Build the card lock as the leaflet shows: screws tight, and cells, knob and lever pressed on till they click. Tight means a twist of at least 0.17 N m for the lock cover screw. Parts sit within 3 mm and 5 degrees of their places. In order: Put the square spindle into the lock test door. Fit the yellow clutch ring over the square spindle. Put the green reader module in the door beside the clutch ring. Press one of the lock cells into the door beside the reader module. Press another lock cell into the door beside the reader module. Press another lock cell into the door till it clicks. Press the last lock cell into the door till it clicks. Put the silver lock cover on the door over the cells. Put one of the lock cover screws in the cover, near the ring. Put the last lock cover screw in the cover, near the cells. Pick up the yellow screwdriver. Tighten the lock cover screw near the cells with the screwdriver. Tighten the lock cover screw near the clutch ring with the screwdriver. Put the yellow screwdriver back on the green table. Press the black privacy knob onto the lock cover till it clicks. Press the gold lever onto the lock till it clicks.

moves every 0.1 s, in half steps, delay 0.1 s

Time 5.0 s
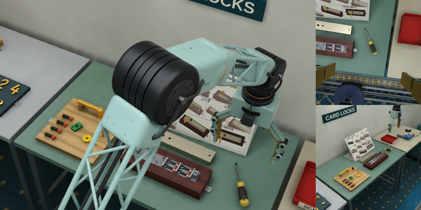C544 R573770477500600500589500454176e502631400

hold
B500503500
B500512500
B500524500
B500537500
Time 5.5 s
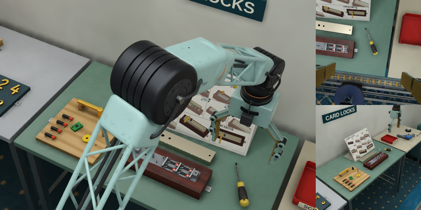C544 R571770478500600500588500453176e501631401

B500547501
B500555501
B499561501
B499564500
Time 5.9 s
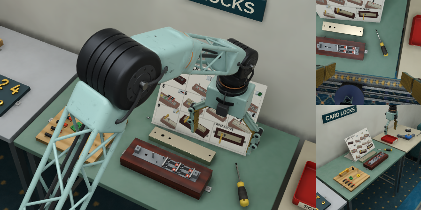C544 R553770488500600500589500454176e485631409

B500565500
B501562501
B500557501
B499550501
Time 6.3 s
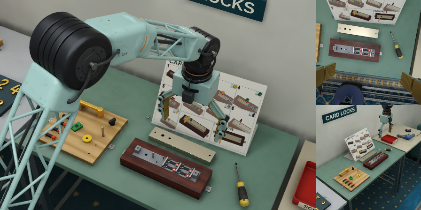C544 R530770501500600500589500454176e462631422

B500541500
B501530500
B500517500
hold
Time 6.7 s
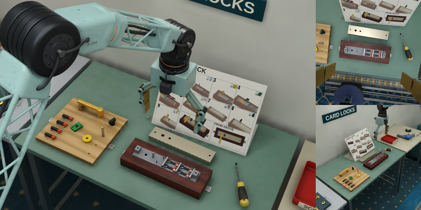C544 R515770508501600500589499454176e445631430

hold
hold
hold
hold
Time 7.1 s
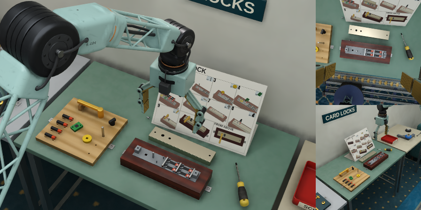C544 R515770508500600500589500454176e444631430

hold
R490484508500494500460
R475476519500484500460
R448500539500464500460
R425540559500446500500
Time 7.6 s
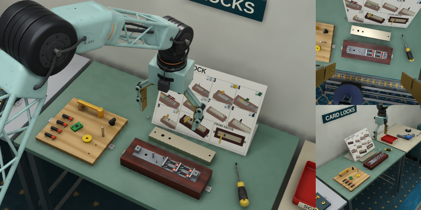C544 R513767509500600500591500458176e443630430

R409568573500436500460
R403568574500434500460
R401566574500434500460
R402570576502432500460
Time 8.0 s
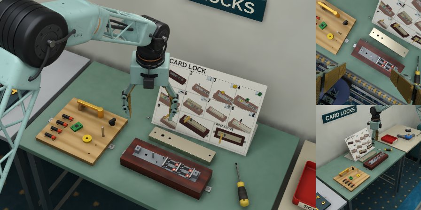C544 R496777523500600499600500499123e437633440

R402570576501432502460
R403568574501432502460
R402568576503432503460
R400568576503434503463
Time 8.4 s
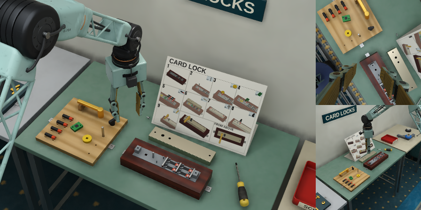C544 R476792538501600498589500546066e430639454

R405572573504436501500
R412582570504438501500
R433594552503452503500
R457600533503470503500
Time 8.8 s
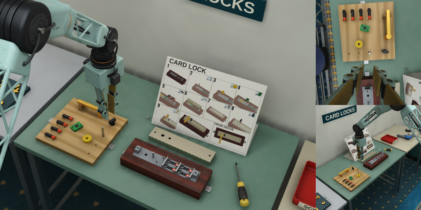C544 R456807553501600499558500581029e422648468

R480588516503486503500
R493562504
R502528499
hold
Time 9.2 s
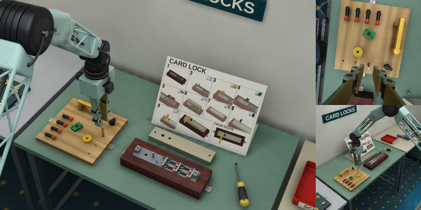C544 R450824557500600499546501589029e421658478

hold
R500498500
hold
hold
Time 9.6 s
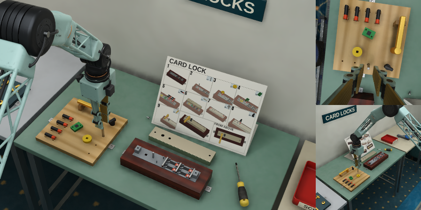C544 R450825557500600500546500589029e422658477

R500512500
R500524500
R502532500
R502528499
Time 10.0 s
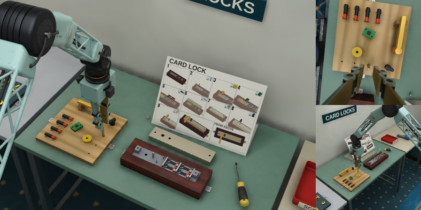C544 R450827557500600500546500589029e422660478

R500524498
R498520500
R500512502
hold
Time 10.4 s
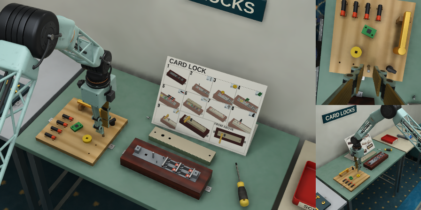C544 R450833557500600500546500589029e423663481

R500500500
hold
R500500500500500500472
hold
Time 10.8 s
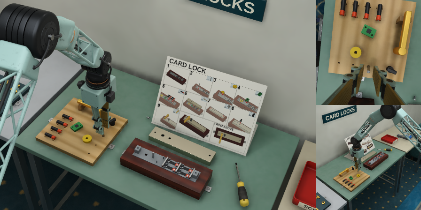C544 R450833557500600500546500589029e423663481

hold
hold
hold
hold
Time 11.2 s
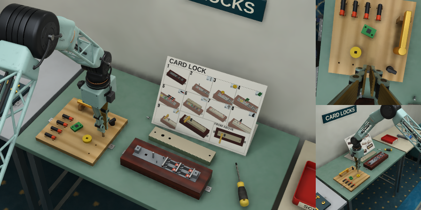C544 R451833557500600500546500589007e423663481

hold
hold
R500478500
R503454497
R520430486
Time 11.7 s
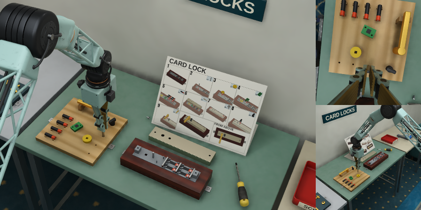C544 R451831557500600500546500589007e423662480

R541426473
R572440453
R592460439
R606476432
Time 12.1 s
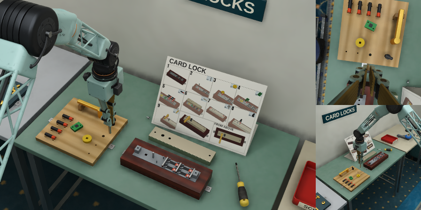C544 R461817550500600501546499589007e425653471

R606476430
R606472432
R604478434
R589502443
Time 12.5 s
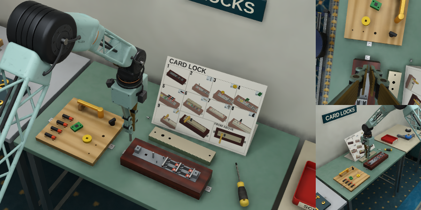C544 R483812536499600501546500589007e437649461

R570526453
R541542475
R517540490
R502526500
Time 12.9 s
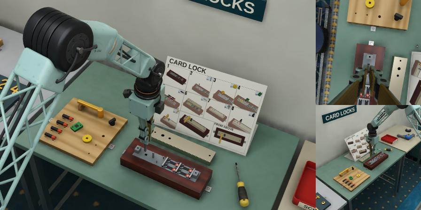C544 R495817528498600500547500589007e447651457

hold
hold
hold
hold
R500502500
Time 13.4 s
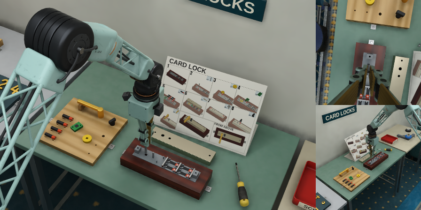C544 R495819528500600500546500589007e447652459

R500506500
R500510500
R500512500
R500512500
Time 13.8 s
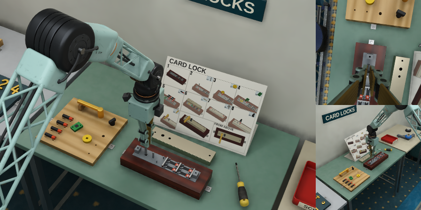C544 R495821528500600500546500589007e448653459

R500510500
R500510500
R500510500
R500512500
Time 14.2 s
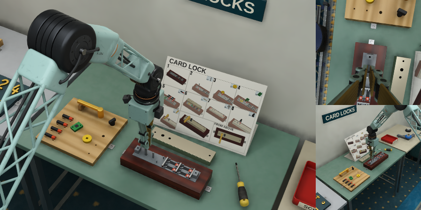C544 R495823528500600500546500589007e448654460

R500510500
R500510500
R500510500
R500512500
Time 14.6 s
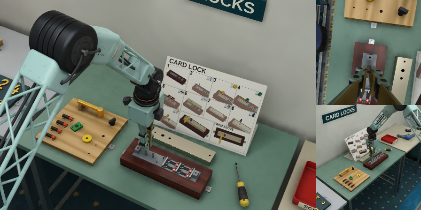C544 R495825528500600500546500589007e449655461

R500512500
R500512500
R500512500
R500512500
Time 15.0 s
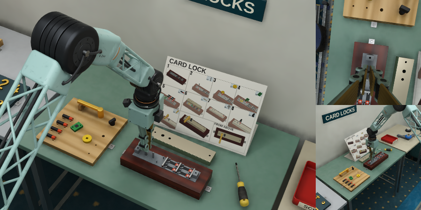C544 R495828528500600500546500589007e450657462

R500510500
R500510500
R500510500
R500510500
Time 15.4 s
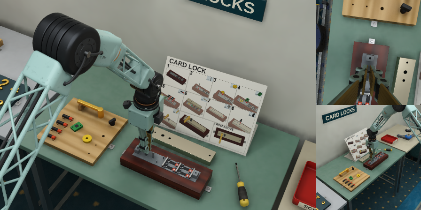C544 R495830528500600500546500589007e450658463

R500500500
hold
hold
hold
hold
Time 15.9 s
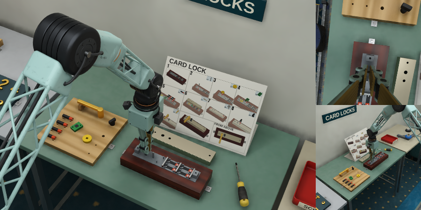C544 R495830528500600500546500589007e450658463

hold
R502500500500500500540
R502500500500498500540
R500500500500498500540
R500500500500500500540
R500500500500500500538
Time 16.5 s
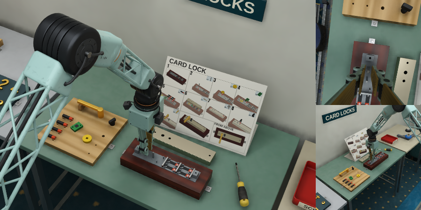C544 R495830528500600500546500589025e450658463

hold
hold
hold
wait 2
R500476500
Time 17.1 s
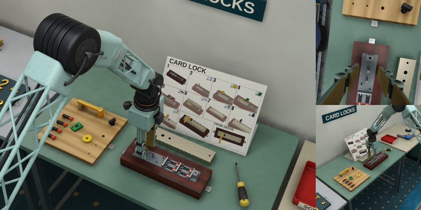C544 R495830528500600500546500589056e450658463

R491454502
R458452515
R419478531500502500500
R389502544
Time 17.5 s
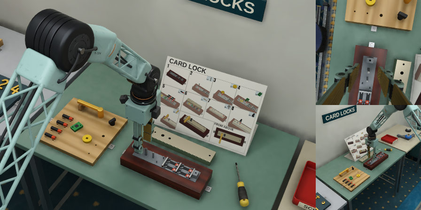C544 R490823530500600500546500589056e447654461

R376512547
R374520549
R372522548
R372520546
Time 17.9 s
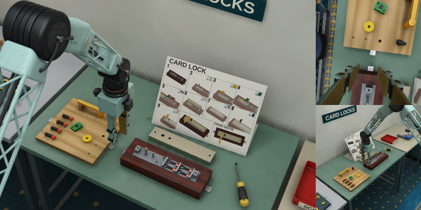C544 R465825540501600500547500589056e433653468

R374522547
R385524543501500502500
R401528539
R437536524
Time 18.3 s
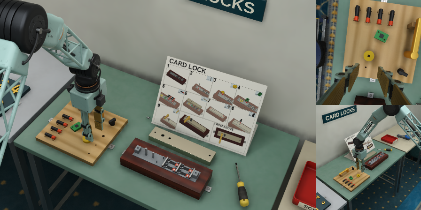C544 R441830549502600499547500588056e418655476

R471540512
R496528501
R500510500
hold
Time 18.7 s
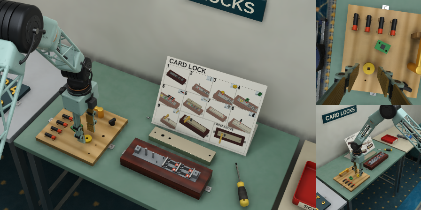C544 R434836551501600500547500588056e414659481

R502500500
hold
hold
R502512500500506500500
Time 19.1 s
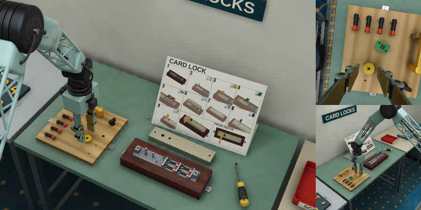C544 R435836551500600500547500589056e414659481

R501524502500510500500
R500530502500508500500
R500526500
R500514498
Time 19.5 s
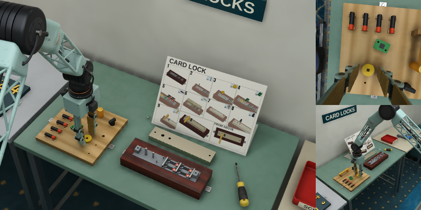C544 R435841552500600500551500586056e415662483

hold
hold
hold
R500500500500500500477
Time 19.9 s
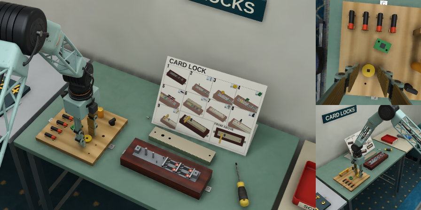C544 R435842551500600500551500586056e415663483

hold
hold
hold
hold
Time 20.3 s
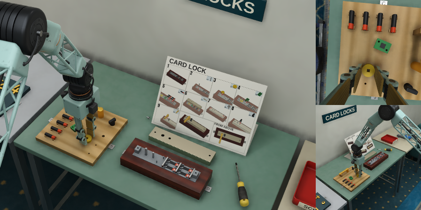C544 R435842551500600500551500586037e415663483

hold
R500500502500500500495
hold
R500500500
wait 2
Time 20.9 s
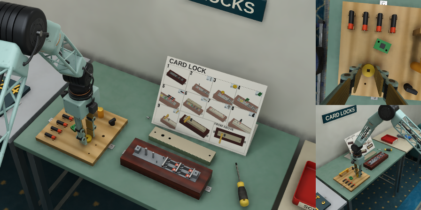C544 R435842552500600500551500586037e415663483

R504478499
R516456493
R550446481500498500500
R586456466
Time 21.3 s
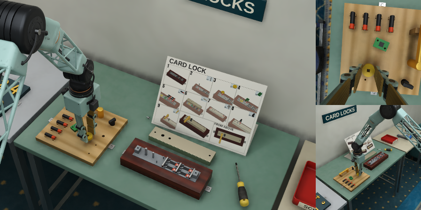C544 R437836551501600501551499586037e415660481

R610464458500496502500
R619464454
R619466454498496500500
R621466454497496497500
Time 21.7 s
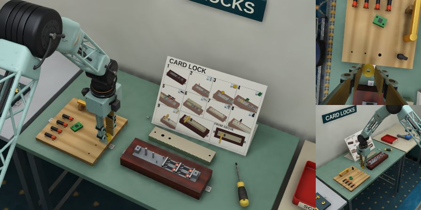C544 R459828542499600501549499587037e427655472

R621464454499496496500
R619468454499496496500
R613472454499496498500
R599482461499496498500
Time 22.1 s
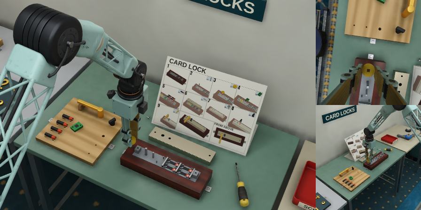C544 R484821533499600501546499589037e440652463

R566508474
R529528488
R506528499
hold
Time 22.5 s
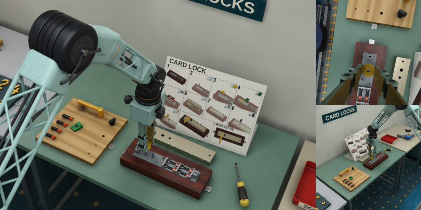C544 R496823528499600501545500590037e449654459

hold
R500500500
hold
R500500500
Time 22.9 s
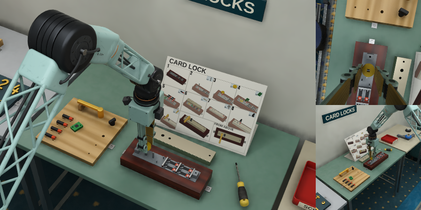C544 R495824528500600500544499590037e449654460

hold
R500504500
R500508500
R500512500
R500510500
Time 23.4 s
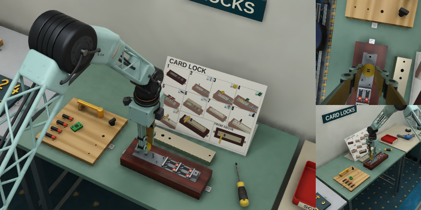C544 R496824528500600501544499590037e449655460

R500510500
R500512500
R500512500
R500512500
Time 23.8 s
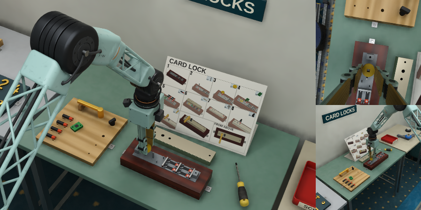C544 R496827528500600501544499590037e450656461

R500512500
R500512500
R500512500
R500510500
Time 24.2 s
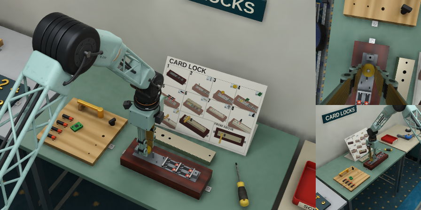C544 R496829528500600500544500590037e450658462

R500512500
R500512500
R500512500
R500510500
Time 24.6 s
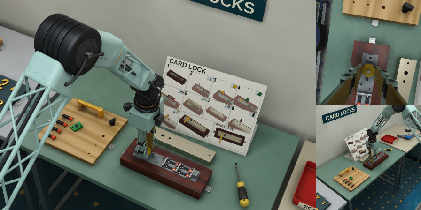C544 R496832528500600501544500590037e451659463

R500510500
R500512500
R500512500
R500512500
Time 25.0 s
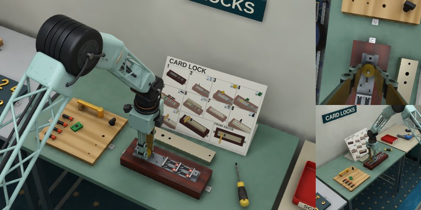C544 R496834528500600501544500590037e451660464

hold
R500504500
hold
hold
R500500500
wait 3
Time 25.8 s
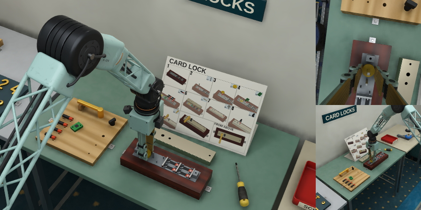C544 R496835528500600501544499590037e452661464

R500500500500500500521
hold
hold
hold
hold
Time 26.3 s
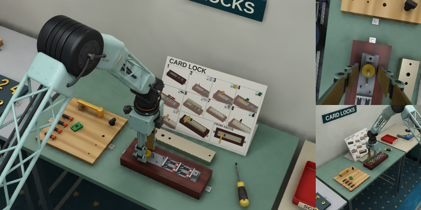C544 R496835528500600501544499590058e452661464

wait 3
R498478501500500500503
R486458507
R451456526500506500500
R413476548498512500500
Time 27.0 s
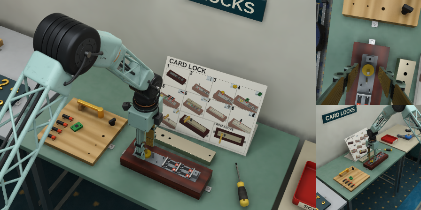C544 R494829529500600501545499589061e450658463

R387496562498514500500
R378502566498514500500
R378504564500516502500
R376506566500516502500
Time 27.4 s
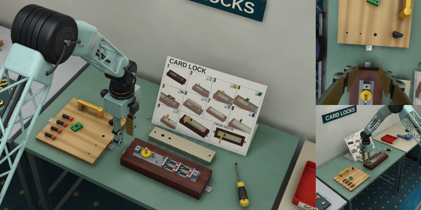C544 R471828541501600500554500584061e437656469

R376506566501514502500
R376504568501514502500
R378504566501516502500
R380504565501516502500
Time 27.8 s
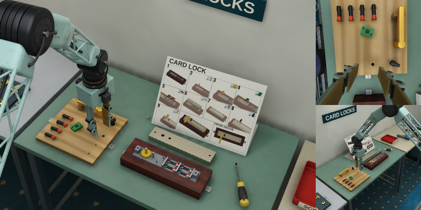C544 R446829555501600499563500578061e421658478

R387510562503514503500
R401516555503512503500
R434530536501508504500
R469536518
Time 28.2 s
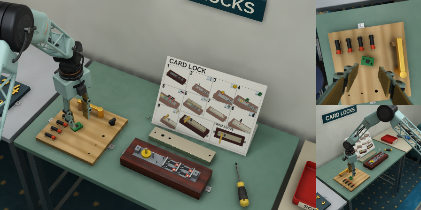C544 R424831567502600499570499571061e407662485

R495528503
R500510500503500503500
hold
hold
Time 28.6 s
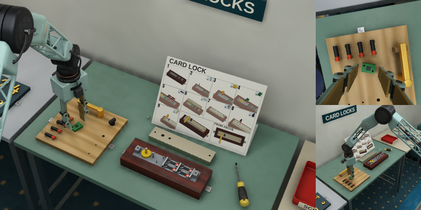C544 R422836568500600499571500571061e405666488

hold
R500514500
R500528500500502500500
R500534500
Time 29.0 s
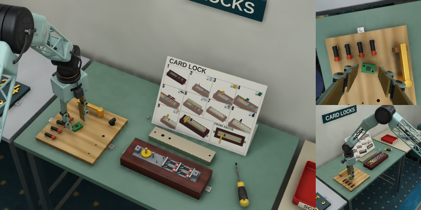C544 R422837568500600500571500571061e406666488

R500526500
R500514500
R500506500
hold
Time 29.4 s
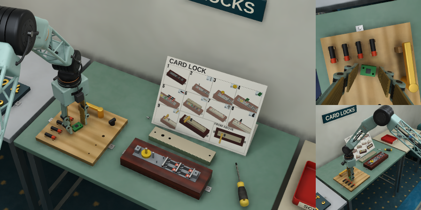C544 R422842568500600500571500570061e406670491

hold
R500502500500500500478
hold
R500500500
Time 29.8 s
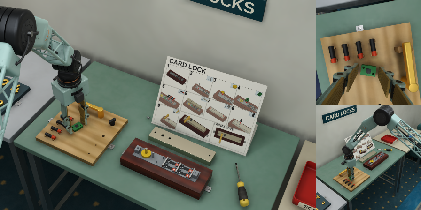C544 R422842568500600500571500570059e406670491

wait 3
R500500500500500500494
hold
hold
R505474497
R514450491500498500500
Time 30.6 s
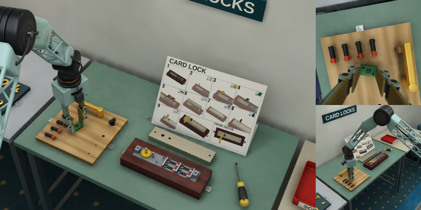C544 R422842568500600500571500570044e406670491

R549438472500494500500
R588452455500490500500
R617468439500488502500
R626474433498488501500
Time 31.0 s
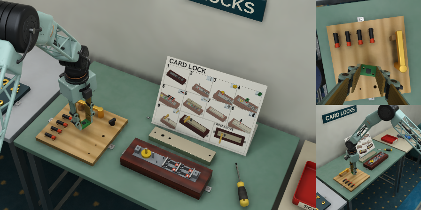C544 R434831561500600501567499574044e411662484

R627480431498488500500
R627480431497488497500
R627478431497488497500
R626480433497488497500
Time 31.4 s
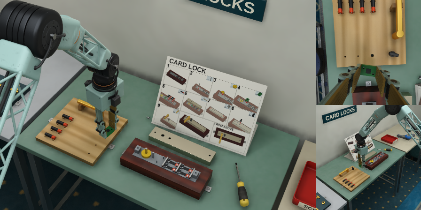C544 R460826547499600501561500579044e427656474

R628480433497488497500
R626478433499488498500
R628478433499486496500
R626484433499486496500
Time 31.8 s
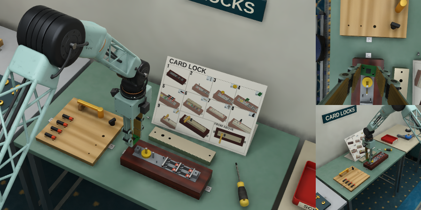C544 R486822533499600501553500585044e442654464

R612504440499488498500
R594528450499492498500
R558546470
R525546487497498495500
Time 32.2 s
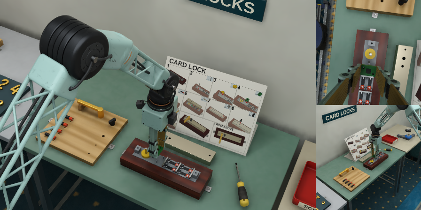C544 R508824522498600501547500588044e456655456

R502532499
R497514503
R498500501500500498500
hold
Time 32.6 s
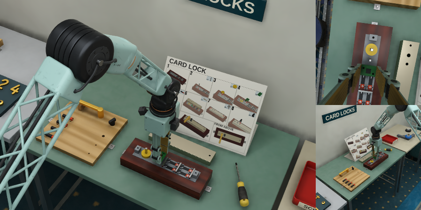C544 R509829521500600499546500589044e458659458

hold
hold
R500500502
R500504502
R500508502
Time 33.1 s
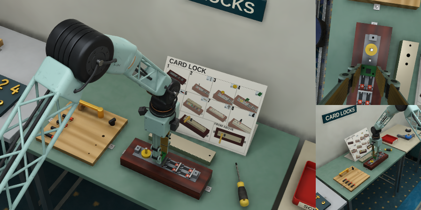C544 R509830521500600500546500589044e458659458

R500510500
R500510500
R500510500
R500510500
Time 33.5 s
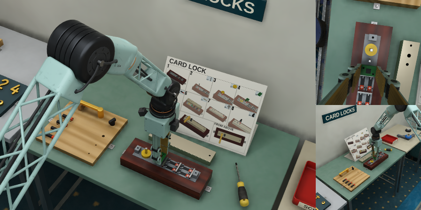C544 R509831521500600500546500589044e459660458

R500510500
R500508500
R500510500
R500508500
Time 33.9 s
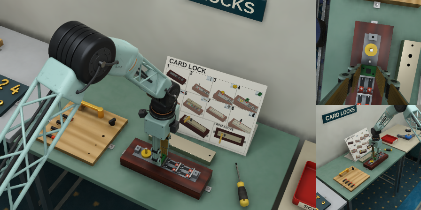C544 R509833521500600500546500589044e459662459

R500510500
R500508500
R500506500
R500500500
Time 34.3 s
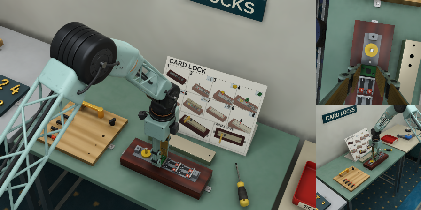C544 R509835521500600500546500589044e460663460

hold
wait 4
R500500500500500500512
hold
hold
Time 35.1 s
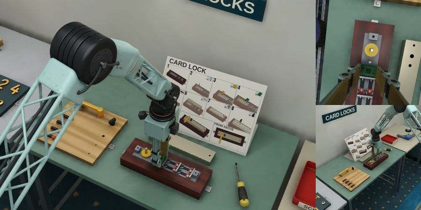C544 R509835521500600500546500589049e460663460

hold
R500498500
R500488500
R500478500
R500480500
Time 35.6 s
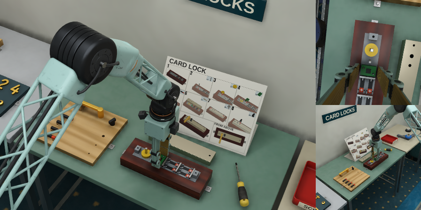C544 R509834521500600500546500589056e460662459

hold
hold
hold
hold
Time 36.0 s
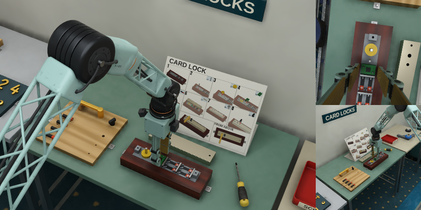C544 R509832521500600500546500589056e459661459

R496474501500500500469
R485450505
R445444516499500496500
R403464529497500493500
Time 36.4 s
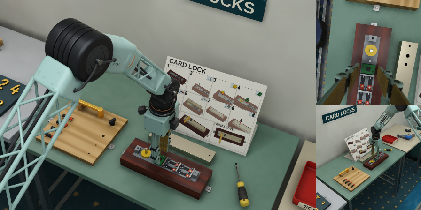C544 R508827521500600500546500589048e457658457

R370488540496500493500
R361498542494500492500
R361508542494500492500
R359508541495500495500
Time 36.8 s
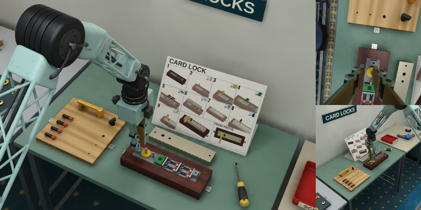C544 R485823528506600498546499589025e440651462

R360506539495500495500
R359508543495500495500
R357508543495500495500
R357506541497500495500
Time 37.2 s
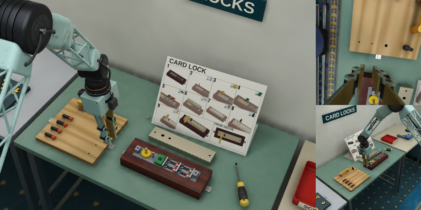C544 R456824537512599495546499589025e420650470

R359508541497500497500
R359508541497500497500
R361508542497500495500
R361508542497500495500
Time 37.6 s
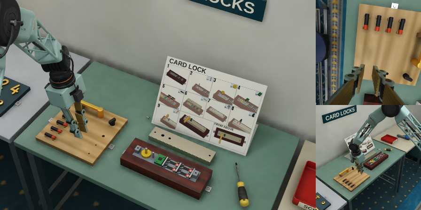C544 R427826545517598492547500588025e400652478

R370518538497500495500
R388530534497500497500
R428540520498500500500
R469546511
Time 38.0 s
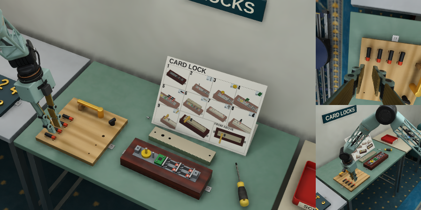C544 R400829553522597489547499588025e381658485

R498534501
hold
hold
R502498500
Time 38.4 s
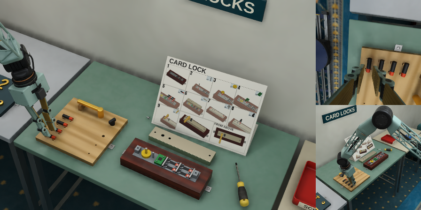C544 R396835554522597488547500588025e378663488

hold
hold
R502514500
R502528499500498500500
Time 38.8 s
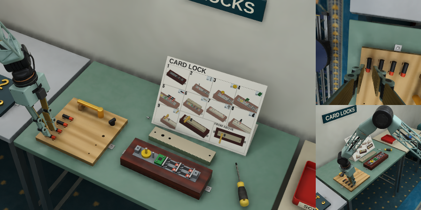C544 R396835555521597489547500588025e379662488

R502534500
R500526500
R500514500
hold
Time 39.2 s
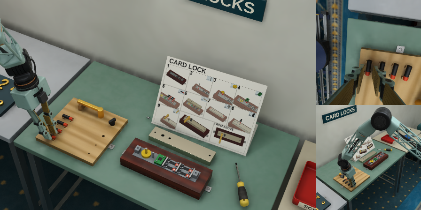C544 R397841555522597489546500589025e379666491

hold
R500500500
hold
R500500500500500500475
R500500500
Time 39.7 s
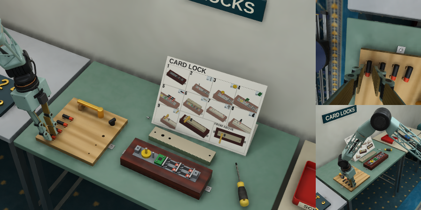C544 R397841554522597489546500589025e379666491

hold
hold
hold
hold
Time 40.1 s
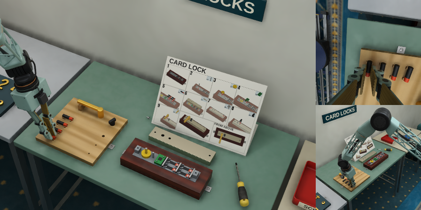C544 R397841554521597489546500589013e379666491

hold
hold
R504474499
R515452495
R554444482
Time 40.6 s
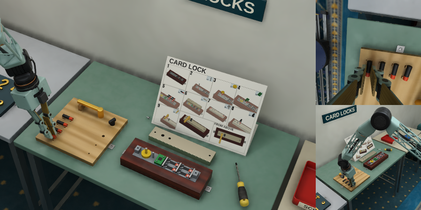C544 R397839555522597489546500589013e379665490

R596462467
R625478457
R632484453
R634488455
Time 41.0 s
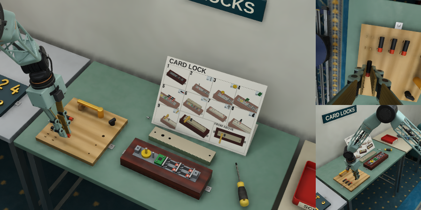C544 R417831548520597490546500589013e390657484

R634488453
R636486455
R636486453
R636486453
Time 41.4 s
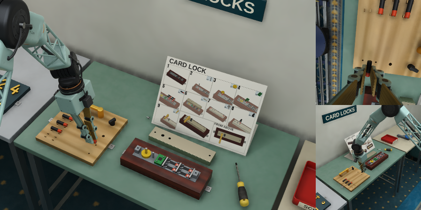C544 R444828538520597490546500589013e407653477

R634488453
R634488455
R636488455
R636486455
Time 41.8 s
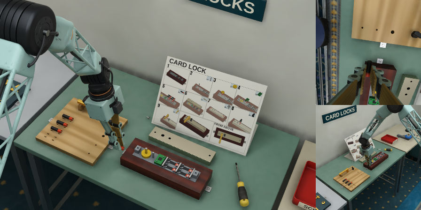C544 R472826528520597489546500589013e424652470

R636486455
R636486455
R634488455
R625500457
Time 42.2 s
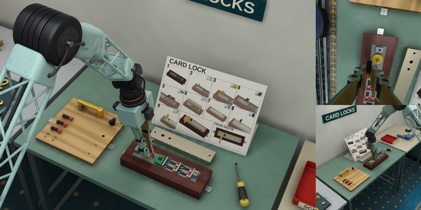C544 R500823519520597489546501589013e440652463

R609512464
R571532477
R531540491
R504530501
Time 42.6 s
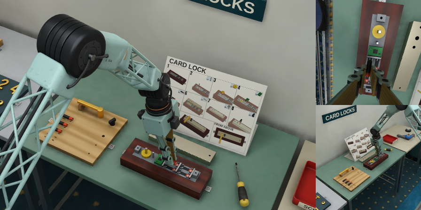C544 R519826512519598489546501589013e454656458

R497514503
R498500501
hold
hold
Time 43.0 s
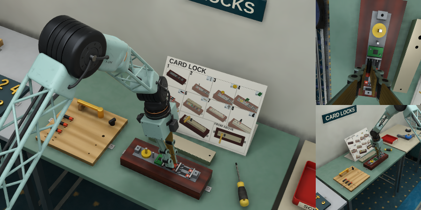C544 R518829512522597489546500589013e454658460

R500502502
R500506502
R500510500
R500510500
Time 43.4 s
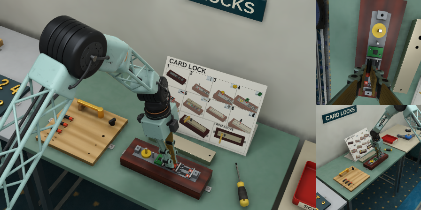C544 R518830513521597489546500589013e454658460

R500510500
R500510500
R500512500
R500512500
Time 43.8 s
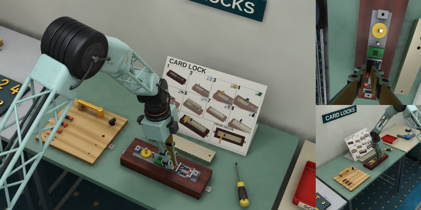C544 R518832513522597489546500589013e455660461

R500510500
R500512500
R500514500
R500518500
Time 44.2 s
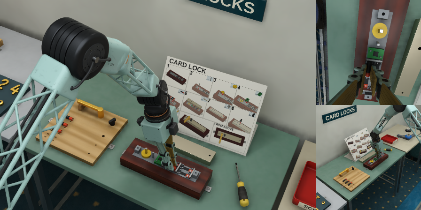C544 R518834513522597489546500589013e455660461

R500518500
R500518500
R500522500
R500526500
R500530500
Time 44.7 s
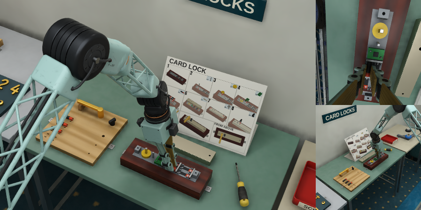C544 R518834513522597489546500589013e456661462

R500534500
R501502502
hold
hold
hold
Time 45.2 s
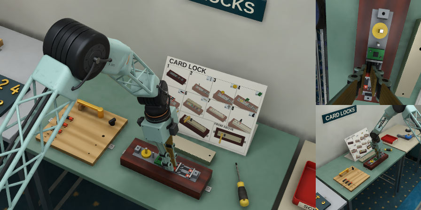C544 R518834513521597488546501589013e456661462

hold
hold
R500500500
hold
hold
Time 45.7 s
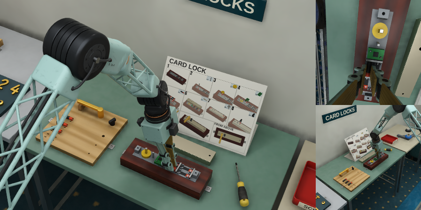C544 R518834513522597489546500589013e456661462

hold
R500500500500500500510
R500500500500500500507
hold
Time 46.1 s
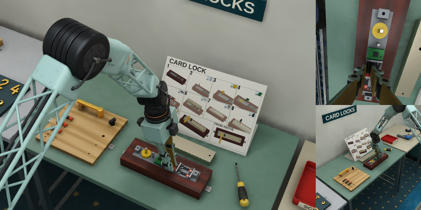C544 R518834513522597489546500589013e456661462

hold
hold
hold
R500476502
R491448504
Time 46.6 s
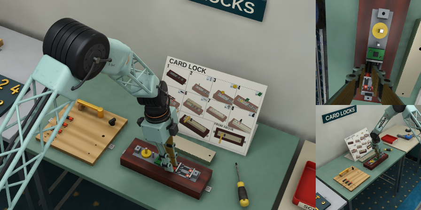C544 R518834513522597489546500589020e456661462

R459430517
R425438532
R391466547
R372492555
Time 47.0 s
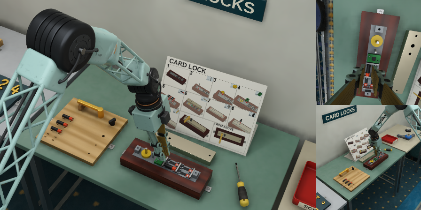C544 R508822517522597490546499589020e448653459

R365508559498502501500
R365510559
R366506557
R366510557
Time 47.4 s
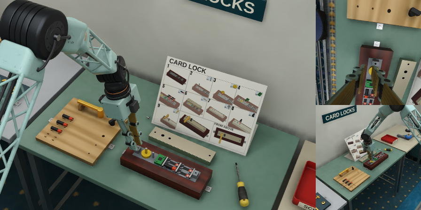C544 R481822529523597489547500589020e431652467

R366508557
R366508557501502504500
R365508559
R365510559
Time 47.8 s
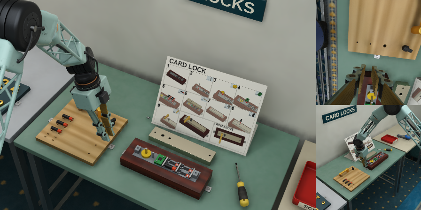C544 R454824540523597488547499588020e415653475

R365510559
R366508557
R366508557
R368512558
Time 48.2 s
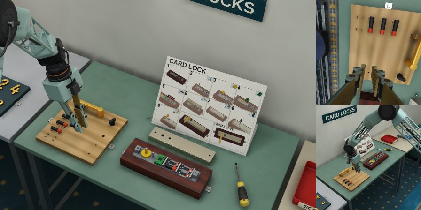C544 R426825552522597488547500588020e398656482

R379522554501502502500
R397534546
R434546528
R472550514
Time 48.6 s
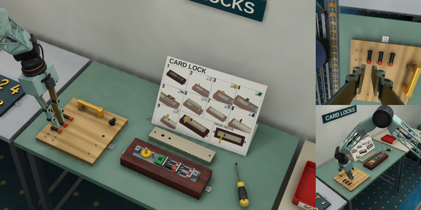C544 R403830562523597488548500588020e383663489

R497534503
hold
hold
hold
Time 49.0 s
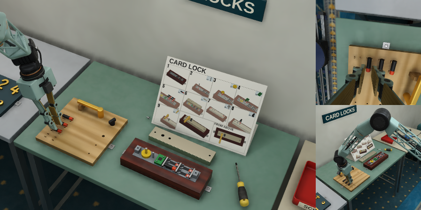C544 R401835563522597488548500588020e381668492

hold
hold
R500514500500496500505
R500528502500494500500
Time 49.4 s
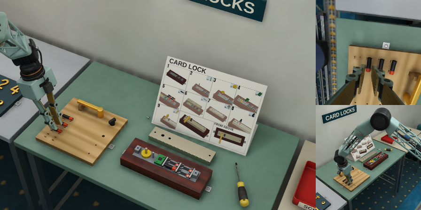C544 R401835563521597489548500588020e382667492

R500534500
R500526500
R500514500
hold
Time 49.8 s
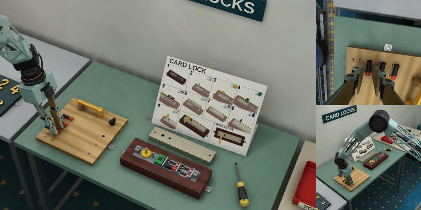C544 R401841563522597489546500589025e382671494

hold
hold
R500500500500500500475
hold
hold
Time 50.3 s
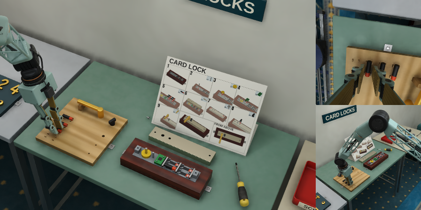C544 R401842563522597489546500589019e382671494

hold
hold
hold
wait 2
R504472499
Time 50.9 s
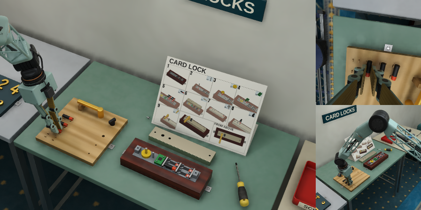C544 R401842563522597489546500589013e382671494

R513446497
R547434482
R588446467
R621464454
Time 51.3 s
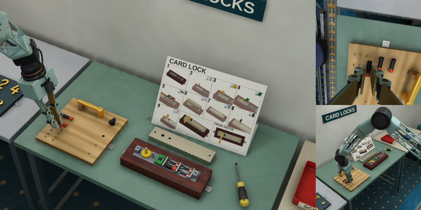C544 R405833562522597490545499589013e384665490

R633474449
R637488450
R637488448
R637484450
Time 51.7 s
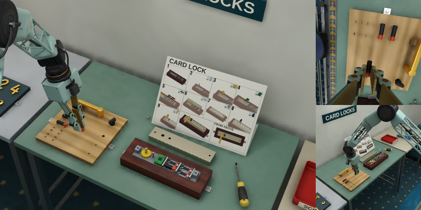C544 R431827552520597490546500589013e400658482

R637486448
R635486447
R637486450
R637484450
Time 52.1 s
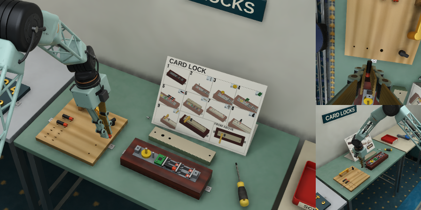C544 R459825542520597490546500589013e417654475

R639486450
R637486450
R637486450
R637486450
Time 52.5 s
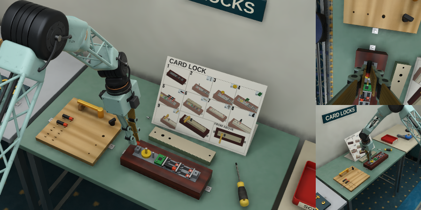C544 R487821531520597489546500589013e434653468

R634490451
R623512457
R601538464
R560554479
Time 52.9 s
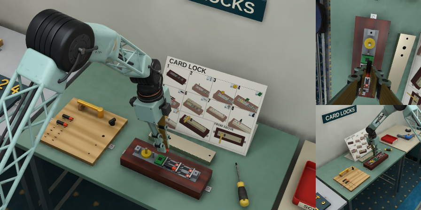C544 R514820521519598489546501589013e449655461

R522552493
R502532500
R495514503
hold
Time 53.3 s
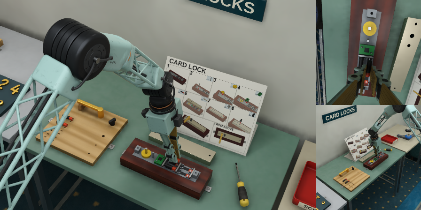C544 R522830518521597489546500589013e456662462

R498500501
hold
hold
hold
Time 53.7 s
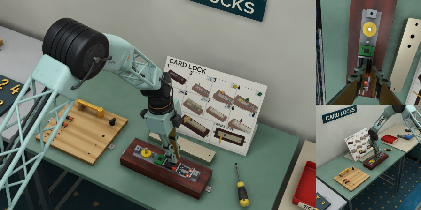C544 R521830518522597489546500589013e455662463

R500504500
R500508500
R500510500
R500510500
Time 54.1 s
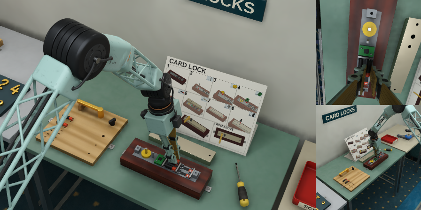C544 R521831518522597489546500589013e455662463

R500510500
R500512500
R500512500
R500510500
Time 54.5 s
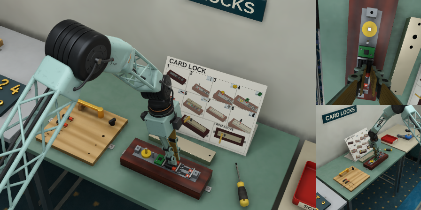C544 R521833518522597489546500589013e456663464

R500512500
R500516500
R500518500
R500518500
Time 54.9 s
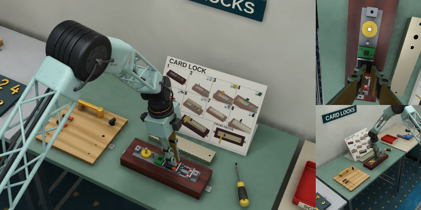C544 R521834518522597489546500589013e456664464

R500518500
R500524500
R500528500
R500532500
R501502502
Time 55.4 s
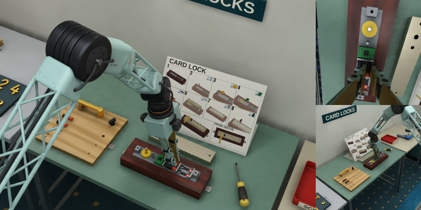C544 R521835518522597489546500589013e457665464

hold
hold
hold
hold
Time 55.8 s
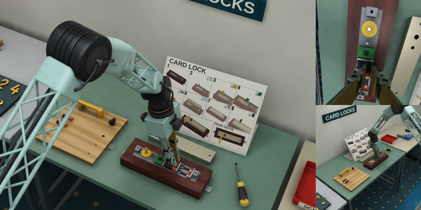C544 R521835518522597489546500589013e457665465

hold
R500500500
hold
hold
hold
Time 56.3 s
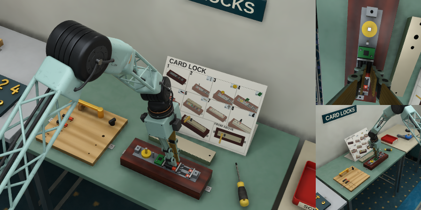C544 R521835518522597489546499589013e456664464

hold
R500500500500500500510
R500500500500500500507
hold
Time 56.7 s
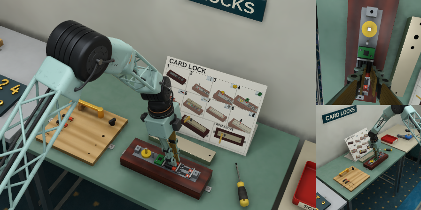C544 R521835519522597489546500589018e457665464

hold
hold
hold
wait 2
R498476500
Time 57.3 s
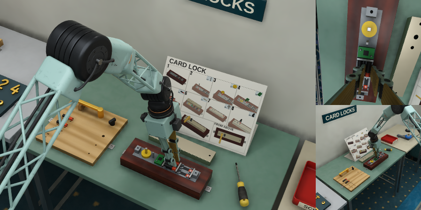C544 R521835518522597489546500589019e456665464

R491450504
R461428518
R426436536
R392464551
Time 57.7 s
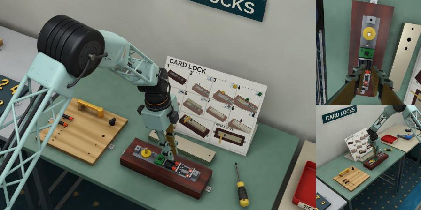C544 R517825521522597490546499589020e453659462

R375490559
R369508562
R369510562
R367506562
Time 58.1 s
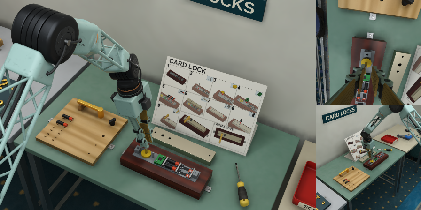C544 R491822532523597489546499589020e437655468

R367508562
R367508562
R367508562
R367508562
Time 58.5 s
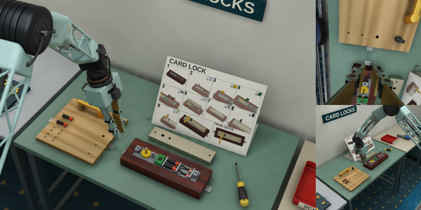C544 R464823545523597489546499589020e421656476

R367508562
R369508562
R369508562501498504500
R369508562
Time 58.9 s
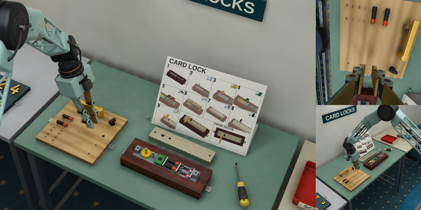C544 R437825558523597488546500589020e404660484

R371510561
R380520556
R398534548
R436548530
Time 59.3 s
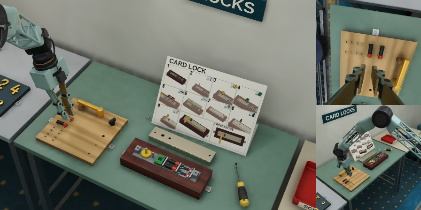C544 R412828569523597488545500589020e389666490

R475550513
R498532501
hold
R502500500
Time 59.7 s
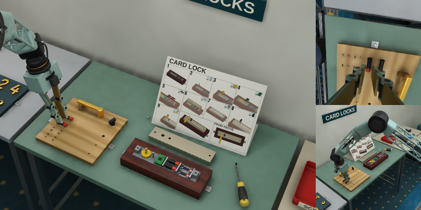C544 R406835572522597488545500589020e384673496

hold
hold
hold
R500514500500500500505
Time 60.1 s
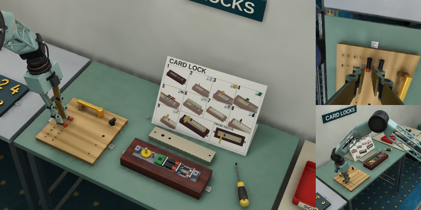C544 R406835572521597489545500589020e384673495

R500528500500502500500
R500534500
R502526500
R500512500
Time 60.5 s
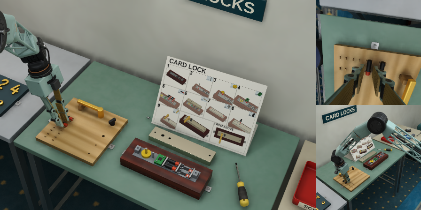C544 R406840572521597488546500589025e385676497

R500506500
hold
hold
R500500500500500500475
hold
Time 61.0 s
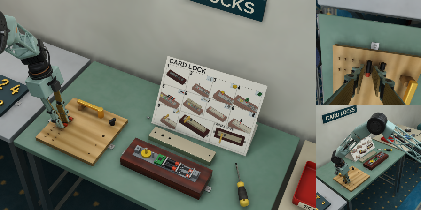C544 R406842572521597489546500589025e385677498

hold
hold
hold
hold
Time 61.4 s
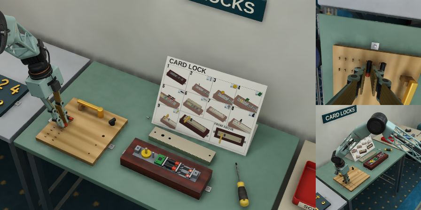C544 R406842572521597489546500589013e385676498

hold
hold
R502472499
R512446494
R542428479
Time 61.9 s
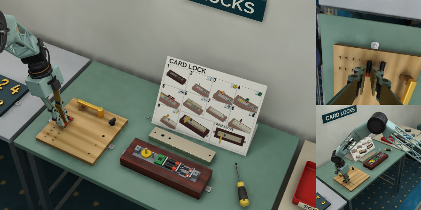C544 R406839572522597489546500589013e385676497

R577436460
R608458443
R624474434
R631488432
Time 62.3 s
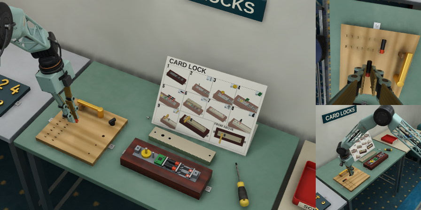C544 R423827563521597490546499589013e393664489

R629488431
R627488431
R629488431
R631486432
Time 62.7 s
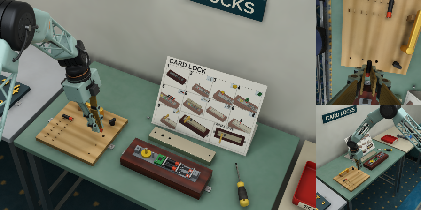C544 R449825549520597490546500589013e409657480

R630488434
R628488433
R629488431
R629486431
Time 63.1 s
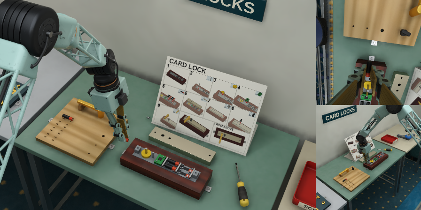C544 R476822535520597489546500589013e425654472

R630488434
R628488433
R631488432
R631488432
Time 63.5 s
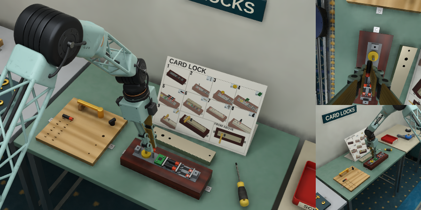C544 R502820521520597489546500589013e441652462

R628492433
R612518442
R589544453
R553560473
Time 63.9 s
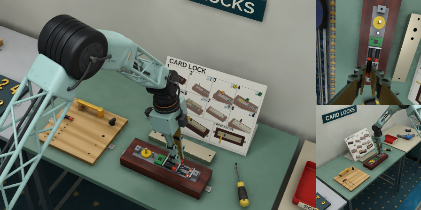C544 R527821508519598489546501589013e456653454

R521552490
R500532500
R497514503
hold
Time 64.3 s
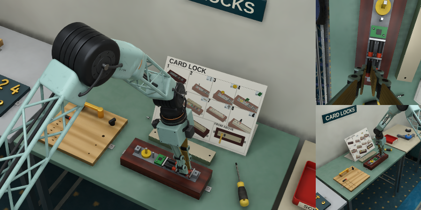C544 R531830506521597489546500589013e462660455

hold
hold
hold
R500502500
R498506500
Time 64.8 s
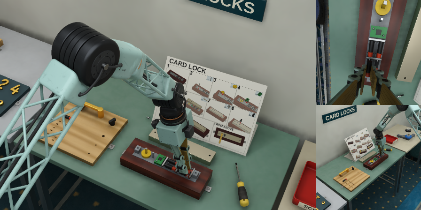C544 R531830506521597489546500589013e462660455

R498508500
R500510500
R500510500
R500512502
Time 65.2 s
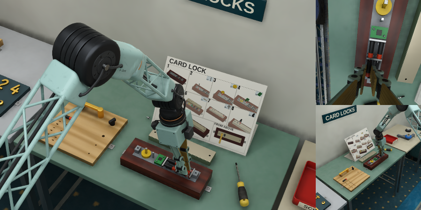C544 R531831506521597489546500589013e462661456

R500512502
R500510500
R500510500
R500512500
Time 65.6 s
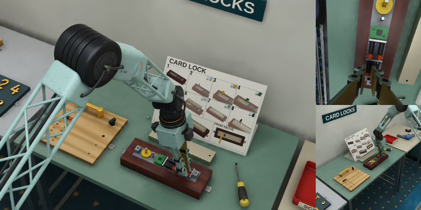C544 R531833506521597489546500589013e463662457

R500516500
R500518500
R500522500
R500520502
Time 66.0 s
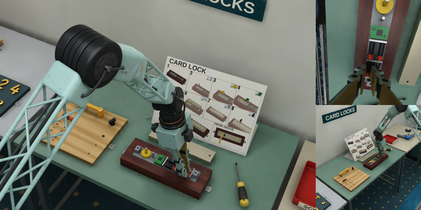C544 R531835506522597489546500589013e463663457

R500524502
R500528500
R500532500
R501502502500500500500
hold
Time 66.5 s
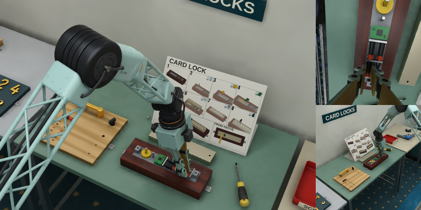C544 R531835506522597489546500589013e463663458

hold
hold
R500502502
hold
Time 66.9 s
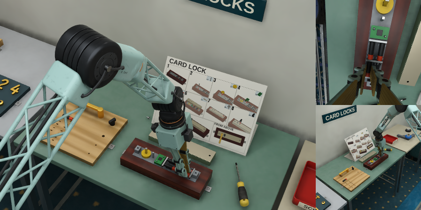C544 R531835506522597488546501589013e463663458

R500500500
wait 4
R500500500500500500510
R500500500500500500507
hold
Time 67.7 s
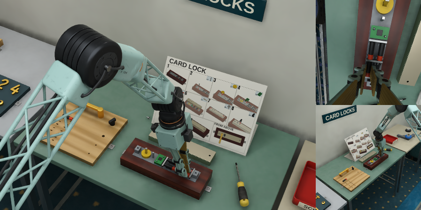C544 R531835506522597488546500589013e463663457

hold
hold
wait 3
R500474502
R492450506502500500500
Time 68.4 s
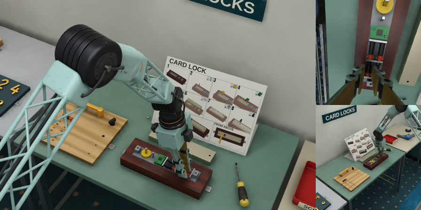C544 R531835506522597488546500589020e463663457

R462432524
R428444543
R397466564
R383490571
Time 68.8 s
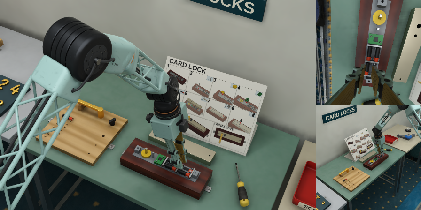C544 R524823511522597490546499589020e456655456

R378506576498500501500
R375508578
R375506578
R376506576
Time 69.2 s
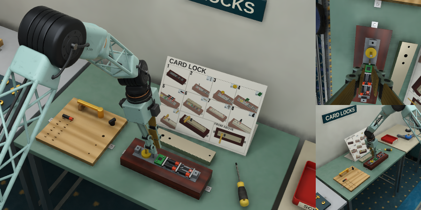C544 R500822526523597489546499589020e440654465

R376506576
R375506578
R378508576
R378508576
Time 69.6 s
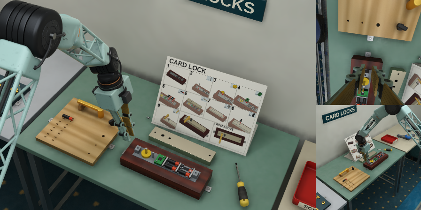C544 R474823541523597488546500589020e425657475

R377508578
R375506578
R376506576
R378506576
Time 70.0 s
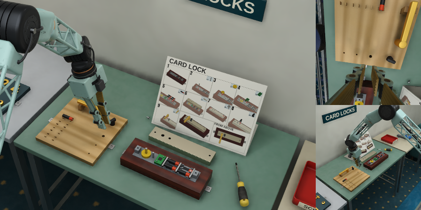C544 R449824557523597488546500589020e409662484

R380506577
R380510575
R390522569
R404534560
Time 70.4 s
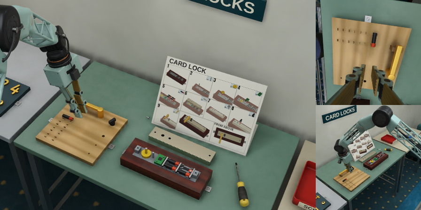C544 R424826573522597488546500589020e394669492

R442548538
R476548515
R499532504
hold
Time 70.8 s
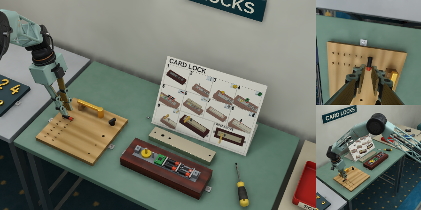C544 R410834581523597488546501589020e386679499

hold
hold
hold
hold
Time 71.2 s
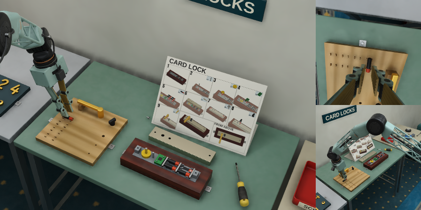C544 R410835581522597489546500589020e387679499

R502514499500500500505
R502528499
R502534499
R500526500
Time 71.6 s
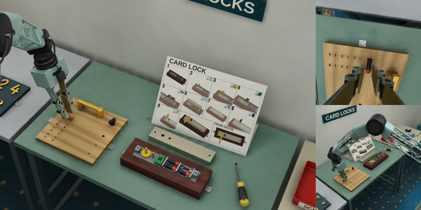C544 R410838581522597489546500589025e387680500

R500516500
hold
hold
hold
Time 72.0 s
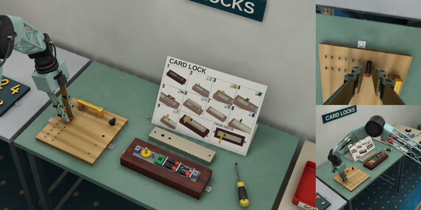C544 R410842581522597489546500589025e387683501

hold
R500500500500498500475
hold
hold
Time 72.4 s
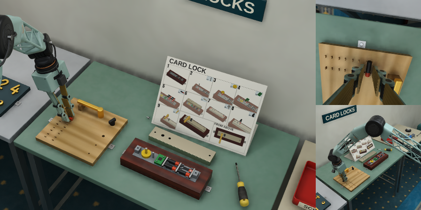C544 R410842581522597489545500589025e387683501

hold
hold
hold
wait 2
R502474499
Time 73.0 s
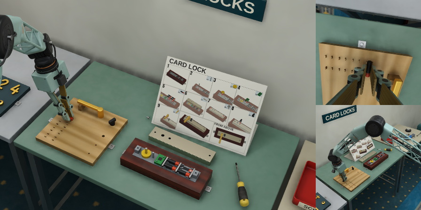C544 R410842581522597489545500589013e387682501

R512448494
R543432475
R580444457
R609462439
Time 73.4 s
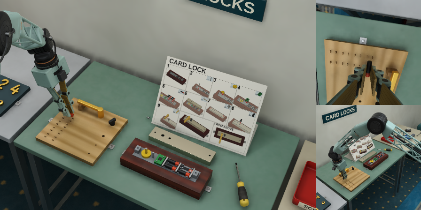C544 R414833579522597490545499589013e389676497

R622476432498502501500
R627488431
R627490429
R625486428
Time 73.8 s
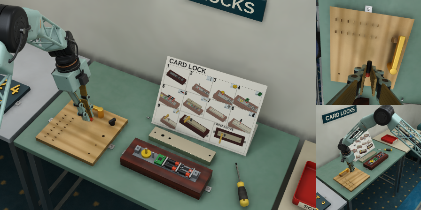C544 R437828566520597490546500589013e404666489

R625486428
R627488431
R627488431
R627488429
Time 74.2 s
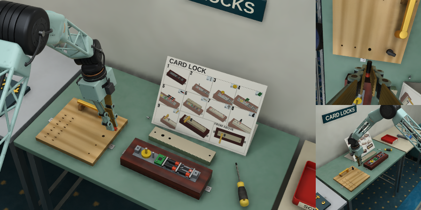C544 R463825552520597490546500589013e419660480

R625488428
R625488430
R625488430
R625488430
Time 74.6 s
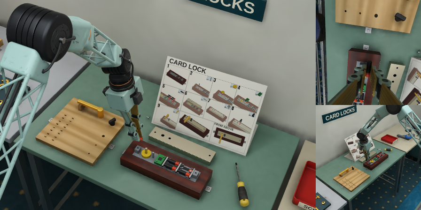C544 R489823537520597489546500589013e435657471

R627488429
R627488429
R624492432
R611512439
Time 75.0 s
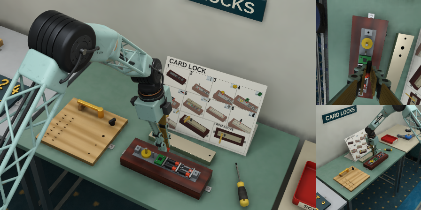C544 R515820523520597489546500589013e450656461

R592536449
R554552469
R521548488
R500530500
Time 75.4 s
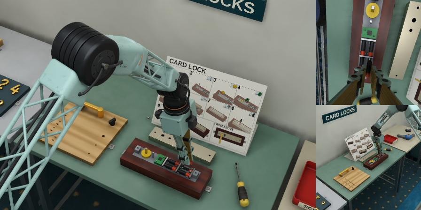C544 R534826512519597489546501589013e462661456

R497514503
hold
hold
hold
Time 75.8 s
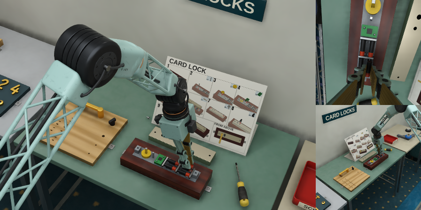C544 R534830512522597489546500589013e463663458

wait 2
R500504500
R500508500
R500510500
R500510500
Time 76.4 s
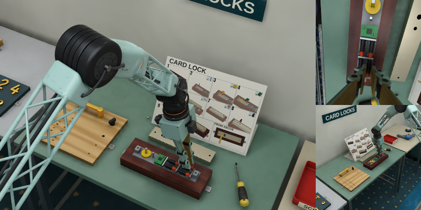C544 R534830512521597489546500589013e463664458

R500510500
R500512500
R498512500
R498512500
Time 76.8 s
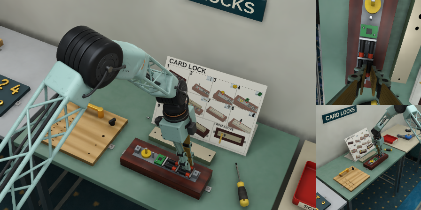C544 R534833512521597489546500589013e464665459

R500512500
R500512500
R500516500
R500516502
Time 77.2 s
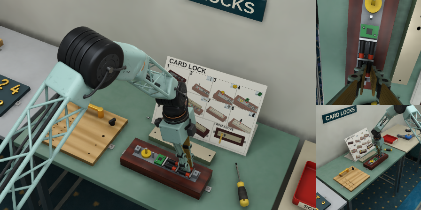C544 R534834512522597489546500589013e464666460

R500516502
R500522500
R500526500
R500530500
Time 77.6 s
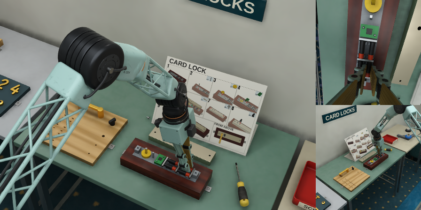C544 R534835512522597489546500589013e464666460

R500534500
R501502502500500500500
hold
hold
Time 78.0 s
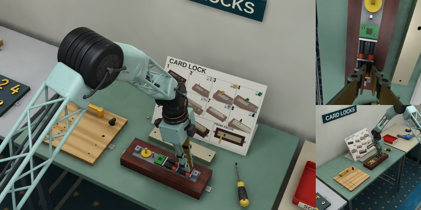C544 R534835512522597488546500589013e464666460

hold
R500502502
hold
R500500500
hold
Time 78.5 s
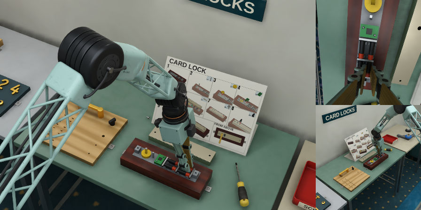C544 R534835512522597488546500589013e464666460

hold
hold
R500500500500500500510
R500500500500500500507
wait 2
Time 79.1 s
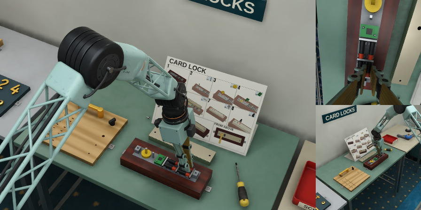C544 R534835512522597489546500589015e464666460

hold
R500492500
R500480500
R500478500
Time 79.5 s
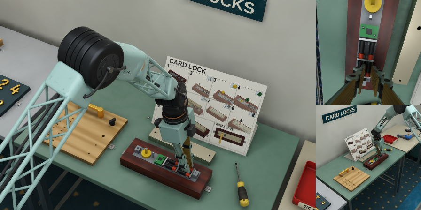C544 R534834512522597489546500589019e464666460

R498486500
hold
hold
R501482506501500502540
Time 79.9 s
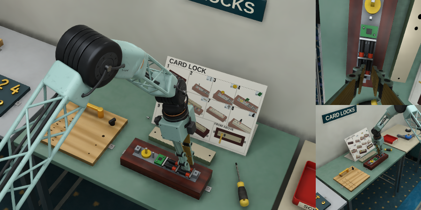C544 R534832512522597489546500589020e463664459

R499468520503500505540
R496474554506502510540
R491500590509502516540
R489520617510502521540
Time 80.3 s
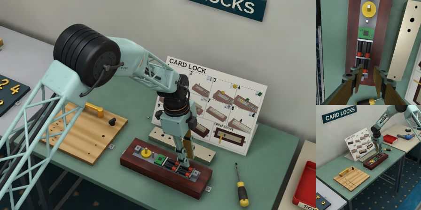C544 R533827517519598491546499589039e462663459

R491524621512502521527
R490528615512502519500
R492536595512500517500
R494540560510500510500
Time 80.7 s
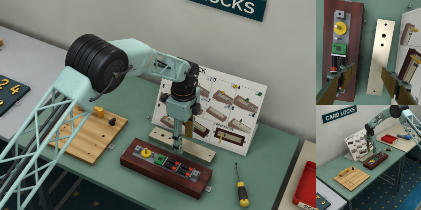C544 R531831540505600495548502588080e467679468

R498540526
R498528508506500501500
hold
hold
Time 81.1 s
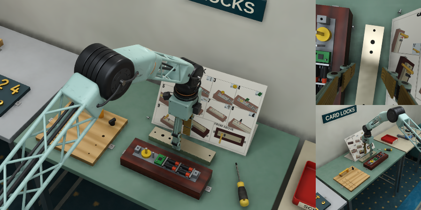C544 R530838548500600498548502588080e470688472

hold
hold
hold
R502512500
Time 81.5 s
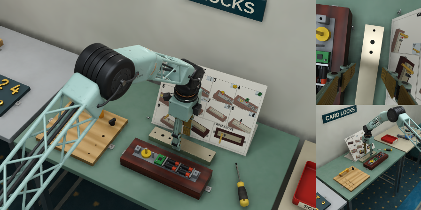C544 R531838548500600500548500588080e470687472

R504524501
R502532500
R500528500
R500524500
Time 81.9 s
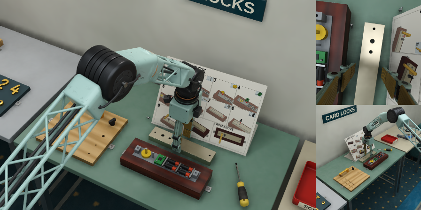C544 R531842548500600499548501588080e471690473

R500522500
R500514500
hold
hold
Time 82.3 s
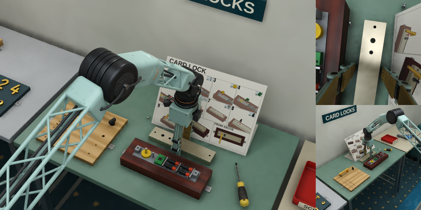C544 R531846548500600500548501588080e471692474

hold
R500500500500500500460
R500500500500500500460
R500500500500500500460
hold
R500500500500500500460
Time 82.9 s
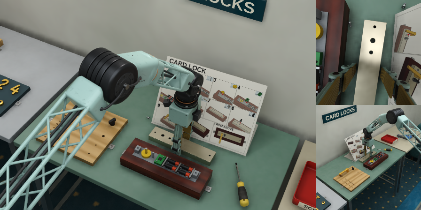C544 R531846548500600500548500588068e471692474

R500500500500500500490
R500500500500500500490
R500500500500500500490
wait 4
R500478500
R497454495
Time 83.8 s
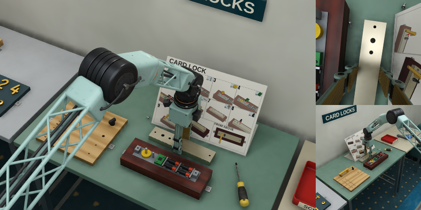C544 R531846548500600500548500588058e471692474

R488424481
R478412460
R462416432500498500500
R452428413
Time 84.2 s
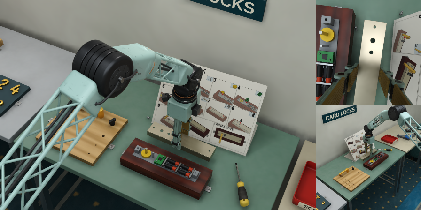C544 R529834544501600501548499588058e468681469

R445440401497498503500
R446446403
R459484421
R471526446
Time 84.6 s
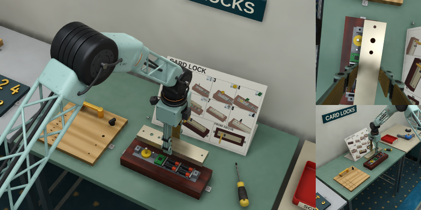C544 R518821526502600502547497588058e460658456

R485552474
R494546490
R499526498498498500500
hold
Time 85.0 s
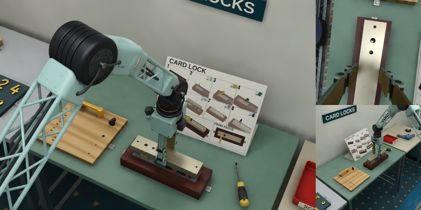C544 R514827518499600500547500588058e461659455

hold
hold
hold
R502500500
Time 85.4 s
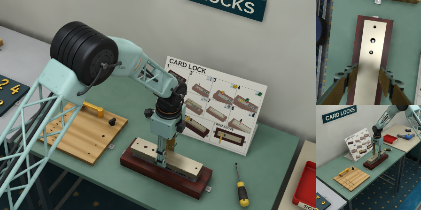C544 R514829518500600500546500589058e461659456

R502504500
R500508500
R500510500
R500510500
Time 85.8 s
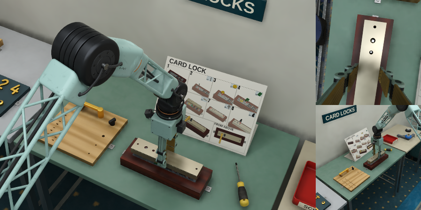C544 R515830518500600500546500589058e462660456

R500510500
R498510500
R500510500
R500510500
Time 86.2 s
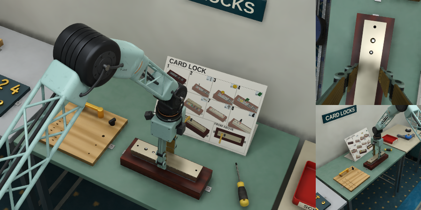C544 R515832518500600500546500589058e462661457

R500510500
R500510500
R500510500
R500508500
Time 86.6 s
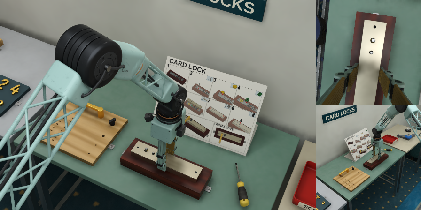C544 R515835518500600500546500589058e463663458

hold
hold
R500500500
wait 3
R500498500
hold
hold
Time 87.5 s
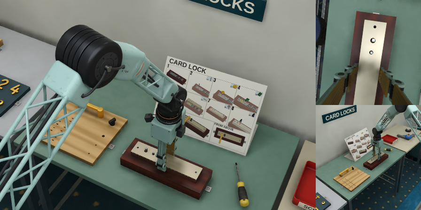C544 R515835518500600500546500589058e463663458

hold
R500500500500500500517
hold
hold
hold
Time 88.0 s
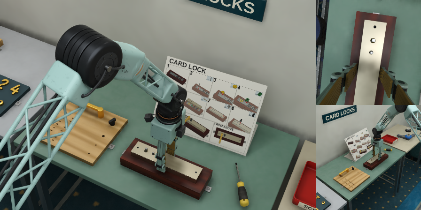C544 R515835518500600500546500589075e463663458

R500498500
R500486500
R500472502
R500464500
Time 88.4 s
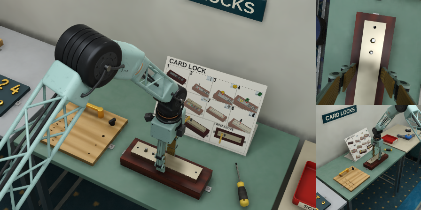C544 R515833518500600500546500589075e463663457

R500470500
R500484500
hold
hold
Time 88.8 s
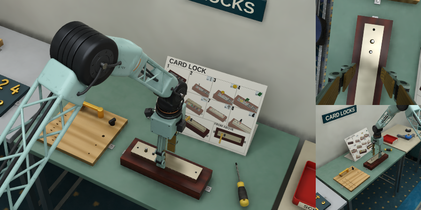C544 R515828518500600500546500589075e461659455

hold
R500476502500500500460
R498450510500500500460
R489428539500502500460
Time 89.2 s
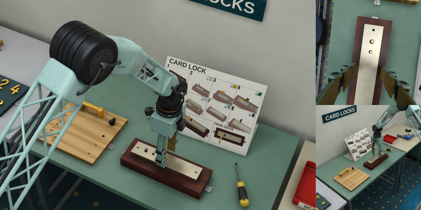C544 R515826519500600500546500589074e461659455

R481426572500502500460
R472434602498500500470
R470438614500500500500
R467446624
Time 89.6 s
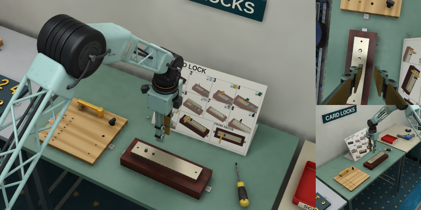C544 R510811534500600500546500589032e454655457

R467448624
R467452626
R468460628502502500500
R466484630
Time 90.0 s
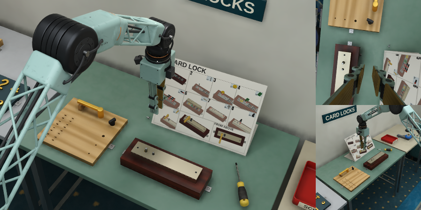C544 R504800559500600499547501588025e448662468

R466514628
R470558610
R478596587
R487624555
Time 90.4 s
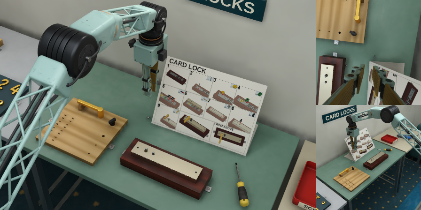C544 R497805582500600498547502588025e445680483

R495634532
R499632512
R501620504
R500594500
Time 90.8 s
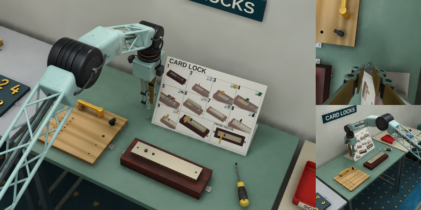C544 R496830588499600498547502588025e447697492

R502564499
R500532498
hold
hold
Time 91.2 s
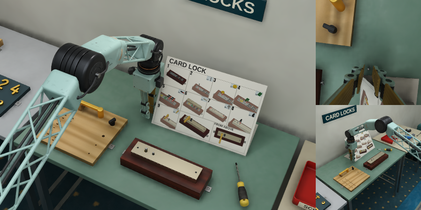C544 R496842588500600500547501588025e448704495

hold
hold
R500514500500502500500
R502526500
R502534500500502500500
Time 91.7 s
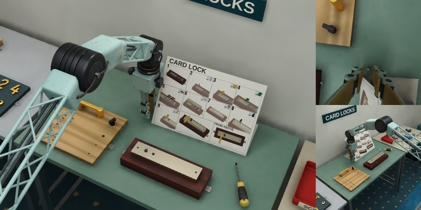C544 R496842588500600500548500588025e448704495

R500528500
hold
hold
R500500500
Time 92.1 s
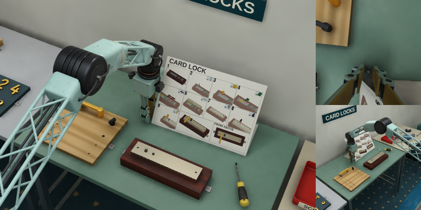C544 R496848588500600500549500587025e449707496

hold
hold
hold
R500500500500500500483
hold
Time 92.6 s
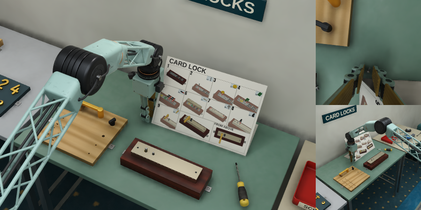C544 R496848588500600500549500587025e449707496

hold
hold
hold
hold
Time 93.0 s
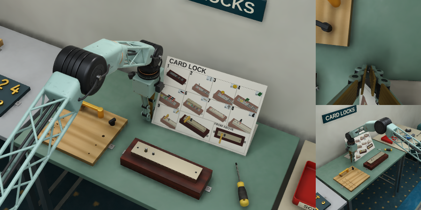C544 R496848588500600500549500587010e449707496

R500500500500500500497
hold
hold
R491488488
R478478472
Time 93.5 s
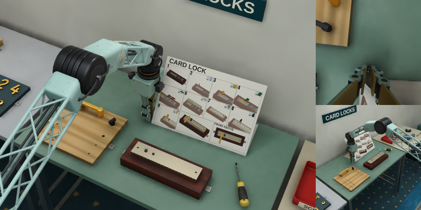C544 R496848588500600500549500587010e449707496

R460478452
R454494442
R462512452
R480518473
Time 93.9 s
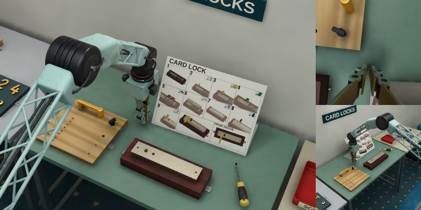C544 R489845580501600501549499587010e445694492

R492518492
hold
R500500500
hold
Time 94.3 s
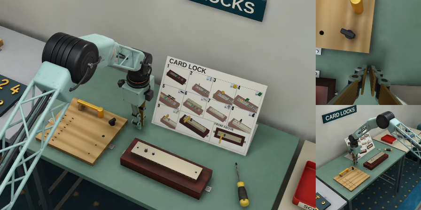C544 R486848576500600500549499587010e444692491

hold
hold
R500500500500500500514
hold
hold
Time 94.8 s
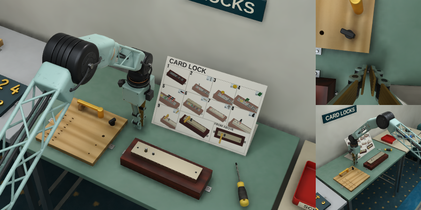C544 R486848576500600500549500587010e445693491

hold
hold
hold
hold
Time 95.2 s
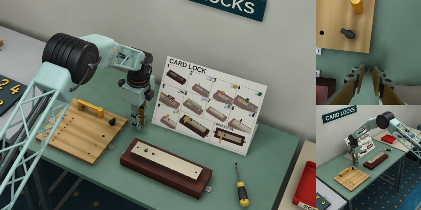C544 R486848576500600500549500587024e445693491

hold
R500480500
R500462500500504500500
R503456495500522500500
R507472489500540500500
R511484486500550500500
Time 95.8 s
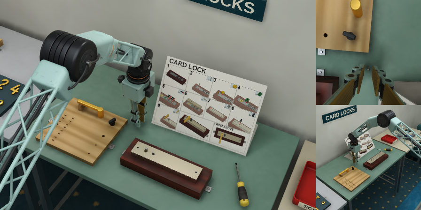C544 R487842576500600500554499584024e444689489

R509488486500550502500
R506504491498536501500
R503518495498520500500
R500516498
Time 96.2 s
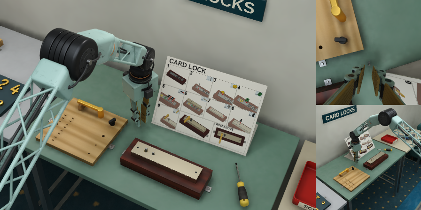C544 R488840573500600500578500563024e445686488

R500506498500502500500
hold
hold
hold
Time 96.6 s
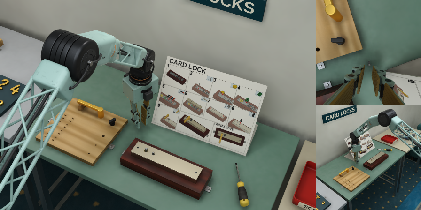C544 R489842573500600500580500560024e445688488

R501510502500482500500
R505522503500466500500
R503532503500472500500
R502528500
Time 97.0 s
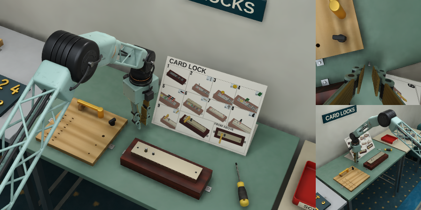C544 R489844574500600500572500569024e446689489

R500516500
hold
R500500500
hold
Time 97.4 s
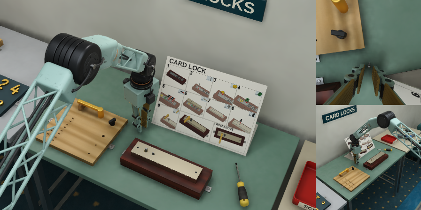C544 R489848574500600500569500572024e446692490

R500502500500500500476
R500500500
hold
hold
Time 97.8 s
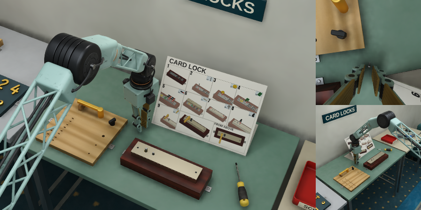C544 R489848574500600500569500572018e446692490

hold
hold
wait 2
R500478500
R497454493495500497500
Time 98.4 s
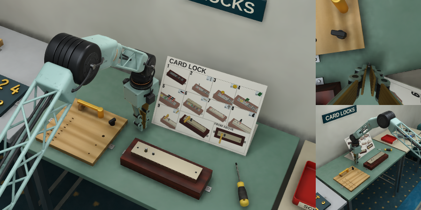C544 R489848574500600500569500572009e446692490

R494434466478498489500
R492434439457498480500
R490440420440500466500
R489448413431502453500
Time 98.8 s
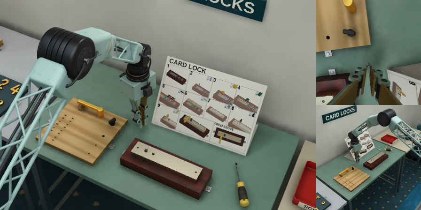C544 R488837567506599489568504573009e441686489

R491458416431504443500
R492460420432504437500
R490460426437502434500
R491466430440500433500
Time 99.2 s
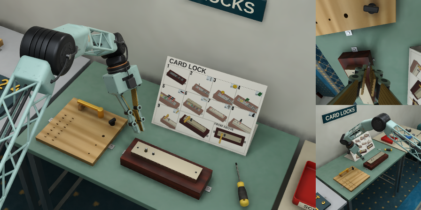C544 R486827550535580451573510568009e426693499

R490478436445498434500
R492496447452496440500
R494518466467496457500
R497534485483498478500
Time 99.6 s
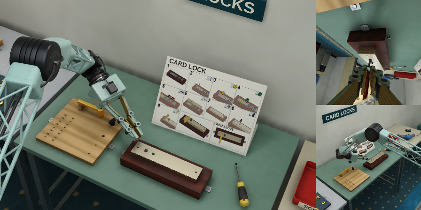C544 R485822537561539431575501567009e414711510

R499526494
R500512498
hold
hold
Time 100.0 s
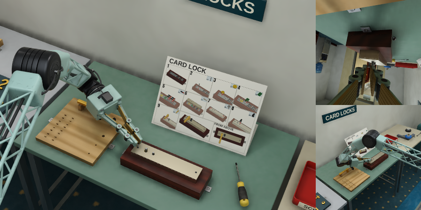C544 R485827535565527429574499567009e412721513

hold
hold
R500504500497500503500
R500508500495500505500
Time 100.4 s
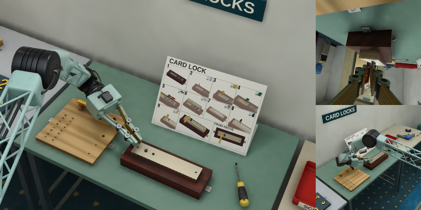C544 R484827535565528429574499567009e412721513

R502510500
R502510500
R500508500
R500508500
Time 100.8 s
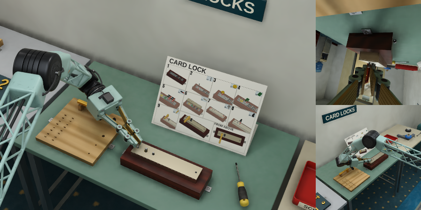C544 R485828535564527428574502567009e413723514

R500508500
R500510500
hold
hold
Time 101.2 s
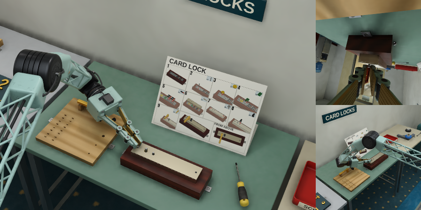C544 R485830535564527428574502567010e413724514

hold
R500500500500500502511
hold
hold
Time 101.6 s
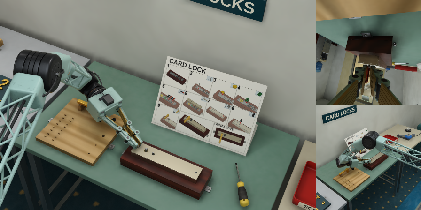C544 R485830535564527428574503567009e413724514

hold
hold
hold
hold
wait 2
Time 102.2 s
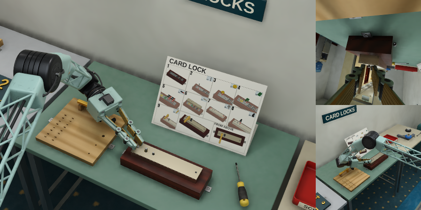C544 R485830535564527428574503567021e413724514

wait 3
R500478500504502501506
R503456505510504502500
R511452515531512507500
R518474527554524515500
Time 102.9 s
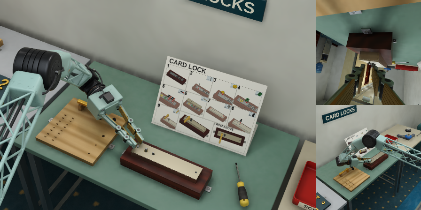C544 R485826536563529428575501566027e413720513

R525492533570534518500
R526506537574538519500
R526514539574542519500
R526514539572546519500
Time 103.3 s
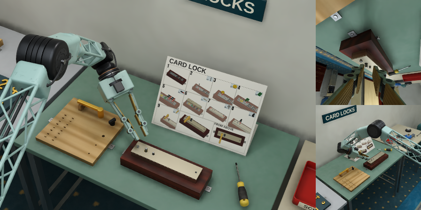C544 R489824542545563437587485547027e423701504

R527512541570550518500
R527512541568554518500
R527514541564556515500
R528514539562558514500
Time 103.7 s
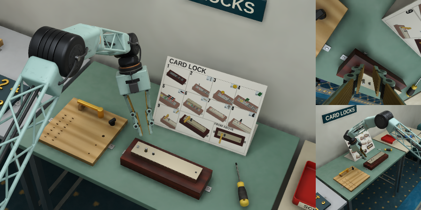C544 R494827550520590461598481507027e437687492

R528520539556560515500
R527528535548556513500
R518538527535538510500
R507540514521520505500
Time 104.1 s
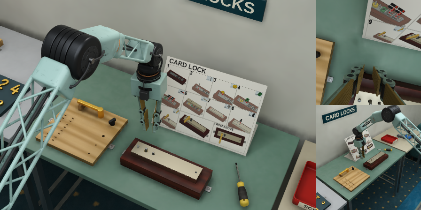C544 R500831557503600491592494462027e449679481

R503528505510508502500
hold
hold
hold
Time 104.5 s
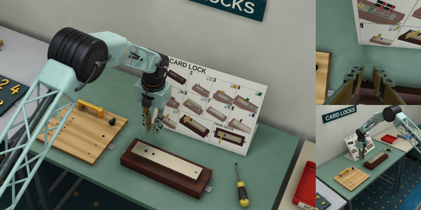C544 R501836559500600499589500454027e452680479

hold
R493512488
R485522476
R481528465
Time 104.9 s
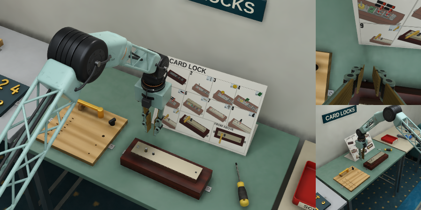C544 R500837558500600500589500454027e452679479

R481528465
R486530472
R490532481
R494528490
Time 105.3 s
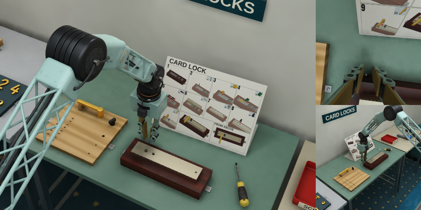C544 R497843552500600500589500454027e452677478

R497522495
R499514498
hold
hold
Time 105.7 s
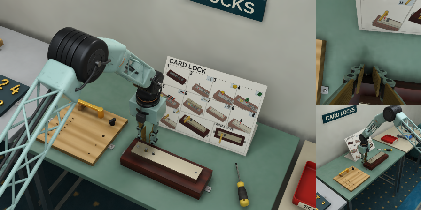C544 R496848550500600500589500454027e452680479

hold
R500500500500500500485
hold
hold
hold
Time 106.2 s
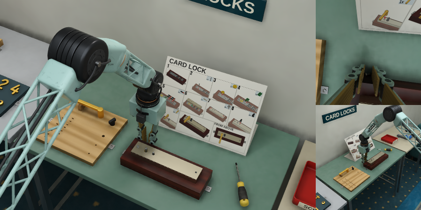C544 R496848550500600500589500454017e453680479

hold
hold
R507490514
R514484528
R523486544
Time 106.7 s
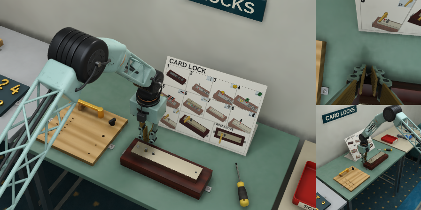C544 R497846552500600500589500454016e453680479

R527498551
R523512542
R514518528
R504514511
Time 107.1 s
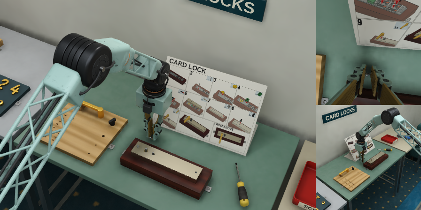C544 R501846560499600498589500454016e454687483

hold
hold
hold
R500502498500500500510
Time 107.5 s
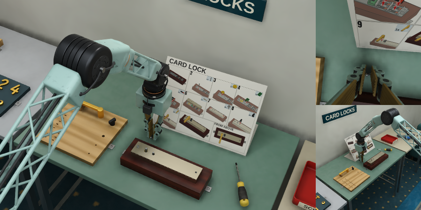C544 R502847561500600500589500454016e454688483

R500500498500500500508
R500500500
hold
hold
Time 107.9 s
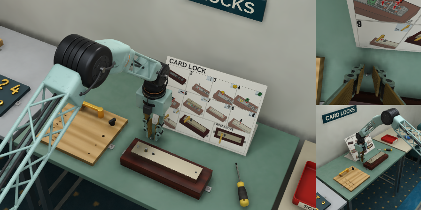C544 R502848561500600500589500454024e454688483

hold
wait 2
R500476500500504500500
R498456500500514500500
R494458499500538500500
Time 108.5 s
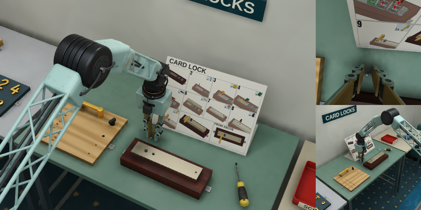C544 R502847561500600500588500453024e454687483

R491482496500564500500
R489498495500580502500
R487492495500584500500
R489494495500582500500
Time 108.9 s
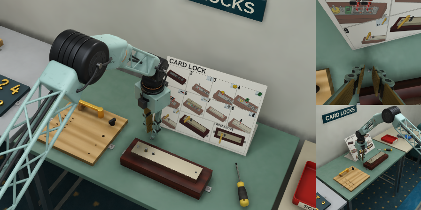C544 R500841561500600500564500423024e452683481

R487496495500582502500
R489494495500582502500
R491494496500576500500
R492504498498558500500
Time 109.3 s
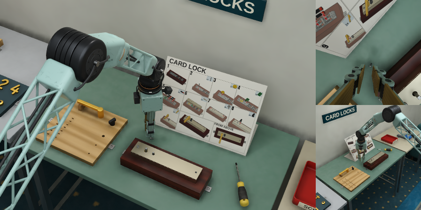C544 R498840560500600501510501400024e451680480

R495516497500536500500
R498518500500516502500
R499508498
R500500500500500500500
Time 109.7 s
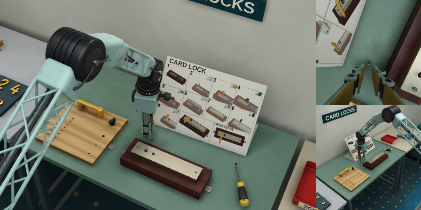C544 R496842559500600500480500402024e451681481

hold
hold
R500514498500488500500
R500526498500480500500
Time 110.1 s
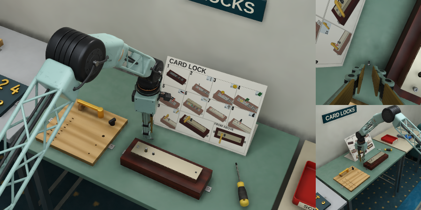C544 R496842559500600500480500402024e451681481

R500532498500484500500
R500526500
R500514500500498500500
hold
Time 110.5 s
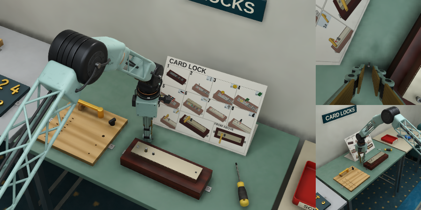C544 R496847559500600500489500401024e452684483

hold
hold
R500500500500500500476
hold
hold
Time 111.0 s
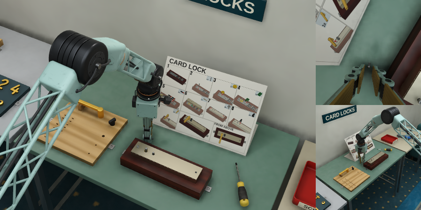C544 R496848559500600500490500401024e452685483

hold
hold
hold
hold
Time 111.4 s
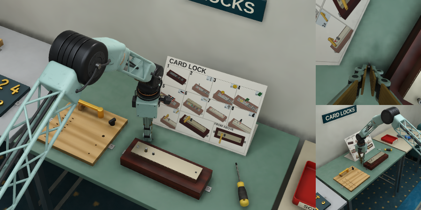C544 R496848559500600500490500401010e452685483

hold
R500474498
R506444493499504504500
R526420469498512516500
R548424441497520530500
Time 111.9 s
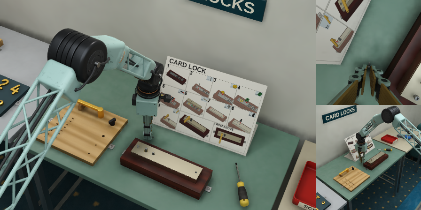C544 R497842558500600500489500401009e451681481

R568442419500526545500
R576458411504530554500
R578474411509530558500
R576476413515528559500
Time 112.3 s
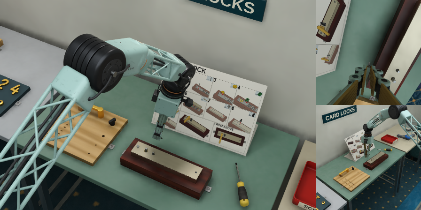C544 R508829544476597502473495404009e468679468

R574472412519526558500
R573474414524524557500
R573474414530524556500
R574472412536524556500
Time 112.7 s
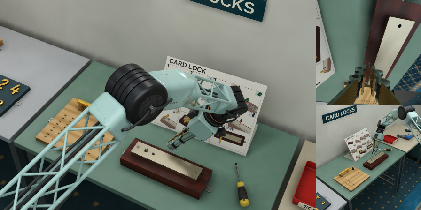C544 R523824527444581520458493410009e494689449

R576472411542524557500
R576488413545524554500
R573512416548522550500
R553536440539516536500
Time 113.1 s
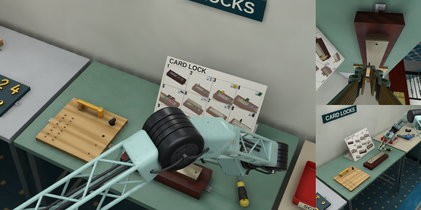C544 R538819509427549547445499416009e516706427

R525550471522510519500
R503542495
R498522500500500500500
hold
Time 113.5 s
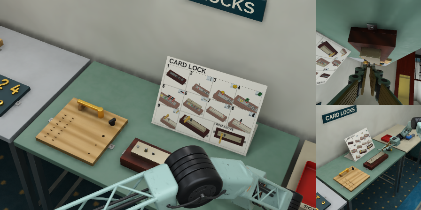C544 R545826502424526560439504421009e526726418

R500500500
hold
hold
hold
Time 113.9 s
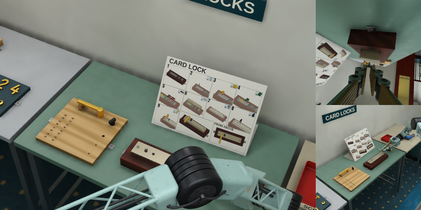C544 R545827501424527560439504421009e527726418

R500502500
R500506500502500499500
R500510500
R500510500
R500510500
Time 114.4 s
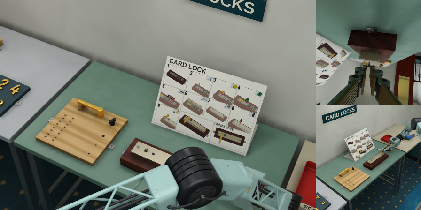C544 R545828501425527560439505421009e527726418

R500508500
R500510500
R500510500
hold
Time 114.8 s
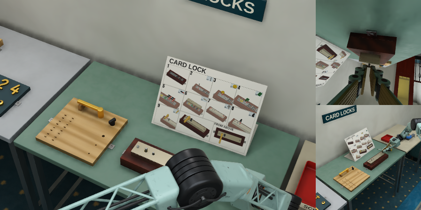C544 R545830501425527560439505421009e527728418

R500502500
hold
hold
R500502500500500500514
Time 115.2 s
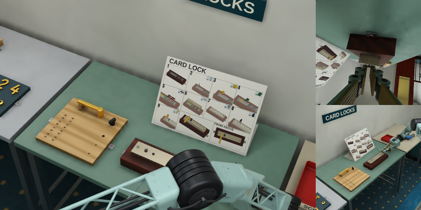C544 R545830501425527560439505421009e527729418

hold
hold
hold
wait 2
R502476499499498496527
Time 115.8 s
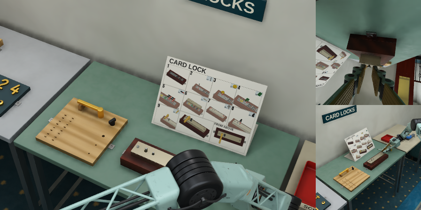C544 R545830501425527560439505421023e527729418

R507456497501496486500
R522456493509486461500
R538478488514474440500
R548496488515462427500
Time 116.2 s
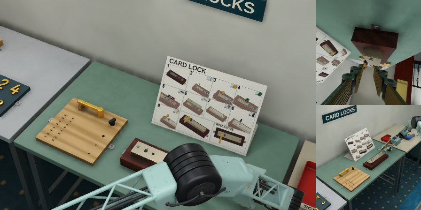C544 R547824501426534558443514419040e525720418

R548504487514456423500
R548510488513452425500
R548510487513450427500
R551512485510444430500
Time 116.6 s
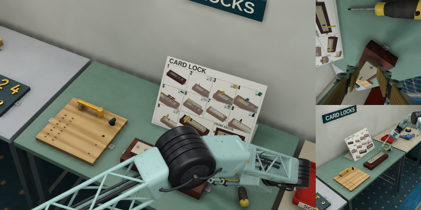C544 R556824498436563544483544412051e520708421

R551510485507440434500
R552510489505436435500
R548510487504432439500
R548508487501430443500
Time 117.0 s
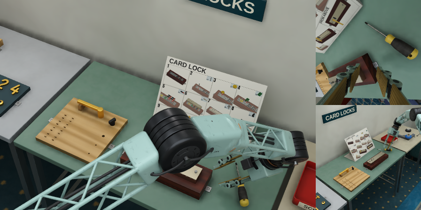C544 R567827495454584528539547421051e513698426

R550510487498428446500
R550508487495426452500
R548508487494424454500
R548514488491424459500
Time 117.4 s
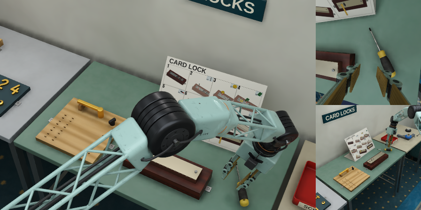C544 R577828492477597512585526454051e506690431

R542520489490430463500
R532532495492450473500
R517540496493472484500
R509528498496488491500
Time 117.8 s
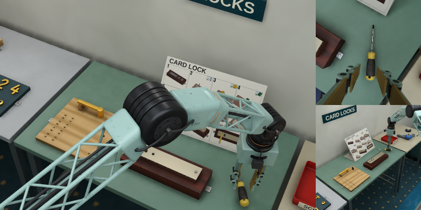C544 R585833490496600502600504498051e502687435

R502514500
hold
hold
hold
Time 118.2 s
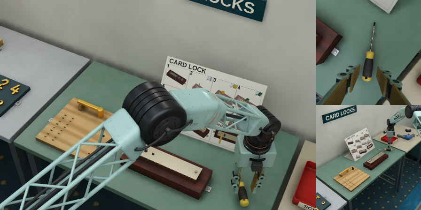C544 R586836489500600500600500504051e502688436

hold
R500516500
R499532498
R500540498
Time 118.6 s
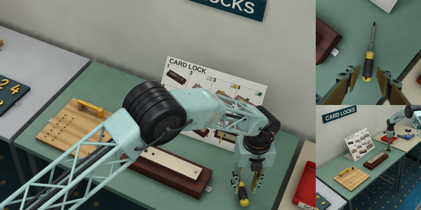C544 R586837489500600500600500504051e502688437

R500536500
R500532500
R500532500
R500518500
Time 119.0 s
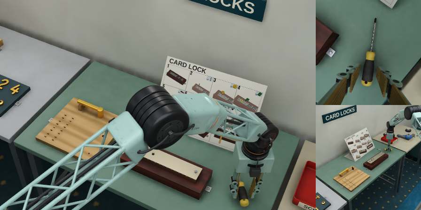C544 R586845489500600500600500504051e504693438

hold
R500500500
hold
R500502500500498500477
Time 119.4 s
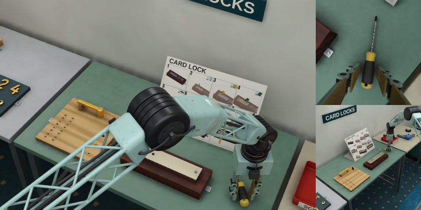C544 R586847489500600500600500504051e504694438

R500500500
hold
hold
hold
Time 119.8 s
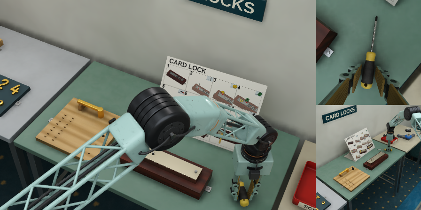C544 R586847489500600500600500504035e504694438

hold
hold
R500500500500500500495
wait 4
R500472500
R500440500500498500500
R499400496495482497500
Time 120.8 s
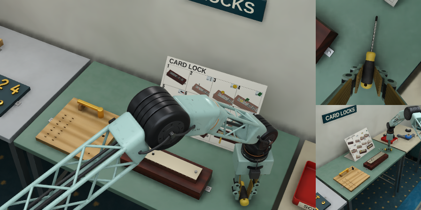C544 R586844489500600500600500505032e504693438

R498388491485464493500
R495410485476444486500
R494446480469428483500
R494478480466420480500
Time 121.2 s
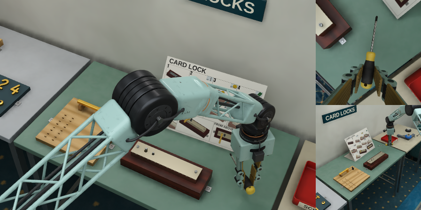C544 R586825487509599492594495533032e496680437

R496482481466418480500
R494484482468422480500
R496492483472430481500
R496516489480452487500
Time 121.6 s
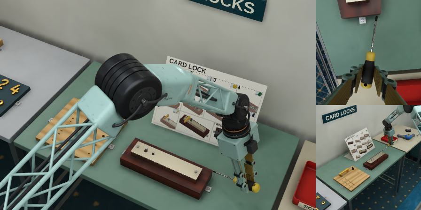C544 R585822483530594481561496579032e487671441

R495532497489474495500
R484522507497490503500
R465490517503498507500
R456456523507500514500
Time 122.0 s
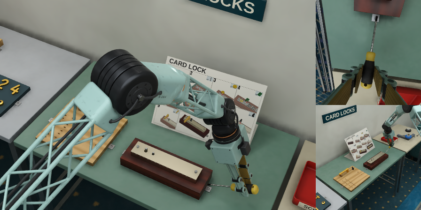C544 R583825483536591481546500589032e484670443

R451448526509500523500
R451446526511500525500
R449446525513500525500
R446454529513500525500
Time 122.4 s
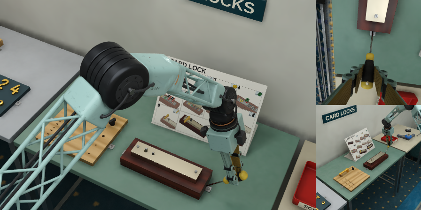C544 R573815488526596487546500589032e479663441

R439460531513502525500
R437470535515502526500
R435476534515500526500
R442486530513500524500
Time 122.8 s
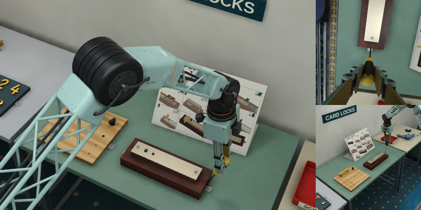C544 R561807494511599494546500589032e476657438

R453492524510500521500
R474496515
R490498506
R498500501503500505500
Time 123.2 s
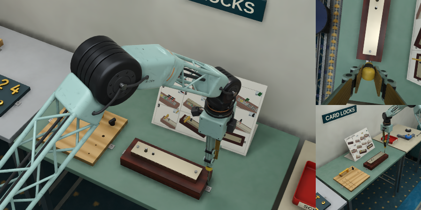C544 R553805498501600499546500589032e475656437

hold
hold
R498502500501500502490
hold
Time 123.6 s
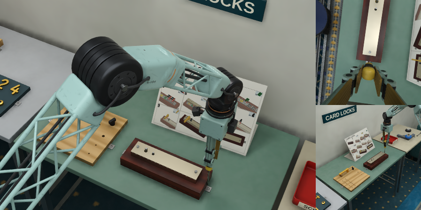C544 R553805498500600500546500589031e476656437

hold
hold
R500498500
hold
R500498500500500500500
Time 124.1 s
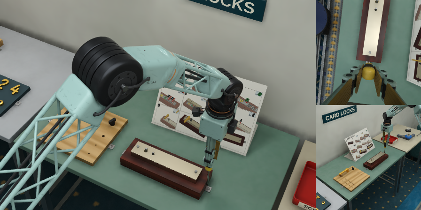C544 R553806498500600500546500589031e476656436

R500500500
hold
R500498500
R500492500
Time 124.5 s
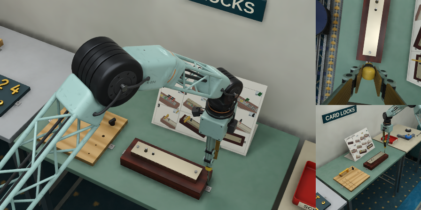C544 R553806498500600500546500589031e476656436

R500480500500498500500
R500462498500484500500
R502446499500468500500
R502426499500450500500
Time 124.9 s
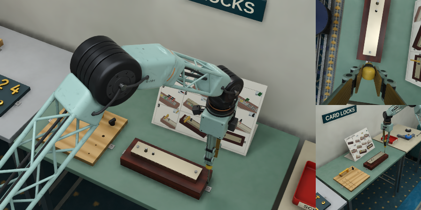C544 R553802498500600500542500591031e475655435

R500418502500438500500
R479438512498430500500
R456470523498430500500
R442496530498430500500
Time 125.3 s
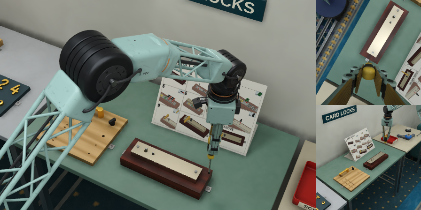C544 R552787499500600501502499600031e470648432

R442500530500434502500
R453502524500448502500
R468510515500464502500
R484508507501482502500
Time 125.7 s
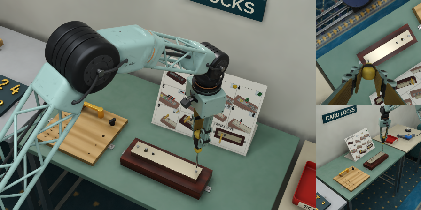C544 R541787504501600500458501591031e463645435

R496502501501494502500
hold
hold
hold
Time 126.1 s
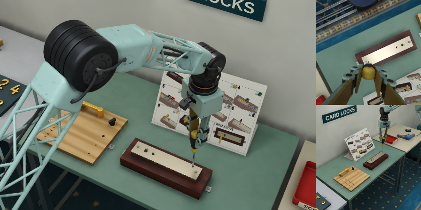C544 R539788505500600500450500587031e463645436

R502500500
R505502497
R508502494
R510502492
R510504494
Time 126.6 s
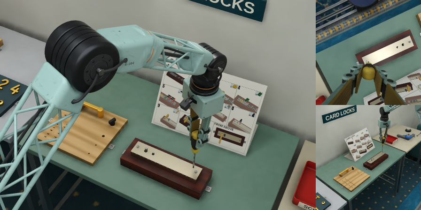C544 R540788505500600500450500587031e464646436

R509506496
R509508496
R507508496
R503510497
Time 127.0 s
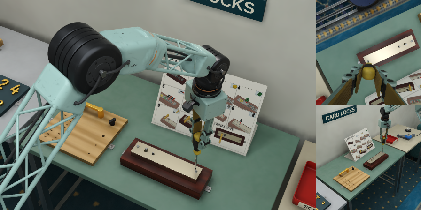C544 R542789504500600500450500587031e465647435

R500510500
R500510500
R500500500
hold
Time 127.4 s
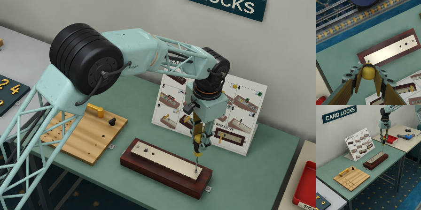C544 R542791503500600500451500587031e466647436

hold
hold
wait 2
R500500502500506500500
R500502502500534500500
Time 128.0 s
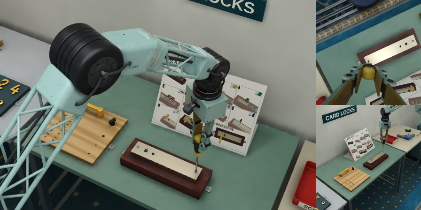C544 R542791503500600500451500587031e466647436

R498506501500566500500
R498506501500582500500
R498506501502586500500
R500504502500586500500
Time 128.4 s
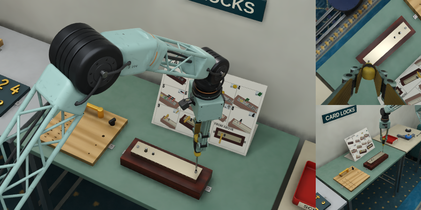C544 R542791503500600500487500599031e466647436

R500504502500586500500
R500504502500588500500
R500504502502586500500
R500504502502586500500
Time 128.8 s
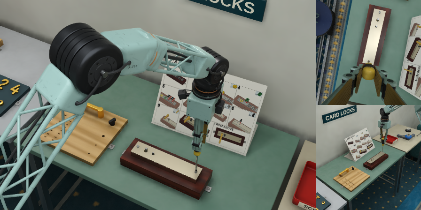C544 R542791504500600499546501589031e465647436

R501504502500588500500
R501504502500588500500
R500504502500588498500
R501504502502586500500
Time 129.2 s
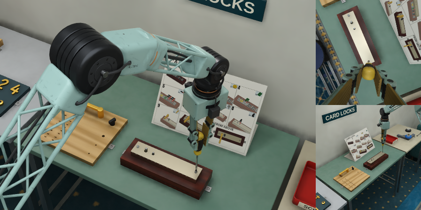C544 R542791504500600499589500545031e466648436

R501504502500586500500
R502504500500586500500
R502504500500586498500
R502504500500588500500
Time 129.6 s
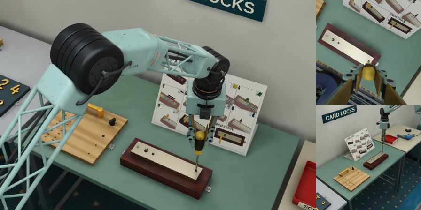C544 R542791505500600500599500486031e466648437

R504504501500588500500
R502504500500586500500
R500504498500586498500
R502504499500588500500
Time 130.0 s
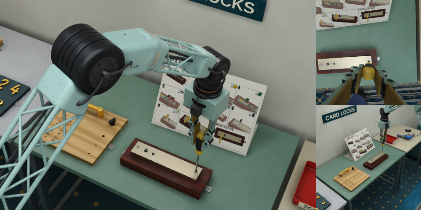C544 R542791505500600500572500431031e466648437

R502504500500586500500
R502504499500586500500
R500504498500586498500
R502504499500588500500
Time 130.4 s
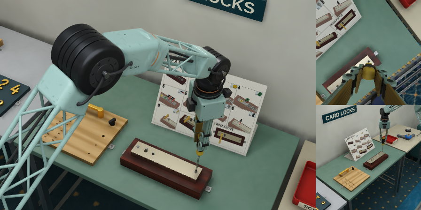C544 R543791505500600500519500402031e466648437

R502504499500588500500
R502504499500586500500
R500502498500586498500
R500502498500586498500
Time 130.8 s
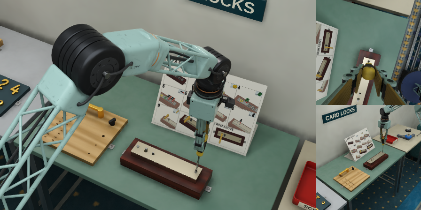C544 R543791504500600500459500409031e466648437

R500502498500586500500
R500502498502586500500
R500502498502586500500
R499502498500588498500
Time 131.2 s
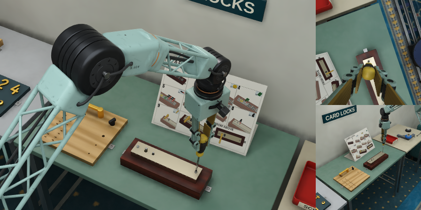C544 R543791504500600500414500450031e466648436

R498502500500586500500
R498502500500586500500
R499502498502586500500
R498502500502586500500
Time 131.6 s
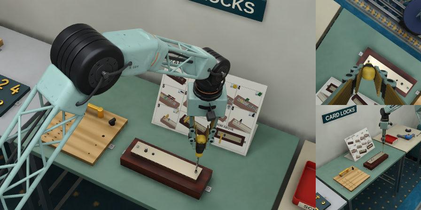C544 R543791503500600500400500509031e466648436

R498502500500580500500
R500502502500552500500
hold
R500502500502504500500
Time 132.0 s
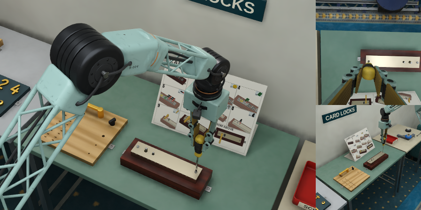C544 R542791503500600499418500558031e466647436

hold
R500502500
hold
R500494500
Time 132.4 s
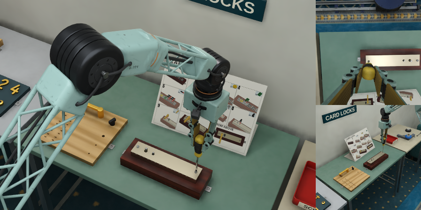C544 R542791503500600500420500560031e466647436

R500486500500494500500
R500484500500464500500
R502492500500432500500
R504500501500416500500
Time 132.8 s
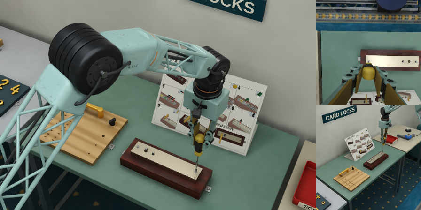C544 R542789503500600500414500552031e465646435

R504502501500414500500
R501498502500414500500
R501500502500412500500
R500500502500412500500
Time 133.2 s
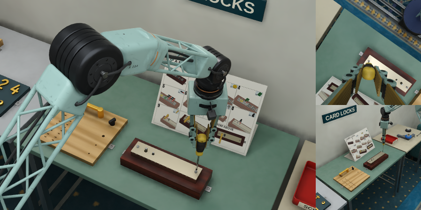C544 R543790503500600500400500493031e466647435

R500500502500414500500
R500498502500414500500
R501498502500412500500
R501500502500412500500
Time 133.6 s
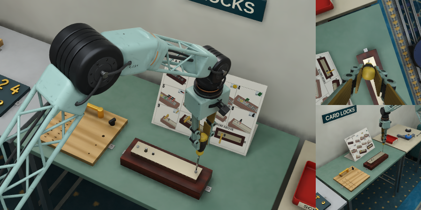C544 R543789504500600500423500436031e466647436

R500500502500412500500
R498500501500412500500
R498500501500412500500
R500500502500414500500
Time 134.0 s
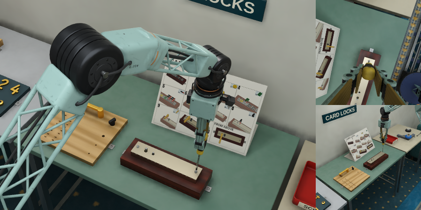C544 R543789504500600500476500403031e466647436

R500500502500414500500
R498498500500412500500
R498500500500412500500
R498500500500412500500
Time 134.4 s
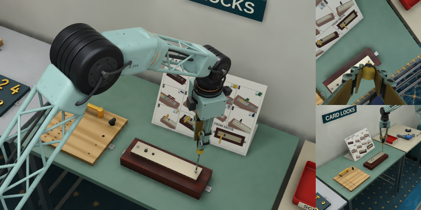C544 R543790505500600500537500407031e466647436

R498500501500412500500
R498498501500412500500
R498498500500414500500
R498500500500414500500
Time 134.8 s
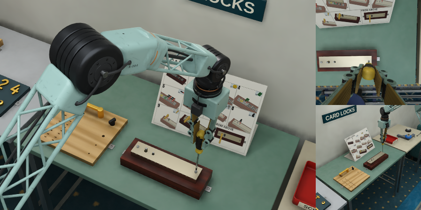C544 R542789505500600500585500447031e466647436

R499500498500412500500
R499500498500412500500
R499500498500412500500
R498500500500414500500
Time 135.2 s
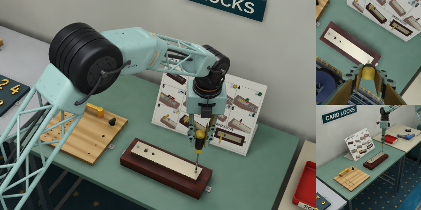C544 R542790504500600500600500507031e465647436

R498498500500412500500
R499498498500414498500
R500500498500420500500
R500508498500448500500
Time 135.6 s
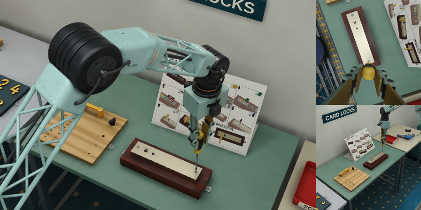C544 R541790504500600500577500564031e465647436

R500516500500482500500
R500514500500526500500
R500504502500560500500
R501502502500582500500
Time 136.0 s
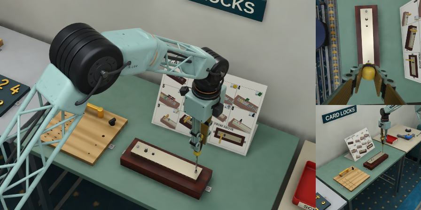C544 R541791504500600500565500576031e465647436

R501502502500588500500
R501502502500588500500
R501502502500588500500
R501502502500588498500
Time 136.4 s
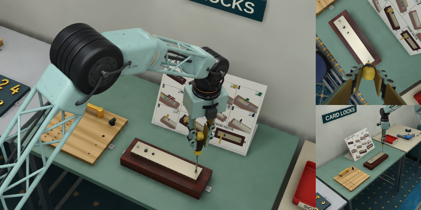C544 R542791504500600500597500526031e466648437

R502502500500588498500
R502502500502588500500
R504502501502588500500
R502502500500588500500
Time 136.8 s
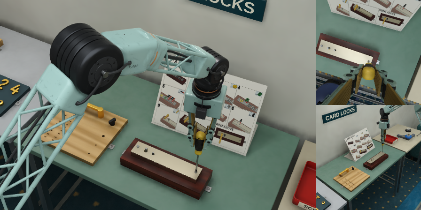C544 R542791505500600500593500464031e466648437

R502502500500588500500
R502502500500588498500
R502502499502588499500
R502502500500588500500
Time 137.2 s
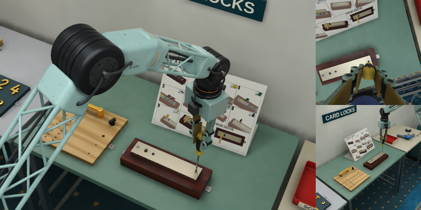C544 R542792505500600500554500416031e466648437

R502502499500588500500
R502502499500588500500
R501502496500588498500
R500502498500586500500
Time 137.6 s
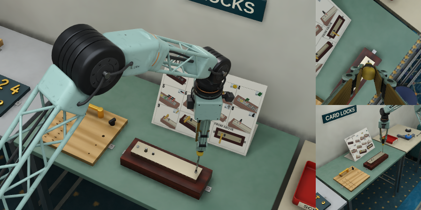C544 R543792504500600500494500400031e466648437

R500502498500588500500
R500502498500588500500
R500502498500588500500
R500502498500588500500
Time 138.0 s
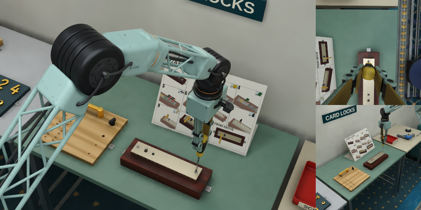C544 R543792504500600500437500423031e466648436

R500502498500588500500
R500502498500588500500
R500502500500588500500
R498502500500588500500
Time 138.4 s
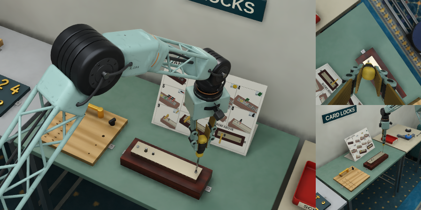C544 R543792503500600500403500475031e466648436

R498502500500586498500
R498502500500586500500
R498502500500586500500
R500502500500560500500
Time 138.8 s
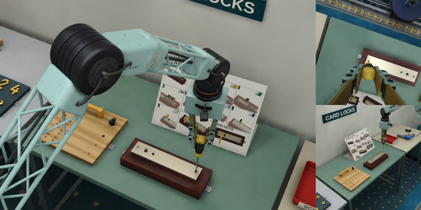C544 R542792503500600500407500536031e466647436

R500502500500526500500
hold
hold
R500494500
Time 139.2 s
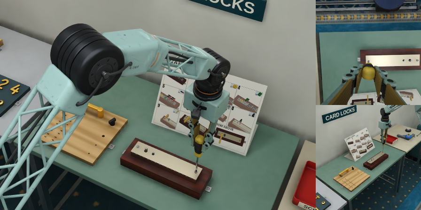C544 R542792503500600500420500560031e466647436

R500486500500494500500
R500484500500464500500
R502492500500432500500
R504500501500414500500
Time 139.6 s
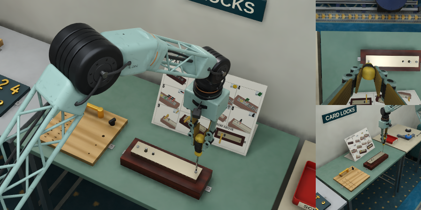C544 R542790503500600500415500552031e465647435

R502500500500412500500
R502498500500414500500
R501500502500414500500
R501500502500412500500
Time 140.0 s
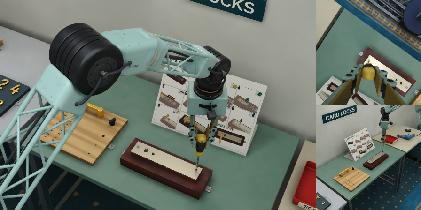C544 R543790503500600500400500493031e466647435

R500500502500412500500
R500498502500412500500
R500500502500414500500
R501500502500414500500
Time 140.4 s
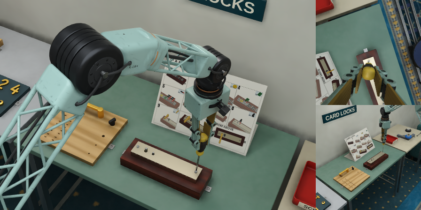C544 R543790504500600500423500436031e466647436

R500500502500414500500
R500500502500412500500
R498500501500412500500
R500500502500412500500
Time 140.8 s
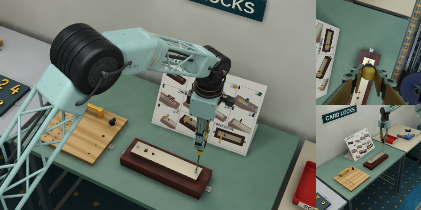C544 R543790504500600500476500403031e466647436

R500498502500412500500
R498498501500412500500
R498500501500414500500
R498500500500414500500
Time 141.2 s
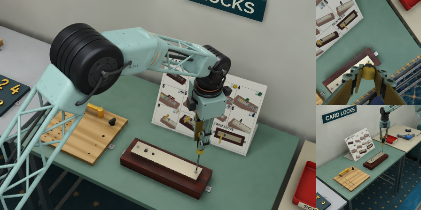C544 R543790505500600500538500407031e466647436

R498500500500412500500
R498498500500412500500
R498500500500412500500
R498500500500412500500
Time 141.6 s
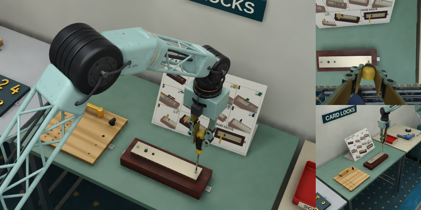C544 R542790505500600500585500447031e465647436

R498500500500414500500
R498498500500414500500
R499498498500412500500
R499500498500412500500
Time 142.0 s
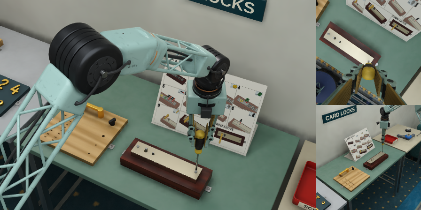C544 R542790505500600500600500506031e465647436

R499500498500412500500
R499500498500414500500
R500500498500420500500
R500506498500448500500
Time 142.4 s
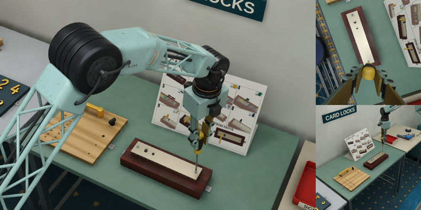C544 R541790504500600500577500564031e465647436

R500514500500482500500
R500514502500526500500
R500506502500560498500
R500502502500582500500
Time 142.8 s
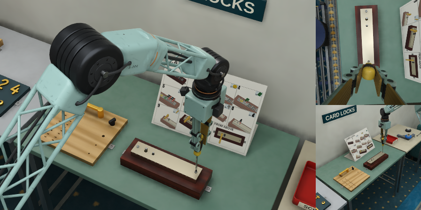C544 R542792504500600500565500576031e466647436

R501502502500588500500
R501502502500588500500
R502502500500586500500
R502502500500588500500
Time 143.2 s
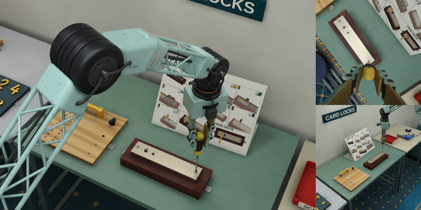C544 R542792504500600500597500525031e466648437

R502502500500588500500
R502502500500588500500
R502502500500588500500
R504502501500588500500
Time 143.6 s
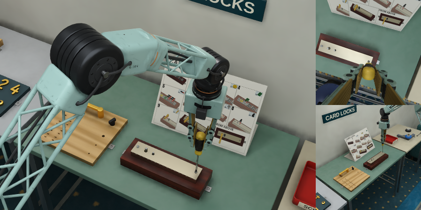C544 R542792505500600500593500464031e466648436

R502502500500588500500
R502502500500588500500
R502502500500588500500
R502502500500588500500
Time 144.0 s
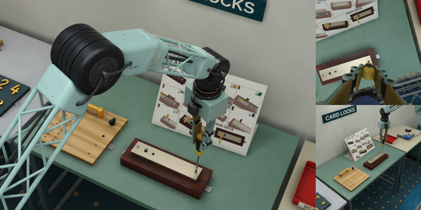C544 R542792505500600500554500416031e466648437

R502502499500588498500
R500502498500588498500
R502502499500588500500
R502502499500586500500
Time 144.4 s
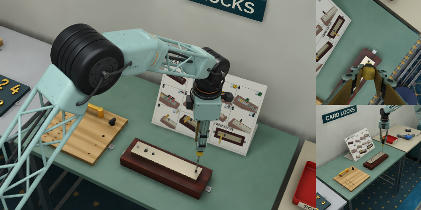C544 R543792504500600500494500400031e466648437

R503502497500588500500
R500502498500588500500
R500502498500588500500
R499502498500588500500
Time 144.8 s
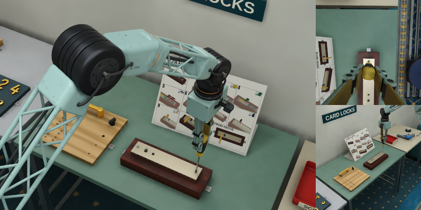C544 R543792504500600500437500423031e467648436

R499502498500588500500
R499502498500588500500
R500502500500588500500
R498502500500588500500
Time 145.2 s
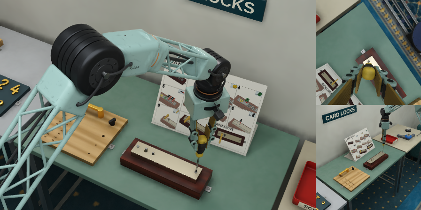C544 R543792503500600500403500475031e466648436

R498502500500586500500
R498502500500586500500
R498502500500586500500
R498502500500560500500
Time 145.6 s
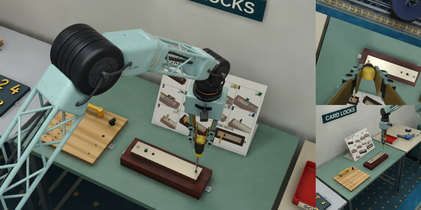C544 R542792503500600500407500536031e466648436

R500502500500526500500
hold
R500502500500500500500
hold
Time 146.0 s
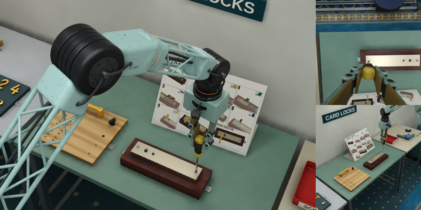C544 R542792503500600500420500560031e466648436

hold
R502496500
R500488500500498500500
R500486498500472500500
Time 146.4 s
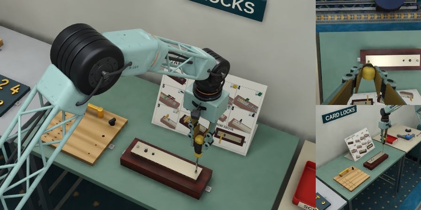C544 R542792503500600500420500560031e466647436

R502490500500438500500
R504498501500416500500
R503500503500412500500
R502500500500414500500
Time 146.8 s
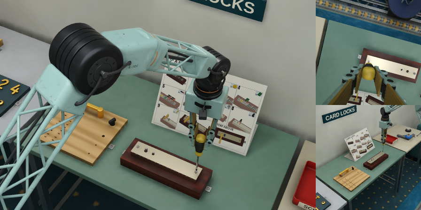C544 R543790503500600500404500527031e466647435

R501498502500414500500
R501498502500414500500
R501500502500412500500
R501500502500412500500
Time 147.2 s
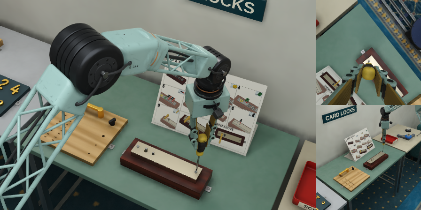C544 R543790504500600500406500466031e466647436

R500500502500412500500
R500498502500414500500
R500500502500414500500
R500500502500412500500
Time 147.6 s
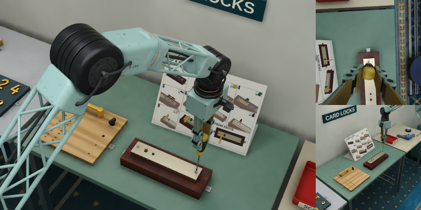C544 R543790504500600500444500417031e466647436

R500500502500412500500
R500500502500412500500
R498498501500412500500
R498500501500412500500
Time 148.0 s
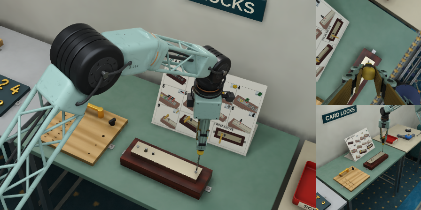C544 R543790504500600500504500400031e466647436

R498500501500412500500
R498500501500414500500
R498500500500414500500
R498498500500414500500
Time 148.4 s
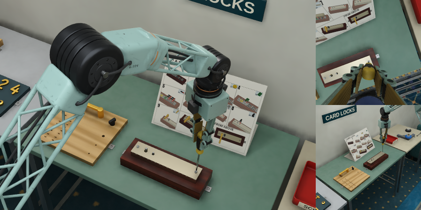C544 R543790505500600500562500421031e466647436

R498500500500412500500
R498500500500412500500
R498500500500412500500
R498498500500412500500
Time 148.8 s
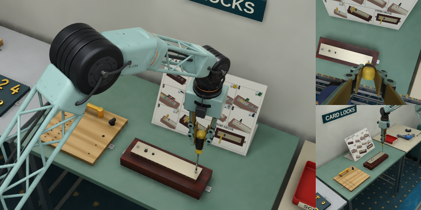C544 R542790505500600500596500472031e466647436

R498498500500412500500
R499498498500412500500
R499500498500412500500
R499500498500414500500
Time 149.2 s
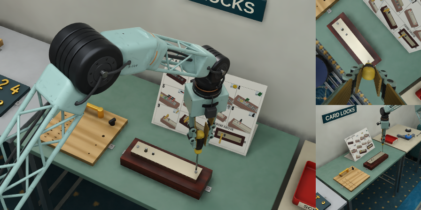C544 R542790504500600500594500535031e465647436

R499500498500416498500
R500506498500442498500
R500514498
R500516500500522500500
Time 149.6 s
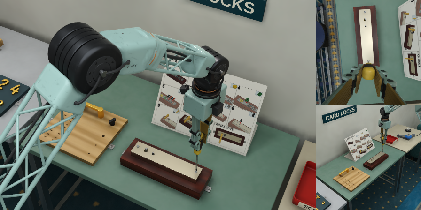C544 R541790504500600500562500579031e465647436

R500508502500558502500
R500506502500580500500
R501504502500586500500
R500504502500588500500
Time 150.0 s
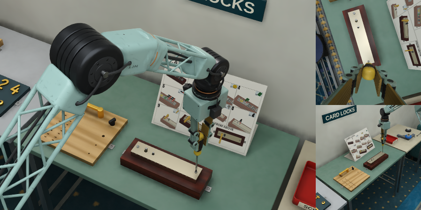C544 R542792504500600500583500556031e466647436

R503504503500588500500
R501504502500588500500
R502504500500590500500
R502504500500590500500
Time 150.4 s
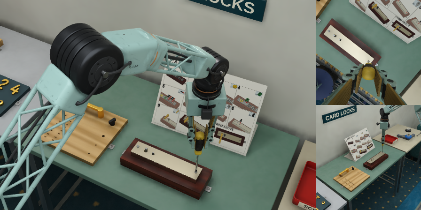C544 R542792505500600500600500497031e466648437

R504504501500588500500
R502504500500588500500
R504504501500588500500
R502502500500588500500
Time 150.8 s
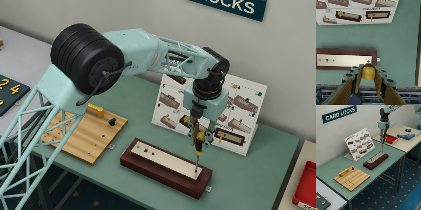C544 R542792505500600500579500438031e466648437

R502502499502588500500
R502502499502588499500
R502502499500588498500
R502502500500588500500
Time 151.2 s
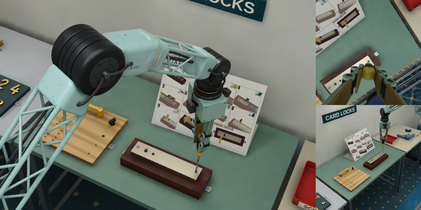C544 R543792504500600500527500404031e466648437

R502502499500588500500
R500502498502588499500
R500502498502588499500
R500502498500588500500
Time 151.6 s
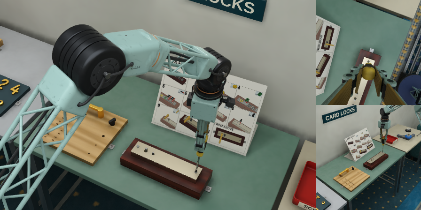C544 R543792504500600500465500406031e467648436

R502502499500588500500
R500502498500588500500
R500502498500588498500
R500502498500588498500
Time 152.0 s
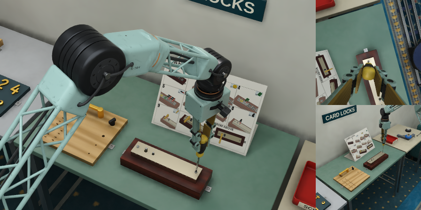C544 R543792504500600500417499445031e467648436

R500502500500588498500
R500502500500588498500
R500502500500586498500
R500502500500586498500
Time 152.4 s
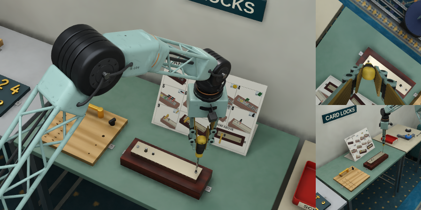C544 R543792503500600500400500505031e467648436

R498502500500586498500
R500502500500564498500
R500502500500530500500
hold
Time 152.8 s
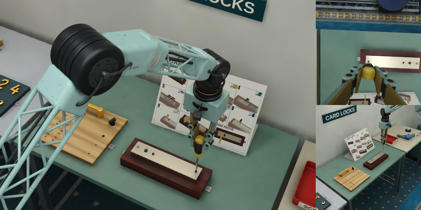C544 R542792503500600500418500557031e466648436

hold
R500494500
R500486500500492498500
R500486500500464498500
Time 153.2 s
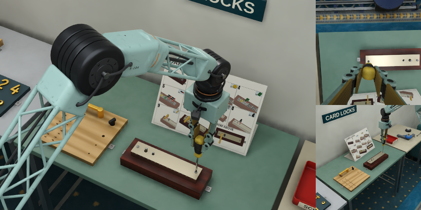C544 R542792503499600500420500560031e466647436

R502492500500432500500
R503500503498416500500
R502500500498412500500
R502498500500412500500
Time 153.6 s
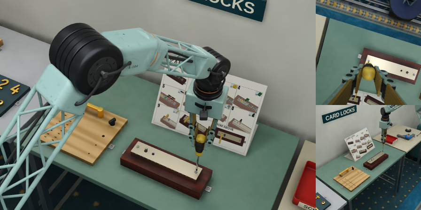C544 R543790503500600500403500524031e466647435

R502498500500412500500
R501500502500414500500
R501500502500414500500
R501498502500412500500
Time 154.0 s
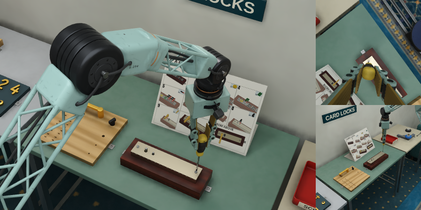C544 R543790503500600500407500463031e466647436

R501500502500412500500
R500500502500412500500
R500500502500414500500
R500500502500414500500
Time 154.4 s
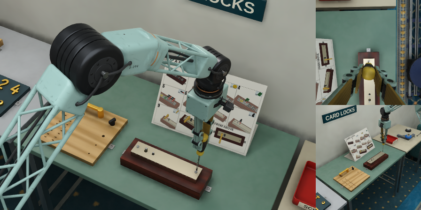C544 R543790504500600500447500415031e466647436

R500498502500412500500
R500500502500412500500
R498500501500412500500
R498500501500412500500
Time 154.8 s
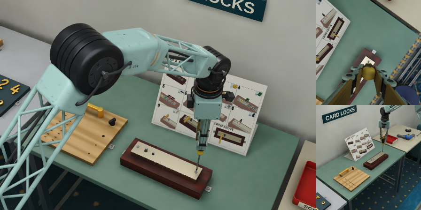C544 R543790504500600500507500400031e466647436

R498498501500412500500
R498498501500414500500
R498500501498414500500
R498500500498412500500
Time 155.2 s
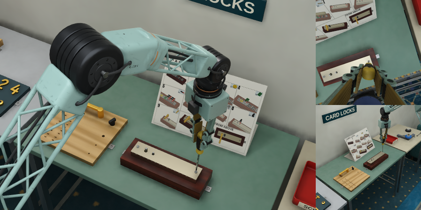C544 R542790505500600500564500423031e466647436

R498500500500412500500
R498500500500412500500
R498498500500412500500
R498498500500412500500
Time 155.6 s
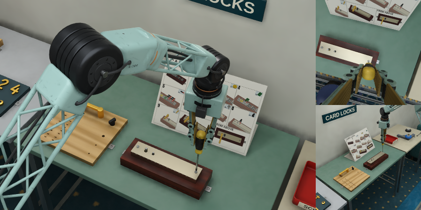C544 R542790505500600500597500476031e465647436

R499498498500414500500
R499500498500414500500
R499500498500412500500
R500500498500412500500
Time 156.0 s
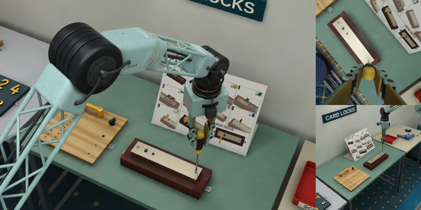C544 R542790504500600500593500537031e465647436

R500502498500418500500
R500508500500448500500
R500514500500486500500
R500512500500532500500
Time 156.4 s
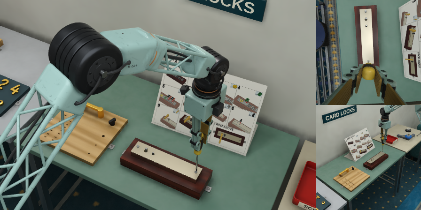C544 R542791504500600500561500579031e465647436

R500506502500566500500
R500502502500584500500
R501502502500588500500
R502502500500588500500
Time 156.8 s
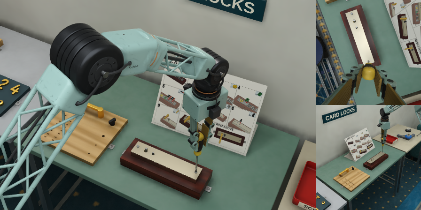C544 R542792504500600500586500552031e466648437

R502502500500588500500
R502502500500588500500
R502502500500588500500
R502502500500588500500
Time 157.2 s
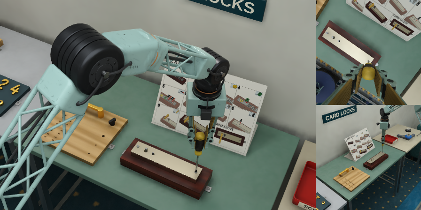C544 R542792505500600500600500491031e466648437

R502502500500588500500
R502502500500588500500
R502502500500588500500
R502502499500588500500
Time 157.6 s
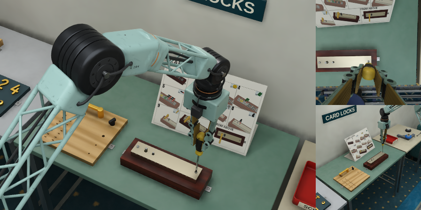C544 R542792505500600500575500434031e466648437

R502502499500588500500
R502502499500588498500
R502502499500588498500
R502502499500588498500
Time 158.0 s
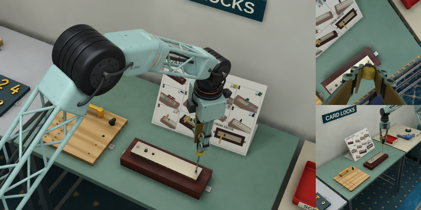C544 R543792504500600500522500403031e467648437

R502502499500588500500
R500502498500588498500
R500502498500588498500
R500502498500586498500
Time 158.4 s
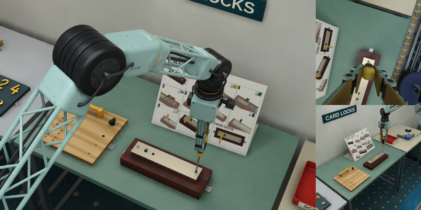C544 R543792504499600500460499408031e467649436

R500502498500586500500
R500502498500588500500
R499502498500588498500
R499502498500588498500
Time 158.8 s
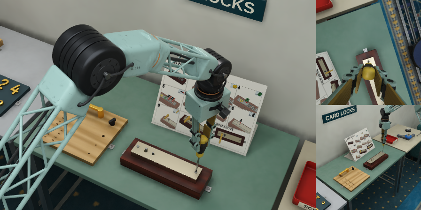C544 R543792503499600500414499448031e467648436

R500502500500588500500
R500502500500588500500
R498502500500588500500
R498502500500588498500
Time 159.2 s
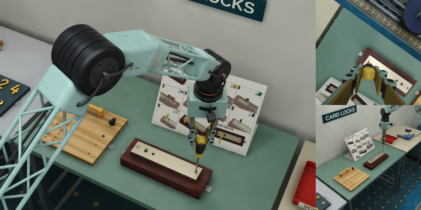C544 R543792503499600500400499509031e467648436

R498502500500582498500
R500502500500552500500
R500502500500520500500
hold
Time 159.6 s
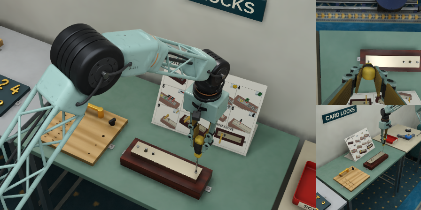C544 R542792503500600500419500559031e466647436

hold
R500494500
R500486500498494500500
R500486500500464500500
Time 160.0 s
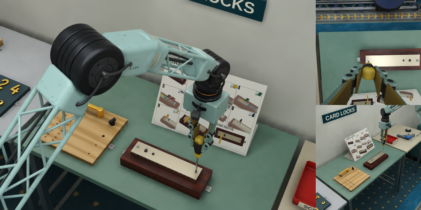C544 R542792503500600500420500560031e466647436

R502492500500432500500
R504500501500416500500
R502500500500414500500
R501498502500414500500
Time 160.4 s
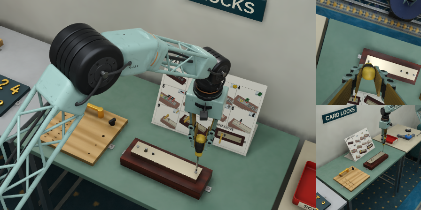C544 R542790503500600500403500524031e466647435

R501498502500412500500
R501500502500412500500
R502500500500412500500
R502500500500414500500
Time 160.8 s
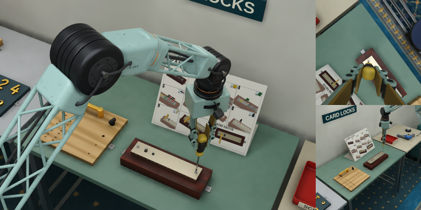C544 R543790504500600500407500462031e466647436

R501498502500414500500
R500500502500412500500
R500500502500412500500
R500500502500412500500
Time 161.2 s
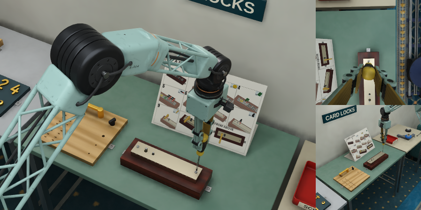C544 R543790504500600500447500415031e466647436

R500500502500414500500
R500498502500412500500
R500500502500412500500
R498500501500412500500
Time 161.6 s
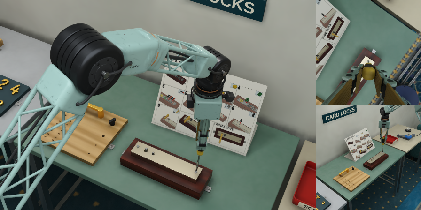C544 R543790504500600500507500400031e466648436

R498500501500414500500
R498498500500414500500
R498498500500412500500
R498500500500412500500
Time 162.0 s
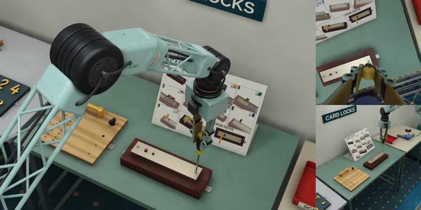C544 R543790504500600500564500423031e466647436

R498500501500412500500
R498500501500412500500
R498500500500414500500
R499500498500414500500
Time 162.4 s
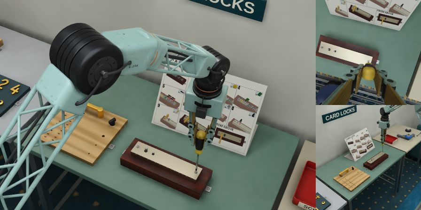C544 R542790505500600500597500476031e466647436

R499498498500412500500
R498498500500412500500
R500498500500412500500
R500500500500414500500
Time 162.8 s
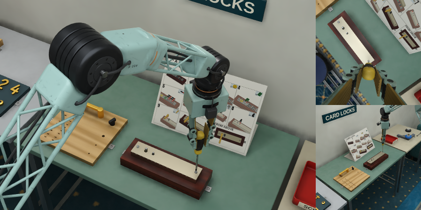C544 R542790504500600500593500537031e465647436

R500502498500418500500
R499508498500448500500
R500514498500480500500
R500512500
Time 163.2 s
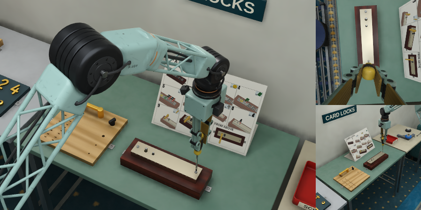C544 R542791504500600500561500579031e466647436

R500506500500500500500
hold
hold
R500504500500534500500
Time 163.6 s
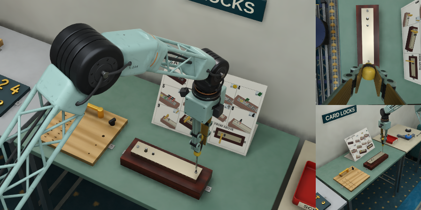C544 R542792504500600500560500580031e466648436

R500504502500570500500
R500504502500588500500
R501504502500590500500
R502504500500590500500
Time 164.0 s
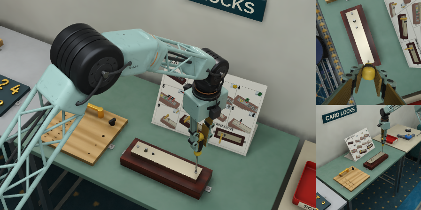C544 R542792504500600500585500552031e466648437

R502504500500588500500
R502504500500588500500
R502504500500590500500
R502504500500590500500
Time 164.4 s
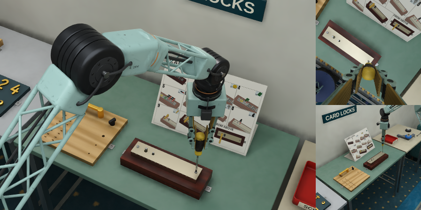C544 R542792504500600500600500492031e466648437

R502504500500590500500
R502504500500590498500
R502504500500590500500
R502504500500588500500
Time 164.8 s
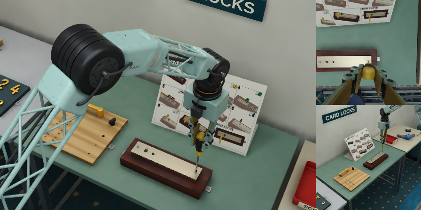C544 R542792504500600500576500435031e466648437

R502504499502588500500
R500504498502590499500
R502504499500590498500
R502504500500590500500
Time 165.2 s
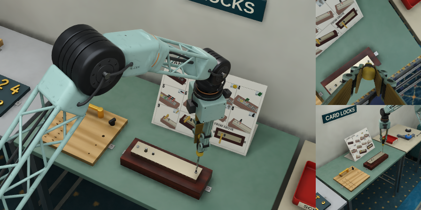C544 R543792504500600500523500403031e467648437

R502504499500590500500
R500504498502590499500
R500504498500590498500
R500504498500590500500
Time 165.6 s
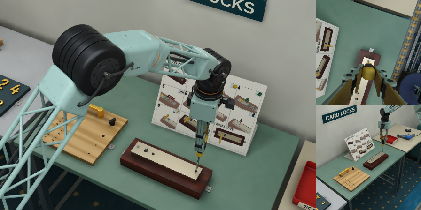C544 R543792504500600500462500408031e467648436

R502504499500588500500
R500500500500474500500
hold
hold
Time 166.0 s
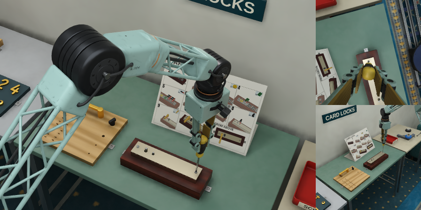C544 R543792504500600500427500431031e467648436

hold
hold
R499504498500522498500
R499506498502546499500
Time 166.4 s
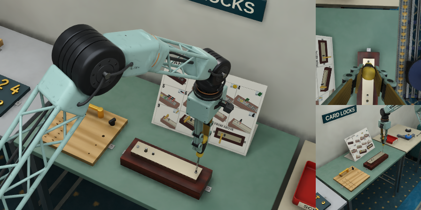C544 R543792504500600500444500417031e467648436

R499508498502560499500
R500508500500558500500
R500508500500542500500
R500508500
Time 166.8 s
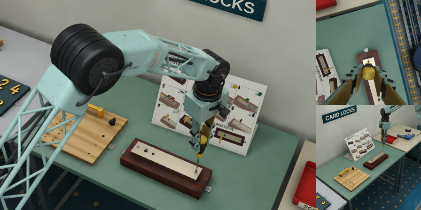C544 R543792504500600500420500440031e466648436

hold
hold
R500504500500498500500
R500500500500492500500
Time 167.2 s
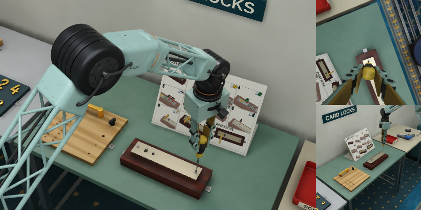C544 R543792504500600500416500445031e466648436

R500494500500492500500
R500486500
R496468501500496500500
R491456504500490500500
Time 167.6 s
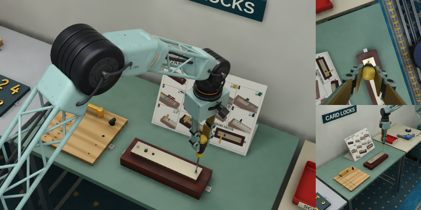C544 R543791503500600500419500442031e466647436

R481466510500464500500
R474486515500436500500
R470502516500418500500
R468500515500416500500
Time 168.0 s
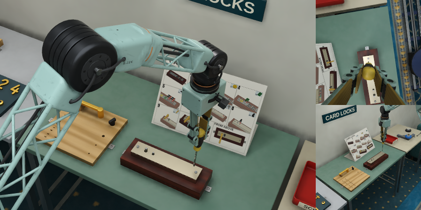C544 R539785505501600501435501424031e462644435

R468500515500418500500
R470500516500418502500
R470500516500418502500
R470500516500418502500
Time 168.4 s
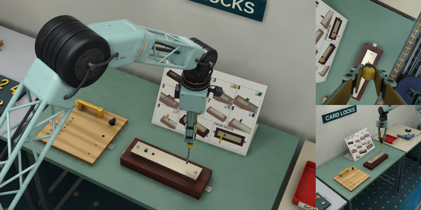C544 R533785508501600501489501401031e459642436

R468500515500418500500
R468500513500418500500
R468500513500418500500
R470498516500416500500
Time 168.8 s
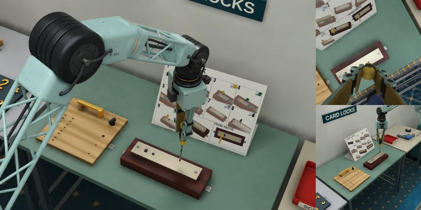C544 R526785511500600500547500412031e455641438

R470498516500416500500
R470498516500416500500
R470500516500418500500
R468500515500418500500
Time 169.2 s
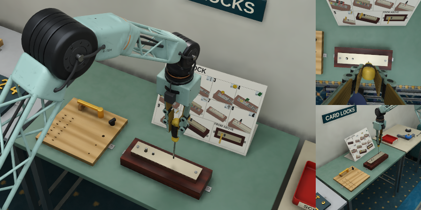C544 R520785514501600500589500454031e452640439

R468500515500418500500
R470498516500418500500
R470500516500418502500
R468500515500416502500
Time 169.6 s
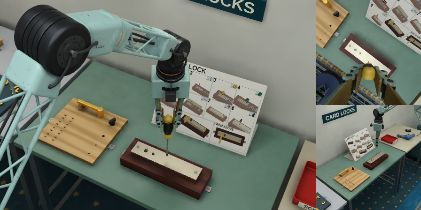C544 R514785518501600501599499511031e448639440

R468500513500416500500
R470500514500416500500
R470500516500418500500
R470500516500418502500
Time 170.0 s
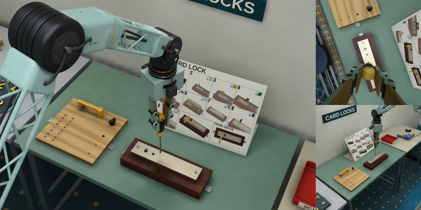C544 R507785521501600500576499565031e445638442

R468498515500418500500
R470498516500416500500
R470500516500416500500
R470500516500418500500
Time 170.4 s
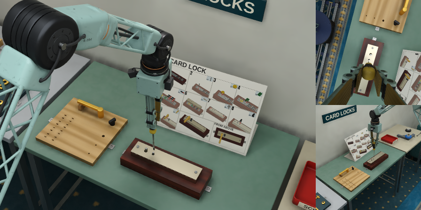C544 R501785524501600500526500596031e442637443

R470500514500418502500
R468498513501418502500
R470500516502416500500
R470500514500420500500
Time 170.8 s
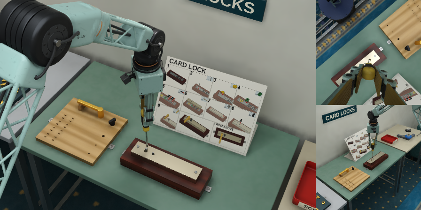C544 R495785527500600500468500595031e438637445

R477508511500438500500
R486516509500460502500
R493514504500480502500
R498506501
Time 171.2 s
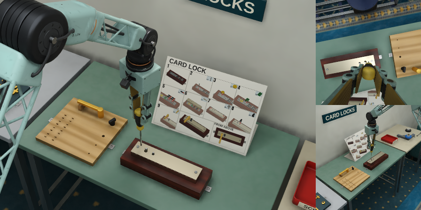C544 R490787529500600500430500571031e436637447

hold
R500500500502500499500
hold
hold
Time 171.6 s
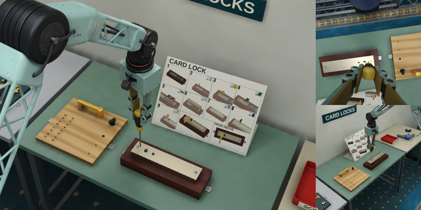C544 R490788529500600500427500569031e436637447

hold
R497500503
R494500507
R491502510498500500500
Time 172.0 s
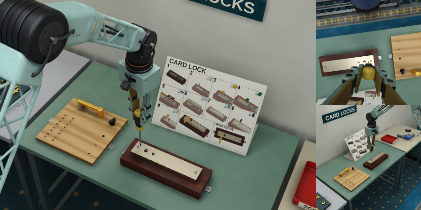C544 R489788530500600501427500569031e436637447

R491502510
R494504509
R495506505
R495510503
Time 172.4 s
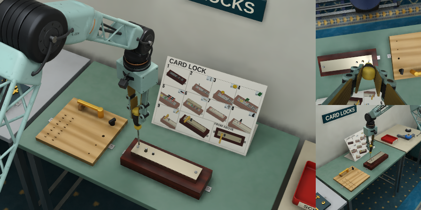C544 R488789532501600500427501569031e435638449

R496510501
R498510500
R500510500
R500512500
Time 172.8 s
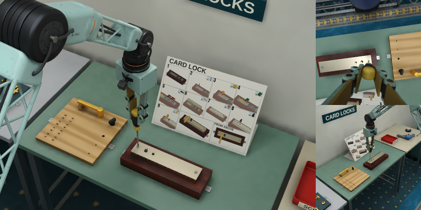C544 R487791532501600500427500569031e435639450

R500512500
R500500500
hold
hold
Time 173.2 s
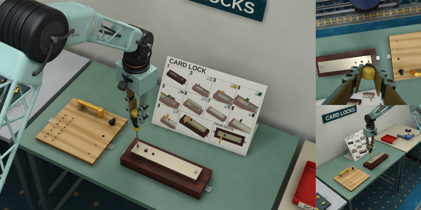C544 R487791532500600500427500569031e436639450

hold
hold
hold
R500502500500534500500
R500506500500570500500
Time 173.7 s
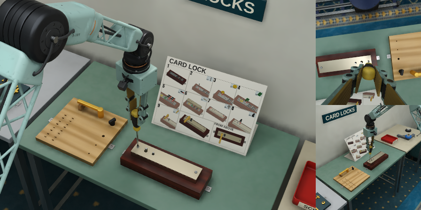C544 R487791532500600500427500569031e436639450

R500506502500586500500
R498506501500586500500
R498504501500586500500
R498504501500588500500
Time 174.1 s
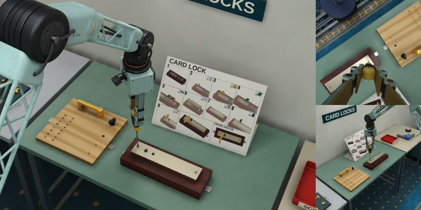C544 R487791532500600500473500596031e436639450

R500504502500588500500
R500504502500586500500
R500504502500586500500
R500504502500586500500
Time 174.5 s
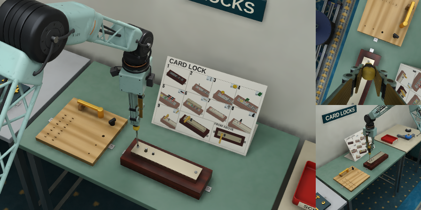C544 R487791533500600500534500594031e436639450

R501504502500586500500
R502504500500586500500
R502504500502588500500
R502504500500588500500
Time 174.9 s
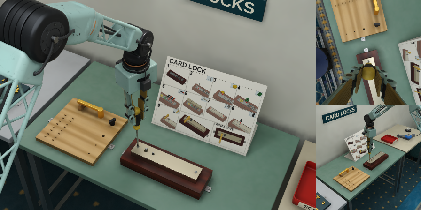C544 R487791533500600500582500558031e436640451

R500504502500586500500
R500504502500586500500
R500504500500586500500
R502504500500588500500
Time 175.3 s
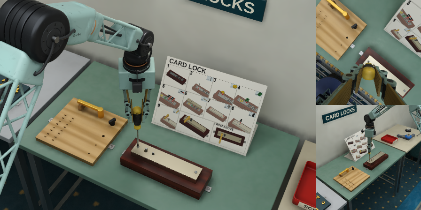C544 R487791533500600500600500500031e436640451

R502504500500588500500
R502504500500586500500
R500504498500586500500
R502504499500588500500
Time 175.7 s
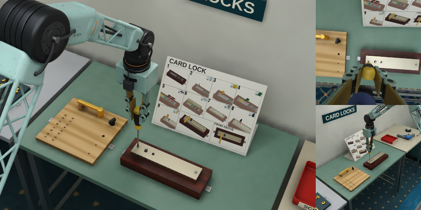C544 R487791533500600500581500442031e436640451

R502504499500588500500
R500504498500586500500
R500504498500586500500
R500504498500586500500
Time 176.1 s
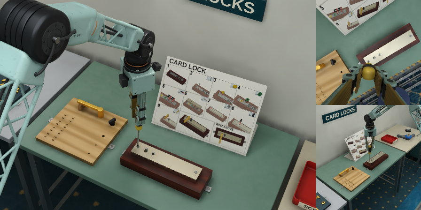C544 R488791533500600500532500405031e436640451

R500504498500586500500
R500504498500588500500
R500504498500588500500
R500504498500586500500
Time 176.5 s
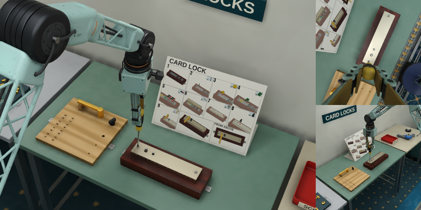C544 R488791533500600500472500404031e436640450

R500502498500586500500
R500502498500586500500
R499502498500588500500
R498502500500586500500
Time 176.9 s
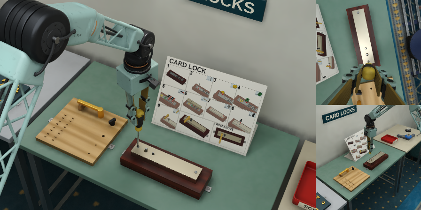C544 R488792532500600500421500438031e436639450

R498502500500586500500
R498502500500586500500
R500502500500586500500
R500502500500580500500
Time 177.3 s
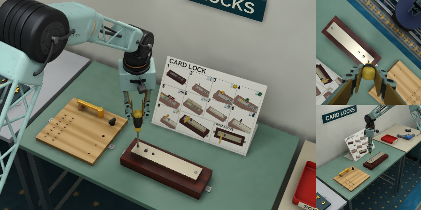C544 R487792532500600500400500495031e436639450

R500502500500552500500
hold
R500502500500504500500
hold
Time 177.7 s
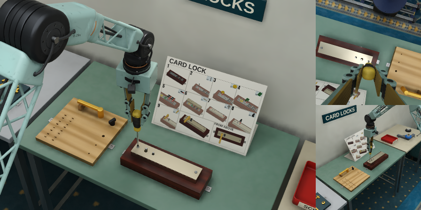C544 R487792532500600500406500533031e436639450

hold
R500494500
R500486500500494500500
R500486500500466500500
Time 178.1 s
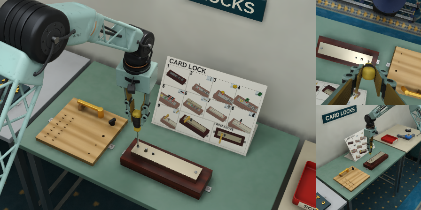C544 R487792532500600500406500534031e436639450

R500492498500436500500
R502500500500418500500
R502500500500414500500
R502500500500414500500
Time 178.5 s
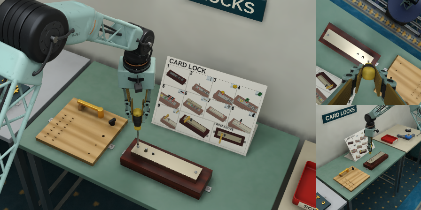C544 R487790532500600500400500496031e436638449

R502500500500412500500
R501498502500412500500
R501500502500412500500
R500500502500414500500
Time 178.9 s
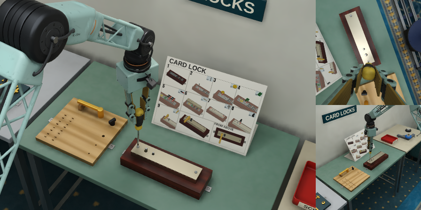C544 R488790532500600500421500438031e436639449

R500500502500414500500
R500498502500412500500
R500500502500412500500
R500500502500412500500
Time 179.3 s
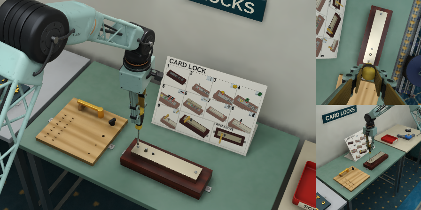C544 R488790533500600500472500404031e436639450

R500500502500414500500
R500500502500414500500
R498500500500412500500
R498500500500412500500
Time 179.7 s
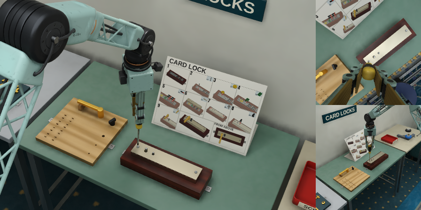C544 R488790533500600500534500406031e436639450

R498498500500412500500
R498500501500414500500
R498500501500414500500
R498500501500412498500
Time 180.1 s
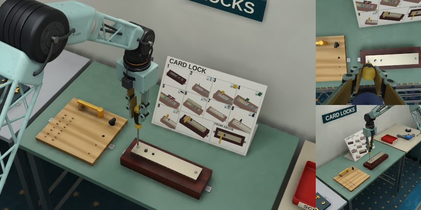C544 R487790533500600500583500444031e436639450

R498498500500412498500
R498498500500412500500
R498500500500412500500
R498500500498412500500
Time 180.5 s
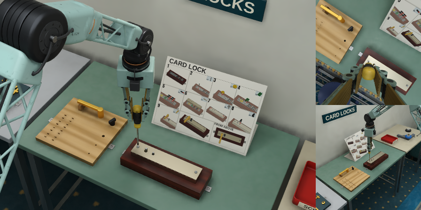C544 R487790533500600500600500503031e435639450

R499500498500414500500
R500498498500414500500
R500500498500412500500
R499500498500412500500
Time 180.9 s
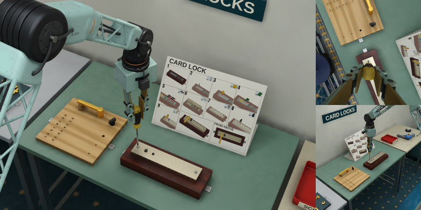C544 R487790533500600500579500561031e435639450

R499502498500416500500
R500508498500444500500
R500514500500480500500
R500514502500528500500
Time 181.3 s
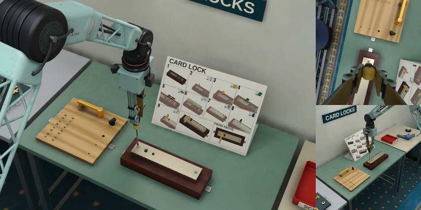C544 R486790532500600500536500593031e435639450

R500504502500564500500
R501502502500584500500
R501502502500588500500
R501502502500588500500
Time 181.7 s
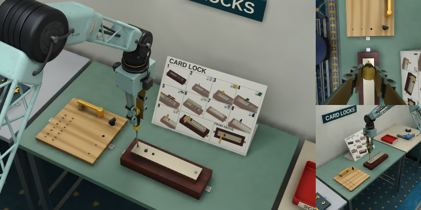C544 R486792533500600500566500575031e435639450

R502502500500588500500
R502502500500588500500
R502502500500588500500
R502502500500590500500
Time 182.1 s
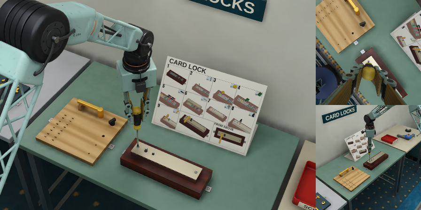C544 R487792533500600500597500523031e436640451

R502502500500590500500
R502502499500588500500
R502502499500588498500
R502502499500588498500
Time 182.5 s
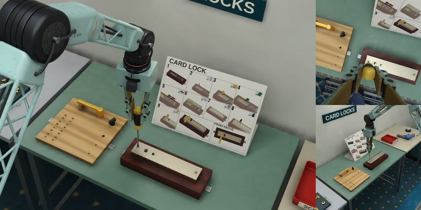C544 R487792533500600500592500461031e436640451

R502502499500590500500
R502502499500588500500
R500502498500588500500
R500502498500588498500
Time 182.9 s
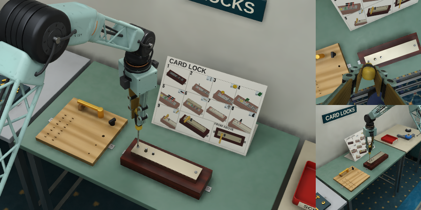C544 R488792533500600500551500414031e436640451

R502502499500588500500
R502502499500588500500
R502502499500588500500
R500502498500588500500
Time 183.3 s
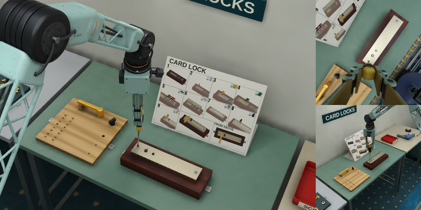C544 R488792533500600500491500400031e436640450

R500502498500588500500
R500502498500588500500
R499502498500588500500
R499502498500588500500
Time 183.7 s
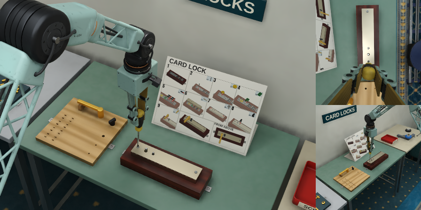C544 R488792532500600500434500425031e436639450

R499502498500588500500
R500502500500588500500
R500502500500588500500
R498502500500586500500
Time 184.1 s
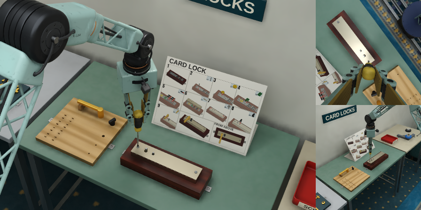C544 R487792532500600500402500478031e436639450

R498502500500582500500
R498502500500558500500
hold
hold
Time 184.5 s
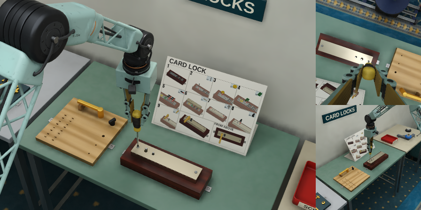C544 R487792532500600500405500532031e436639450

hold
R500494500
R500486500500494500500
R500486500500466500500
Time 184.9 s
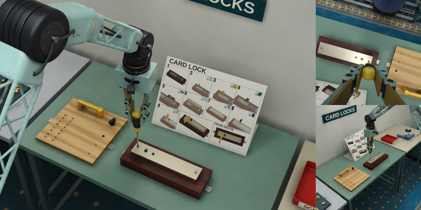C544 R487792532500600500406500534031e436639450

R502494500500436500500
R504500501498418500500
R502500500498414500500
R501498502500414500500
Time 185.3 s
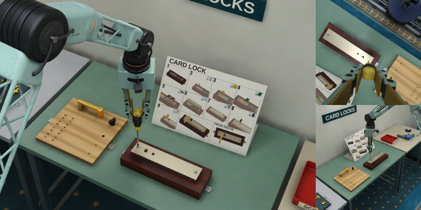C544 R487790532500600500400500496031e436638449

R502500500500414500500
R502498500500412500500
R501500502500412500500
R501500502500414500500
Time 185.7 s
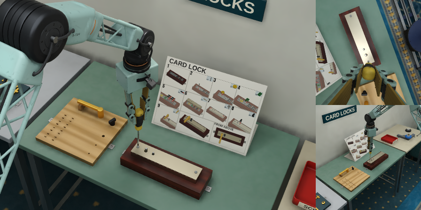C544 R488790532500600500421500438031e436639449

R501500502500414500500
R500500502500412500500
R500498502500412500500
R500500502498412500500
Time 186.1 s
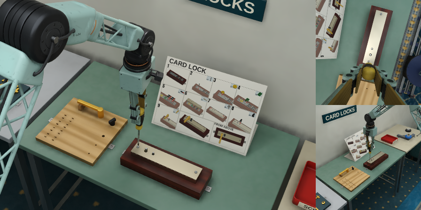C544 R488790533500600500472500404031e436639450

R500500502498414500500
R500500502500414500500
R498500500500412500500
R498498500500412500500
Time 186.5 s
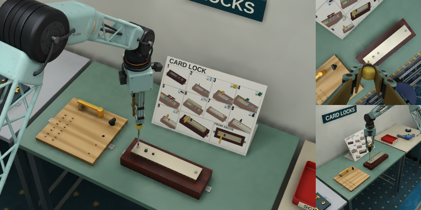C544 R488790533500600500533500406031e436639450

R498500501500412500500
R498500501500412500500
R498500501500412500500
R498500501500412500500
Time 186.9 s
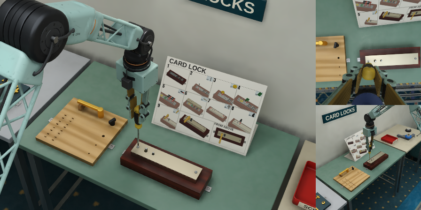C544 R487790533500600500583500444031e436639450

R498498500500412500500
R498500500500414500500
R498498500500414500500
R498500500500412500500
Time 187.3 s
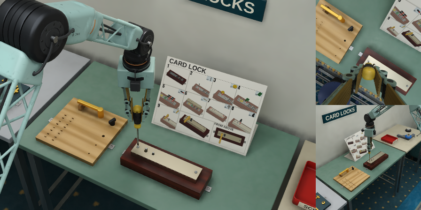C544 R487790533500600500600500503031e435639450

R499500498498412500500
R499500498500412500500
R498500500500412500500
R500498498500412500500
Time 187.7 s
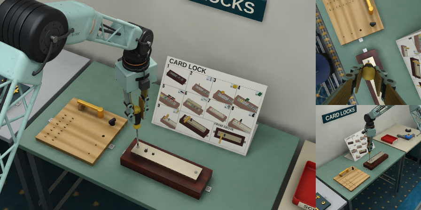C544 R487790533500600500579500561031e435639450

R500500498500418500500
R500506498500446500500
R500516500500480500500
R500514502500526500500
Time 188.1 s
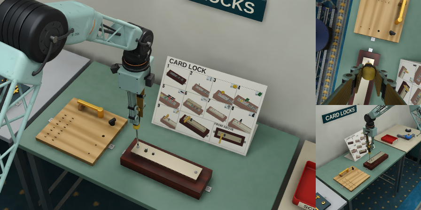C544 R487790532500600500536500593031e435639450

R500506502500564500500
R500502502500584500500
R501502502500590500500
R501502502500590500500
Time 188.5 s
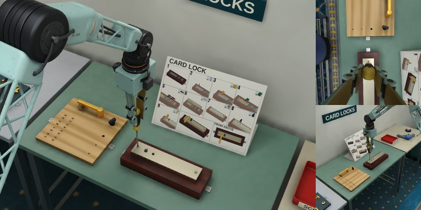C544 R486792533500600500565500576031e436639451

R502502500500588500500
R502502500502588500500
R502502500500588500500
R502502500500590500500
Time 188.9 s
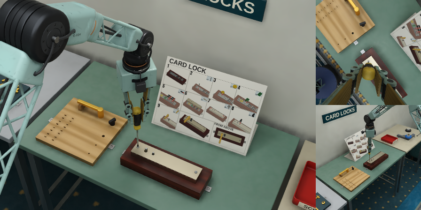C544 R487792533500600500597500523031e436640451

R502502500500590500500
R502502499500590500500
R502502500500588500500
R502502500500588500500
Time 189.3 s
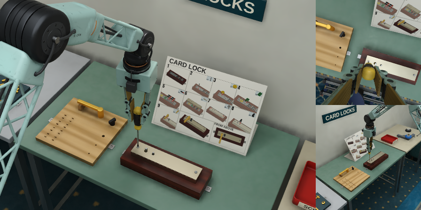C544 R487792533500600500592500461031e436640451

R500502498500588498500
R500502498502588499500
R502502499500588500500
R502502500500588502500
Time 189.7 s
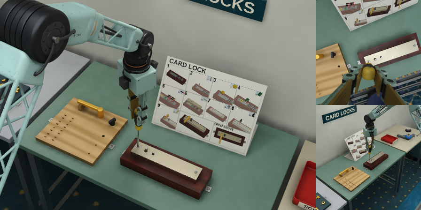C544 R487792533501600500551500414031e436640451

R502502499500588500500
R499502496500588498500
R500502498500588500500
R502502500500588502500
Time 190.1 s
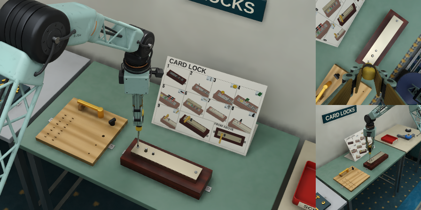C544 R488792533501600500491500400031e436640450

R500502498500588500500
R499502498500588498500
R499502498500588500500
R500502500500588502500
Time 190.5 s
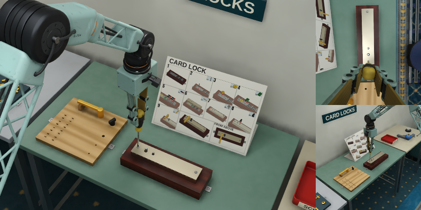C544 R487792532501600500434501425031e436639450

R500502500500588500500
R499502498500588500500
R498502500500588500500
R500502500500586500500
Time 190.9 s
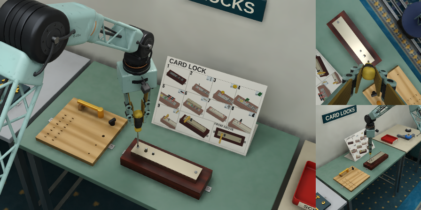C544 R487792532500600500402500478031e436639450

R498502500500582500500
R500502500500556500500
R500502500500526500500
hold
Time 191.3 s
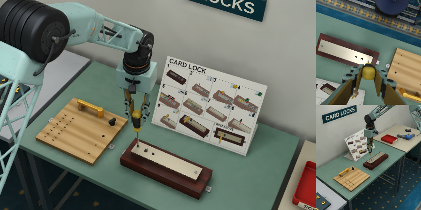C544 R487792532500600500405500531031e436639450

hold
R500494500
R500486500500494500500
R500486500500466500500
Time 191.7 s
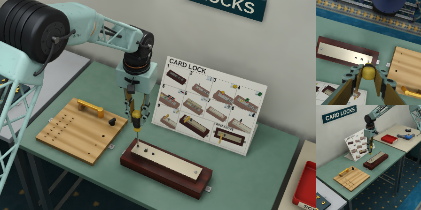C544 R487792532500600500406500534031e436639450

R502492500500434500500
R502500500500416500500
R502500500500414500500
R502500500500414500500
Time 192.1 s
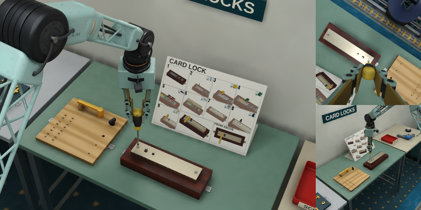C544 R487790532500600500400500496031e436639449

R502500500500414500500
R502500500500414500500
R501500502500412500500
R501500502500412500500
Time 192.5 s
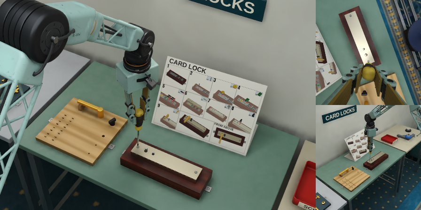C544 R488790532500600500421500439031e436639449

R501500502500412500500
R501498502500414500500
R500498502500414500500
R500500502500412500500
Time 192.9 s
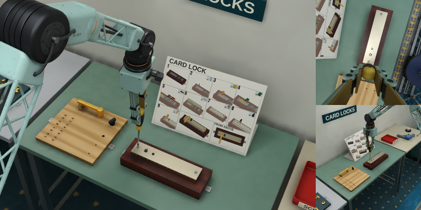C544 R488790533500600500472500404031e436639450

R500500502500412500500
R500500502500412500500
R498500501500412500500
R498500501500412500500
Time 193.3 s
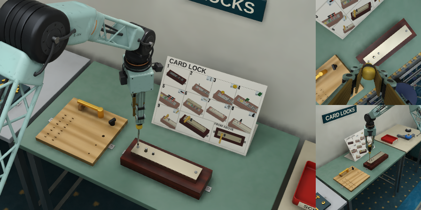C544 R488790533500600500534500406031e436639450

R498498501500414500500
R498498501500414500500
R498500501500414498500
R498500500500412498500
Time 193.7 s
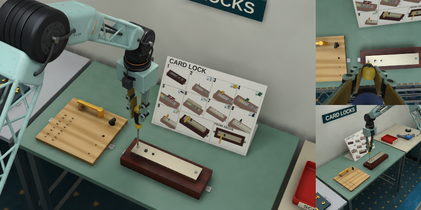C544 R487790533500600500583500444031e436639450

R496500499500412500500
R498498500500412500500
R498500500500412500500
R498500500498414500500
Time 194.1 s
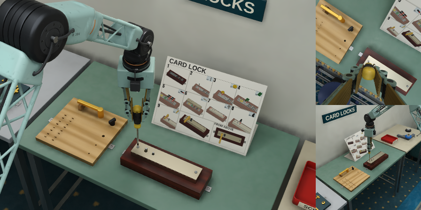C544 R487790533500600500600500503031e435639450

R498500500500412500500
R498500500500412500500
R499498498500412500500
R499498498500414500500
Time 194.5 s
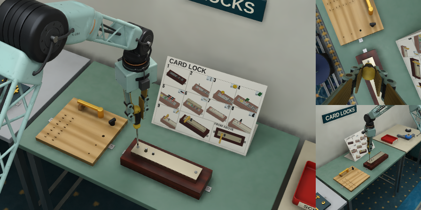C544 R487790533500600500579500561031e435639450

R499500498500418500500
R500508498500444500500
R500516500500480500500
R500514500500528500500
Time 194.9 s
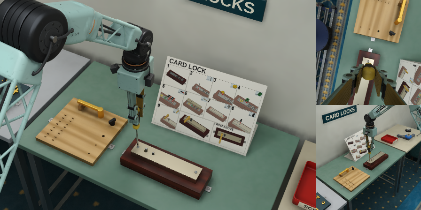C544 R486790533500600500536500593031e435639450

R500506502500564500500
R500502502500584500500
R501502502500588500500
R501502502500588500500
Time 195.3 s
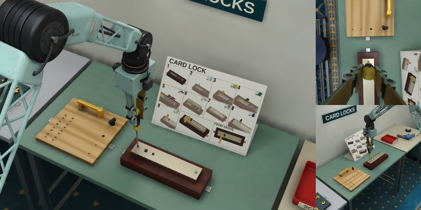C544 R486792533500600500566500575031e435639451

R502502500500588500500
R502502500500588502500
R502502500500588500500
R502502500500588500500
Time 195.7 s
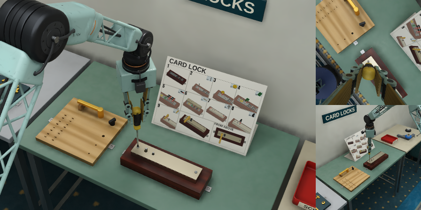C544 R487792533500600500597500522031e436640451

R502502500500588500500
R504502501500588502500
R502502499502588500500
R502502500500588500500
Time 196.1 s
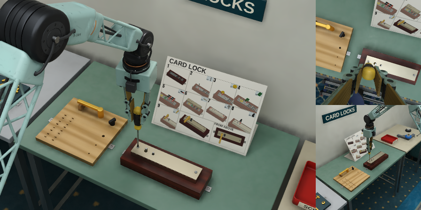C544 R487792533500600500592500461031e436640451

R500502500500588500500
R502502500500588500500
R502502499502588500500
R500502498502588500500
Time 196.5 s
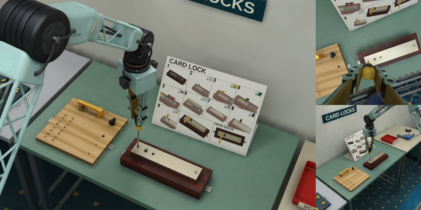C544 R488792533501600499551499414031e436640451

R500502498502588500500
R500502498502588500500
R500502498502588500500
R500502498502588500500
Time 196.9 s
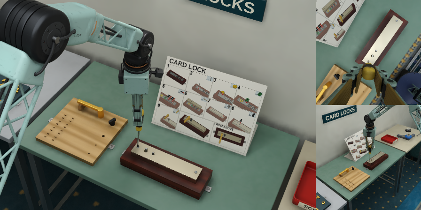C544 R488792533501600500491500400031e436640451

R500502500500588500500
R500502500500588500500
R500502500502588500500
R499502498502586500500
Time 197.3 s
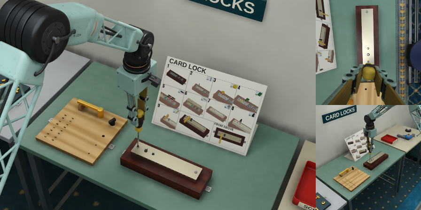C544 R488792532501600499434500425031e436640451

R499502498502588500500
R500502500500588500500
R500502500500588500500
R498502500502586500500
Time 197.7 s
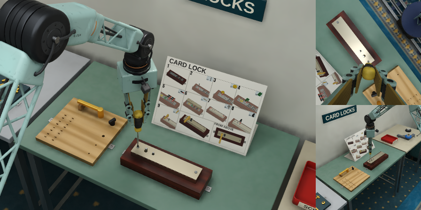C544 R487792532500600499402500478031e436640450

R498502500502582500500
R498502500500556500500
R500502502500524500500
hold
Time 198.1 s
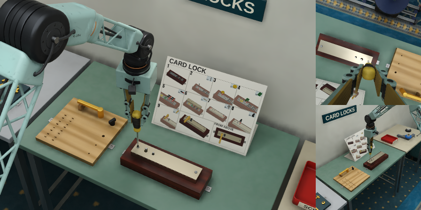C544 R487792532500600500405500532031e436639450

hold
R500494500
R500486500500494500500
R500486500500466500500
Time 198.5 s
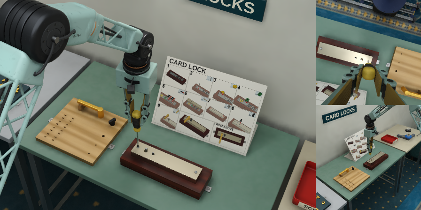C544 R487792532500600500406500534031e436639450

R502492500500436500500
R502500500500420500500
R502500500500416500500
R502500500500416500500
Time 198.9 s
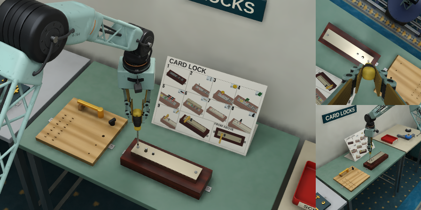C544 R487790532500600500400500497031e436639450

R502500500500414500500
R502500500500414500500
R502498500500414500500
R501500502500412500500
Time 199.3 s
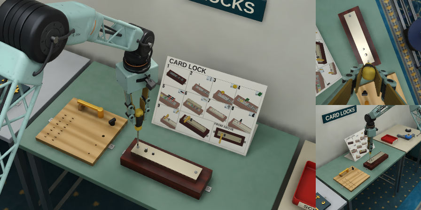C544 R488790532500600500420500440031e436639450

R501500502500412500500
R501500502500412500500
R501498502500414500500
R500498502500412500500
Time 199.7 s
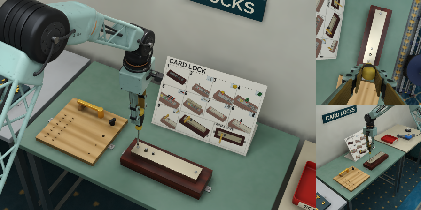C544 R488790533500600500471500404031e436639450

R500500502500412500500
R500500502500412500500
R500500502500414500500
R498500501500414500500
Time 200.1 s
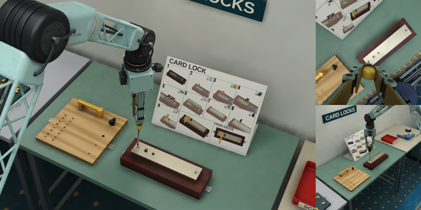C544 R488790533500600500533500405031e436639450

R498500501500412500500
R498500501500412498500
R498500500500412498500
R498498500500412500500
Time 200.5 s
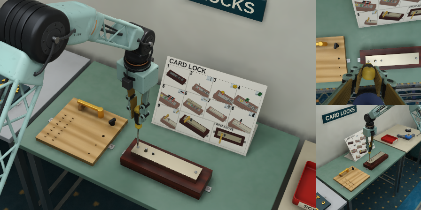C544 R488790533500600500582500443031e436639450

R498498500498414500500
R498500501498414500500
R498500501500412500500
R498500500500412500500
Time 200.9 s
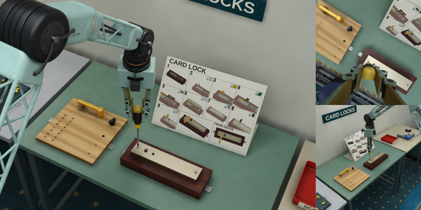C544 R487790533500600500600500501031e436639450

R499498498500412500500
R497500497500412500500
R498500500500412500500
R498500500500414500500
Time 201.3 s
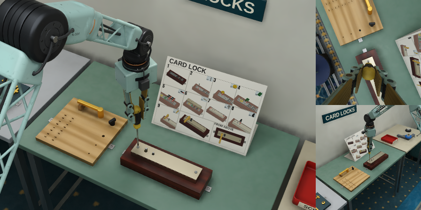C544 R487790533500600500580500560031e435639450

R500500498500416500500
R500506498500440500500
R500514500500476500500
R500514502500524500500
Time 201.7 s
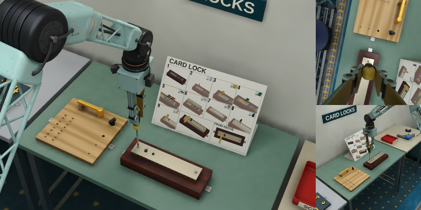C544 R487791533500600500536500593031e435639450

R500506502500562500500
R501502502500582500500
R501502502500588500500
R502502500500588500500
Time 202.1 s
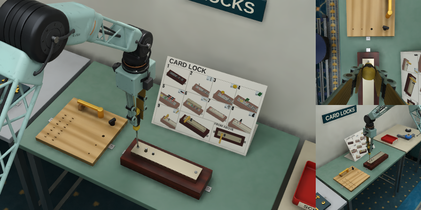C544 R486792533500600500564500576031e436640451

R502502500502588500500
R502502500502590500500
R504502501500590500500
R501502502500588500500
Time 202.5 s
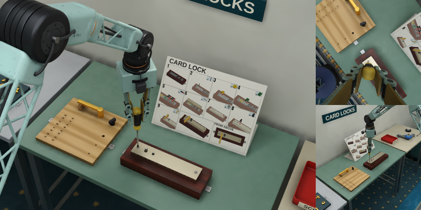C544 R487792533500600500597500524031e436640451

R502502500500588500500
R502502499502590500500
R502502499502590500500
R502502499500588500500
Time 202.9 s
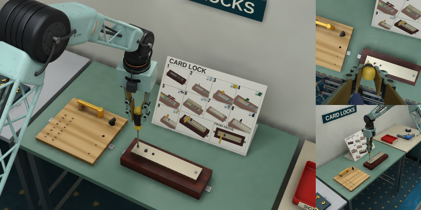C544 R487792533500600500593500462031e436640451

R502502500500588500500
R502502499500588500500
R501502496502588499500
R501502496502588499500
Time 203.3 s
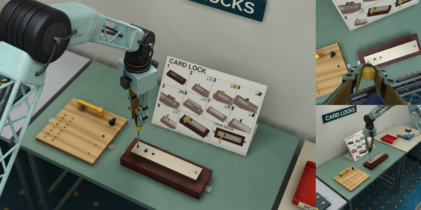C544 R488792533500600499552499415031e437641451

R500502498500588500500
R502502500500588502500
R500502498500588500500
R499502498500588500500
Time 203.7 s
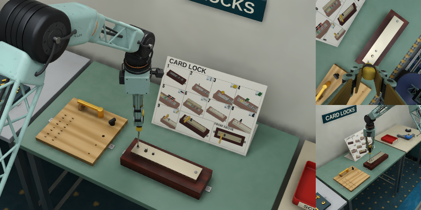C544 R488792533500600500492500400031e437640451

R499502498500586500500
R500502498500588500500
R500502498502588500500
R499502498502588500500
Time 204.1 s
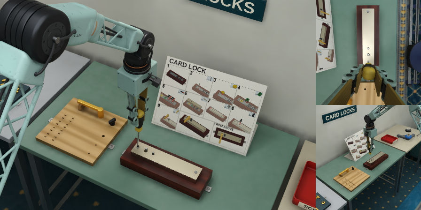C544 R488792532500600500435500424031e436640451

R498502500500586500500
R498502501500586500500
R498502500500586500500
R498502500502584500500
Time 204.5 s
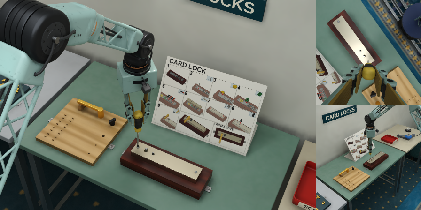C544 R487792532500600500403500476031e436640450

R498502500502582500500
R500502502500562500500
R500502502500532500500
hold
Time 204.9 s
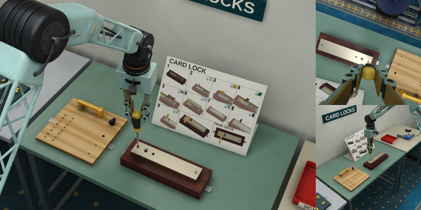C544 R487792532500600500405500530031e436639450

hold
R500500500
R500494500
R500486500500494500500
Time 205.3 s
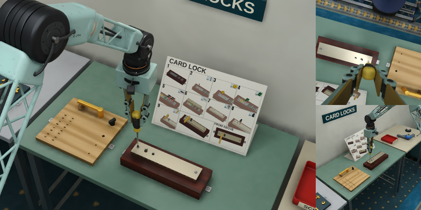C544 R487792532500600500406500534031e436639450

R500486500500466500500
R502494500500434500500
R502500500500418500500
R504500499500418500500
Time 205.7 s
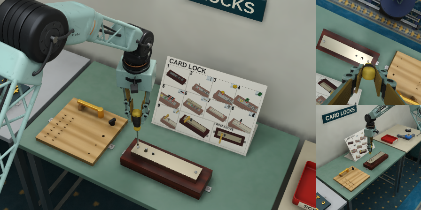C544 R487791532500600500401500511031e436639449

R504500501500416500500
R502500500500414500500
R501498502500414500500
R502498500500414500500
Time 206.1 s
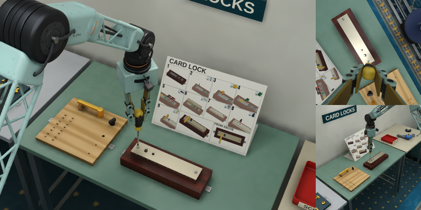C544 R488791532500600500412500453031e436639449

R501500502500412500500
R501500502500412500500
R501500502500412500500
R500498502500412500500
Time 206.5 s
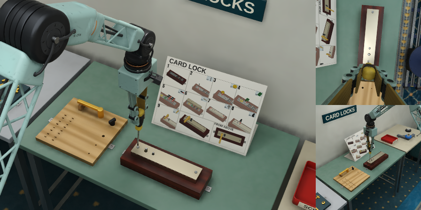C544 R488791532500600500456500410031e436639450

R500500502500412500500
R500498502500412498500
R500500502500414498500
R500500502500414500500
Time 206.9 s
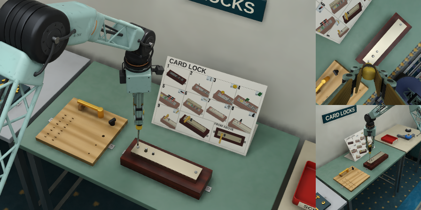C544 R488790533500600500518500402031e436639450

R500500502498412500500
R500500502498412500500
R498500501500412500500
R498500501500414500500
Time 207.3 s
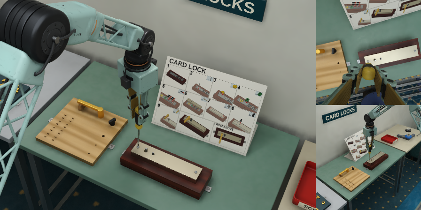C544 R488791533500600500572500431031e436640450

R496500501500414500500
R496498501500412500500
R498498500500412500500
R498498500500412500500
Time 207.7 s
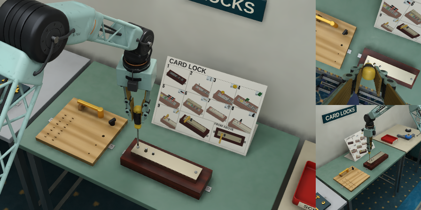C544 R487791533500600500599500486031e436639450

R498500500500412500500
R496500499500414500500
R498500500500414500500
R499500498500412500500
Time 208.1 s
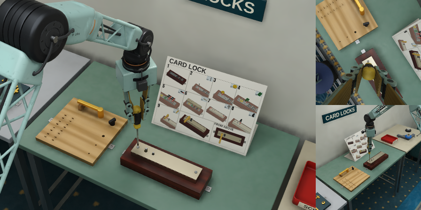C544 R487790533500600500588500547031e435639450

R499500498500412500500
R499500498500414500500
R500506500500440500500
R500514500
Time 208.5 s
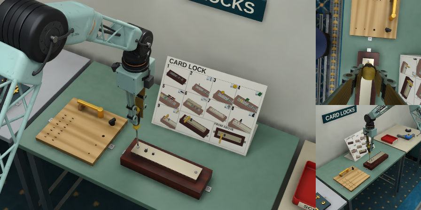C544 R486791533500600500544500590031e435639450

R500514500
R500506500500500500500
hold
hold
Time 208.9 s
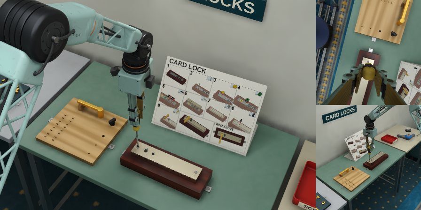C544 R486792533500600500534500594031e436640451

R500502500500534500500
R501504502500570500500
R501504502500588500500
R501504502500588500500
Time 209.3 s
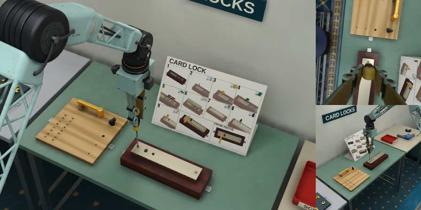C544 R486792533500600500555500584031e436640451

R502504500500588500500
R502504500500588500500
R504504501500588500500
R502504500500590500500
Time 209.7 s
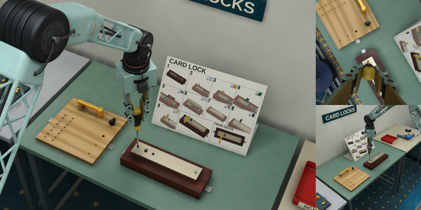C544 R487793533500600500593500536031e436640451

R504504501500590500500
R504504501500590500500
R502504499500590500500
R502504499500588500500
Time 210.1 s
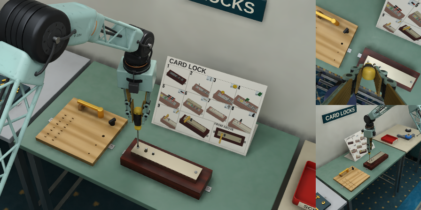C544 R487793533500600500597500476031e436640451

R500500500500474500500
hold
hold
R500500500500482500500
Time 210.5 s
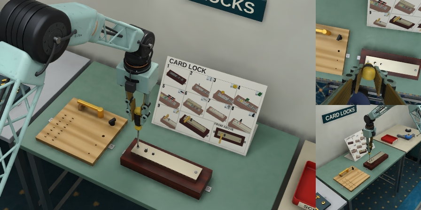C544 R488793533500600500594500465031e437640451

hold
R500500500500508500500
R500504500500532500500
R500506498500554500500
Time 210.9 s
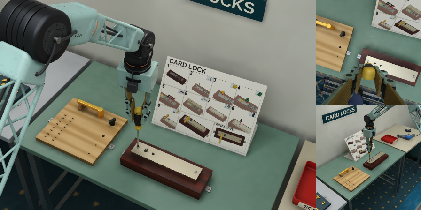C544 R488793533500600500595500469031e437640451

R502506500500562500500
R500506500500554500500
R500506500500534500500
hold
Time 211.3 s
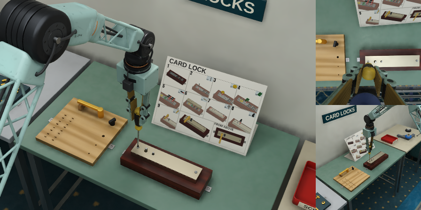C544 R488793533500600500578500438031e437641451

hold
R500502500500498500506
R500498500500490500500
R500492500
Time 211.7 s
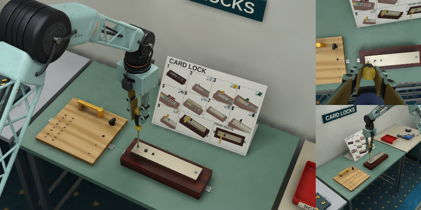C544 R488793533500600499576500435031e437641451

R500484498
R505464497502504500500
R517452496501512502500
R552466489502536509500
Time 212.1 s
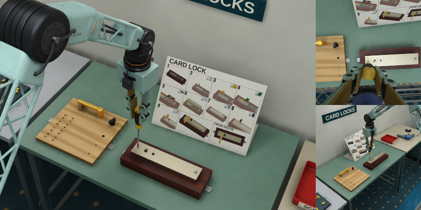C544 R488789533500600500578500437031e436639450

R590498482505560515500
R616524478506576520500
R623528475508582520500
R621530475508584518500
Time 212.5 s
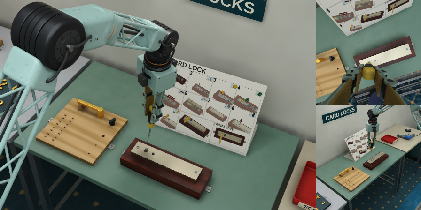C544 R503786530492600503549507413031e447643447

R621528473509584516500
R621528473507584514500
R621528475507584514500
R621530475507584514500
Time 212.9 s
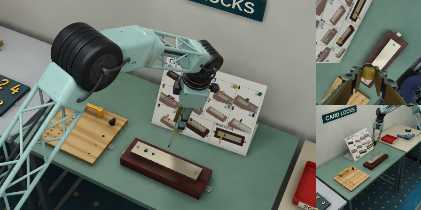C544 R528792525483597515491513401031e467652442

R621528475507584514500
R621528475507584514500
R621530475507584516500
R621530475507584516500
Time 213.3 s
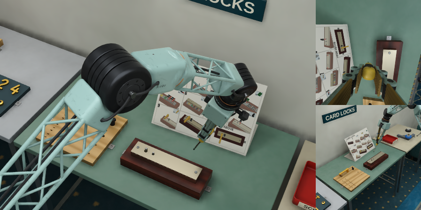C544 R552798520484595528436511424031e482661435

R620530477507584514500
R612530477507580512500
R601532478506572510500
R567540485505548505500
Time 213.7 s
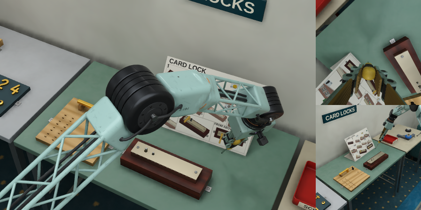C544 R577804515491592539404502472031e495670428

R532546493502524500500
R509548490495508497500
R501546478487502495500
R502544457478500497500
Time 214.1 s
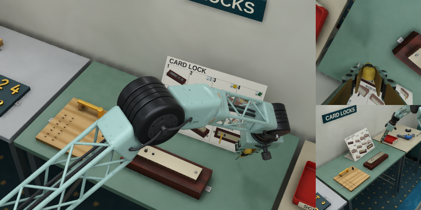C544 R586813512497591541400499494031e500676427

R501550443470500497500
R503560441466500498500
R502564447464500498500
R502568455462500497500
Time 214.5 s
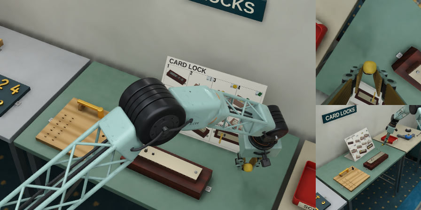C544 R587822501498596526400500495031e501679429

R501572461464498498500
R500570471470498495500
R499562479480498497500
R499548487488500497500
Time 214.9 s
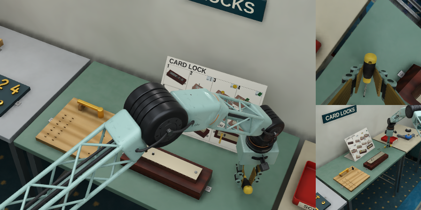C544 R587836493499600505400499494032e503689436

R500540492
R499536494
R499530496
R501520496
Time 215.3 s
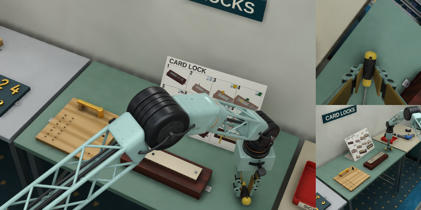C544 R587845491500600500400500495031e504695439

hold
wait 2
R500500502500500500515
hold
hold
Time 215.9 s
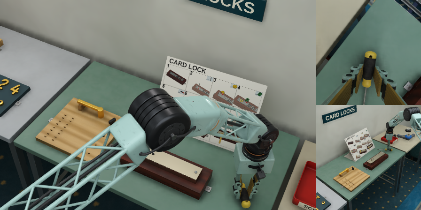C544 R587847491500600500400500494031e505696439

hold
hold
hold
hold
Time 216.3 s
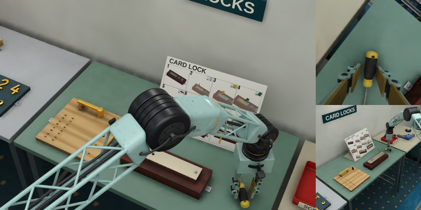C544 R587847491500600500400500494046e505696439

hold
R500476500
R498446500500498500500
R491408504500496500500
R480392514500490500500
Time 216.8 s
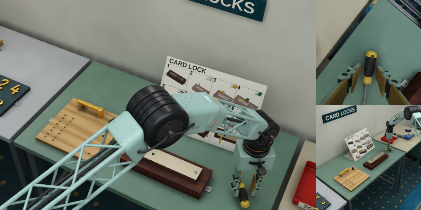C544 R587840491500600500400500494046e504693438

R449400535500474502500
R418424553500458502500
R394462570498448501500
R382486573498442501500
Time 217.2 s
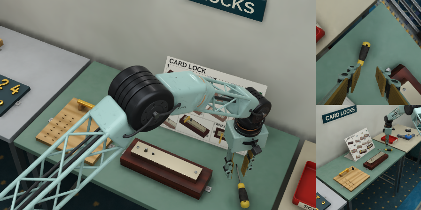C544 R575822499501600501404501473046e494678439

R380500577498440501500
R382502575500440502500
R382500575499442504500
R382502575499440504500
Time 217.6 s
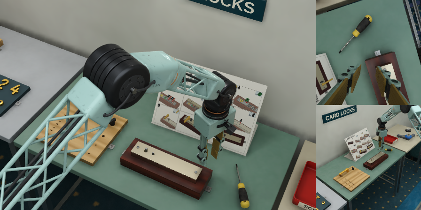C544 R551821514502600500424501436046e480670448

R382502575499440504500
R382502577501440504500
R382500577501442504500
R382500575501442502500
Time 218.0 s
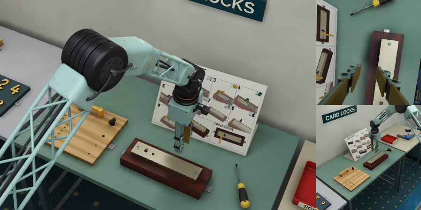C544 R527822530501600499457500410046e466666458

R382502575500442502500
R382502575500442502500
R382502577501440504500
R382500575501440504500
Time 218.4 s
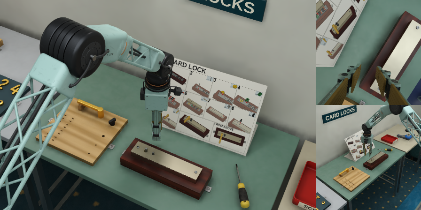C544 R502822545502600499498499400046e452664467

R384502576501442504500
R382504575501442502500
R382502573501442502500
R385502572501442502500
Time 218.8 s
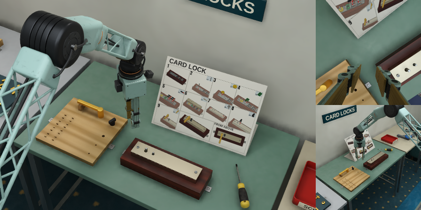C544 R478822561501600499540499408046e438665476

R398522567501450502500
R418540555501458502500
R452550532501476502500
R481548512503490503500
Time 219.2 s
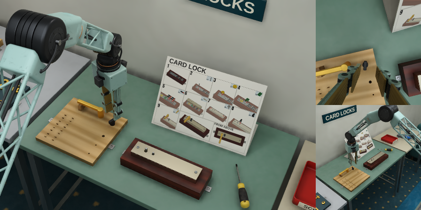C544 R459827573501600498568498427046e426670485

R500528502
R502512499
R502502499501502502500
hold
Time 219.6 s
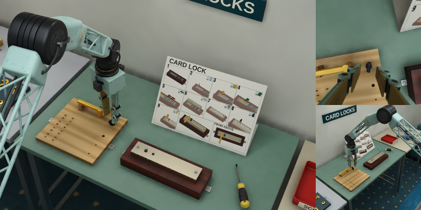C544 R458833574500600500569499428046e426674488

hold
R500500500
R500498500500500500488
hold
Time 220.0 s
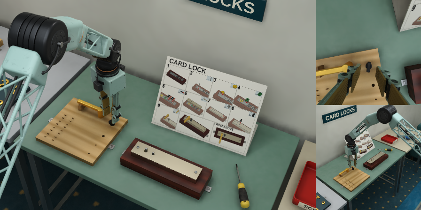C544 R458833574500600500569500428046e426674488

hold
hold
R500504500
R503514503
R505526505500502500500
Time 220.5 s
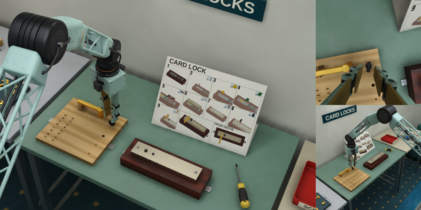C544 R458833574500600500569500428034e426674488

R505532503
R502526500
R500514500
hold
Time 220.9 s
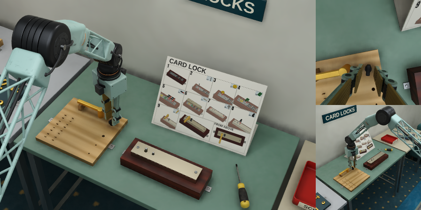C544 R459838574500600500569500427034e428678490

hold
R500500500
R500502500500500500466
hold
hold
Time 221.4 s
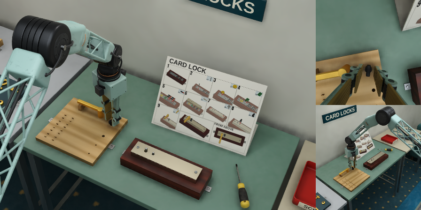C544 R459839574500600500569500427034e427678490

hold
hold
hold
hold
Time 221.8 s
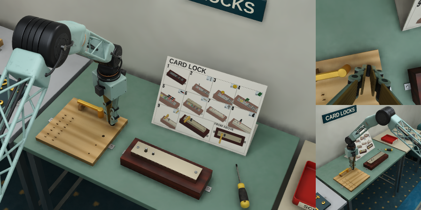C544 R459839574500600500569500427011e428678490

hold
R500476498
R508452492500498500500
R533440463500494500500
R561452432500488500500
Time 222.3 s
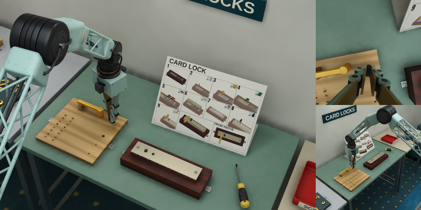C544 R460833573500600500569500428011e427675488

R580464410500482502500
R587466401498480501500
R589470399496480501500
R589470399496480499500
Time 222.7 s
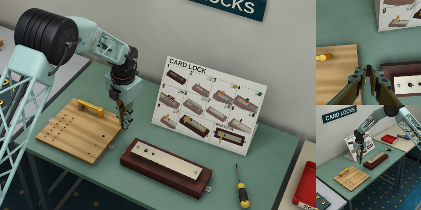C544 R476825555500600502578501437011e435663476

R591468400496480499500
R589472399496482499500
R584476404496482499500
R575486417496484499500
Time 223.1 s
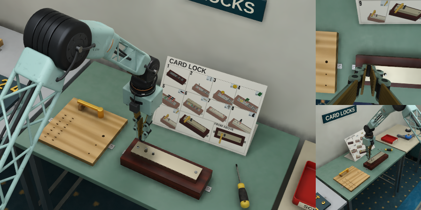C544 R494819534499600502586502448011e445655463

R549510446496490499500
R524532477
R505530495495498497500
hold
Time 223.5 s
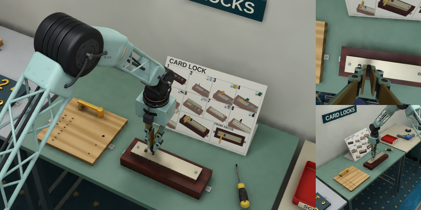C544 R502822525498600500589502454011e453654456

hold
R500500502
hold
hold
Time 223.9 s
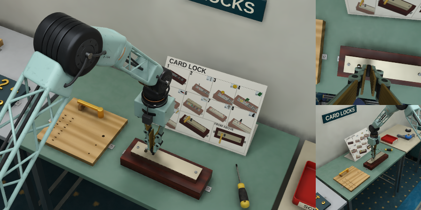C544 R502822525500600499589500454011e452655458

hold
R500504500
R500508500
R500510500502500500500
R500510500
R498510500
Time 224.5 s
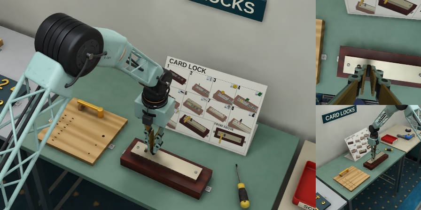C544 R502823525500600500589500454011e453655458

R498512500
R500514500
R500512500
R500510500
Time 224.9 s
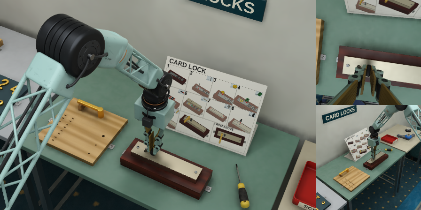C544 R502826525500600500589500454011e453656459

R500514500
R500518500
R500522500
R500526500
R500532500
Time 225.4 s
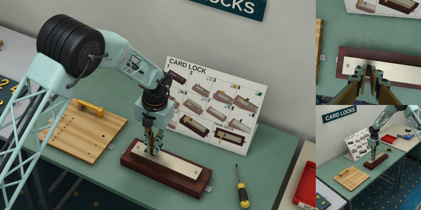C544 R502826525500600500589500454011e454657459

R500536500
R500538500
R501502502
hold
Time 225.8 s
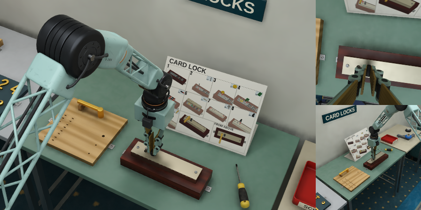C544 R502826525500600500589500454011e454657459

hold
hold
hold
hold
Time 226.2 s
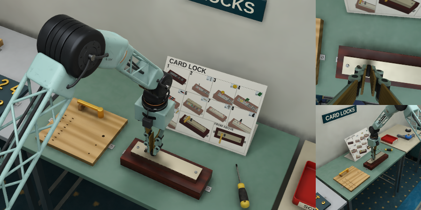C544 R502826525500600500589500454011e454657459

R500502500500500500513
hold
hold
hold
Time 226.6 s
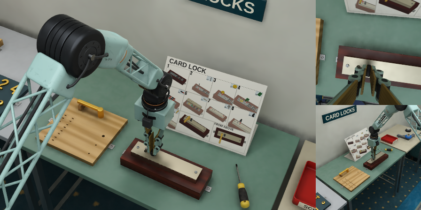C544 R502826525500600500589500454013e453657459

hold
hold
R498478501500500500522
R492456508500496500500
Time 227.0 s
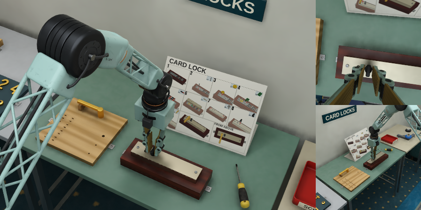C544 R502826525500600500589500454027e453657459

R464454533500478500500
R433472560500460500500
R409494582498448500500
R401500590500444500500
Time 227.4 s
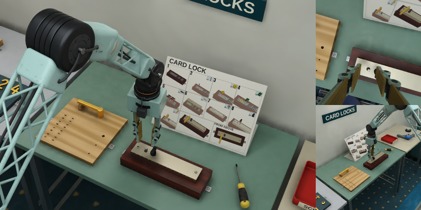C544 R493819533500600500596500472046e447653459

R400506594500442500500
R401506592502442500500
R399506590501442502500
R399506592501442502500
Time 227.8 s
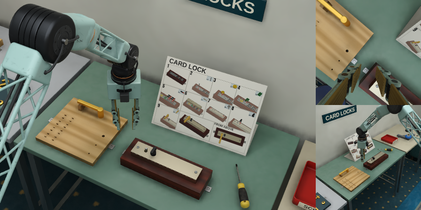C544 R473819551501600499599499512046e435657470

R399506592501442502500
R399506592504442501500
R401508592504442501500
R401506592503442503500
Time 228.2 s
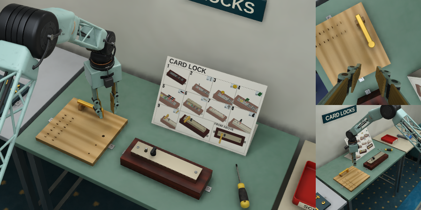C544 R452821570501600499586500552046e423663481

R401506592503442503500
R403508591503442503500
R407512583503446503500
R419518574504454501500
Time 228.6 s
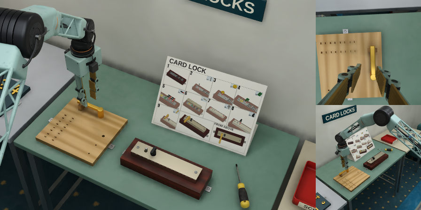C544 R432822589501600499557501582046e411672491

R450530546504470501500
R477538521
R499528506503498503500
R502510500
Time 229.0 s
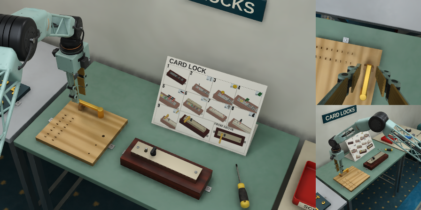C544 R422828597501600499541501591046e404681498

hold
hold
hold
R502516500500506500500
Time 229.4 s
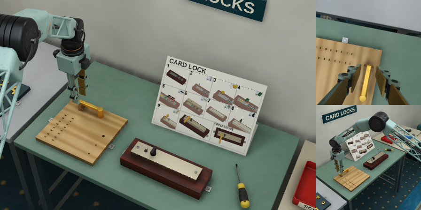C544 R422828597500600500542500591046e404681498

R502530500500510500500
R502538500500508500500
R500528498
R500514500
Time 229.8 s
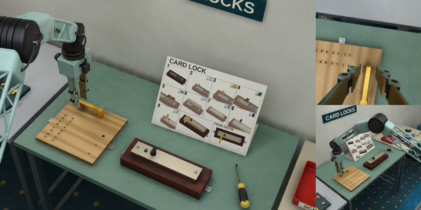C544 R423834597500600500546500589046e405684500

hold
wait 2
R500500500500500500460
R500500500500500500460
R500500500500500500460
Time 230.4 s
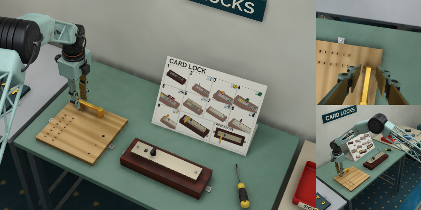C544 R423835597500600500546500589046e405685500

hold
R500500500500500500466
hold
hold
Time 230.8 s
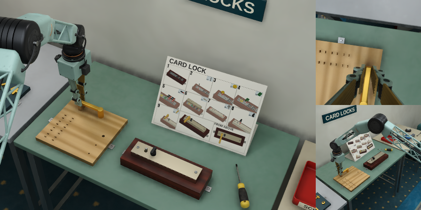C544 R423835597500600500546500589017e405685500

hold
hold
hold
R500500500500500500529
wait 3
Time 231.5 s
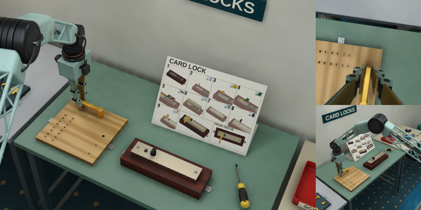C544 R423835597500600500546500589024e405685500

hold
hold
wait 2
R500476500
R500456500
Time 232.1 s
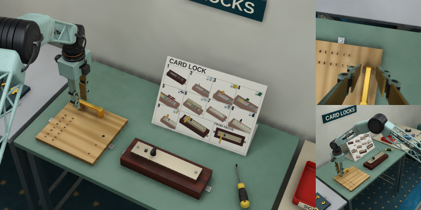C544 R423835597500600500546500589046e405685500

R500456500
R500480500
R500498500
hold
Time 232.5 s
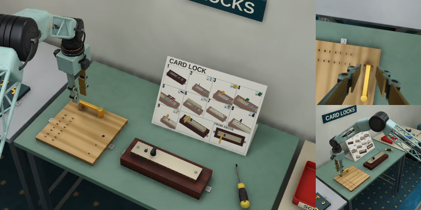C544 R423828597500600500546500589046e405681498

hold
hold
hold
hold
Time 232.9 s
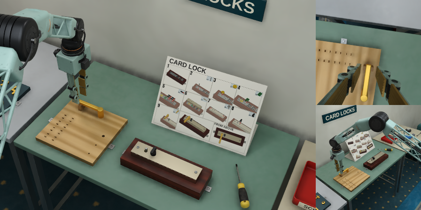C544 R423828597500600500546500589046e405681498

R500516500
R500530500
R500538500
R500532500
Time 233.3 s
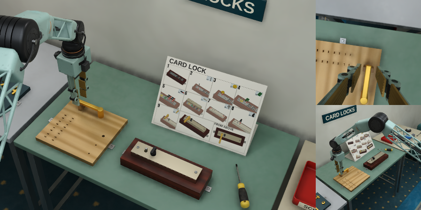C544 R423832597500600500546500589046e405683499

R500516500502500500500
R500506500
hold
hold
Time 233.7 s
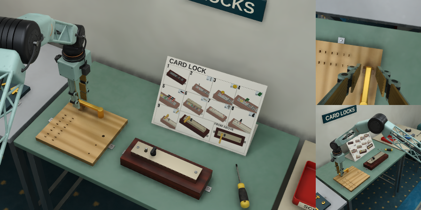C544 R423835597500600500546500589046e405685500

R500500500500500500460
R500500500500500500460
R500500500500500500460
hold
R500500500500500500465
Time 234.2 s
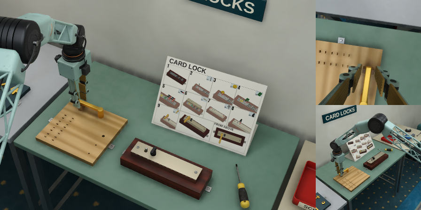C544 R423835597500600500546500589035e405685500

hold
hold
hold
hold
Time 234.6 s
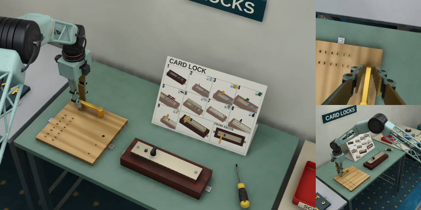C544 R423835597500600500546500589017e405685500

hold
R500500500500500500529
hold
hold
hold
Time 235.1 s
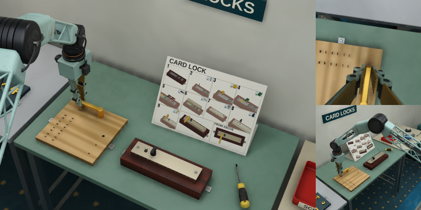C544 R423835597500600500546500589019e405685500

hold
hold
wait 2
R500476500
R500456500
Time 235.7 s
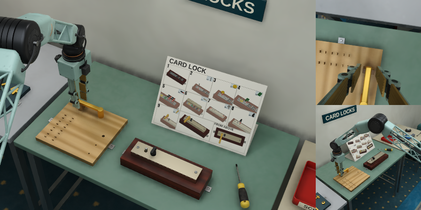C544 R423835597500600500546500589046e405685500

R500456500
R500480500
hold
hold
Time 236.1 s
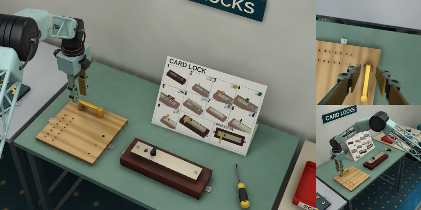C544 R423828597500600500546500589046e405681498

hold
hold
hold
R500514500
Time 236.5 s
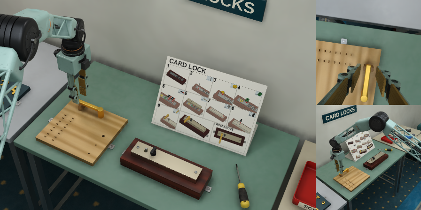C544 R423828597500600500546500589046e405681498

R500530498
R500538498
R500532498
R500516500
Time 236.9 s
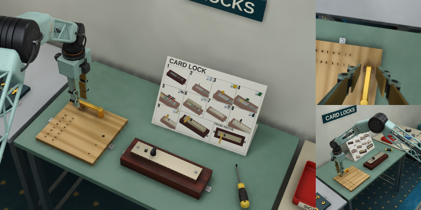C544 R423834597500600500546500589046e405684500

hold
hold
hold
R500500500500500500460
R500500500500500500460
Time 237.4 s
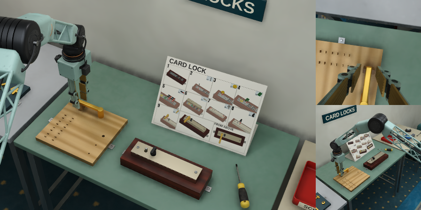C544 R423835597500600500546500589046e405685500

R500500500500500500460
R500500500500500500460
hold
hold
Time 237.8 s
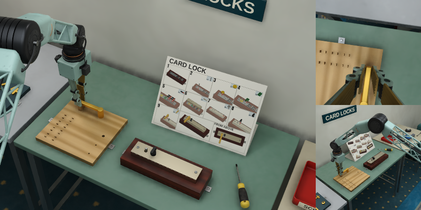C544 R423835597500600500546500589018e405685500

hold
hold
R500500502500500500529
hold
hold
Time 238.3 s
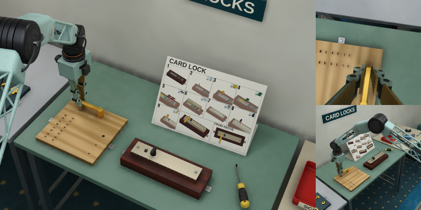C544 R423835597500600500546500589017e405685500

hold
hold
hold
hold
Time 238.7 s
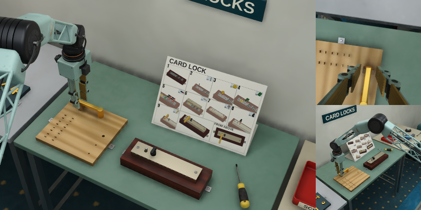C544 R423835597500600500546500589046e405685500

hold
R500476500
R500454498
R500456498
R500480500
hold
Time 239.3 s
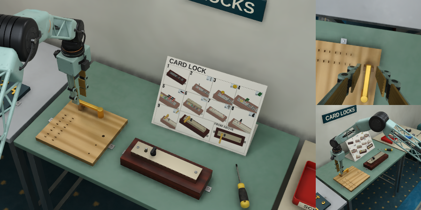C544 R423828597500600501546499589046e405681498

R500498500
hold
hold
hold
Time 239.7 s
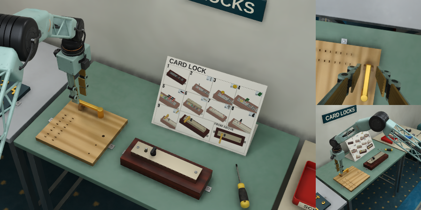C544 R423828597500600500546500589046e405681498

hold
R500516500
R500532500
R500538500
R500530500
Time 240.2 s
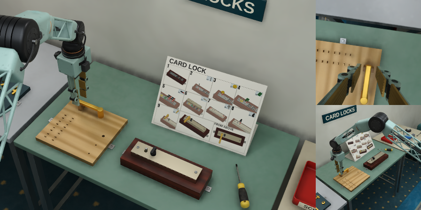C544 R423832597500600500546500589046e405683499

R500514500
R500506500
hold
hold
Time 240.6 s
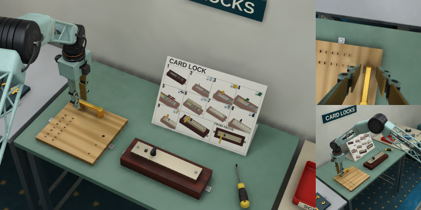C544 R423835597500600500546500589046e405685500

R500500500500500498460
R500500500500500500460
R500500500500500500460
R500502500500500500467
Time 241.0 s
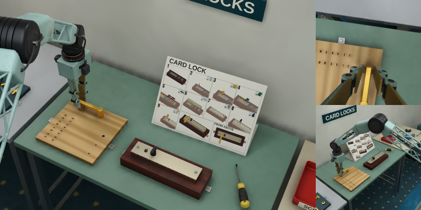C544 R423835597500600500546500589026e405685500

hold
R500500500
hold
hold
R500500500500500500529
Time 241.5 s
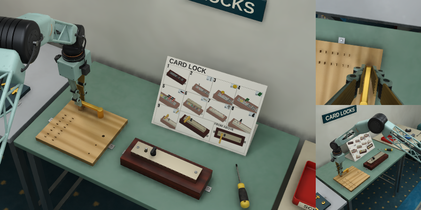C544 R423835597500600500546500589017e405685500

hold
hold
hold
hold
hold
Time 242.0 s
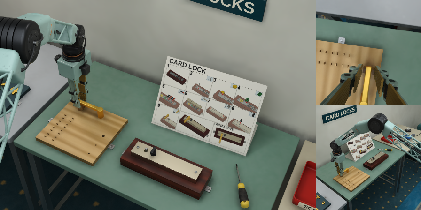C544 R423835597500600500546500589045e405685500

hold
hold
R500476500
R500456500
R500456500
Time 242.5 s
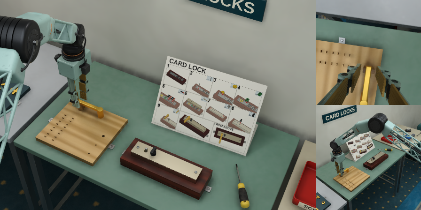C544 R423832597500600500546500589046e405684500

R500480500
hold
hold
hold
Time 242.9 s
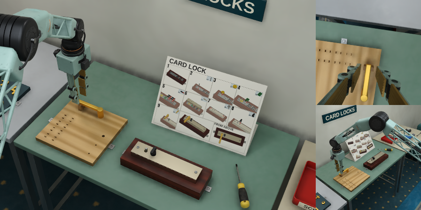C544 R423828597500600500546500589046e405681498

hold
hold
R500514500
R498530500
R498538500
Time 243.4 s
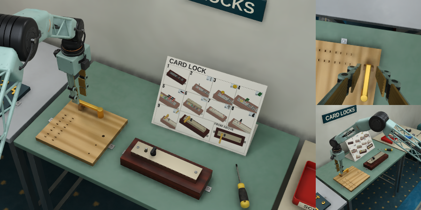C544 R423828597500600500546500589046e405681498

R498532500
R500516500
hold
hold
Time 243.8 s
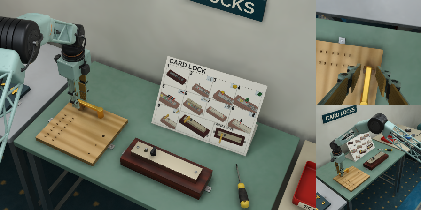C544 R422835597500600500546500589046e405685500

hold
hold
R500500500500500500460
R500500500500500500460
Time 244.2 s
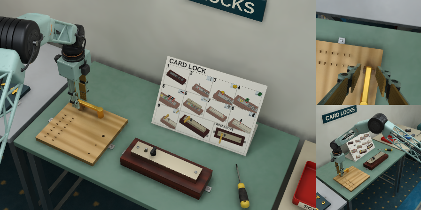C544 R422835597500600500546500589046e405685500

R500500500500500500460
R500500500500500500468
hold
hold
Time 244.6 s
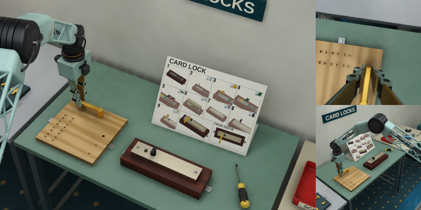C544 R422835597500600500546500589017e405685500

hold
hold
R500500500500500500529
hold
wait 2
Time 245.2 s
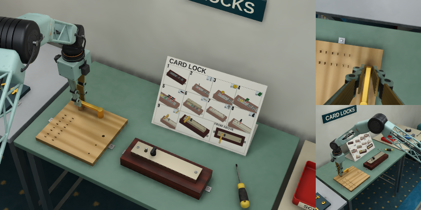C544 R422835597500600500546500589028e405685500

hold
hold
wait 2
R500476500
R502452500502504500500
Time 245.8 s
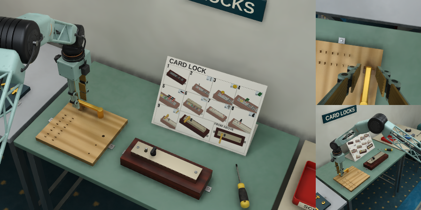C544 R422835597500600500546500589046e405685500

R507442497502526500500
R512456493500550500500
R519478490498568500500
R519488488498578501500
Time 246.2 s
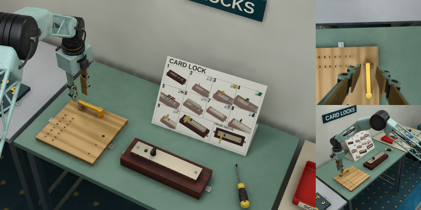C544 R424825596500600501565499576046e405679497

R521498488500582502500
R521502490500582500500
R519498488500582500500
R519498490498582500500
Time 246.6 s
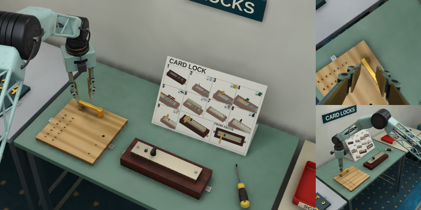C544 R428824594500600501596500527046e408677495

R521498488498580500500
R521496490500580500500
R521498488500582500500
R521498488500582500500
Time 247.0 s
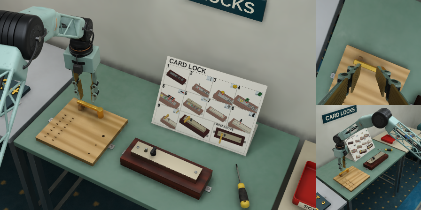C544 R432823592500600501595500470046e410676494

R521498490500582500500
R521496490500580500500
R521496488500580500500
R521498488500582500500
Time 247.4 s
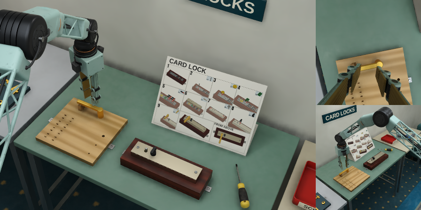C544 R437823589500600500563500422046e412675493

R521498488500582500500
R521498490500582500500
R521498490500582500500
R519498490500580500500
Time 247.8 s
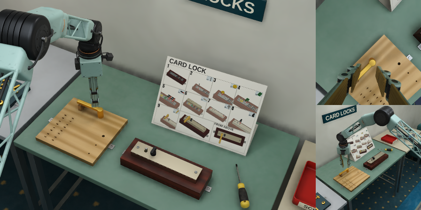C544 R441822587500600501509501400046e415674491

R519502490500576500500
R517510490500566500500
R512524493500544500500
R505536497500522500500
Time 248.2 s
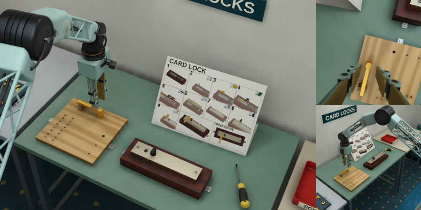C544 R445823585500600501459501409046e417673490

R502530500
hold
hold
hold
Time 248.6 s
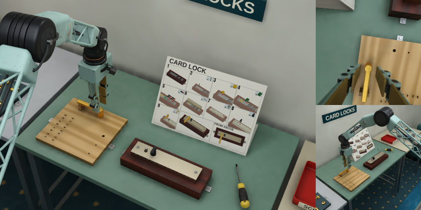C544 R445828585500600500454501411046e418676492

hold
hold
R500514500
R500530500
R500538500
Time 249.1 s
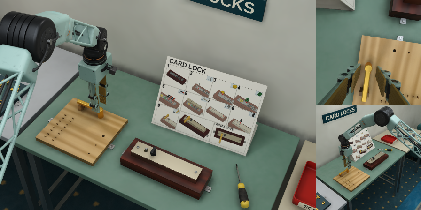C544 R445829585500600501454501411046e418676492

R500532500
R500516500
R500506500500500500500
hold
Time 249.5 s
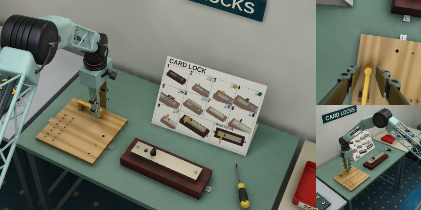C544 R445835585500600500455500411046e418680494

hold
R500500500500500500460
R500498500500500500460
R500500500500500500460
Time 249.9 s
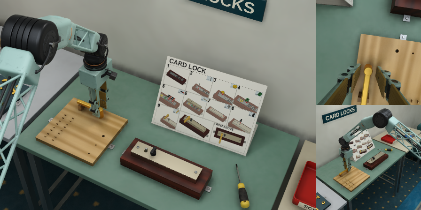C544 R445835585500600500455500411045e419680494

R500500500500500500460
hold
hold
hold
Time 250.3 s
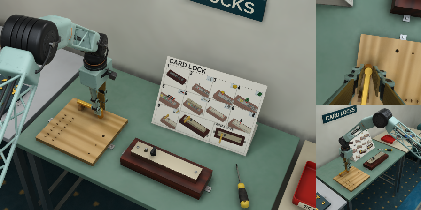C544 R445835585500600500455500411025e418679494

hold
R500478498500498500500
R506456491500494500500
R530442466500474500500
R555452439500452502500
R574462419500436502500
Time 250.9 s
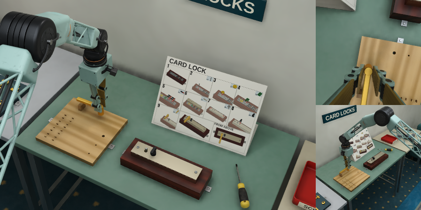C544 R447828582501600501461501408025e419674490

R580468410500432502500
R581472408498430500500
R581474408496428499500
R578472409496428499500
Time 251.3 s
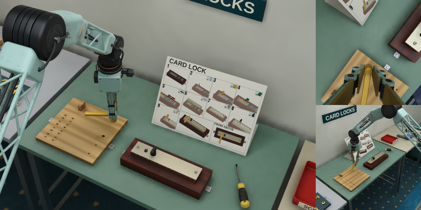C544 R463821565500600502508502400025e428662478

R580474410496430499500
R580474412496432499500
R578476411496432499500
R575478415497432497500
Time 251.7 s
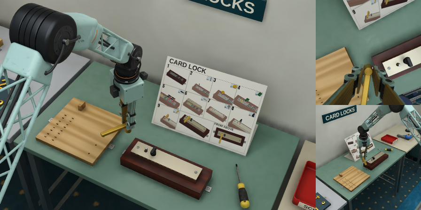C544 R479816546499600502556502417025e437654466

R572484418497434497500
R558498433496448499500
R536520461496470499500
R513532487496488499500
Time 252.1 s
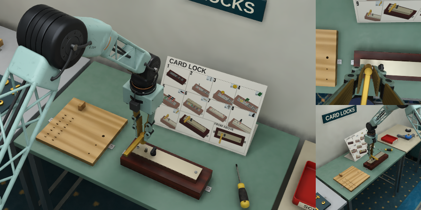C544 R493813530499600502586502449025e445649456

hold
hold
hold
R500500500
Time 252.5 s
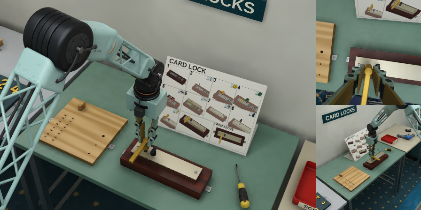C544 R495817528500600500589500454025e447651457

hold
hold
R500500500
R500504500
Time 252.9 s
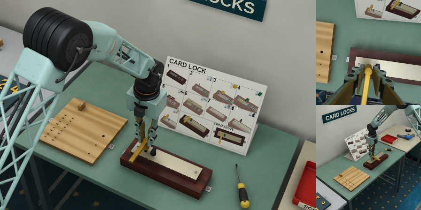C544 R495817528500600500589500454025e447651457

R500508500
R500510500
R500510500
R500510500
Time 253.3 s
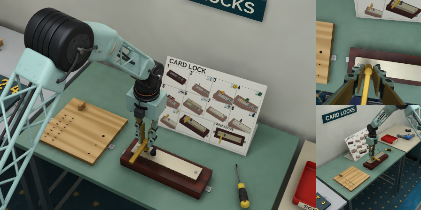C544 R495819528500600500589500454025e447652458

R500512500
R500512500
R500510500
R498510500
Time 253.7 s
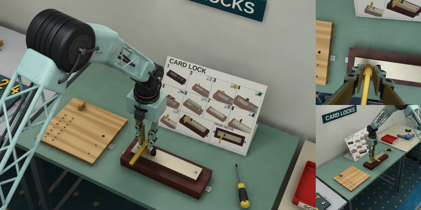C544 R495821528500600500589500454025e448653459

R498510500
R500512500
R500516500
R500520500
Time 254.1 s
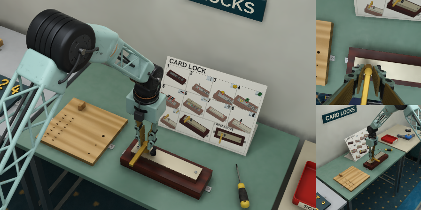C544 R495822528500600500589500454025e448654459

R500526500
R500530500
R498532500
R498536500
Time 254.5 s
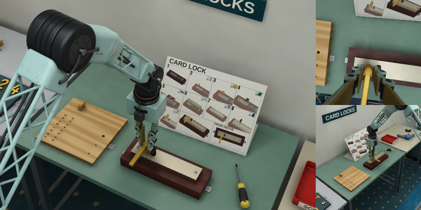C544 R495822528500600500589500454025e448654460

R501502502
R500500500
R500500500
hold
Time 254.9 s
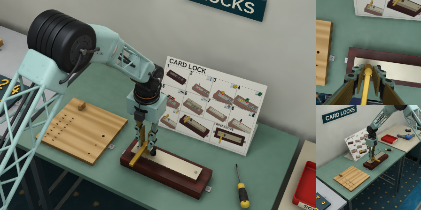C544 R495822528500600500589500454025e448654460

hold
hold
R500500500500500500519
hold
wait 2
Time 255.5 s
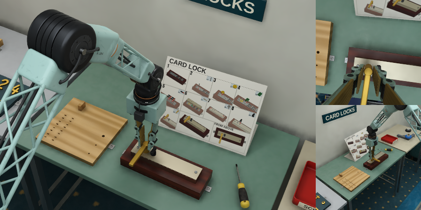C544 R495822528500600500589500454033e448654460

hold
hold
R498476500502500500536
R499450498
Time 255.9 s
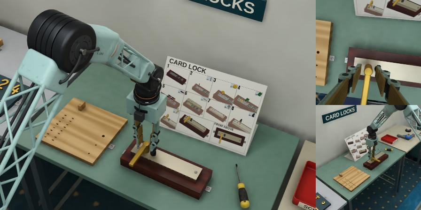C544 R495822528500600500589500454047e448654460

R494414488
R490398479
R483392467
R480400463
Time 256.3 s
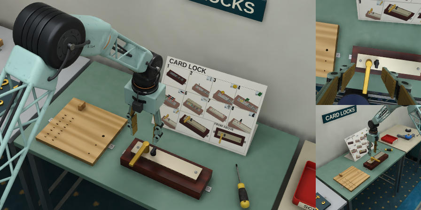C544 R494804525500600502589501454080e444645452

R483426467
R487448476
R494474488
hold
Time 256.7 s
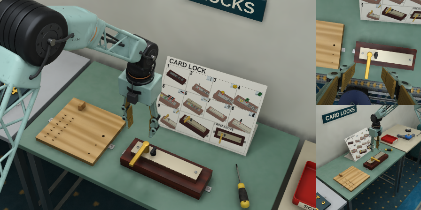C544 R490790519500600502589501454080e437634442

hold
hold
hold
hold
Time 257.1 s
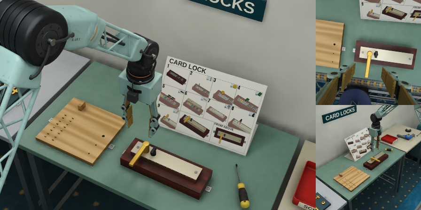C544 R490790519500600501589501454080e437634441

hold
hold
hold
hold
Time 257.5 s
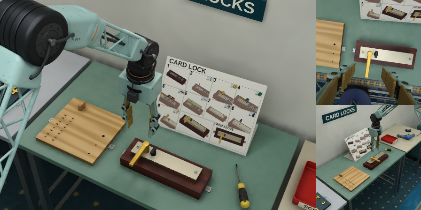C544 R490790519500600501589501454080e437634442

hold
hold
hold
hold
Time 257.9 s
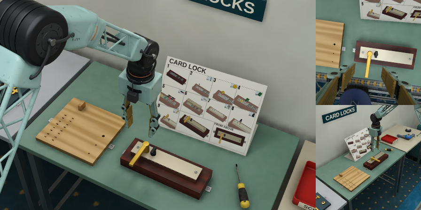C544 R490790519500600501589501454080e437634442

done
